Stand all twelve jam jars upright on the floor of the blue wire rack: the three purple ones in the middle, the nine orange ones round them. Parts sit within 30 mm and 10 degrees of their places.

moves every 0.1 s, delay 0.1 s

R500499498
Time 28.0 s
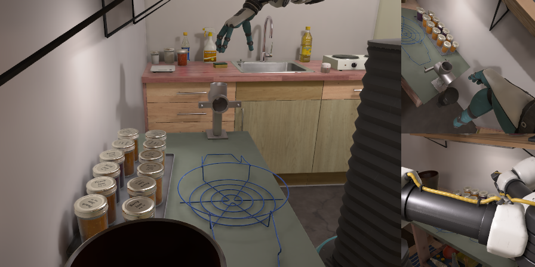C521 R533538559500600500408500461096t515488623i521606624m504606625r487607622l472604602e617488621

hold
Ri501500500r500489501l500498501
Ri502500500m501500500r500458494l502476507
Ri502500500m502500500r502437467l506446496
Rm502500500r503450448l507439468
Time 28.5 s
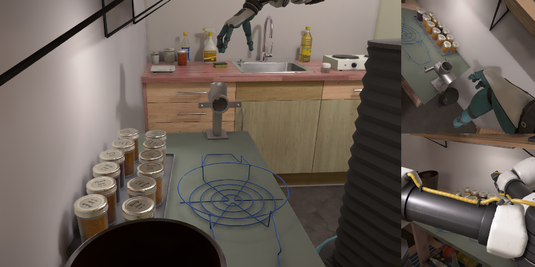C521 R533538559500600500408500461096t515488623i523605624m505606625r487576620l473588608e617488621

Rr502478457l505462455
Rl501489465
Rl500500486
Rt500501500i500499500m500499500r500501495l500502494
R499499500502501501500t500512501i500485501m500488500e503519496
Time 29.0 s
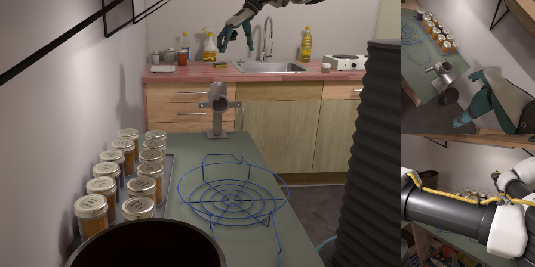C521 R533538559500600500408500461096t515488623i523605624m506606625r490540570l478538563e617488621

R499499498504501502500
R500499496507502503500t500507501i501494500m500488500
R501500496511503504500t500505500i501498500m500495500
R502503499516503506500t500505500i500498500m500499500
R504507501518503507500t500514501i499492501m500496500r500500498l501500498
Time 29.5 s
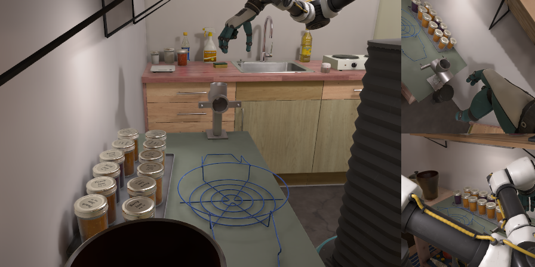C521 R533539560496599510407500464077t515501624i524592625m506592625r490541566l478539560e618511613

R505511499518503507500t500505500i500498500m500497500r500499500l501500499
R506514494517502506500t500498500i500502500m500499500r500500501
R505515488514501504500r500500501l500500501
R504514485512500503500i500502500
R503509488508500502500
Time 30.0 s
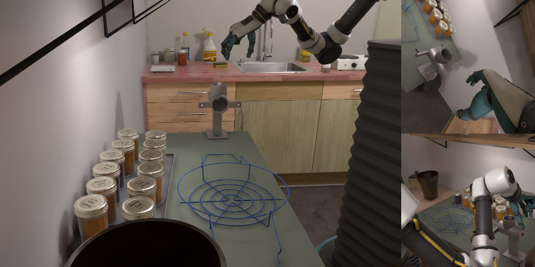C521 R534544558487593535406500467072t515504625i524591626m506590625r490540566l479539559e621540583

hold
R501500499
hold
hold
hold
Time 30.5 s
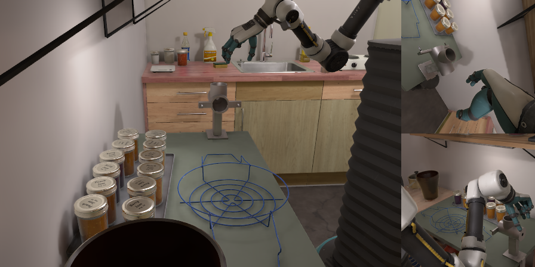C521 R535547557486591540406501467072t515503625i524591626m506590625r490540566l479539560e623546572

R501498498
R501497497
R501497497
R501497497
hold
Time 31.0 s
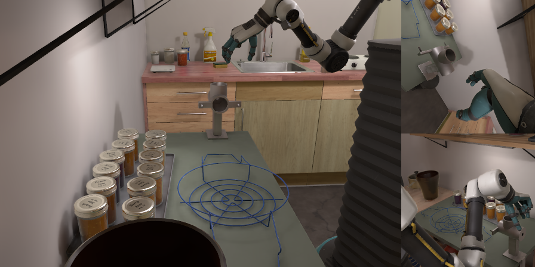C521 R535546556486591540406500467072t515503625i524591626m506590625r490540566l479539560e623546571

R501498499
hold
hold
B503501504
B509504512
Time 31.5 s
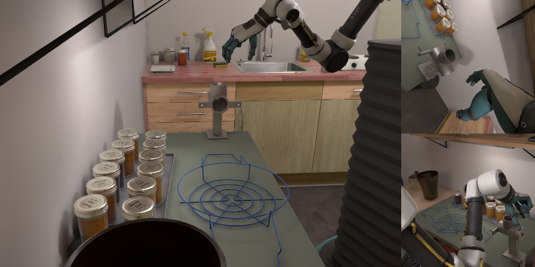C521 R535546556486591540406500467072t515503625i524591626m506590625r490540566l479539560e623546571

B516507522
B524511532
B531514541
B537517549
B541520556
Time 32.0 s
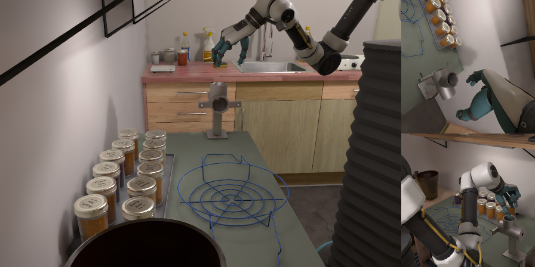C521 R522546532482591538410500457072t515503625i524591626m506590625r490540566l479539560e610546557

B545522562
B547523565
B549524567
B549525567
B549524566
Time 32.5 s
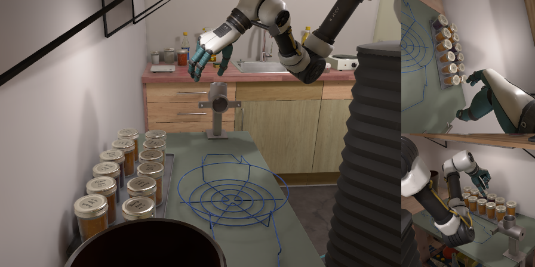C521 R504546476474591533422500437072t515503625i524591626m506590625r490540566l479539560e585546523

B546522563
B543521559
B538519552
B533516544
B526512536
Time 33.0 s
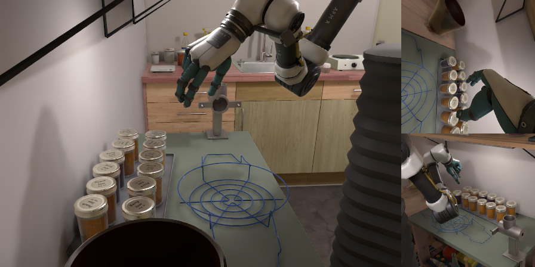C521 R499546421468591527437501422072t515503625i524591626m506590625r490540566l479539560e568546483

B519508527
B512505517
hold
hold
hold
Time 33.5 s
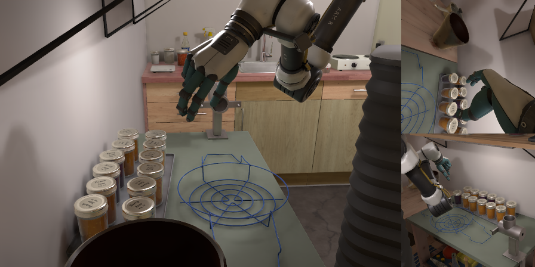C521 R500546403466591525442501418072t515503625i524591626m506590625r490540566l479539560e563546467

hold
hold
R500499497
R495503496
R489508493
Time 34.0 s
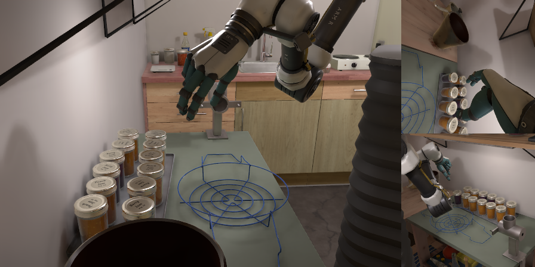C521 R500546403466591525442501418072t515503625i524591626m506590625r490540566l479539560e564546467

R478520486
R470531478
R464542471
R462548467500499501500
R461550468500498501500
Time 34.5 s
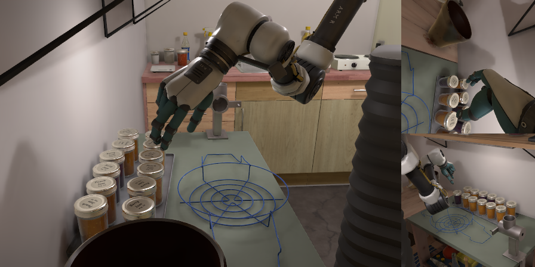C521 R487560395466591525442501418072t515503625i524591626m506590625r490540566l479539560e563546460

R463546473499497501500
R471536481
R479524488499498501500
R489511494
hold
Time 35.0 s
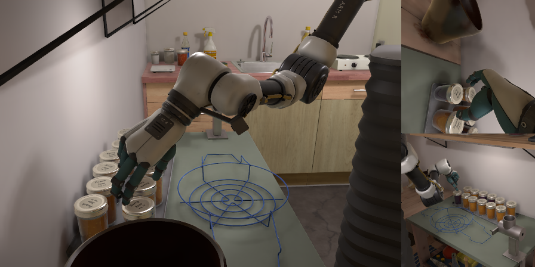C521 R472578384465591524445501416073t515503625i524591626m506590625r490540566l479539560e560542447

hold
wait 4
R501498501
hold
hold
R501506500
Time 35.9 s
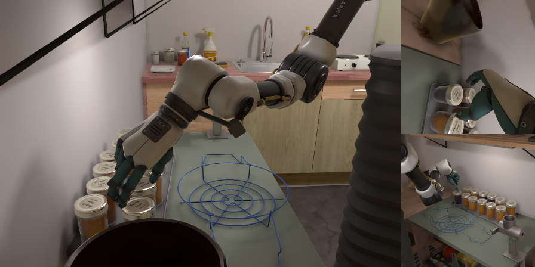C521 R472579384465591523445500416073t515503625i524591626m506590625r490540566l479539560e559541447

R502514499
R502518499
R502515499
R501513500
R502512500
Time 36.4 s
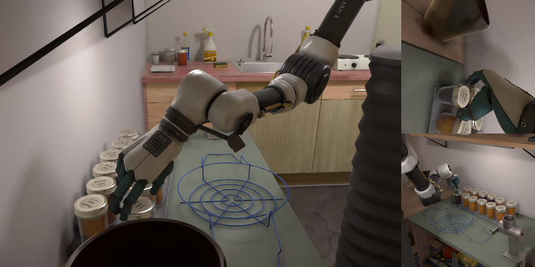C521 R472586384465591524445500416073t515503625i524591626m506590625r490540566l479539560e561542446

R501508500
hold
hold
hold
Rt500505500i500495500m500494500
Rt500511500i500489500m500488500
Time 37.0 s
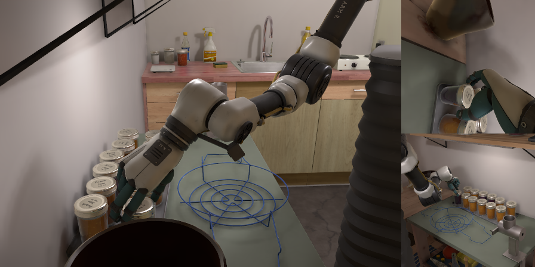C521 R472589384465591523445500416072t515503625i524591626m506590625r490540566l479539560e561542445

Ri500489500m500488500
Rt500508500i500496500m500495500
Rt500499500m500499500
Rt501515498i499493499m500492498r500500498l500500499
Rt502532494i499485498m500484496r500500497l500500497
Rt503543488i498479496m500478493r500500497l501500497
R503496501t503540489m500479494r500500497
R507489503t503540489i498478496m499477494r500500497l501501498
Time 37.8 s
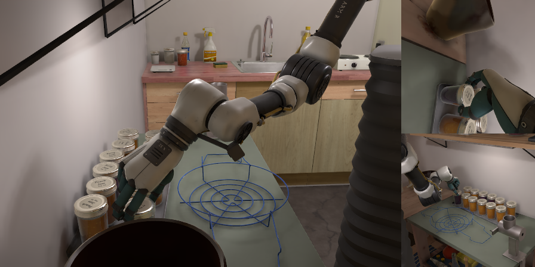C521 R472589384465591523445500416053t515513624i524581625m506581625r490540563l479540557e561542445

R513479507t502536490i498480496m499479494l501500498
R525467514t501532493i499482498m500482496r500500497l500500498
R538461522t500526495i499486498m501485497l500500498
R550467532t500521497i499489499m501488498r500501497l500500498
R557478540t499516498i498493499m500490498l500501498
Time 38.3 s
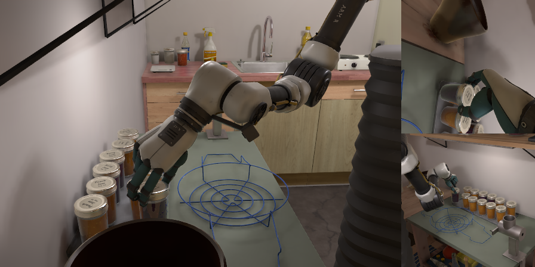C521 R480580388464591523445500416052t516513625i525579625m506580625r490540560l479540554e565546454

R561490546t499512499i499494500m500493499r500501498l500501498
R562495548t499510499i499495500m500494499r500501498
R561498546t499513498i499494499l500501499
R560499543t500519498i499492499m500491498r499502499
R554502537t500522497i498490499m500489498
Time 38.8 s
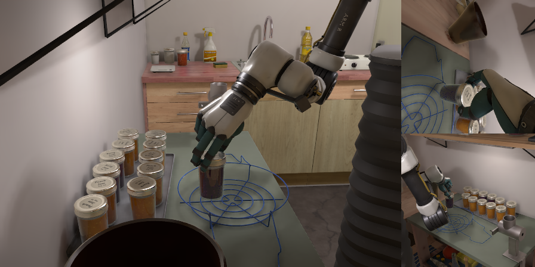C521 R508574409464590523446500416053t515511624i524579626m506579625r490541556l478541551e581551481

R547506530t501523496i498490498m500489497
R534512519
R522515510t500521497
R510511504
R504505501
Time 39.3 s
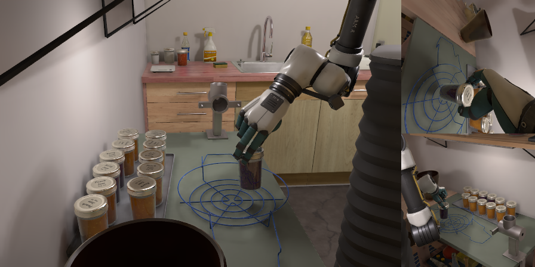C521 R527579422464590523445500416052t515512624i524579625m506579625r490543556l478542551e602551494

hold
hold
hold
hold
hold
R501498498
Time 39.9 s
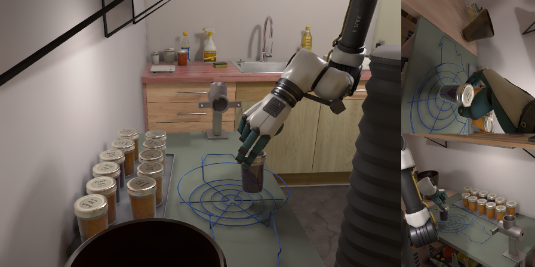C521 R528580422465591523445500416052t515512624i524579625m506579625r490543556l478542551e603551494

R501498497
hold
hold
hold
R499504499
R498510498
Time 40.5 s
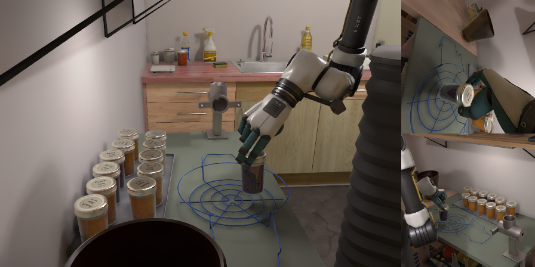C521 R528580422465591523445500416052t515512624i524579625m506579625r490543556l478542551e603551493

R499515498
R500515498
R501514499
R501511499
R501505499
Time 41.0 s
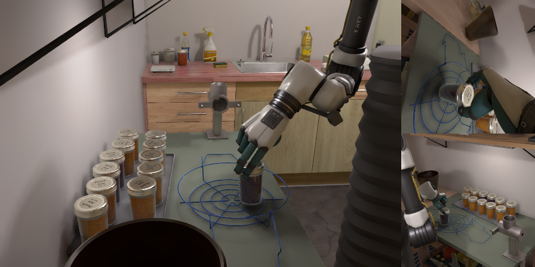C521 R527587422465591523445500416052t515512624i524579625m506578625r490543556l478542551e604551493

hold
hold
hold
Rt501510499i500496500m500495499
Rt501500500i500500501m500499500
R500499499t500498500i500502500m500502500
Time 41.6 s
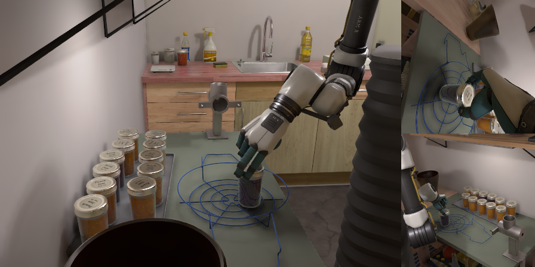C521 R528589422464591523445500416053t514512624i524579625m506579625r490543556l478542551e604551493

R500498500t500496500i500504500m500504500
R500496499t500493500i500509499m500509500r500499502l500499501
R501494499t501494500i499509500r501497503l500500503
R501488499t501497500i499505500r500498506l500499504
R500482499t501500500i500501500r500499504l501497504
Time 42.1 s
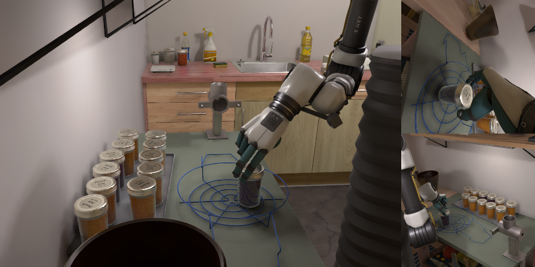C521 R527588422465591523445500416069t515504624i524589625m506588625r490541558l478541553e604551494

R497477499i500499500l501498505
R492477499m501500500r500500502
R480484499r500500502
R466492499r500500502l500500502
R450498499500501500500r500500502
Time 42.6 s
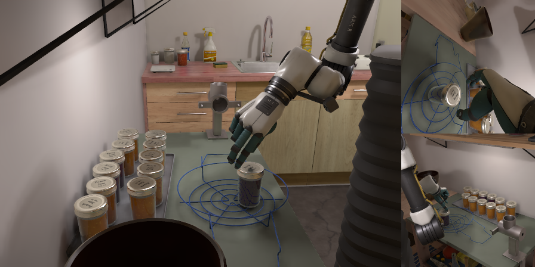C521 R523579422465591523445500416069t515505624i523589625m507589625r490540563l478539559e597550495

R439499499r500500502
R430499499500502500500r500500502
R426498498500502500500
R424497498500503501500
R424498498500503501500
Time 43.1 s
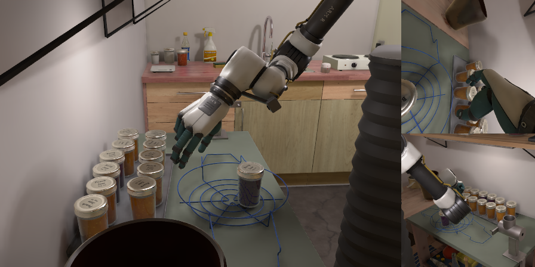C521 R491579422466591524443501418069t515505624i523589625m507589625r490540566l478539560e566540498

R425498499500503501500
R427498499500503501500
R436499499500503501500
R447499499500503501500
R464502498500502501500
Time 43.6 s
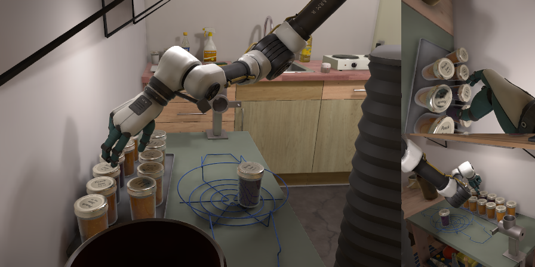C521 R457579423467591526439501421069t515505624i523589625m507589625r490540566l478539560e549534482

R479504499500501501500
R493504499
R499501499
hold
hold
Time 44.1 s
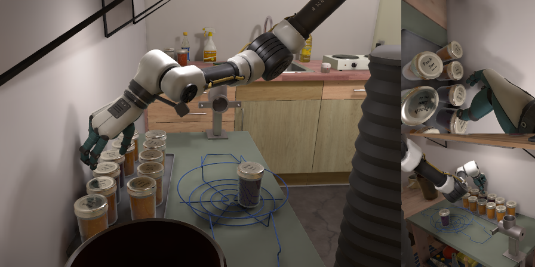C521 R448581422467591527437500422069t515505624i523589625m507589625r490540566l478539560e545533473

hold
hold
hold
R502498501
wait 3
R500502501
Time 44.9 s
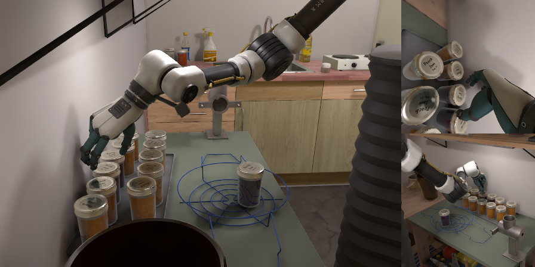C521 R448581422467591527437500422069t515505624i523589625m507589625r490540566l478539560e545533473

R498506502
R499511501
R500512500
R502513500
R502512500
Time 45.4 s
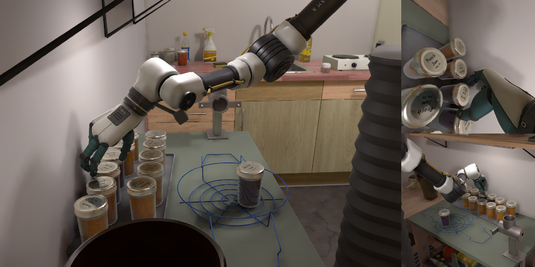C521 R448585423467591527437500422069t515505624i523589625m507589625r490540566l478539560e546533471

R502508500
hold
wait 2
Rt500512500i500489500m500489500
Rt500511500i500495500m500495500r500500499l501500499
Rt500503500i500501500m499500500r501500500l501500500
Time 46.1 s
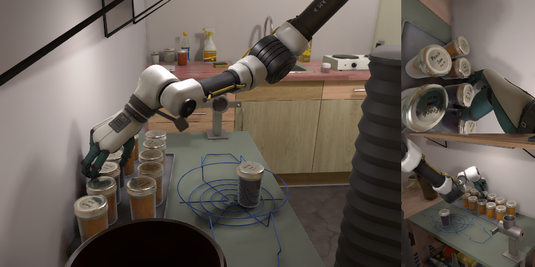C521 R448589423467590527437500422064t515507624i523586625m507586625r490540566l478539560e547534469

Rt500507500i500496500m499496500r500500499l500500499
R501498500t501523497i499487499m499487498r500500498l500500498
Rt503538490i499479497m500480495r500500497
R501494500t504541487i498478496m500479494r500500497l501501497
R501486500t504542487i498476496m500478494r500500497
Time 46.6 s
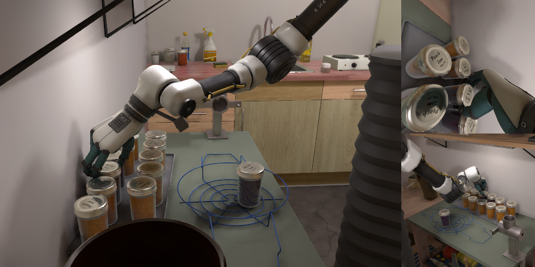C521 R448589423467590527437500422053t515514624i524582625m506582625r490540563l479539558e546534469

R502470500t503539488i498477496r500500497l501501498
R505452499t502535490i498480497m500481495r500500497l500500498
R514440499500501500500t501529493i498483498m500484496r500500497l500500498
R525437498t501523496i498486499m500487498l500500498
R540446498t500519497i499489499m500489498r500501497l500501498
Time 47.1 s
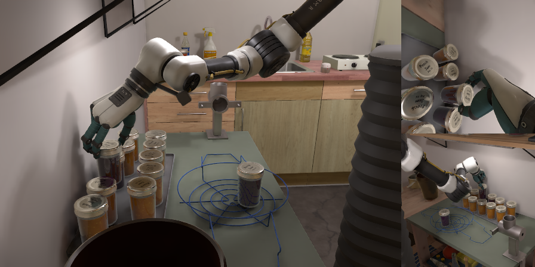C521 R450572423467591527437500422053t516514624i524582625m506581625r490540559l479540554e544531476

R554462498500499500500t500517497i499490499m500491498l500501498
R566480498500497500500t500515498i499491499m500492498l500501498
R574491497500495499500t500519497i499490499m500491498r499501499
R578496497500493499500t501526495i499487498m500488497r499502499l500501499
R580498496500491499500t501531494i498485498m500486497
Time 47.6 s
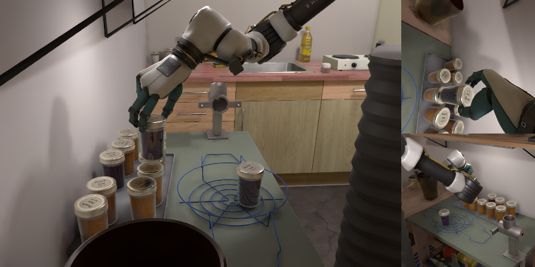C521 R478559421466590525440500420054t515512624i524582625m506581625r490541556l478541551e546526496

R578499496500489499500t501531493m500485496
R571499495500488499500i498485498
R556501495500489499500t502530494m500486497
R539506496500492500500t501529494
R522508496t501528494i499486498m500487497
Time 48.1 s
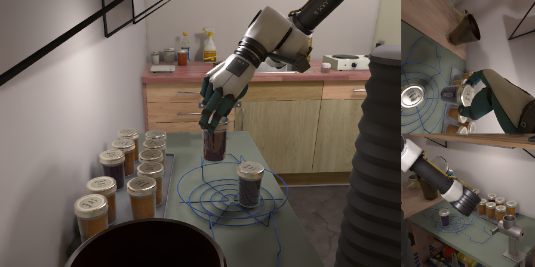C521 R510559419462591519455500411054t515513624i524581625m506581625r490543556l478542551e559531506

R510505497500498500500t501526495i499487498m500488497
Rt501525496i499488499
R501499499t501524496m499489498
Rt501523496
Ri498488499
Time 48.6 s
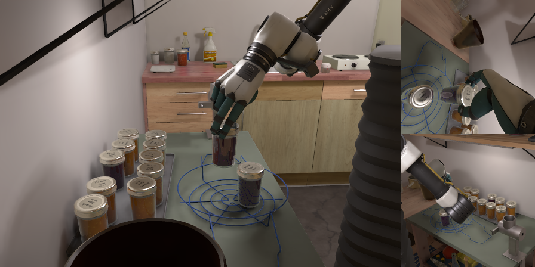C521 R513562419462591518458500409054t515513624i524582625m506581625r490543556l478542551e567537505

hold
Rt501525495i498487498m500488497
Rt501526495i499486498m500487497
hold
hold
R501498498
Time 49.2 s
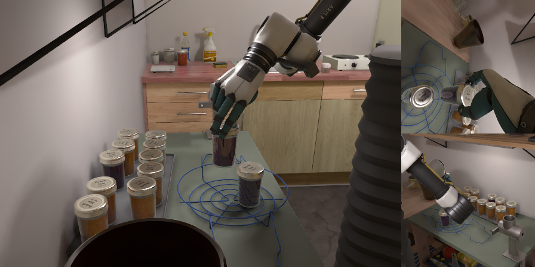C521 R513562419462591518458500409054t515513624i524582625m506581625r490543556l478542551e567537505

R501498497
hold
hold
hold
R500505499
R500514499
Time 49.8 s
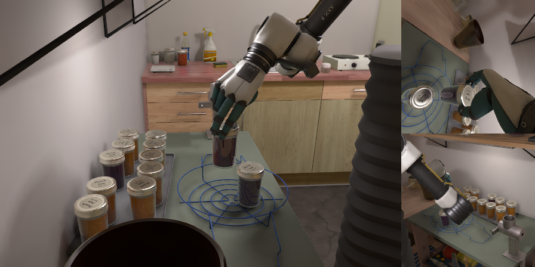C521 R513562419462591518458500409054t515513624i524582625m506581625r490543556l478542551e567537504

R500528499
R501538498
R502544498
R502542499
R501533499
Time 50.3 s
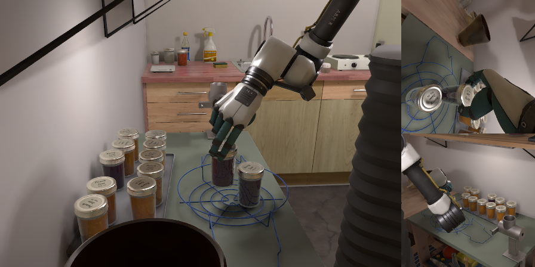C521 R513576418462591518457500410054t515513624i524582625m506581625r490543556l478542551e578544501

R501523500
R501514499500500500500
R501510499
R501505499
R501501499
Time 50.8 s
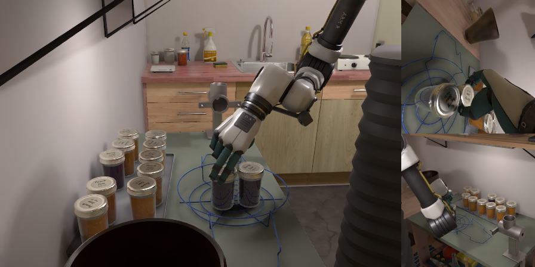C521 R513588418462591518457500409054t515513624i524582625m506581625r490543556l478542551e584547498

R501501500
hold
Rt503525496i498487499
Rt501513499i499494500m500494499
Rt501500500i501500500m500499500
R500500500t500498500i500502500m500502500
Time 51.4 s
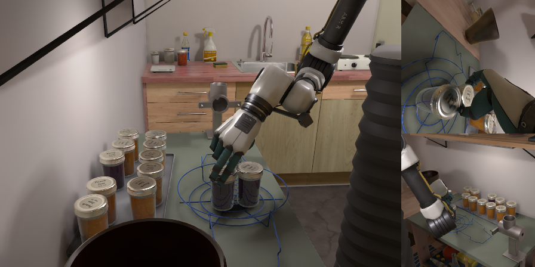C521 R513588418462591517458500409055t514512624i524582625m506582625r490543556l478542551e584547498

R500499500t500496500i500504500m500504500
R500498500t500492500i500508500m500508500r500499502l500499501
R501497499t501493500i500506500r500497503l501497503
R501492499t501497500i500502500m500503500r500498506l500499504
R501485499r500499504l500499503
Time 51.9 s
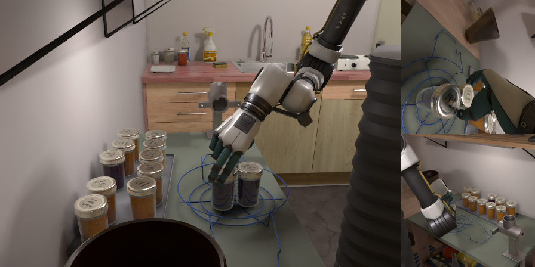C521 R513588418462591518457500410071t515504624i524590625m506590625r490540558l478540553e584547498

R498478500r500500503l500501504
R494476502r500500502l501499504
R483480506500501500500r500500502l501499504
R470489510500503500500r500500502
R455496513501504500500r500500502
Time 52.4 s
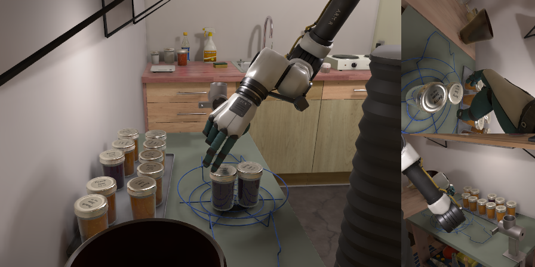C521 R509579420462591518457500410070t515505624i524589626m506589625r490540563l479539559e576543502

R442499515501505500500r500500502
R434498516500505500500
R428498518500506500500
R426498519500506501500
R426498520500507501500
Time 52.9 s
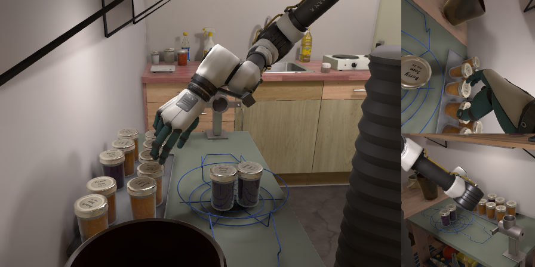C521 R479579429464591522449501414070t515505624i524589626m506589625r490540566l479539560e554528506

R431498521500507501500
R439498521500506501500
R454501518500505501500
R470504512500504501500
R485505506
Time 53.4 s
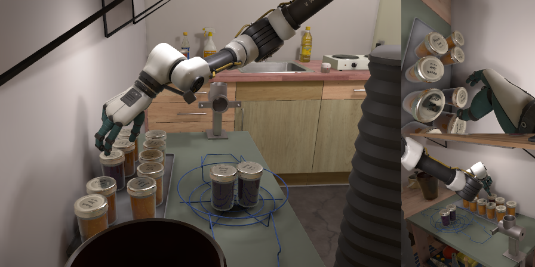C521 R450580439466591525441500420070t515505624i524589626m506589625r490540566l479539560e544525495

R495503502
hold
R502499500500500500500
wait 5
R501497500
R501497501
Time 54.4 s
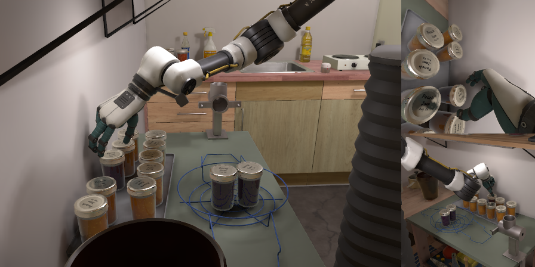C521 R447581440467591525440500420070t515505624i524589626m506589625r490540566l479539560e543526491

hold
R502498500
hold
hold
R500508499
R500516499
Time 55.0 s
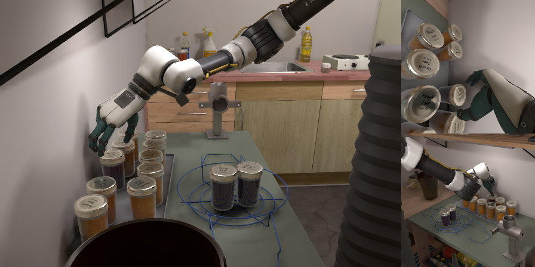C521 R447581440467591525440500420070t515505624i524589626m506589625r490540566l479539560e543525492

R500520499
R500515499
R501508500
R502503500
hold
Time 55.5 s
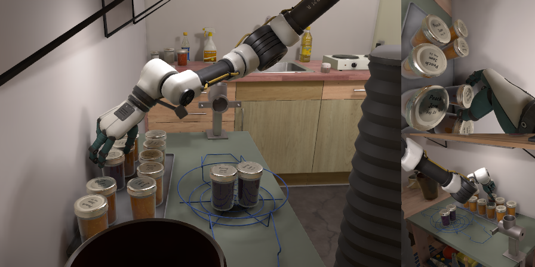C521 R447589440467591525440500420070t515505624i524589626m506589625r490540566l479539560e545529487

hold
Rt500512500i500489500m500488500
Rt500506500i499498500m500497500
Rt501519499i499492500m500492499r500501498l500500498
Rt502530494i498487499m500487497r500500497l501500497
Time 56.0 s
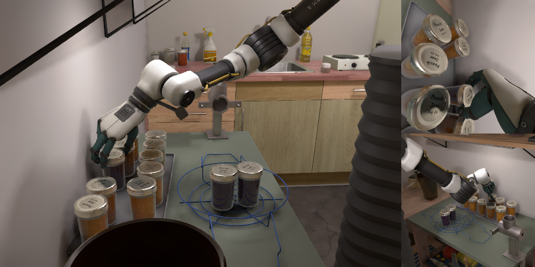C521 R447589440467591525440500420057t515511625i524583626m506583626r490540566l479539560e545529487

Rt503539489i499481497m500481495r500500497
Rr500500497l501501497
R501493499t503540487i498476495m500475493r500500497
R501486499t502536489i498478496m500477494r500500497l500500498
R502471499t501532492i498481498m500481496r500500497l500500498
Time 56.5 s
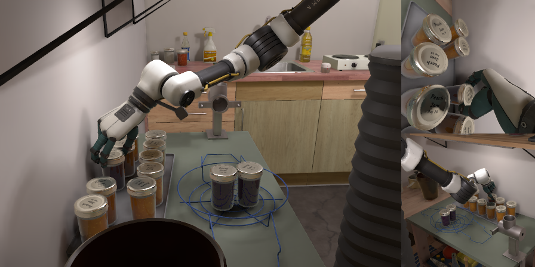C521 R447589440467591525440500420052t516516624i524582625m506584625r490540561l479540555e545529487

R503455499500501501500t501527494i498485498m500485497l500500498
R509443495500504501500t500521496i498489499m500488498r500501497l500501498
R518440491500507500500t500517497i499491499m500490498l500501498
R530450487500511499500t500514498i499493499m500491498
R542464485501516500500r500501499l500501499
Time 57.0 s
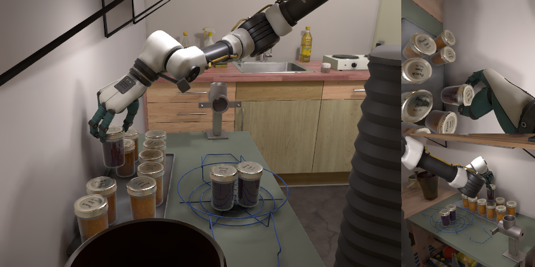C521 R450569438467591527436500423053t516514625i524581626m506583625r490541557l478541552e541520497

R553480486501519500500t500520497i499490499m500488498r499502499
R560491489500520500500t501527495i498487499m500486497
R564496493500521499500t501530493i498486498m500484496
R568498496500521499500
R571498498501521500500t501529494m500485497
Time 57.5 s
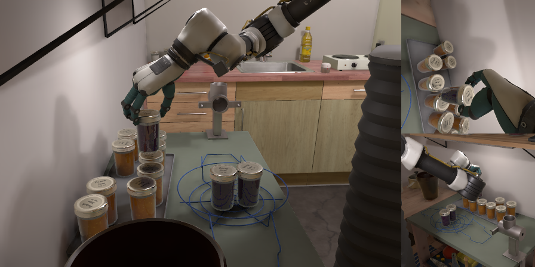C521 R474560433476591535417499444053t516514625i524581625m506582625r490543556l478542551e546524499

R575499500501521500500t501528494
R573499500501521499500t501527494i499487498m500486497
R567499499501519499500t500525495i499488499m500487497
R554501499501515499500t500524496i498489499
R537504498501510499500t500523496i498490499m500488498
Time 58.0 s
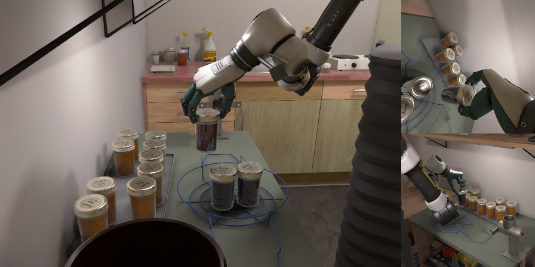C521 R507560433489591540403499475053t516514625i525581625m506582625r490543556l478542551e572548482

R521505499501505499500t500522496
R510503499
hold
Rt500524496i499489499m500487497
hold
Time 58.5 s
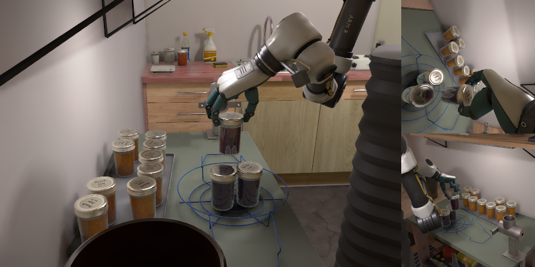C521 R517562433493591542401500484053t516514624i524581625m506582626r490543556l478542551e585553475

R501497498500501500500
hold
hold
hold
R501498500
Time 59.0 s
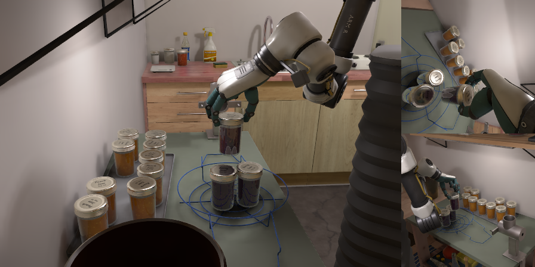C521 R517562433494591542401500485053t515514625i524581625m506582626r490543556l478542551e585553475

hold
R501502500
R501508499
R501520499
R501532499
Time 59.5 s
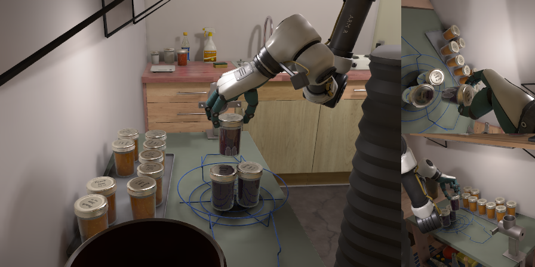C521 R517563433494591542401500485053t515514625i524581625m506582626r490543556l478542551e585553475

R501541500
R501544499t501525495i498488498
R501538499
R501528499
R501518499i498488499m500486497
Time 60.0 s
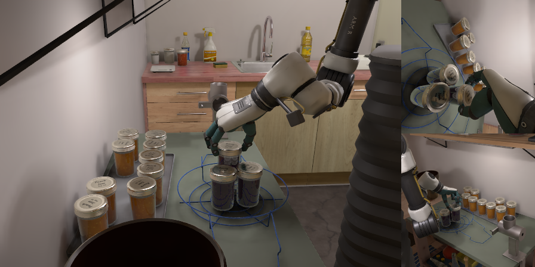C521 R517582433494590542401500485053t515514625i524581625m506582625r490543556l478542551e592554478

R501512499
R501508499
hold
hold
hold
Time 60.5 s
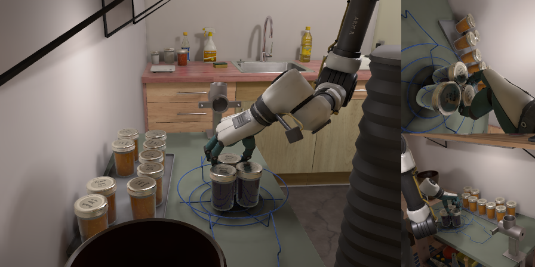C521 R517588433493591542401500485053t515514624i524581625m506582625r490543556l478542551e593554479

Rt502519497i499491499m500490498
Rt500506500i500497500m500497500
R501498500t500499500i500501500m500501500
Rt500497500i500503500m500503500
R501497500t500496500i500505500m500505500
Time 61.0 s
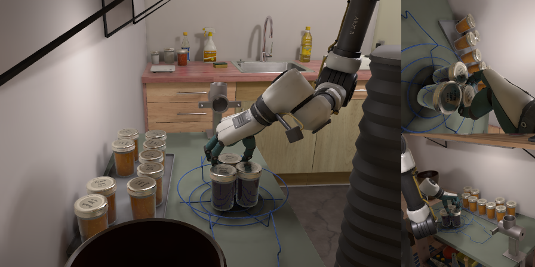C521 R517588433494591542401500485056t515511625i524582626m506583626r490543556l478542551e593554479

R500495500t500490500i500510500m500509500r500500503l501498502
R500488499t500493500i500506500m501505500r500499504l501497503
R500481499r500498507l500498505
R497477496500498500500r500499504
R491478493500497500500t500501500m500499500r500501503l501500503
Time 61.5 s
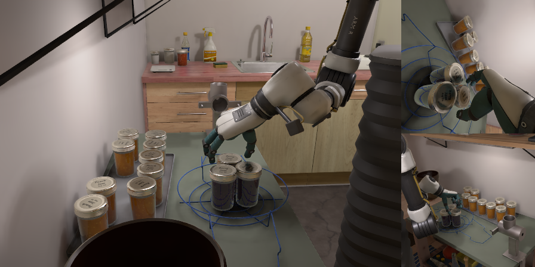C521 R517584433493591542401500485072t515503625i524590626m506591626r490541562l478539555e592554479

R479485485500494500500r500500502l501500502
R467493479500491500500r500500502
R453498471500486500500l500500502
R444499466500482500500r500500501
R438498462500479500500r500499501
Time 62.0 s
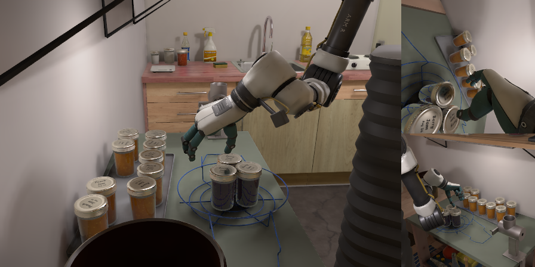C521 R502579424488591541405500470071t515504625i524590626m506590626r490541565l478539559e581552475

R437498461500478501500
R442498464499478501500r500499501
R450499467499479501500
R465501475499484501500
R478503483499489501500
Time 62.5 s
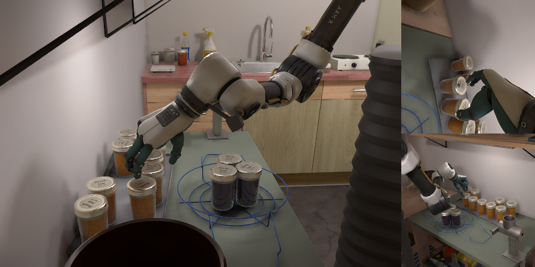C521 R474579408475590535420501440071t515504625i524590626m506590626r490540566l478539559e562545463

R491503492
hold
hold
hold
hold
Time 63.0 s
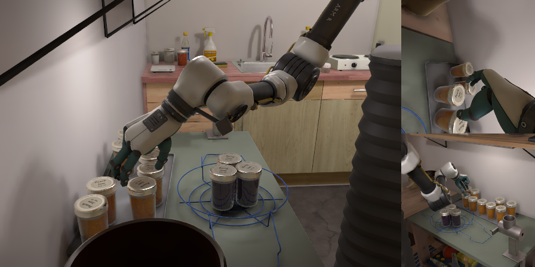C521 R470581404472591532424500435071t515504625i524590626m506590626r490540566l478539559e559543459

hold
R501508500
R501517500
R502521500
R501516499500499500500
R501508500
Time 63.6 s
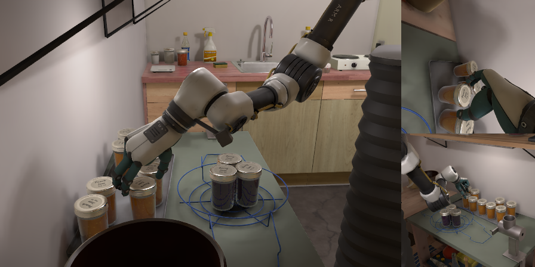C521 R470587404472591532424500435071t515504625i524590626m506590626r490540566l478539559e560544459

R501502500
hold
hold
Rt500505500i500495500m500494500
Rt500511500i500489500m500488500
Ri500489500m500489500
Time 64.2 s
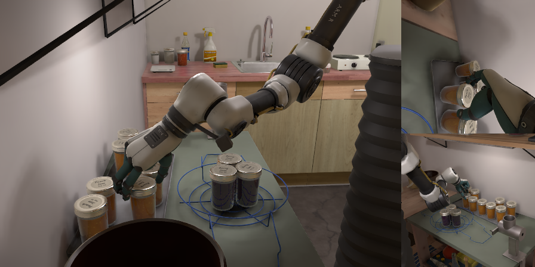C521 R470589404472591532425500434065t515507625i524587626m506587626r490540566l478539559e561544458

Rt500503500i500499500m500498500
Rt501516498i499495499m500495498r500500498l501501499
Rt503532493i498487498m500487496r500500497l501500497
R502497500t504541489i498481497m499481494l501500497
R506491497500498500500t503538490i498480497r500500497l501500497
R512483495500495500500t503539489i498476496m500477494r500500497
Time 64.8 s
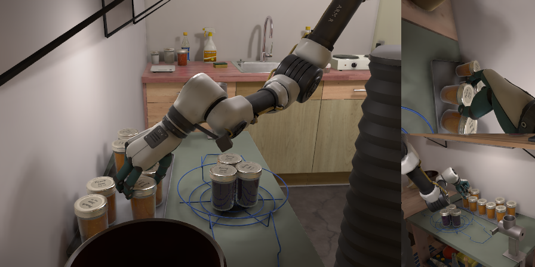C521 R470589404472591532425500434053t516514624i524582625m506581625r490540563l479539557e561544458

R521468492500490501500t502535491i498479497m500480495l500500498
R531455491500486501500t501531492i499482497m500483496r500500497l500500498
R541447495500483500500t500526494i499486498m500487497l500500498
R548446500500481500500t500521496i499489499m501489498r500501497l500501498
R553454508500480500500t499518497i498491499m500491498l500501498
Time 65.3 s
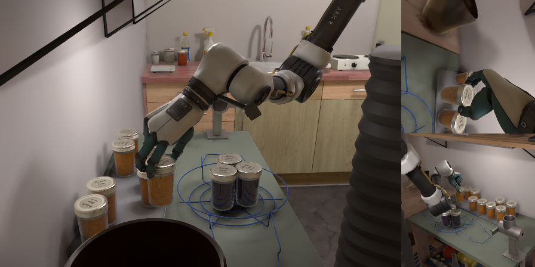C521 R482572401466590526439500421053t516512624i525581625m506580625r490540559l479539553e563546465

R556464513500480499500t499517498i498492499m500492499
R560478518500481499500t499516498r500501499l500501499
R563488520500482499500t500521497i499490499m500490498
R568496520500483499500t501526496i499488499m500488498r500501499l500501499
R569497516500485499500t501529495i499486499m500486497r500501499
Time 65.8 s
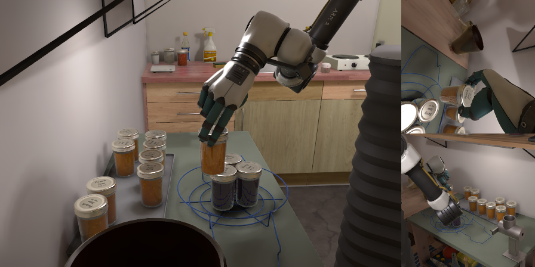C521 R509561408460590514467500406054t515512624i524581625m506580625r490541557l478541551e568545487

R566498510500488499500
R559499504500490500500i498486498r499502499
R544501499500493500500t501527495
R529504497t501526495i498487498m500487497
R514503497t501525496i498488498m500488497
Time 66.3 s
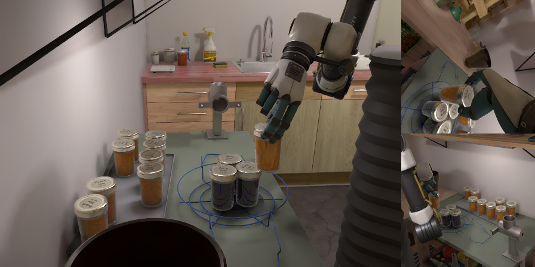C521 R536561411458590506484499401053t515512624i525580626m506580625r490543556l478542551e595552490

R506501498501499499500t501524496
hold
hold
hold
hold
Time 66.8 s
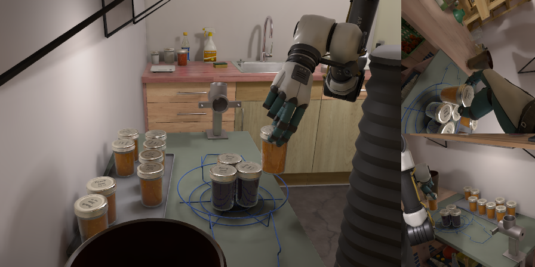C521 R538562411458591507485500401053t515512624i524581625m506580625r490543556l478542551e602553486

hold
hold
hold
R500499498
hold
hold
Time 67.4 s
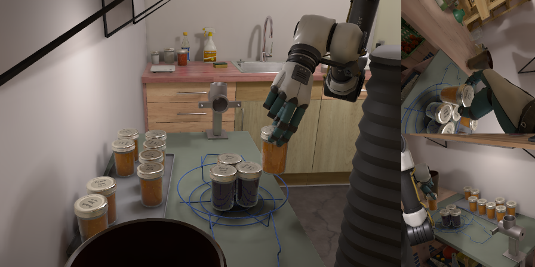C521 R538562411458591507485500401053t515512624i524581625m506580625r490543556l478542551e602553486

hold
R501505499
R501513499
R501528499
R501538499
R502544499
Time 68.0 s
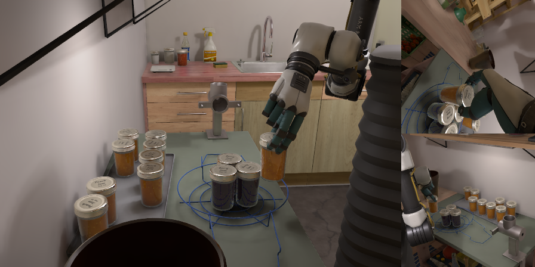C521 R538567410458591507485500401053t515512624i524581625m506580625r490543556l478542551e604553488

R502542500
R501533499
R501523499
R501514499
R501511500
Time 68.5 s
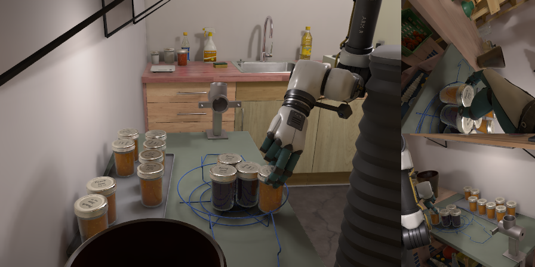C521 R538586410458591507485500401053t515512624i524581625m506580625r490543556l478542551e609551491

hold
R501501499
R501501499500500500500
hold
hold
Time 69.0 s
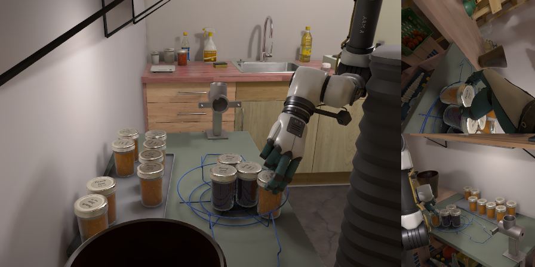C521 R538589410458590507485500401053t514512624i524580625m506580625r490543556l478542551e610551491

Rt501512499i499494500m500494499
R500500499t501500500i500500501m500499500
R500499499t500498500i500502500m500502500
Rt500496500i500504500m500504500
R501497499t500493500i500509499m500509500r500499502l500499501
R501495499t501494500i500507500r501496504l501498505
R501489499t501497500i499504500m500504500r500499505l501499504
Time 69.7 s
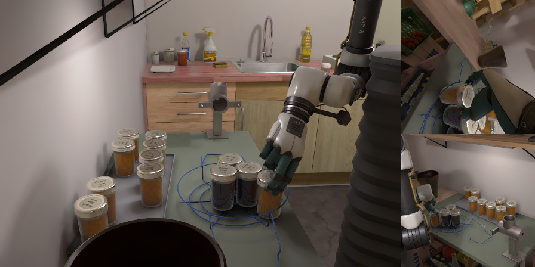C521 R538589410458591507485500401064t514507624i524586626m506585625r490543556l478541551e610551491

R500484499t501500500i499500500r500499503l501498504
R498478498500501500500r500501504l500499504
R494476496500502500500l500499504
R484482492500504500500r500501503l500501503
R472491487500507500500r500500502l501500502
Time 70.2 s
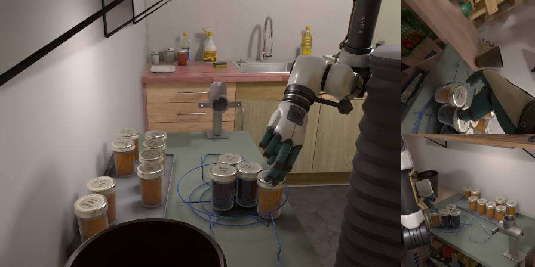C521 R537581410458591507483500401070t515504624i523589625m506589625r490541563l478539558e608552490

R458498483500510500500
R447499480500512500500r500499501
R441498479500512500500r500499501
R439498479500512500500
R438498480500511501500
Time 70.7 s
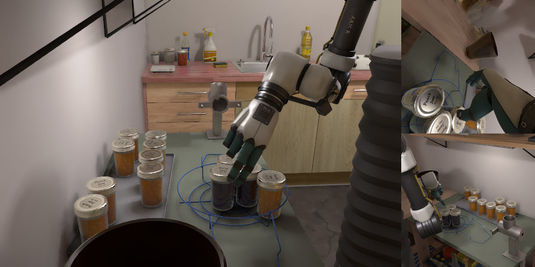C521 R517579403460591513468500405070t515504624i523589625m506589625r490541565l479539560e587553482

R438498481500510501500
R438498482500508501500
R438498482500508500500
R439499483500507500500
R440499484500506501500
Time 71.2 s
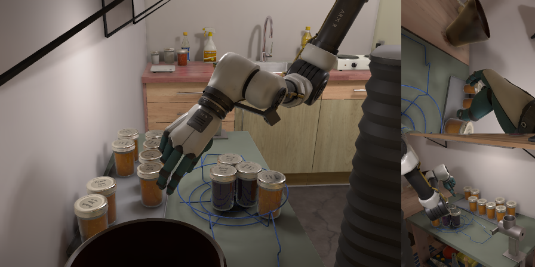C521 R486579395463591520453500412070t515504624i523589625m506589625r490540566l479539560e566548465

R441499484500504501500
R444498485500503501500
R450498486500503501500
R459499488
R473502491
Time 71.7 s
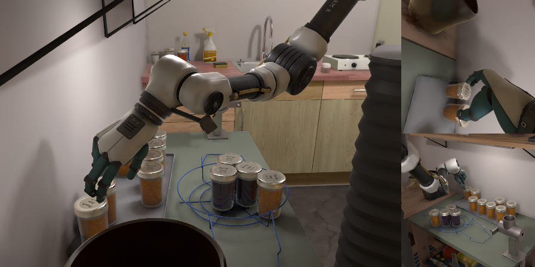C521 R458579388465591523446501416070t515504624i523589625m506589625r490540566l479539560e551535445

R484504495
R494504498
R499501499
hold
hold
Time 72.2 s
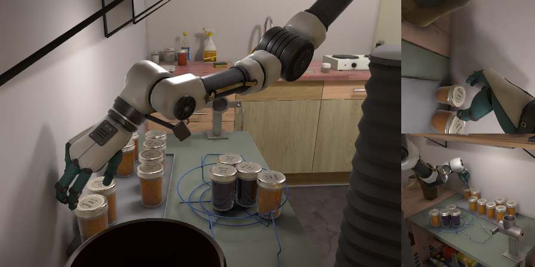C521 R449581386465591523446500416070t515504624i523589625m506589625r490540566l479539560e546526436

hold
hold
hold
R502497502
hold
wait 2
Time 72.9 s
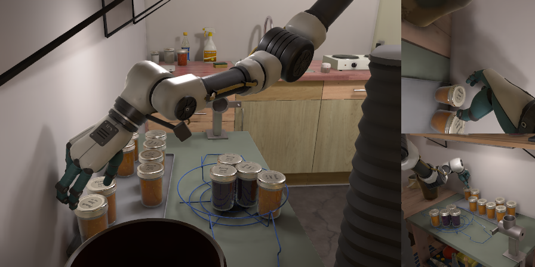C521 R449581386464591523446500416070t515504624i523589625m506589625r490540566l479539560e546527436

R501507501
R501516501
R501520501
R501515500
R501507500
hold
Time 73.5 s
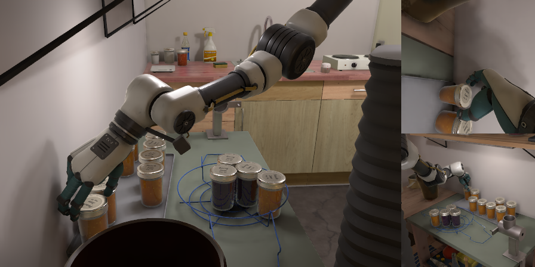C521 R449588386465591523446500416070t515504624i523589625m506589625r490540566l479539560e546524433

hold
hold
R502498501
Rt500512500i500488500m500488500
Rt501511500i500495500m500495499l500501499
Rt500503500i500497500m500497500
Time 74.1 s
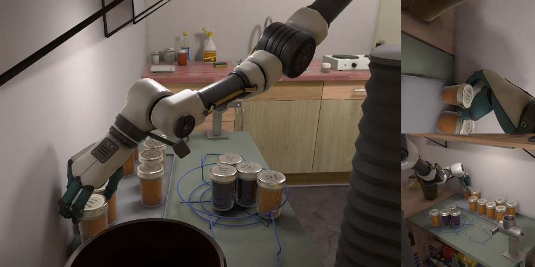C521 R449589386465591523446500416058t515510624i523583625m506583626r490540566l479539560e546524433

Rt500503500i500498500m500498500
Rt501520497i499488499m500488498r500500498l500500499
Rt503536492i499480497m500481495r500500497l500500497
Rt504542488i498477496m500479494r500500497
Rt503540489i498479497r500500497
R505493500499501500500t503539489i498478496r500500497l501501498
R508486498t503535491i498480497m499481496l501501498
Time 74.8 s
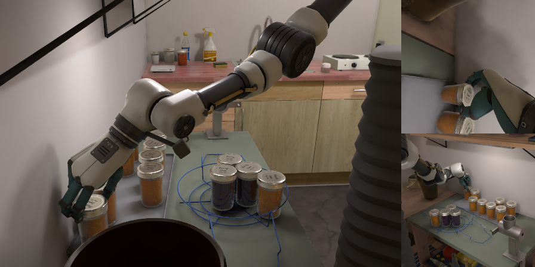C521 R449589386465591523446500416053t515513624i524581625m506581625r490540562l478540556e546524433

R513474497500502501500t502530494i498484498m499484497r500500497l501501498
R519461497500502501500t501525495i498487498m500487497l500500498
R525453500t500519497i498490499m500491498r500501497l500500498
R530449506t500515498i498492499m500492499l500500498
R534451514t500513499m500493499l500501498
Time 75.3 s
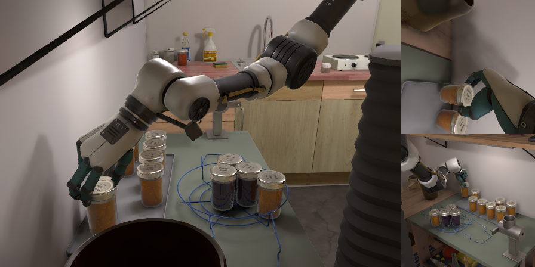C521 R455577385465591524444500417053t516512624i524581625m506580625r490541558l479540553e550532440

R539461524500499500500t500516498r499501499
R544473534500496500500t500524497i499488499m500489498
R550486543500493499500t501530494i499486498m500487497r499501499
R555493548501491499500t501532493i499484498m500486496r500501499
R556497548501491499500t501530494
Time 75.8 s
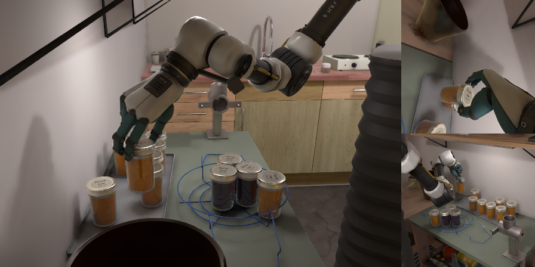C521 R474562397463590521447499415053t516512625i524581625m506580625r490542556l478541551e555541464

R553497543500491500500t501528494i498485498
R543497533500492500500t500527495i498486498m500487497
R532498522500494499500t500526495i498487498m500488497
R518499510t500524496i498488499m500489498
R507499502501499499500
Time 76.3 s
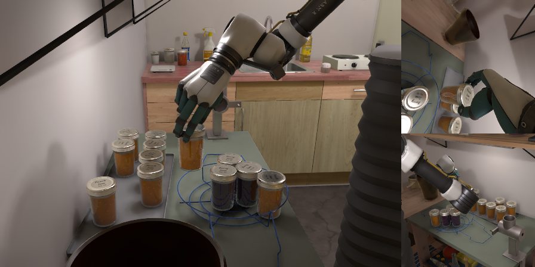C521 R496562415460590516459499409053t515512625i524580625m506580625r490543556l478541551e555531501

Rt500523496m500490498
hold
hold
Rt500524496m501489497
Ri498487498m501488497
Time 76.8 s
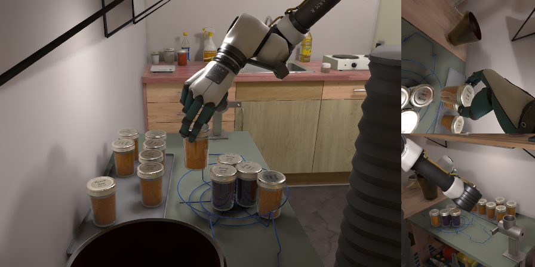C521 R498562416461591517460500408053t515512624i524581626m506580625r490543556l478541551e554530503

Rt500525496
hold
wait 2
R501498498
hold
R501498498
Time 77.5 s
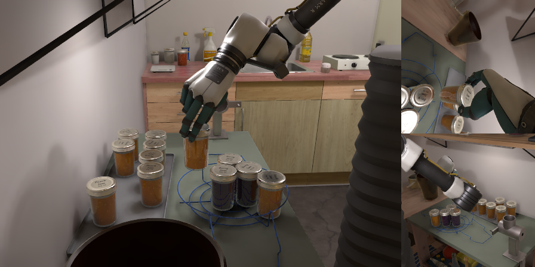C521 R498562416461591517460500408053t515512625i524580625m507580625r490543556l478541551e554530503

hold
hold
R501505499
R501513499
R501527498
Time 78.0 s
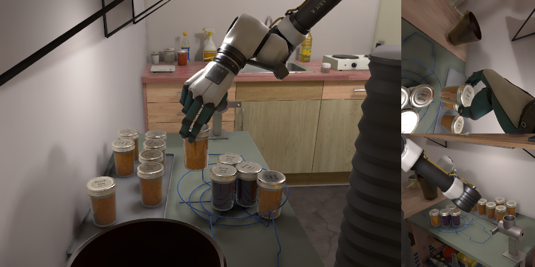C521 R497563416461591517460500408053t515512625i524580625m507580625r490543556l478541551e555531502

R501537498
R502544499
R502542499
R501532499
R501522499
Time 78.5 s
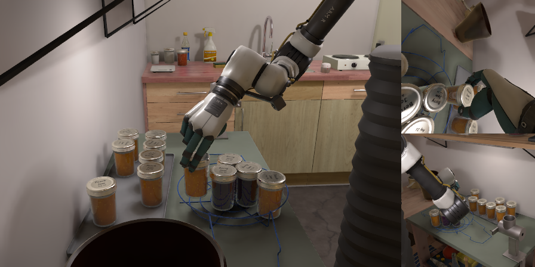C521 R497581415461591517460500408053t515512625i524580625m507580625r490543556l478541551e567542496

R501514500
R502511500
hold
R501501499
Rt503525495
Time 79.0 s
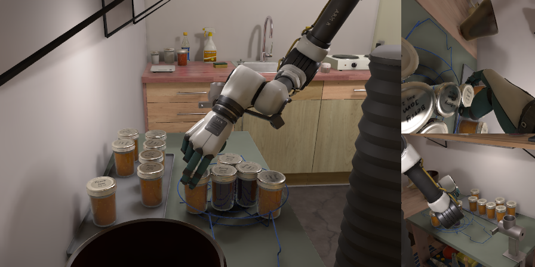C521 R498589415461591517460500408053t514512624i524580625m507580625r490543556l478541551e572545494

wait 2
Rt502513499i499494499m500494499
R500499500t500500501i500501500m500500501
Rt500498500i500502500m500502500
R500498500t500497500i500504500m500504500
R501497500t500492500i500509500m500510500r500499502l500499501
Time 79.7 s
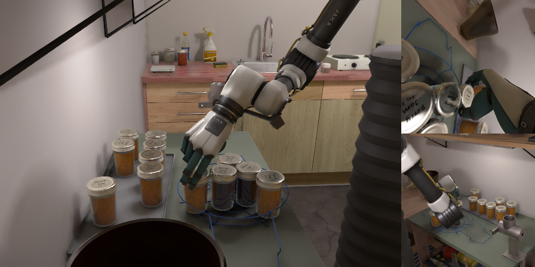C521 R497589415461591517460500408057t513510625i524582625m506581626r490543556l478541551e571545494

R501494500t501493500m500509500r500497503l501497503
R501489499t501496500i500504500m500505500r500498506l500498505
R500483499t501500500r500499504
R498479498t501501500r500500503l500500502
R493479498r500500502l501500502
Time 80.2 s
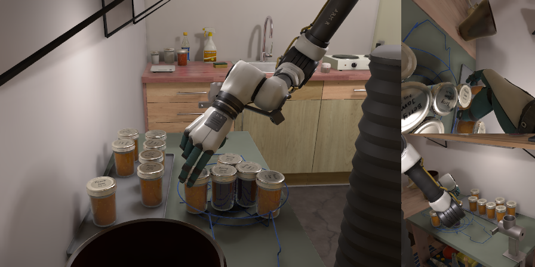C521 R497585415461591517460500408072t514503624i524590625m507590626r490540561l478539555e570543495

R481484495500502500500r500500502
R469492493500503500500r500500502l501500502
R453498490500504500500r500500502l500500502
R443499487500504500500r500500502
R434498485500504500500r500500502
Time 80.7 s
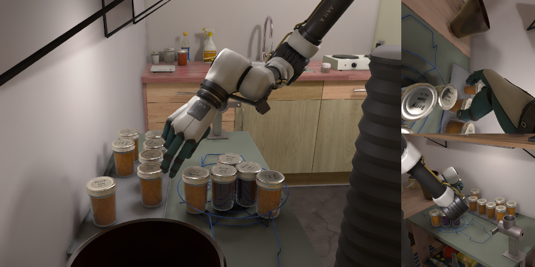C521 R486580413462591518457500410072t515504624i524590625m507590626r490540564l479539558e561541490

R433498483500504501500
R437498483500503501500l501500501
R446498484500502501500
R462500487
R477501491
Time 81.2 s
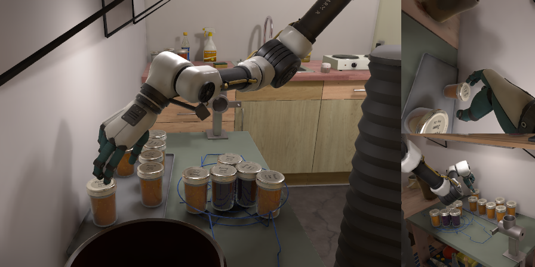C521 R456580407464591520452500412072t515504624i524590625m507590626r490540566l479539560e548536465

R490501495
hold
hold
hold
hold
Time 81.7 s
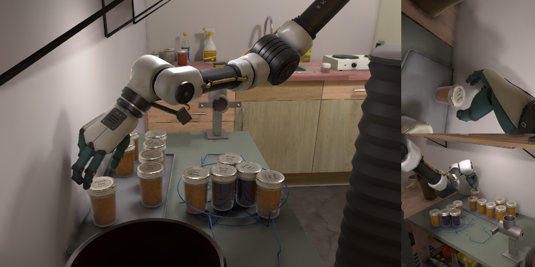C521 R449581404463591520452500412072t515504624i524590625m507590626r490540566l479539560e545533457

R501498500500501500500
R501500501
R501507501
R501516501
R502519501
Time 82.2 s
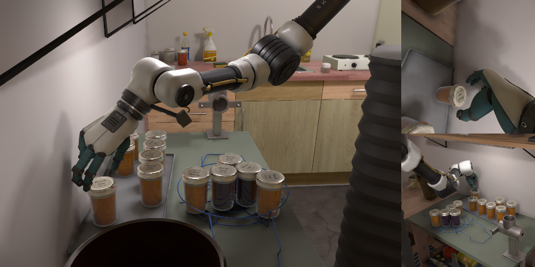C521 R449583404463591521451500413072t515504624i524590625m507590626r490540566l479539560e545533457

R502515500
R502508500
hold
hold
hold
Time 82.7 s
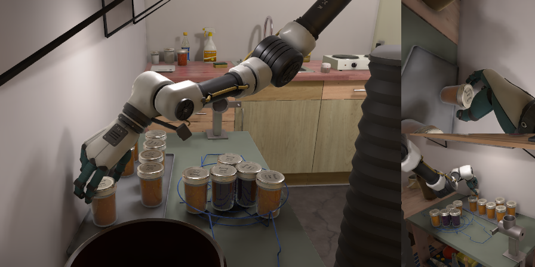C521 R449589404463591521451500413072t515504624i524590625m507590626r490540566l479539560e546533454

hold
hold
R501497502
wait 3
Rt500506500i499494500m500494500
Rt500512500i499488500m500488500
Rt500512500i500489500m500488500
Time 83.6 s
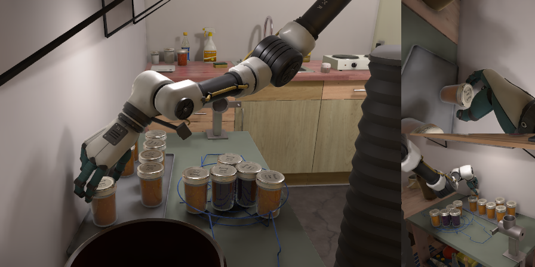C521 R449589405463591521451500413069t515505624i524588625m507589626r490540566l479539560e546533455

Rt501509500i500496500m500497499r500500499l500500499
Rt502524496i499490499m499492497r500500497l500500498
Rt503539490i498483497m499485495l500500497
R503496500t503540489i498480497m499483495r500500497
R506489499499503500500t504541487i498475495m500478494r500500497l501501497
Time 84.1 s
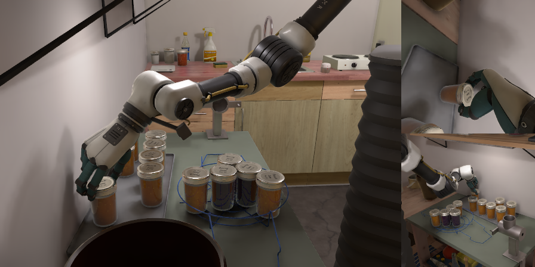C521 R449589405463591521451500413053t515514624i524582625m506581625r490540564l479539558e546533455

R510479498499507501500t503538489i498477496m500480495r500500497
R518462496500513501500t502533491i498480497m500482496r500500497l501501498
R529448497500518500500t501528494i498483498m500486497r500500497l500500498
R539440501500523500500t501523496i498486498m501489498l500500498
R546443509500525500500t500519497i499488499m501491499r500501497l500500498
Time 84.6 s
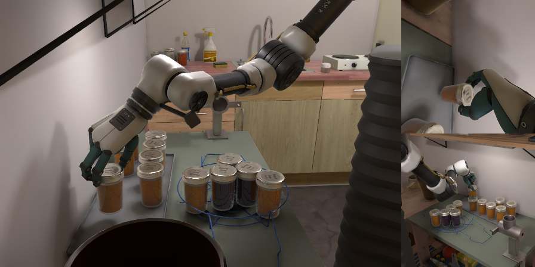C521 R455578404467591526439500421053t515514624i524582625m506581625r490540560l479540554e549536459

R551456517500526500500t500516498i499490499m501492499l500501498
R554471525501525500500t500515498m500493499
R556485532501523499500t500518497i498489499m500491498r499501499l500501499
R558492538501522499500t501525495i498486498m500488497
R559497543501520499500t501528495i498484498m500487497r500502499
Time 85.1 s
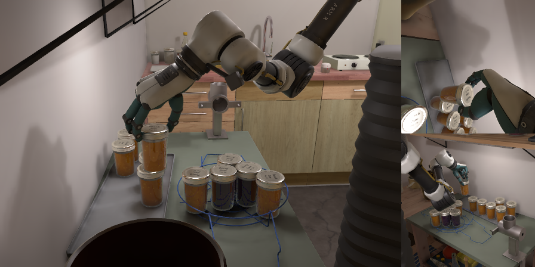C521 R479560412479591536413499451054t515513624i524582625m506581625r490541557l479541551e558543465

R560498547501519500500t502529494i498483498m500486497l500501500
R559498549501516500500
R558498550501515499500i498484498m500487497
R553498547501512499500t501528494m500488497
R546499542501510499500
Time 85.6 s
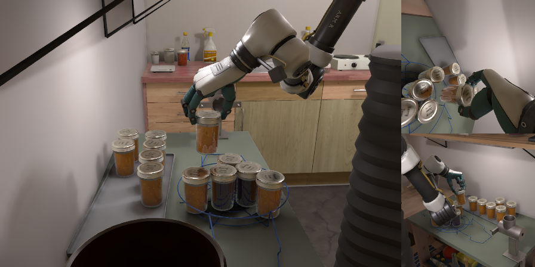C521 R507560434490591540403499478053t515513624i524581626m506580625r490543556l478542551e572548484

R534502531501506499500t501526495i498486498m500489498
R523504520501504499500t501525496
R511503508t501524496m500490498
R505501501t501523496i498487498
R501499498
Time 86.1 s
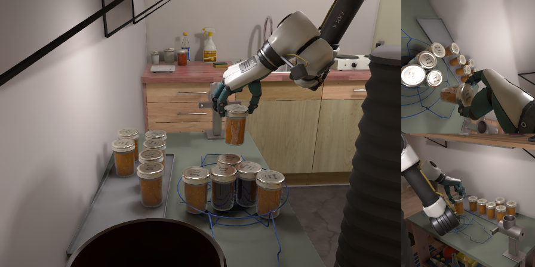C521 R522562448495591542401500488053t515513624i524581626m506580625r490543556l478542551e581546498

Rt501522496
Rt501523496
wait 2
Rt501524496
hold
R501498497
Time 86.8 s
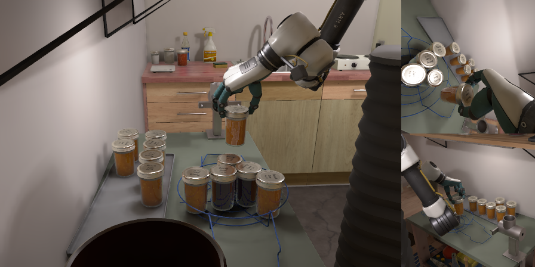C521 R522562448495591542401500488053t515513624i524581625m506580625r490543556l478542551e581546498

R501499496
hold
R501498498
hold
hold
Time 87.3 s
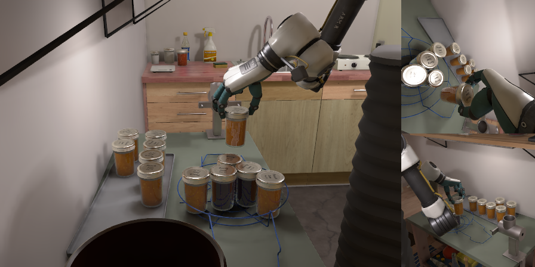C521 R522562448495591542401500488053t515513624i524581625m506580625r490543556l478542551e582547496

R500505500
R500514500
R500528500
R501538499
R501543499
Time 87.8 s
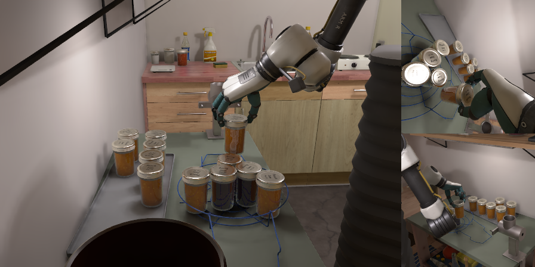C521 R521570448495591542401500488053t515513624i524581625m506580625r490543556l478542551e584547498

R502542499
R501533499
R501523499
R500514499
R501510499
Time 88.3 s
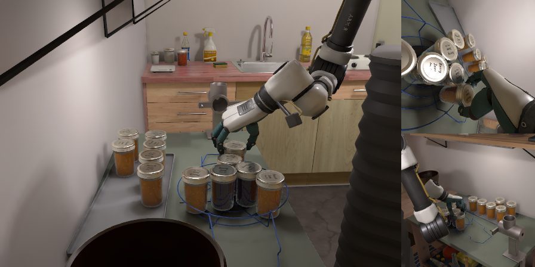C521 R522587448495591542401500488053t515513624i524581625m506580625r490543556l478542551e593549497

R501505499
hold
R501501499
R501501499500500500500
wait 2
Rt501512499i499493500m500494499
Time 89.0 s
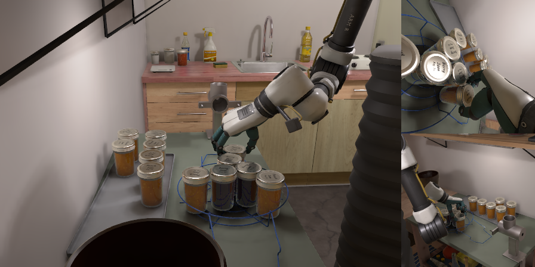C521 R522589448494591542401499488054t514512624i524581625m506581625r490543556l478542551e594549497

R501500500t501500500i500499500m500499500
R501499500t500498500i500502500m500502500
Rt500496500i500504500m500504500
R501497499t500491500i500510500m500510500r500499502l500499501
R501495499t501492500m500508500r500497503l501498505
R501489499t501496500i500503500m500504500r500498506l500499503
R500483499t501500500r500499504l501499505
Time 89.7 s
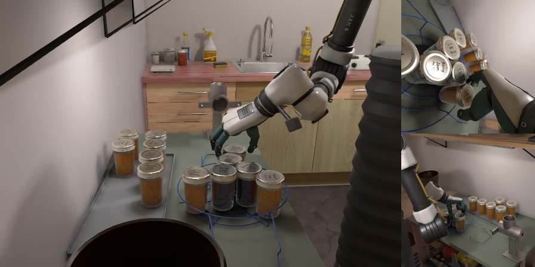C521 R522588448494591542401500488072t514504624i524591626m506590626r490541558l478541553e594549497

R495475499500499500500l500499504
R486470499500497500500r500500502
R469475501500494500500l500499502
R455485503500492500500r500500502
R457494506500492500500r500500502l501500501
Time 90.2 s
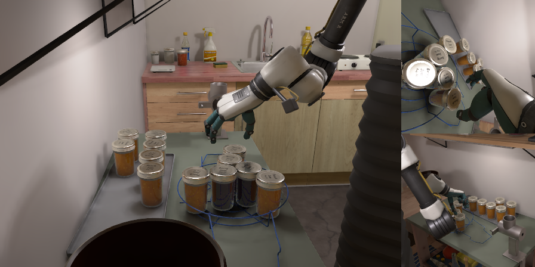C521 R516578449493591541401499484071t515503624i524590626m506590626r490540563l478539558e583545502

R470498507500494500500r500500502
R487499504r500500502
hold
hold
hold
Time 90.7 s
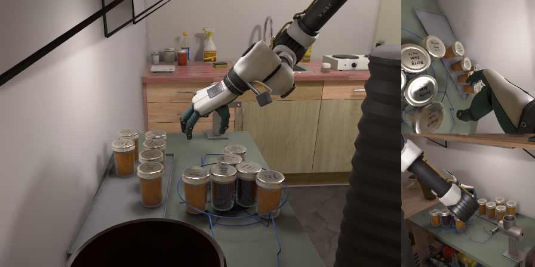C521 R503577451490591541403500476071t515503624i524590626m506590626r491540566l479539559e566533511

R500499499
B498499501
B491496502
B482492505
B473489507
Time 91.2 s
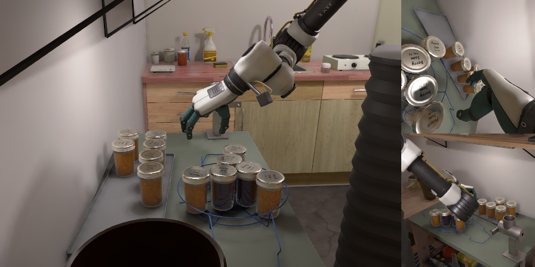C521 R503577452490591541403500476071t515503624i524590626m506590626r491540566l479539559e566533512

B465486510
B459483511
B457481512
B456480512
B457481512
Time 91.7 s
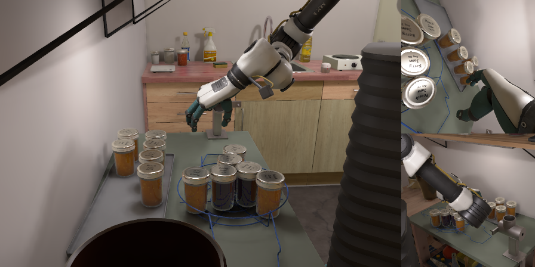C521 R506577467488591540404500472071t515503624i524590626m506590626r491540566l479539559e567532529

B461483511
B467486510
B474489508
B483493505
B492497502
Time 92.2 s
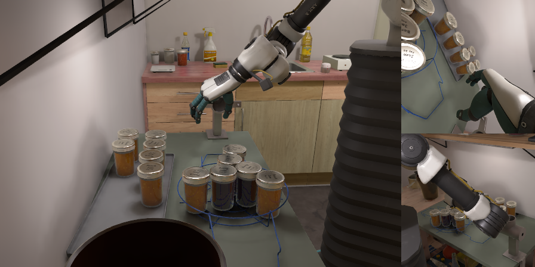C521 R508577483487591539405500469071t515503624i524590626m506590626r491540566l479539559e567533546

hold
hold
hold
hold
hold
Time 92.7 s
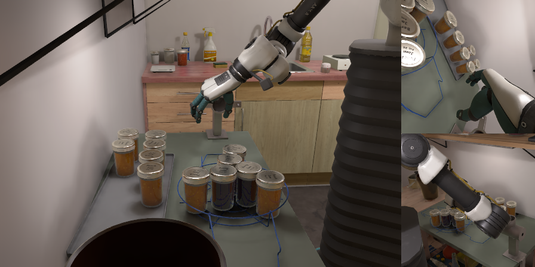C521 R508577483486591540405500468071t515503624i524590626m506590626r491540566l479539559e567533548

R493499499
R483499498500498500500
R468498495500496500500
R456498494500494500500
R446499493500492500500
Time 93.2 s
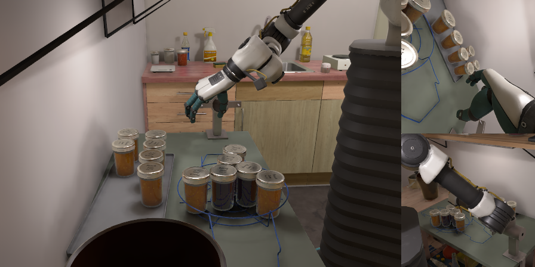C521 R503577484486591539406500466071t515503624i524590626m506590626r491540566l479539559e561529548

R443499493500489500500
R444498492500487500500
R447498492500485501500
R448498493500483501500
R447499494500482501500
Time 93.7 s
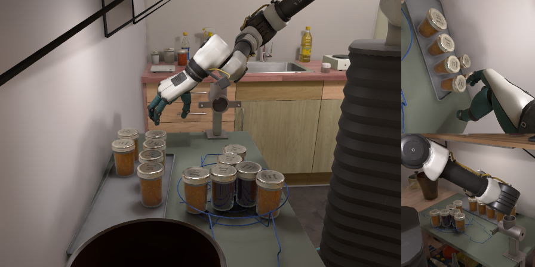C521 R476577481480591537413501450071t515503624i524590626m506590626r491540566l479539559e549521544

R447500496500482501500
R451503497499484501500
R462508499499488501500
R474511499500492501500
R489509499500495500500
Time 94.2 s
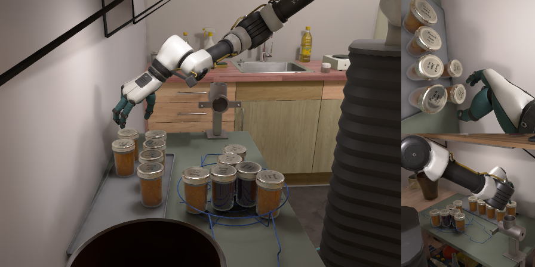C521 R452578479471591530429500430071t515504624i524590626m506590626r491540566l479539559e544521533

R497503499
hold
R502499500500500501500
R502499500
hold
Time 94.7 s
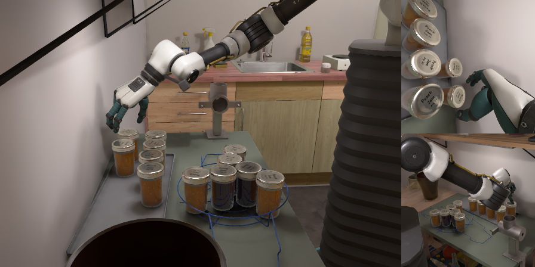C521 R448581479469591528432500427071t515503624i524590626m506590626r491540566l479539559e544523529

hold
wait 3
R502497501
hold
hold
hold
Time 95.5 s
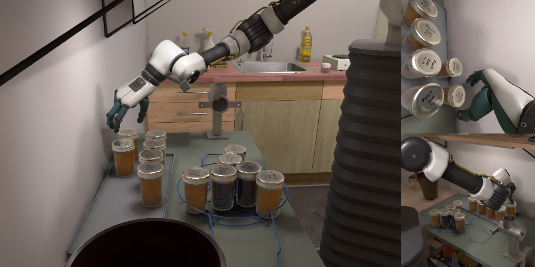C521 R448581479469591528432500427071t515503624i524590626m506590626r491540566l479539559e544523530

R500502501
R500506503
R500510503
R501512502
R501513500
R502513499
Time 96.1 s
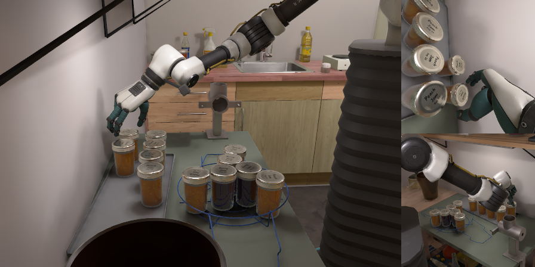C521 R448585481469591528432500427071t515503624i524590626m506590626r491540566l479539559e545525528

R502508500
hold
hold
hold
Rt500512500i500489500m500488500
hold
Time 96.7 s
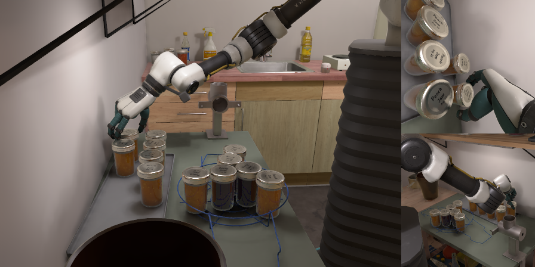C521 R448589481469591528432500427071t515503624i524590626m506590626r491540566l479539559e546527525

Rt500506500i500495500m500494500
Rt501508500i499498500m500499499r500500499l500500499
Rt502525496i499490499m500491497r500500497l500500498
Rt503540490i498482498m500483495l500500497
R501494499t503538489i498481497r500500497
R501486499t503540488i498476495m500478494r500500497l501501497
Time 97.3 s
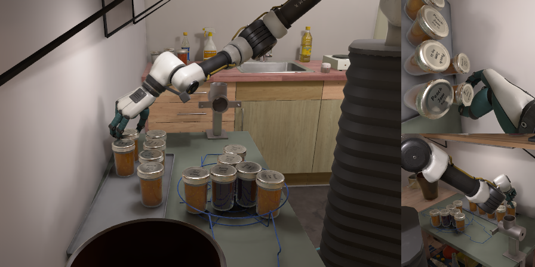C521 R448589481469591529432500427052t515515624i524583626m506581625r491540564l479539558e546527526

R501472499t503536490i498477496m500479495
R502456499t502533492i498480497m500481496r499500497l501501498
R505443496500498500500t501528494i498485498m500486497r499500497l500500498
R509439492500496500500t500521496i498488499m500490498l500500498
R518447485500494500500t500516497i498491499m500492498r500501498l500500498
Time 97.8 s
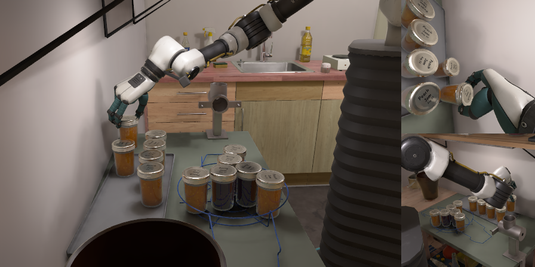C521 R448576480469591528433500426052t515514625i525581625m506580625r490540559l479540554e542519534

R528463477500493500500t500513498i498493499m500494499r500501498l500501498
R539479470500491499500i499492499
R548489466500490499500t500519497i499489499m500491498r500501499l500501499
R555495464500490500500t501526495i499486498m500488497r500502499
R561498464500491500500t501528494i498485498m500487497
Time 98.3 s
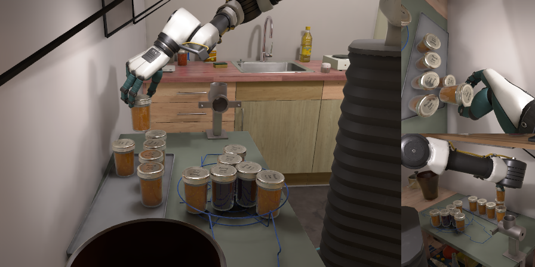C521 R462560468465591524443500418053t515513624i524582625m506580625r490541557l478541551e537502543

R565498464500491500500
R567497464500491499500t501527495
R565498467500492499500t501526495i498486498
R560498471500493500500t501525496i498487499m500489498
R548500478500494500500t500523496i498488499m500490498
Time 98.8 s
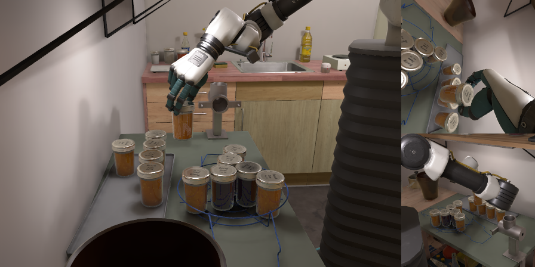C521 R491560451462591519455500411052t515513624i524581625m506579625r490543556l478542551e548523539

R534503485500496500500t500522496
R519505492m500490498
R509503497500499499500t500521497i499488499
Rt500522496
hold
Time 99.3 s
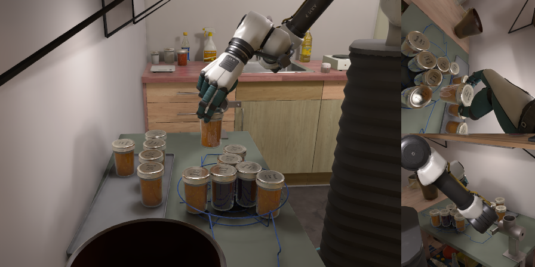C521 R506562445461591517460500408053t515513624i524581626m506580625r490543556l478542551e562539530

hold
hold
hold
Rt501523496i498487498
R501498498
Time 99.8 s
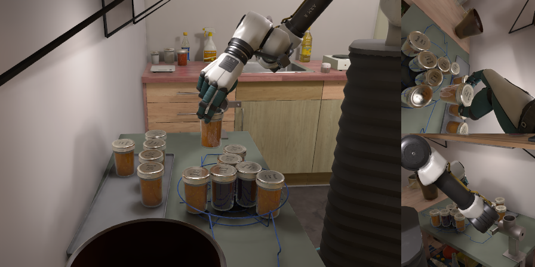C521 R506562445462591516461500408052t515513624i525581626m506580625r490543556l478542551e561538531

hold
hold
hold
R501505500
R501514500
R501528500
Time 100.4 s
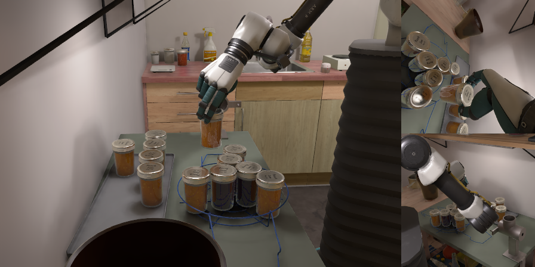C521 R506563445461591516461500408052t515513624i524581625m506580625r490543556l478542551e562539530

R501537499500500501500
R502543499
R502542499
R501533500
R501522500
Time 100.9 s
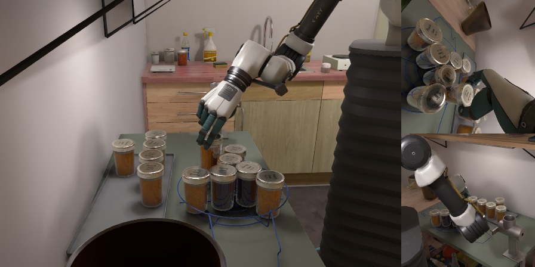C521 R506581445461591517461500408052t515513624i524581625m506580625r490543556l478542551e572546527

R501514500
R502510500
R501505500
hold
hold
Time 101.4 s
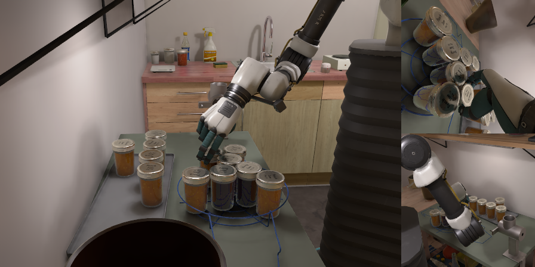C521 R506589445461590516461500408052t514513624i524581625m506580625r490543556l478542551e576548526

Rt501517498i499491499m500492499
Rt500506500i499497500m500497500
R501499500t500499500i500501500m500501500
R501498500t500497500i500503500m500503500
R501497499t500496500i500505500m500505500
R501495499t501491500i500510500m500510500r500500503l501498502
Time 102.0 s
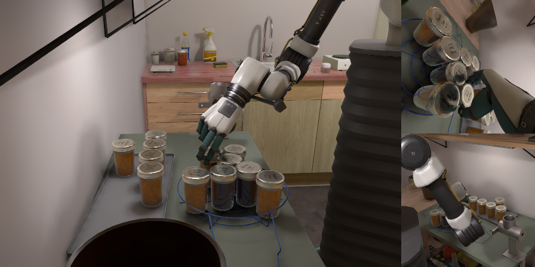C521 R506589445461591516461500408058t514510624i524584625m506582625r490543556l478542551e576547526

R501488499t501493500i499507500m501507500r500499504l501498506
R500482500t501496500i499502500r500498507l500499504
R498477500500501500500r500499504l500499503
R494479502500502500500r499500503l500500502
R484484506500507500500t500501500r500500502
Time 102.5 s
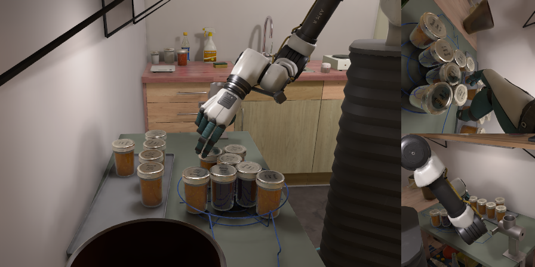C521 R505582445461591517460500408072t515503624i523590626m507590625r490541563l478539556e573546527

R472492513500511500500r500500502l500500502
R460497525500518500500r500500502
R453499537500522500500l500500502
R450499547501526500500r500499501
R450498551501527500500l501500501
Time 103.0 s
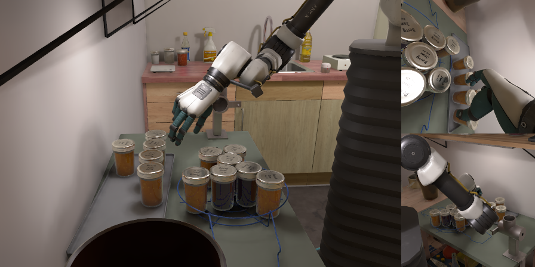C521 R489580457467591526439500421071t515504624i523590626m507590625r490541565l478539559e562539531

R454498547501526501500
R460498539500523501500
R471500526500517501500
R481502515500512500500
R491502506
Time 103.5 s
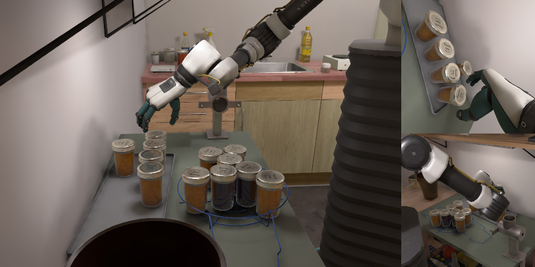C521 R470580476478591536414500449071t515504624i523590626m507590625r490540566l479539560e552529535

hold
hold
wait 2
R501509499
R501518499
R501521499
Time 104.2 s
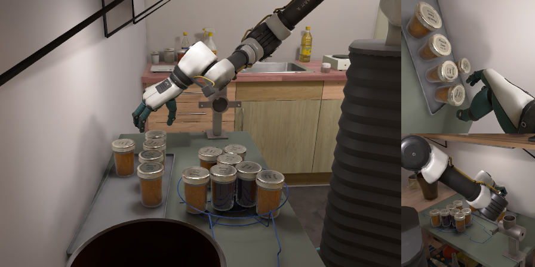C521 R468582477480591537413500451071t515504624i523590626m507590625r490540566l479539560e552530532

R501515499500500501500
R501508499
hold
hold
hold
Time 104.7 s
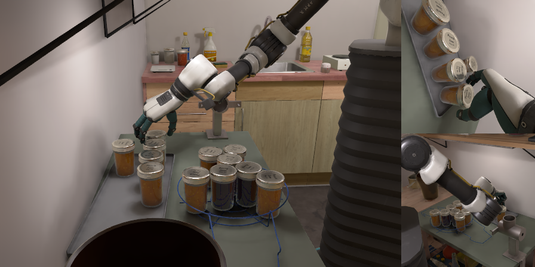C521 R468589477479591537413500451071t515504624i523590626m507590625r490540566l479539560e555534529

hold
hold
R500498501
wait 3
Rt500506500i500495500m500494500
Rt500512500i500489500m500488500
Rt500511500i500489500m500489500
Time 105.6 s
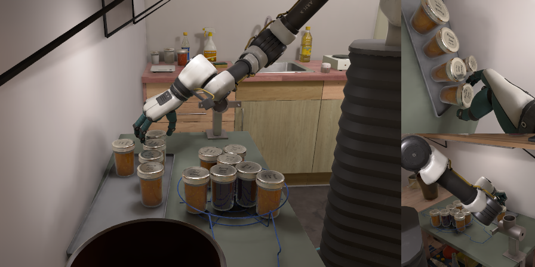C521 R468589477479591537413500451065t515507624i523587626m507586625r490540566l479539560e555534529

Rt500505500i500498500m500498500
Rt501520497i499492499m499493498r500501498l500500498
Rt502536492i499484498m499485496r500500497
R501497500t503541488i498479496m499481494r500500497l501500497
R501490499t503538489i498480497m500482495r500500497
R501479499t503539489i498477496m500479495r500500497l501500498
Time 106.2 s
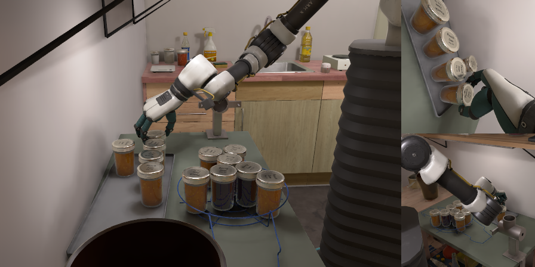C521 R468589477479591537413500451052t515514624i524582625m506581625r490540563l479539557e555534529

R500460499t503535491i498480497m500482496r500500497l500500498
R502446499t502530493i499483498m500485497r500500497l500500498
R506439498501502500500t501524495i499487498m500488497l500500498
R513443494501505500500t500519497i499490499m500491498r500501497l500501498
R522458486500510500500t500515498i499492500m500493499l500501498
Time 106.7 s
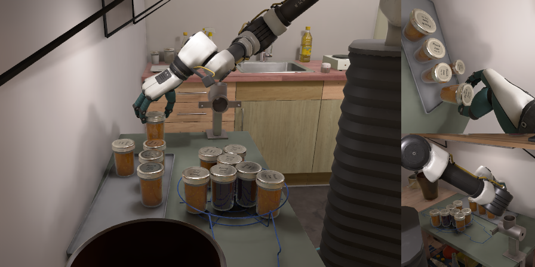C521 R469572477479591537412500452052t516513625i524582625m506580625r490540559l479539554e547523537

R529474477500515500500t500514498m500494499l500501498
R528488466500519499500t500516498i499491499m500493499r499501499
R523494457500520499500t500522497i498488499m500490498l500501499
R520498447500521499500t501528495i498485498m500487497r499502499
R520499437501523500500t501529494
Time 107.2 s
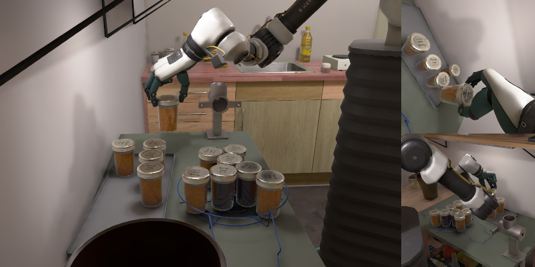C521 R479560466489591540403500474053t515512624i524581626m506580625r490541557l478541551e552535517

R524498431501523500500
R530497433501521500500t501528494
R532498446501517501500
R527501465500512501500t501526495m500488497
R519502482500507501500
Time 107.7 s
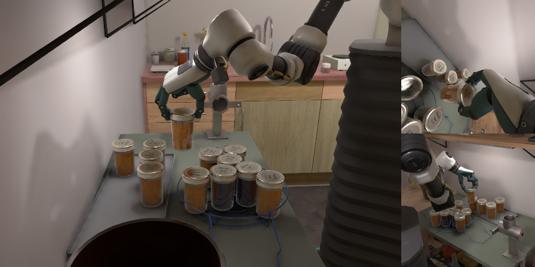C521 R491561436504590543400500509052t516513624i524581626m506580625r490543556l478542551e565536472

R509501493t500524495i499487498m500489497
Rt500523496m500489498
R501498500i498488498m500490498
hold
Rt500522496i498489499
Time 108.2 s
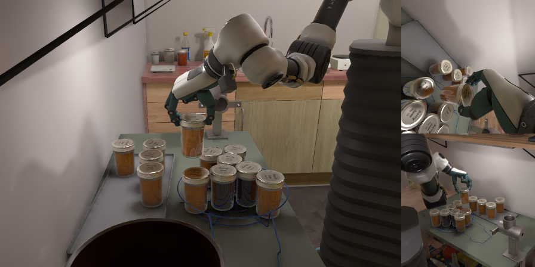C521 R496562431506590542401500516053t515513624i524581625m506580625r490543556l478542551e568535466

hold
Rt500523496i499488499
Rt501525496i499487499m500489498
hold
hold
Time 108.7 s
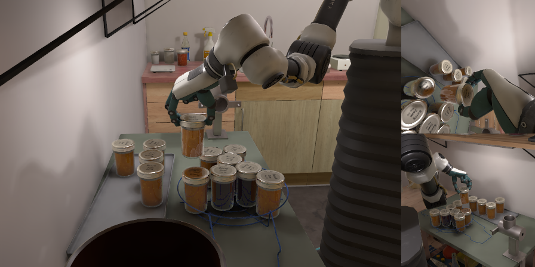C521 R496562431506590542401500515053t515513624i524582626m506580625r490543556l478542551e568535466

R502504501
R503513502499500500500
R503527502
R502537501
R502543501
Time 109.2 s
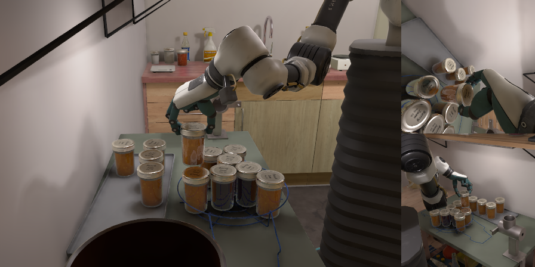C521 R496570432507591542401500515053t515513625i524582626m506580625r490543556l478542551e569536468

R501542501
R501533501
R501522500
R502513500
R502509500t500525495i498486498
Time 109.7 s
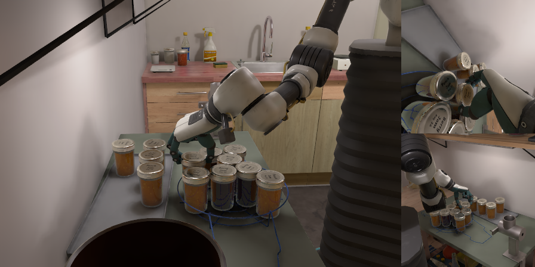C521 R496587432507591542401500515053t515513625i524582626m506580625r490543556l478542551e571538468

R502504500500500500500
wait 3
Rt502519497i499490499m501491498
R501499501t501506500i500497500m500497500
R501498501t500499500i500501500m500501500
R501497501t500497500i500503500m500503500
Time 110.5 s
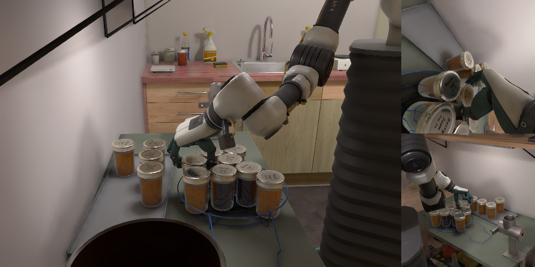C521 R496589432507591542401500516055t514511624i524582626m506581625r490543556l478542551e571537467

R501496501t500496500i500505500m500505500
R501494501t501491500i500510500m500509500r500500503l500499501
R501489501t501493500i500506500m500507500r500499503l501498505
R501483501t501497500r500498507l500499504
R497477502i500499500r500499504l500499503
R490474504500499500500r500501504l500500502
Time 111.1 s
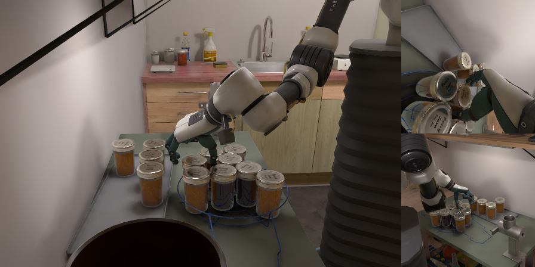C521 R496586432507591542401500515072t514503624i524590626m506590625r490541560l478540555e571538468

R476480509500495500500r500500502
R463488514500490500500r500500502l501500502
R452496517500485500500
R448498517500483500500r500500501l501500502
R457502514500485501500r500499501
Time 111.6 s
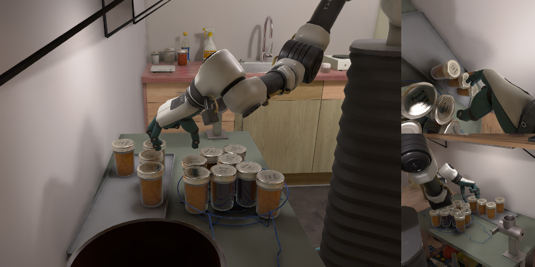C521 R483579436502590543400501504071t515504624i524590626m506590625r490541564l478539558e563535472

R471505510499489501500
R487505505499493501500r500499501
hold
hold
hold
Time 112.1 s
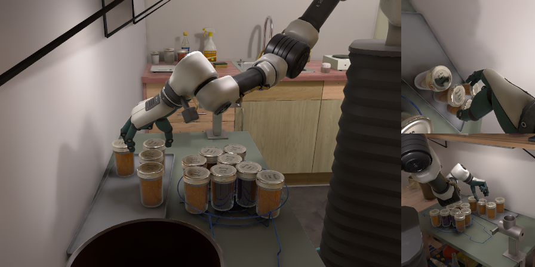C521 R469581441495591542401500488071t515504624i524590626m506590625r490540566l479540559e557533476

hold
R501508500
R501517500
R502520500
R502515500500500500500
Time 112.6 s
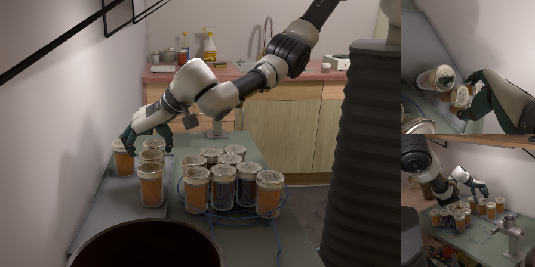C521 R469585441495591542401500488071t515504624i524590626m506590625r490540566l479540559e558533475

R502508500
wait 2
R502498501
hold
Rt500511500i500489500m500488500
hold
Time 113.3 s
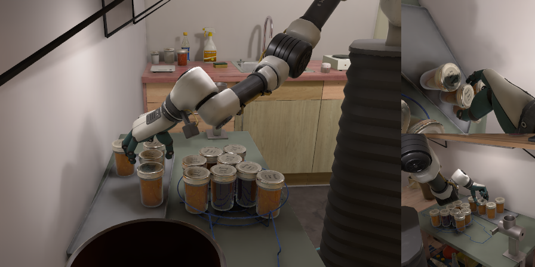C521 R469589441495591542401500488071t515504624i524590626m506590625r490540566l479540559e558532474

Rt500510500i500490500m500490500
Rt501510499i499498499m500497499r500500499
Rt502526496i498490499m500490497r500500497l500500498
Rt504541489i498482497m499483494
R501493500t503540489i498480497m499481494r500500497l501500497
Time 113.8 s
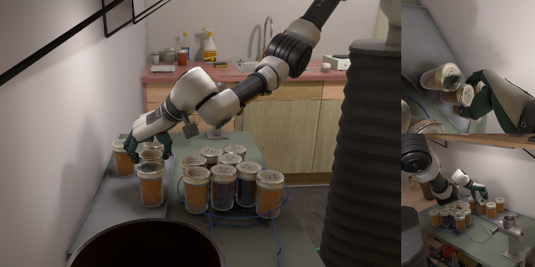C521 R469589441495591542401500488054t515513624i524582625m506581625r490540565l479540559e558532474

R501486500t503541488i498477496m500478494r500500497
R503470500t502538490i498478497m500479495l501501498
R510453501500498501500t502533492i499481497m500482496r500500497l500500498
R521440497500496500500t501528494i499486498m500486497l500500498
R533436491500494500500t500522496i499489499m500489498r500501497l500500498
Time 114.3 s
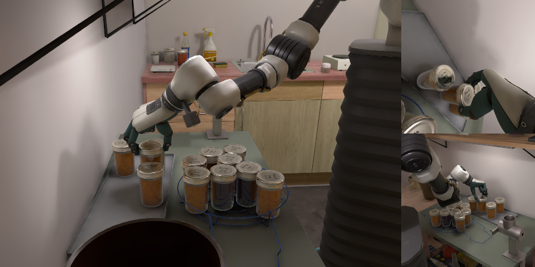C521 R470581440495591542401500487052t515513625i524580626m506580625r490540561l479540555e558534477

R543445479500493500500t500517497i499492499m500491498r500501497l500501498
R549461466500492500500t499514498i499493499m500493499l500501498
R552477453500492499500r500501498
R551488444501494500500t500520497i499491499m500491498l500501499
R547495442501496500500t501527495i499488498m500487497r500502499
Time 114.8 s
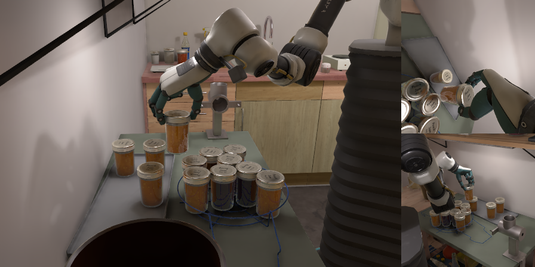C521 R489559429490591541403500476054t515512624i524581625m506580625r490541557l478541552e567538473

R542499445500497500500t501529494i498486498m500486496
R533502456t501529494m500486497
R524507470
R514509484500499500500t501528495
hold
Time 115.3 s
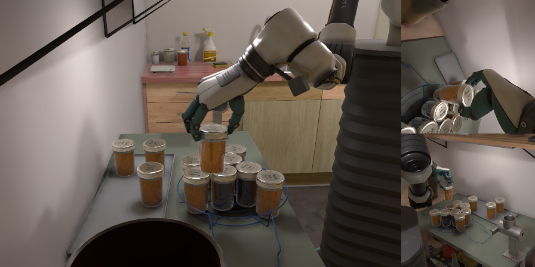C521 R507560405488590541404500471053t515512624i524580625m506580625r490543556l478542551e581534456

R502499499t501526496i499488499m500488498
Rt500524496i499489499m500489498
Rt500523497i499490499
Rt500522497
Rm500489498
Rt500523496m500489497
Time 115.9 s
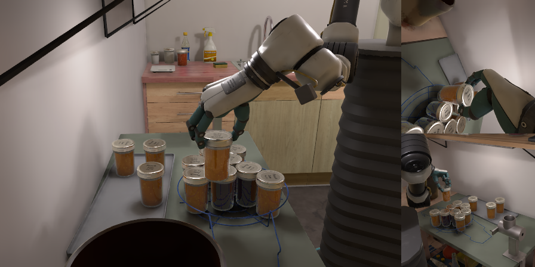C521 R508562404488590541404500470053t515512625i524581625m506580625r490543556l478542551e582534456

Rt501524496i498489499m500488497
hold
Rt501525495i498488498
Rt501526495m500487497
R502497501
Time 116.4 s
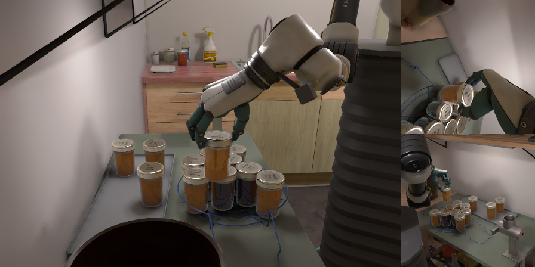C521 R508562404488591541404500470053t515512625i524580625m506580625r490543556l478542551e582534456

hold
hold
hold
R502504500
R502513500
R502527500
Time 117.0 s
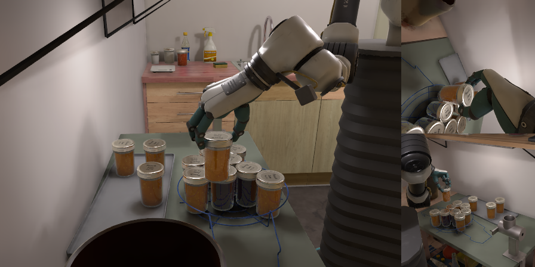C521 R508564404488591541404500470053t515512625i524580625m506580625r490543556l478542551e582534456

R501537501
R501543501
R501542501
R502532500
R502521500
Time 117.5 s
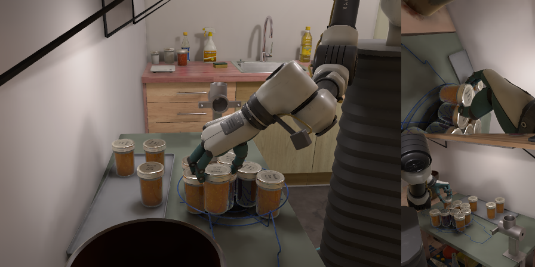C521 R508583404488590541404501470053t515512625i524581625m506580625r490543556l478542551e583536458

R501512500
R501509500
R501504500
hold
hold
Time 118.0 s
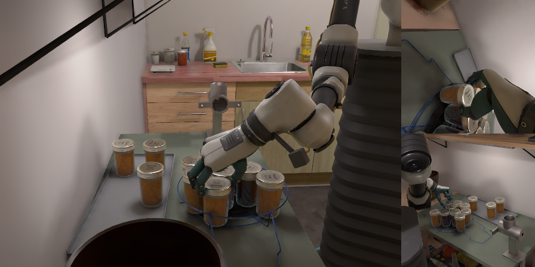C521 R508589403487590541404500470053t514512624i524580625m506580625r490543556l478542551e582535457

Rt500513499i500494500m500494499
Rt501500500i500499500m500499500
R501498501t500498500i500502500m500502500
R501497501t500496500i499504500m500504500
R501496501t501492500i499509500m500509500r500499502l500499501
R502494501i500509500r500497503l500500503
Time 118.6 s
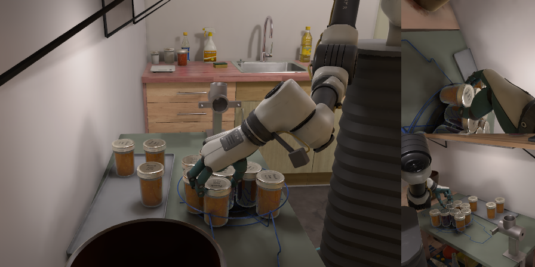C521 R508589404488591541404500470058t514510624i524583625m506583625r490543556l478542551e582535457

R502489501t501496500i500504500r500498506l500499504
R501483501m500501500r500499504l501497504
R500478502r500500503l501498505
R498476504500498500500t500501500r500500502
R492483510500493500500r500500502
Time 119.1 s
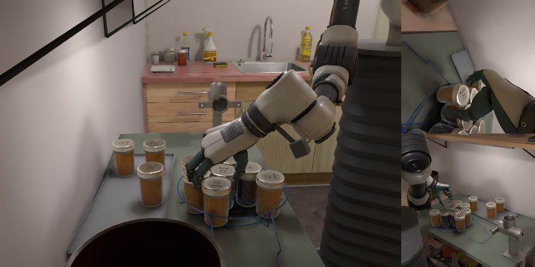C521 R508584404488591541405500470072t515503625i524590625m506590625r490540562l479539557e582536458

R486491518500488500500r500500502l500500501
R479498531500483500500r500500502l500500501
R474498540500479500500r500500502
R470498550500477500500
R468498554500476500500
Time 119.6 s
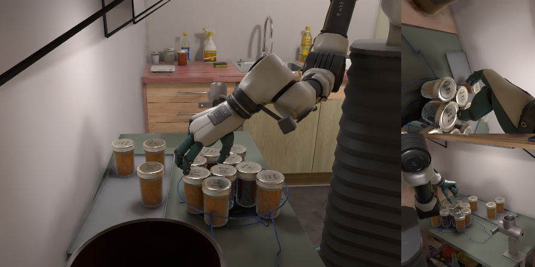C521 R500580414480591537413500451071t515504624i524590625m506590625r490540565l478539559e579543471

R467498558499477500500
R466498559499477500500
R464498559500478500500
R464498557500479500500
R467498550500482500500
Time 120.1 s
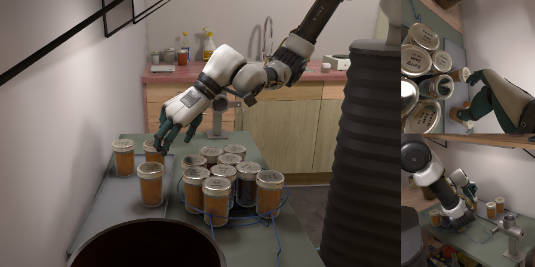C521 R483580441467591527438500422071t515504624i524590625m506590625r490540566l478539559e563544509

R471498542499485500500
R479500528499490500500
R486502518500494500500
R494503507
hold
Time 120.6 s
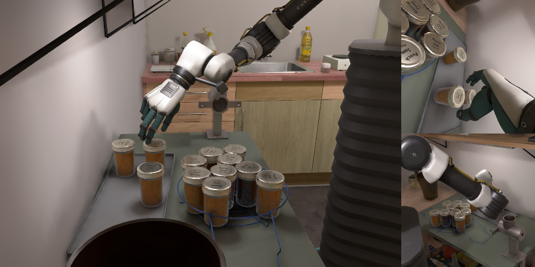C521 R470580459462591518457500410071t515504624i524590625m506590625r490540566l478539559e550528532

R501499500500500500500
R501498500
hold
hold
hold
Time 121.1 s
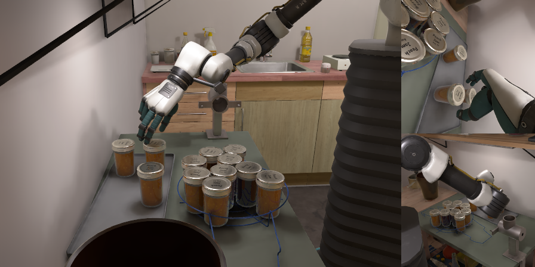C521 R470581459462591518458500409071t515504624i524590625m506590625r490540566l478539559e550528533

hold
R501499498
hold
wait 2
R502508500
R502517500
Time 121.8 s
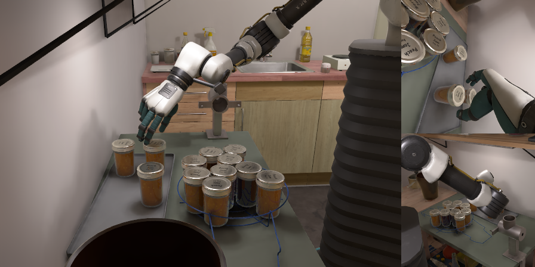C521 R469581459462591518458500409071t515504624i524590625m506590625r490540566l478539559e550528532

R502521500
R500516499
R500509499
hold
hold
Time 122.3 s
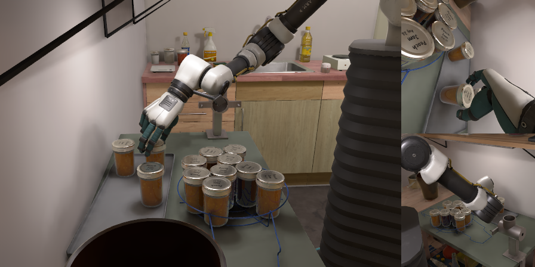C521 R469589459462591518458500409071t515504624i524590625m506590625r490540566l478539559e553533529

hold
R502498500t500511500i500488500m500488500
hold
Rt500506500i500494500m500493500
Rt501510499i499497500m500498499r500500499l500500499
Rt502527496i499490499m500490497r500500497l501500497
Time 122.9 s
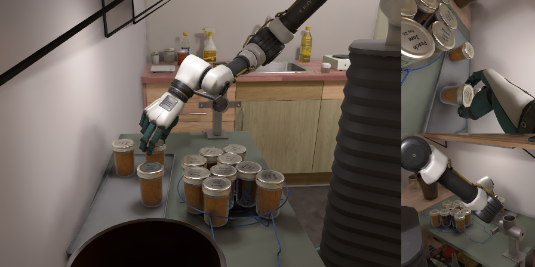C521 R470589459462591518458500409056t515510625i524582626m506581626r490540566l478539559e553533529

Rt503541489i498481497m499482495
R502494499500499500500i498480497m499481495r500500497l501501497
R504487497500497500500t503541488i498476496m499477494r500500497l501500498
R509474495500494500500t503538489i498478496m500479494l500500498
R517460492500491500500t502533491i498480496m500481495r500500497l500500498
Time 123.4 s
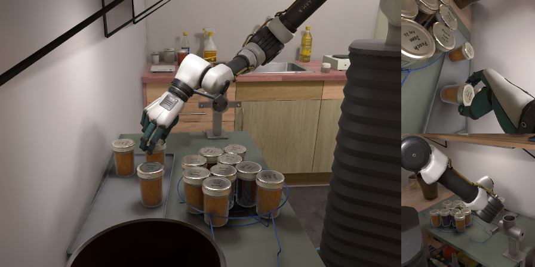C521 R470588459462591518459500409052t515514625i524582626m505581625r491540562l479540556e553532530

R527448488500488500500t501528494i499485498m501486497l500500498
R537444484500486501500t500523496i499489499m501489498r500501497l500501498
R547449481500484500500t500519497i499491499m500491498l500501498
R555461480500484500500t500516498i498492499m500492499r499501498
R562475480500483499500t500515498i499493499m500493499r499501499l500501499
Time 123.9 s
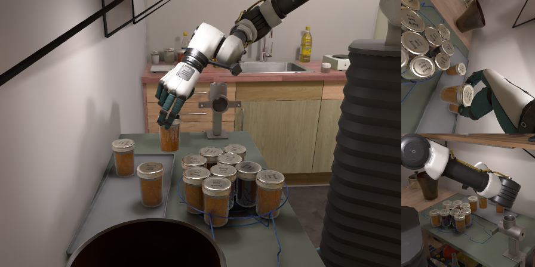C521 R483567453458590510478500403053t515512625i524581626m506580625r491541558l479540552e544514543

R567487480500484499500t500519497i499491499m500492498l500501499
R570494482500484499500t500525496i499488499m500488498r500502499
R573498484500485499500t501528495i498486498m500486497
R570498488500485500500t501529494i498485498
R564498491500487500500
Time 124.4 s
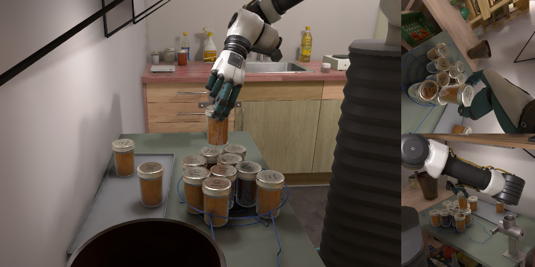C521 R514561444457591499504500400053t515512624i524581625m506580625r490542556l478542551e547516546

R550499494500490500500t501528495i498486498
R535502496500493499500
R520504498500496499500t500526495i498487498m500487497
R509502499
Rt500524496i498488499m500489498
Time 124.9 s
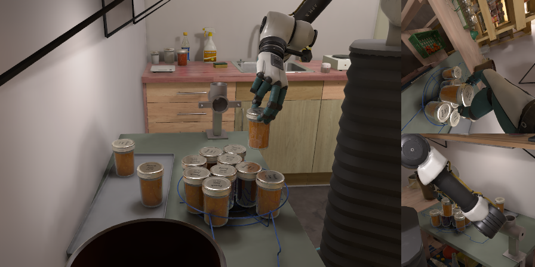C521 R535562441458591492519500402053t515512624i524580625m506580625r490543556l478542551e567536543

Ri498489499
Rt501523496
hold
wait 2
Rt500525496i499488498m500488497
R502499498
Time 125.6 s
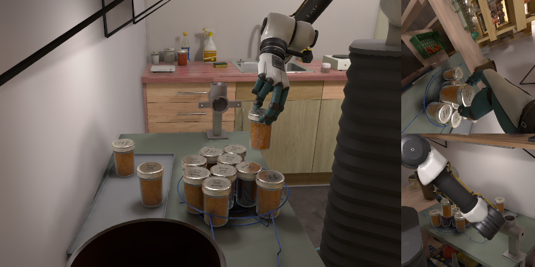C521 R536562441459591492519500402053t515512624i524581626m506580626r490543556l478542551e567537543

hold
hold
hold
R501505498
R501513498
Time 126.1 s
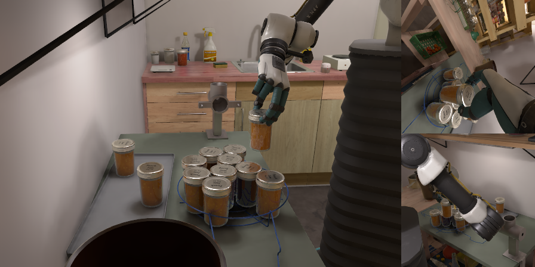C521 R536562441459591492519500402053t515512625i524580625m506580625r490543556l478542551e568537542

R501528498
R501538499
R502545499
R502542499
R501533499
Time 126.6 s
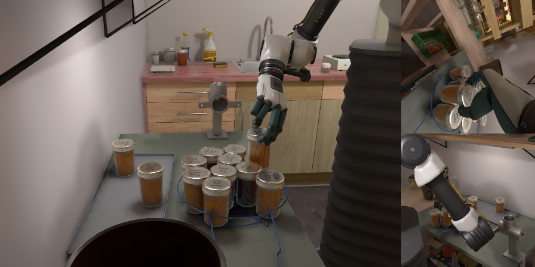C521 R536577441459591492519500402053t515512624i524580625m506580625r490543556l478542551e580544539

R501523500
R501514500
R501511500
R501505499t502526495
hold
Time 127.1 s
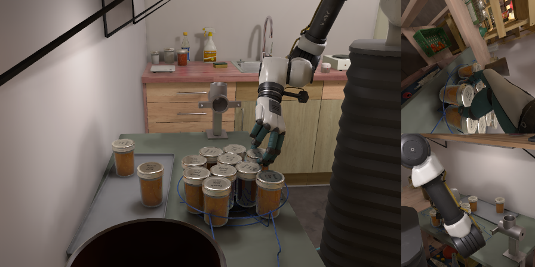C521 R536589441459591492519500402053t514512624i524580625m506580625r490543556l478542551e587547537

hold
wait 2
Rt502513499i499494500m500494499
Rt500500501i500499500m500499500
R501499500t500498500i500502500m500502500
Rt500496500i500504500m500504500
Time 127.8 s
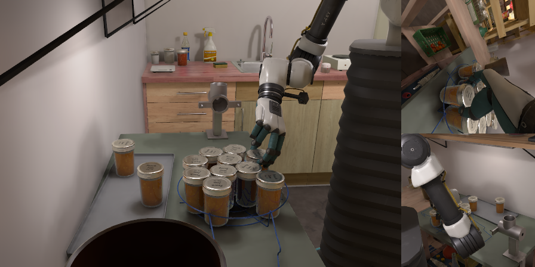C521 R536589441458590492519500402055t514511624i525581625m506581625r490543556l478542551e587548537

R500498500t501492499i500510500m500510500r500499502l500499501
R501495499t501493500i499509500m500509500r500497503l501497503
R501488499t501496500i499504500m500505500r500498506l500498505
R501482499t501500500m500501500r500499504
R498476499500501500500m500499500l500500502
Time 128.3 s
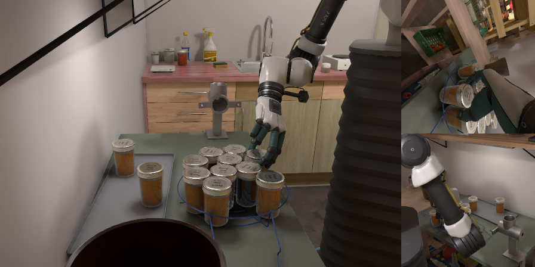C521 R536587441459591492519500402073t514503624i524591625m506591625r490540560l479539554e586547537

R494476500500502500500r500500502l501500502
R484482501500505500500
R473491503500509500500r500500502
R458498507500511500500r500500502l500500502
R447499510500513500500r500500502
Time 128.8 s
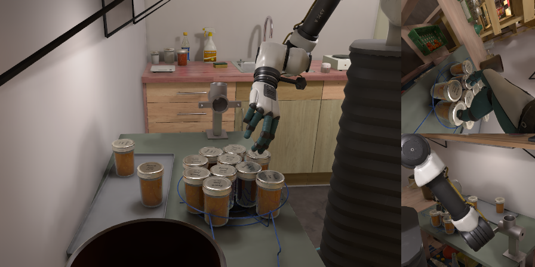C521 R530579442458591494513500401071t515504624i524590625m506590625r490540563l479539557e577543540

R438499513500512501500r500500502
R434498514500512501500
R430498515500510501500
R427498516500509500500
R426498516500508500500
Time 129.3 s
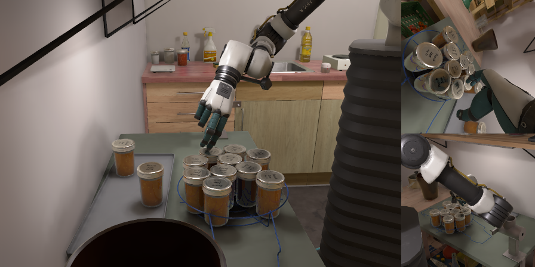C521 R501579449458591502494500400071t515504624i524590625m506590625r490540566l479539559e556528543

R425498516500507501500
R427498515500506501500
R430498513500504501500
R439498509501503501500
R449500506
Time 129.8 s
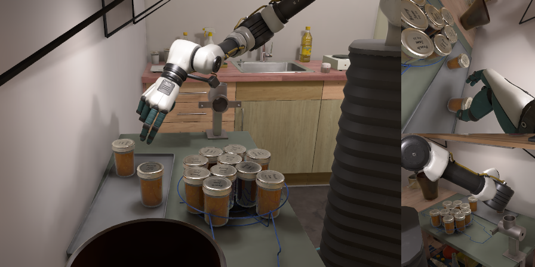C521 R465579457459591507483500402071t515504624i524590625m506590625r490540566l479539559e544522533

R466504502
R480506500500500500500
R493505499
hold
hold
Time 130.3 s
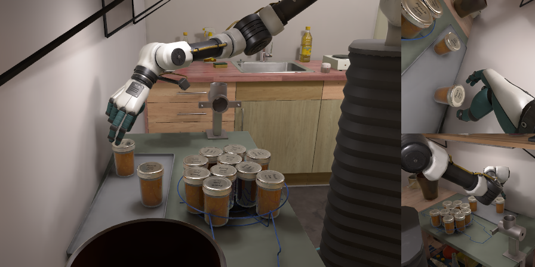C521 R449581459459591508481500402071t515504624i524590625m506590625r490540566l479539559e540523517

hold
hold
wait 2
R502497501
hold
hold
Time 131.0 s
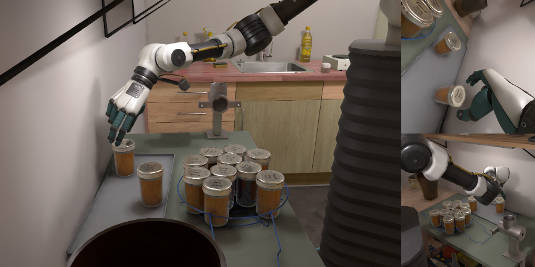C521 R449581459459591508481500402071t515504624i524590625m506590625r490540566l479539559e541523517

hold
R502507501
R502516501
R502520500
R502516499
R501508500500500501500
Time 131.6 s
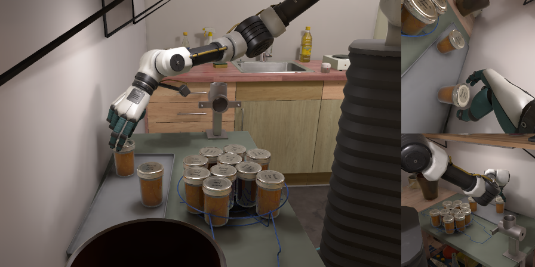C521 R449586459459591508481500402071t515504624i524590625m506590625r490540566l479539559e541524514

hold
hold
hold
R502497500
Rt500512500i500488500m500488500
hold
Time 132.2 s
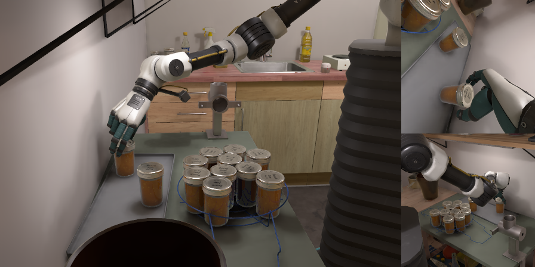C521 R449589459458591508481500402071t515504624i524590625m506590625r490540566l479539559e542525513

Rt500501500i500499500m500497500
Rt501511499i499497499m500498499r500500499
Rt502528496i499488499m500491498r500500497l501501498
Rt503542489i498480497m499482495
R503494499i498479497m499481495r500500497l501500497
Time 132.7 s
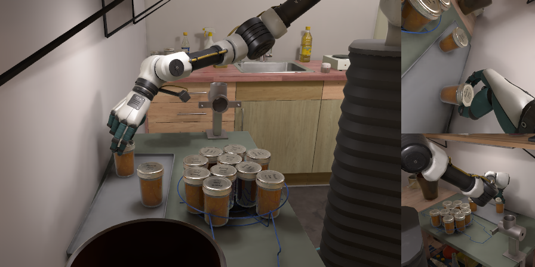C521 R449589459458591508481500402054t515514624i524583625m506582625r490540564l479540558e542525513

R506487497500499500500t503541488i498475496m500478494r500500497l500500498
R511474494500498500500t503538489i498476496r500500497l500500498
R517458489500496500500t503535491i498479497m500481496r500500497l500500498
R526446483500494500500t502530493i498484498m499486497r500500497l500501498
R534443478500493500500t501524495i498487499m500489498l500501498
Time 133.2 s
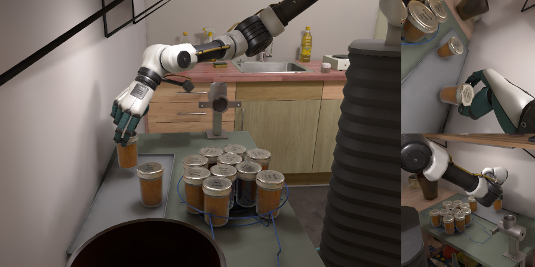C521 R453579456458591507485500401053t515513625i524582625m506580625r490540560l479540554e542524519

R542450473500492500500t501520497i499489499m500491498r500501498l500501498
R546463470500492500500t500517497i499491499m500492498l500501498
R549477467499491500500t500516498i499490499r499501498
R552489464499491499500t500518497r499501499l500501499
R554496462500490499500t501525496i498487499m500489498r499501499
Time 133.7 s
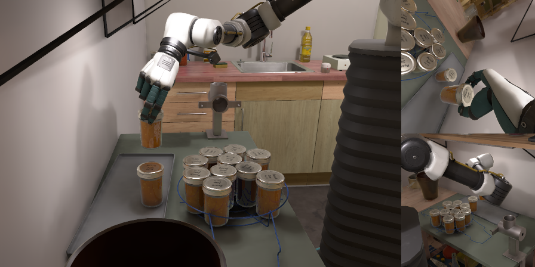C521 R473562442457590501498500400054t515512625i524582625m506581625r490541557l478542552e541519529

R556498460500490500500t501530494i498484498m500487497r500502499
R558497458500489500500t502531493i498483498m500486497
R559497458500489500500
R560497457500488500500
R560498456500488500500
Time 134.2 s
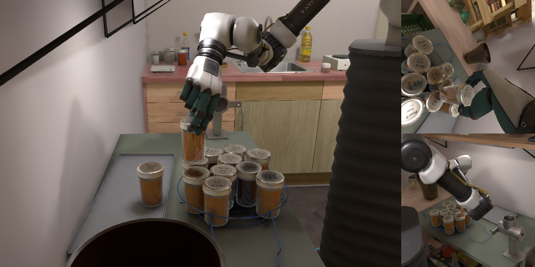C521 R499561422458590494515500401053t515513624i524582626m506581625r490543556l478542551e552535516

R556497458500489500500t501528494i498484498
R550497462500490500500t501527495i498485498m500487497
R539498471500492499500t500525495i498486498m500488497
R527499480499494499500t500524496m500489498
R515500490t500523496i498487499
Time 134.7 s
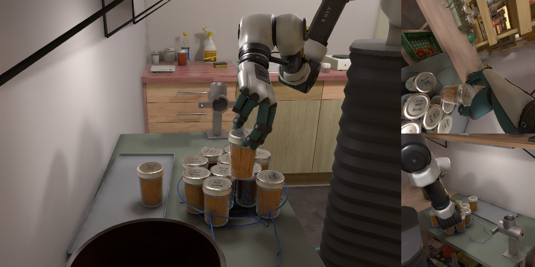C521 R522562404460591487531500405053t515513625i524582625m506581625r490543556l478542551e572547493

R507499496t500522496
R503498499500499500500i499488499m500490498
R501497500t501524495i499486498m500489497
Rt501527495i498485498m500487497
Rt501528494i498484498
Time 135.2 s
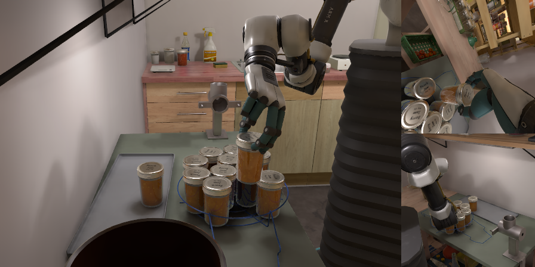C521 R524562402460591486533500406054t515513624i524582626m506581625r490543556l478542551e575548490

Ri498485498
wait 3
Rt501527495i498486498
R501497501
Rt500525495m500488497
hold
R502497501t500524496i498487499m500489498
Rt501524496
hold
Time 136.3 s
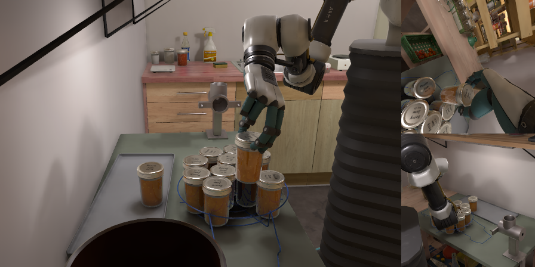C521 R524562402460591486533500406054t515513624i524582625m506580625r490543556l478542551e575548490

R502501500
R501508500t501525495i499486498
R501520500
R501532501t501527495i498485498m500487497
R502541501
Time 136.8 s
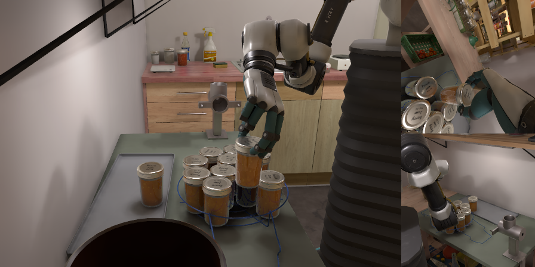C521 R524566402460591486533500406054t515513624i524582626m506581625r490543556l478542551e575548491

R502544501
R501537500m500488497
R502527501
R501517500
R502512501
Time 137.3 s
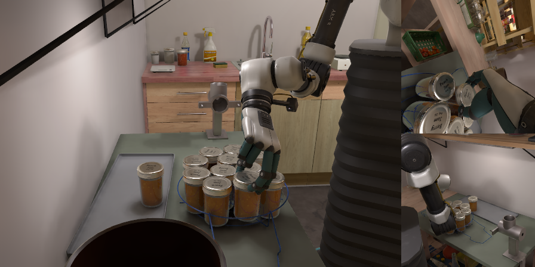C521 R524585402460591486533500406053t515513624i524582626m506580625r490543556l478542551e580550493

R501508501
hold
hold
hold
Rt502520497i499490499m501491498
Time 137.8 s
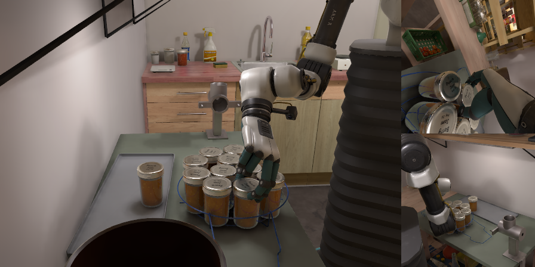C521 R524589402460591485533500406053t513513624i524582625m506581625r490543556l478542551e581551493

Rt501507500i500497500m500497500
R502499500t500499500i500501500m500501500
R502498500t500497500i500503500m500503500
R502497500t500496500i500505500m500505500
R501495500t501494500i500507500m500507500r500498504l501498503
R501490500t502496500i500503500m500504500r500499504l500499503
R500483500t502499500r500498507l500498505
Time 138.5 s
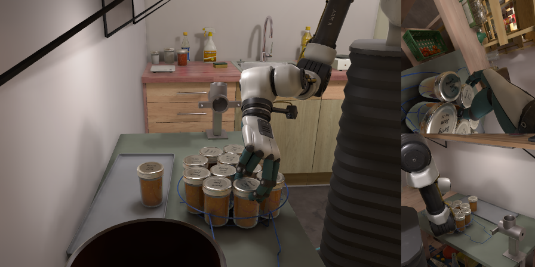C521 R524588402460591486533500406065t513507624i524587626m506586625r490542557l478542552e581551493

R498476500500501501500i500498500m500499500
R494474500500502500500r500500503l500500503
R485480500500505500500r500500502l501500502
R476489502500507500500r500500502
R463496509500509500500
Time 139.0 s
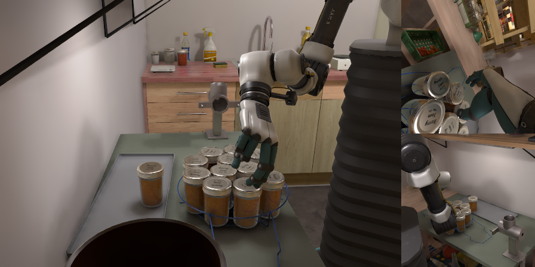C521 R521579403460591487531500405066t515506624i524587626m506587625r490541564l478540558e577549493

R453498516500511500500r500500502l500500501
R446498525500511500500
R443498531500511501500l500499501
R442498533500510501500
R442498531500509501500
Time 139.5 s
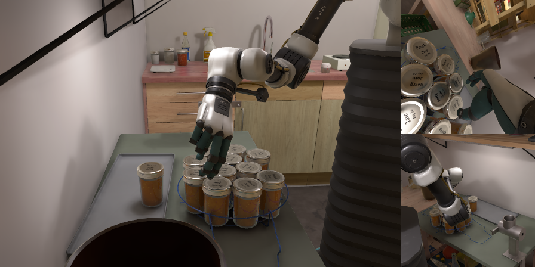C521 R499579411458591494514500401066t515506624i524587626m506587625r490541566l478539559e564544498

R446497524500508500500
R453498517500506500500
R467502510500504500500
R480506505
R491505502
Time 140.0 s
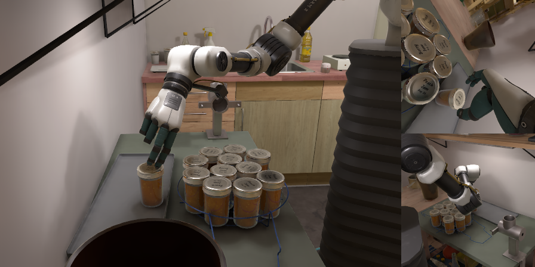C521 R474579422458591499503500400066t515506624i524587626m506587625r490540566l478539559e551535500

hold
R501498500
hold
hold
R502508500t500498500i500503500m500503500
R502517500
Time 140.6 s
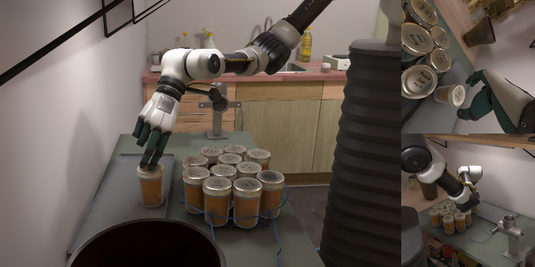C521 R472581423458591499502500400066t515506624i524587626m506587625r490540566l478539559e550534498

R502520500
R501515500
R501508500
hold
hold
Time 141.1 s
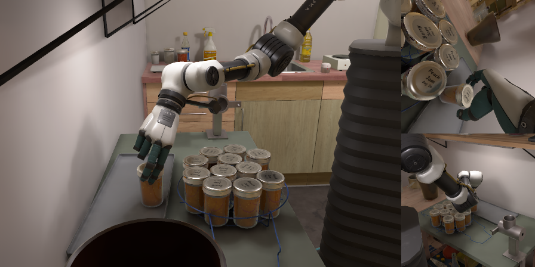C521 R472589423458591499502500400070t515505624i524590626m506590625r490540566l478539559e552535496

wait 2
Rt500506500i500495500m500494500
Rt500512500i500489500m500488500
Ri500489500m500489500
Rt500505500i500498500m500498500r500500499
Rt501520497i499493499m500493498r500500497l501501498
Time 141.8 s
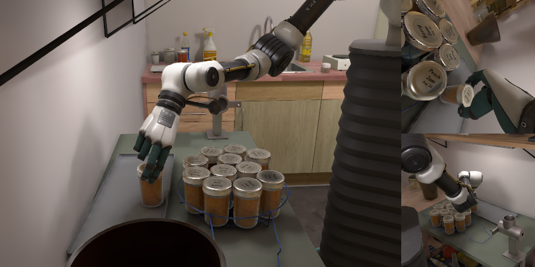C521 R472589423458591499502500400056t515511625i524582626m506581626r490540566l478539559e552535496

Rt503536492i498485498m500486496
R502497500t504541488i498480497m500481495r500500497l501500497
R502491500t504539489m500481495r500500497l500500498
R502483500t503539488i498477496m500478494r500500497l500500498
R505467500500499501500t502535490i498479497m500480495r500500497l500500498
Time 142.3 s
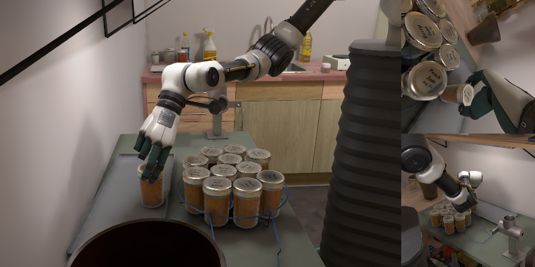C521 R472589423458591499502500400052t516515624i524583625m506582625r490540562l479539556e552535496

R510453500500496501500t501531492i498483497m500484496r500500497l501501498
R521442500500492500500t500526494i498486498m500487497l501501498
R530440501500488500500t500521496i498488499m500489498r500501497l500501498
R542448504500483500500t500519497i499490499m500491498l500500498
R550459508500479500500t500517498i499491500l500501498
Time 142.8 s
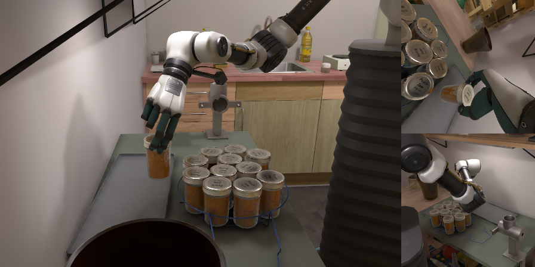C521 R478568422457590496511500401053t516513624i524582625m506581625r490541558l479541553e549533505

R558475511500476499500r499501499l500501499
R563487513500474499500t500521497i498489499m500490498
R566496513500472499500t501526495i498487498m500488498r499501499
R568498511500470499500t501530494i498485498m500486497r500501499
R570498508500468499500
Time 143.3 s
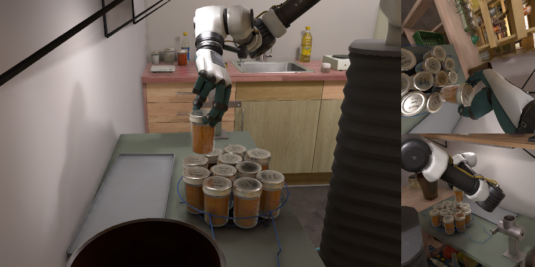C521 R504558427462590480548501412053t515513625i524581626m506580625r490542556l478542551e545525526

R569498505500467499500
R564500501500468499500t501529494i499486498m500487497
R555503497500471499500
R540508495500478499500t501528494
R526510495500486499500
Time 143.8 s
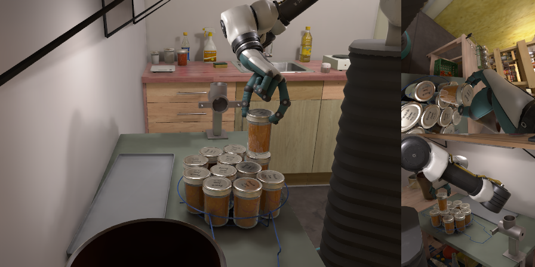C521 R535559428476590464584501446053t515513625i525581626m506580625r490543556l478542551e547526530

R513508497500493499500t501527495i498487499m500488498
hold
Rt501525495i498488498
hold
Rt500524495m500489497
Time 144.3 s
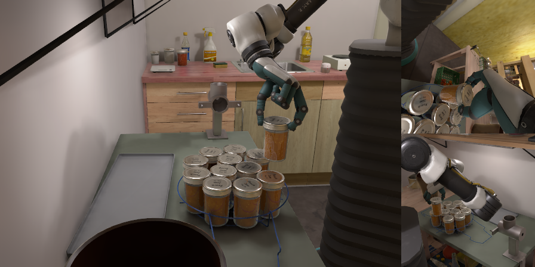C521 R542562427482590461591500458053t515513625i524582626m506581625r490543556l478542551e552532526

R502498500t500524496
Ri498488499
hold
hold
Rt501525496
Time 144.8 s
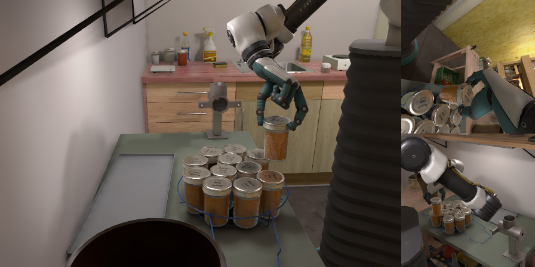C521 R542562427482590461591500458053t515513625i524581625m506580625r490543556l478542551e552532526

Rt501526495i499487499m500488498
R501498499
hold
hold
hold
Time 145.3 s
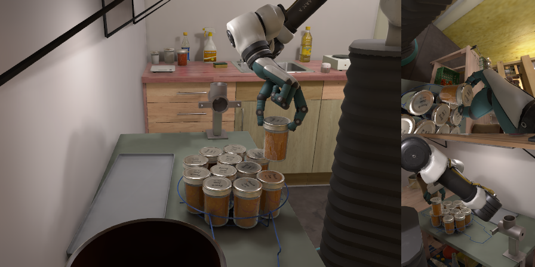C521 R542562427482590461591500458053t515513625i525581626m507581625r490543556l478542551e552533526

R501505499
R501513499
R501527499
R501538500
R501544500
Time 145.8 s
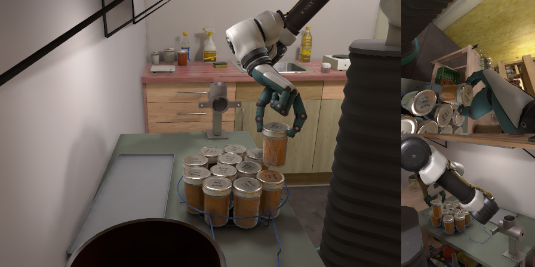C521 R542568426482590461591500458053t515513624i525581626m507581625r490543556l478542551e555536525

R501542500
R502532500
R502522500
R501514500
R501510500
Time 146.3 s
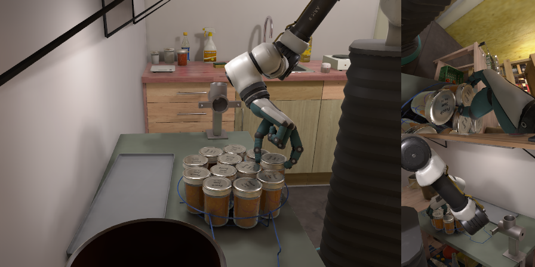C521 R542586426482590461591500458053t515513624i525581626m507581625r490543556l478542551e565543521

R501505500
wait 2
Rt503524495i498488498
hold
Rt501512499i499494500m500494499
Rt500500501i500500501m500500501
R501499500t500498500i500502500m500502500
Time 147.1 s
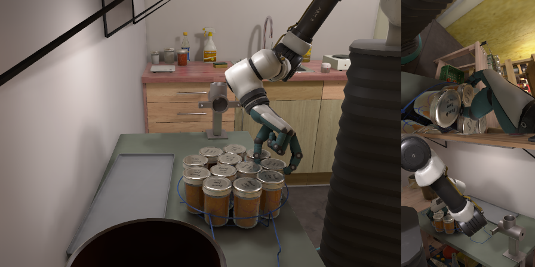C521 R542589426482590461591500458056t514511625i525582626m506582626r490543556l478542551e566544521

Rt500496500i500504500m500504500
R500498500t500493499i500507499m500507499r500499502l500499502
R500496499t501495500i500505500r500497503l500498504
R501491499i499501500m500502500r500498506l500499503
R502485499t501500500r500499504l501499505
R501472500t500501500r500500503
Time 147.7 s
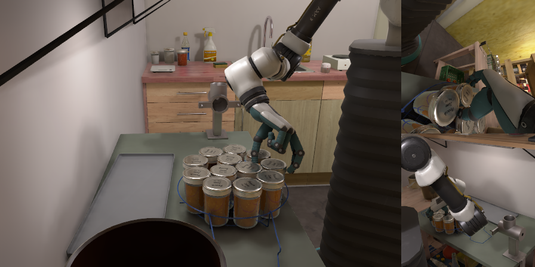C521 R542587426482590461591500458068t516505624i524588626m506588625r490540561l478540555e566544521

R501456500t499501500r500500502l501499504
R500443499r500500502l500500502
R502438499r500500502
R502446499r500500502
R501460499r500500502
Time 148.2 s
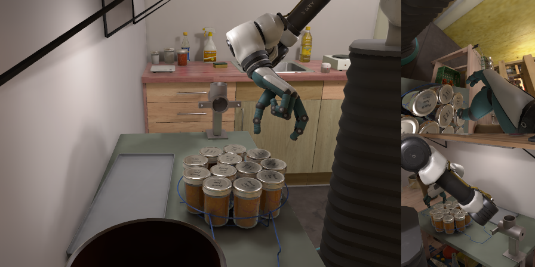C521 R542565426482590461591500458066t515506624i524587626m506588625r490540564l478539559e555536525

R500477500
hold
hold
R502499499
hold
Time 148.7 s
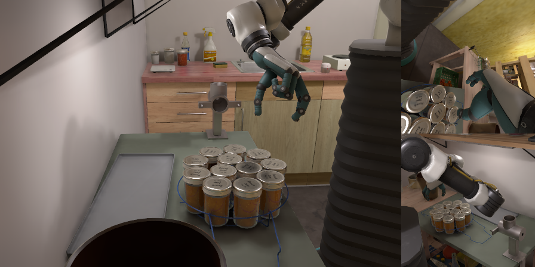C521 R541557426482590461591500458066t515506624i524587626m506588625r490540566l478539559e548529526

hold
hold
hold
hold
hold
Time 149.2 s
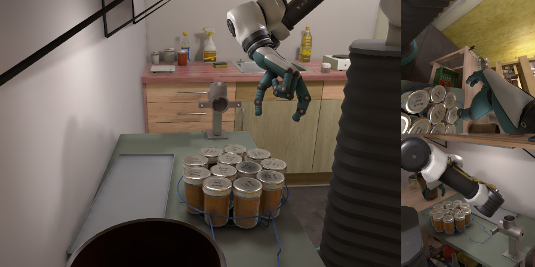C521 R542557426482590461591500458066t515506624i524587626m506588625r490540566l478539559e548529526

done
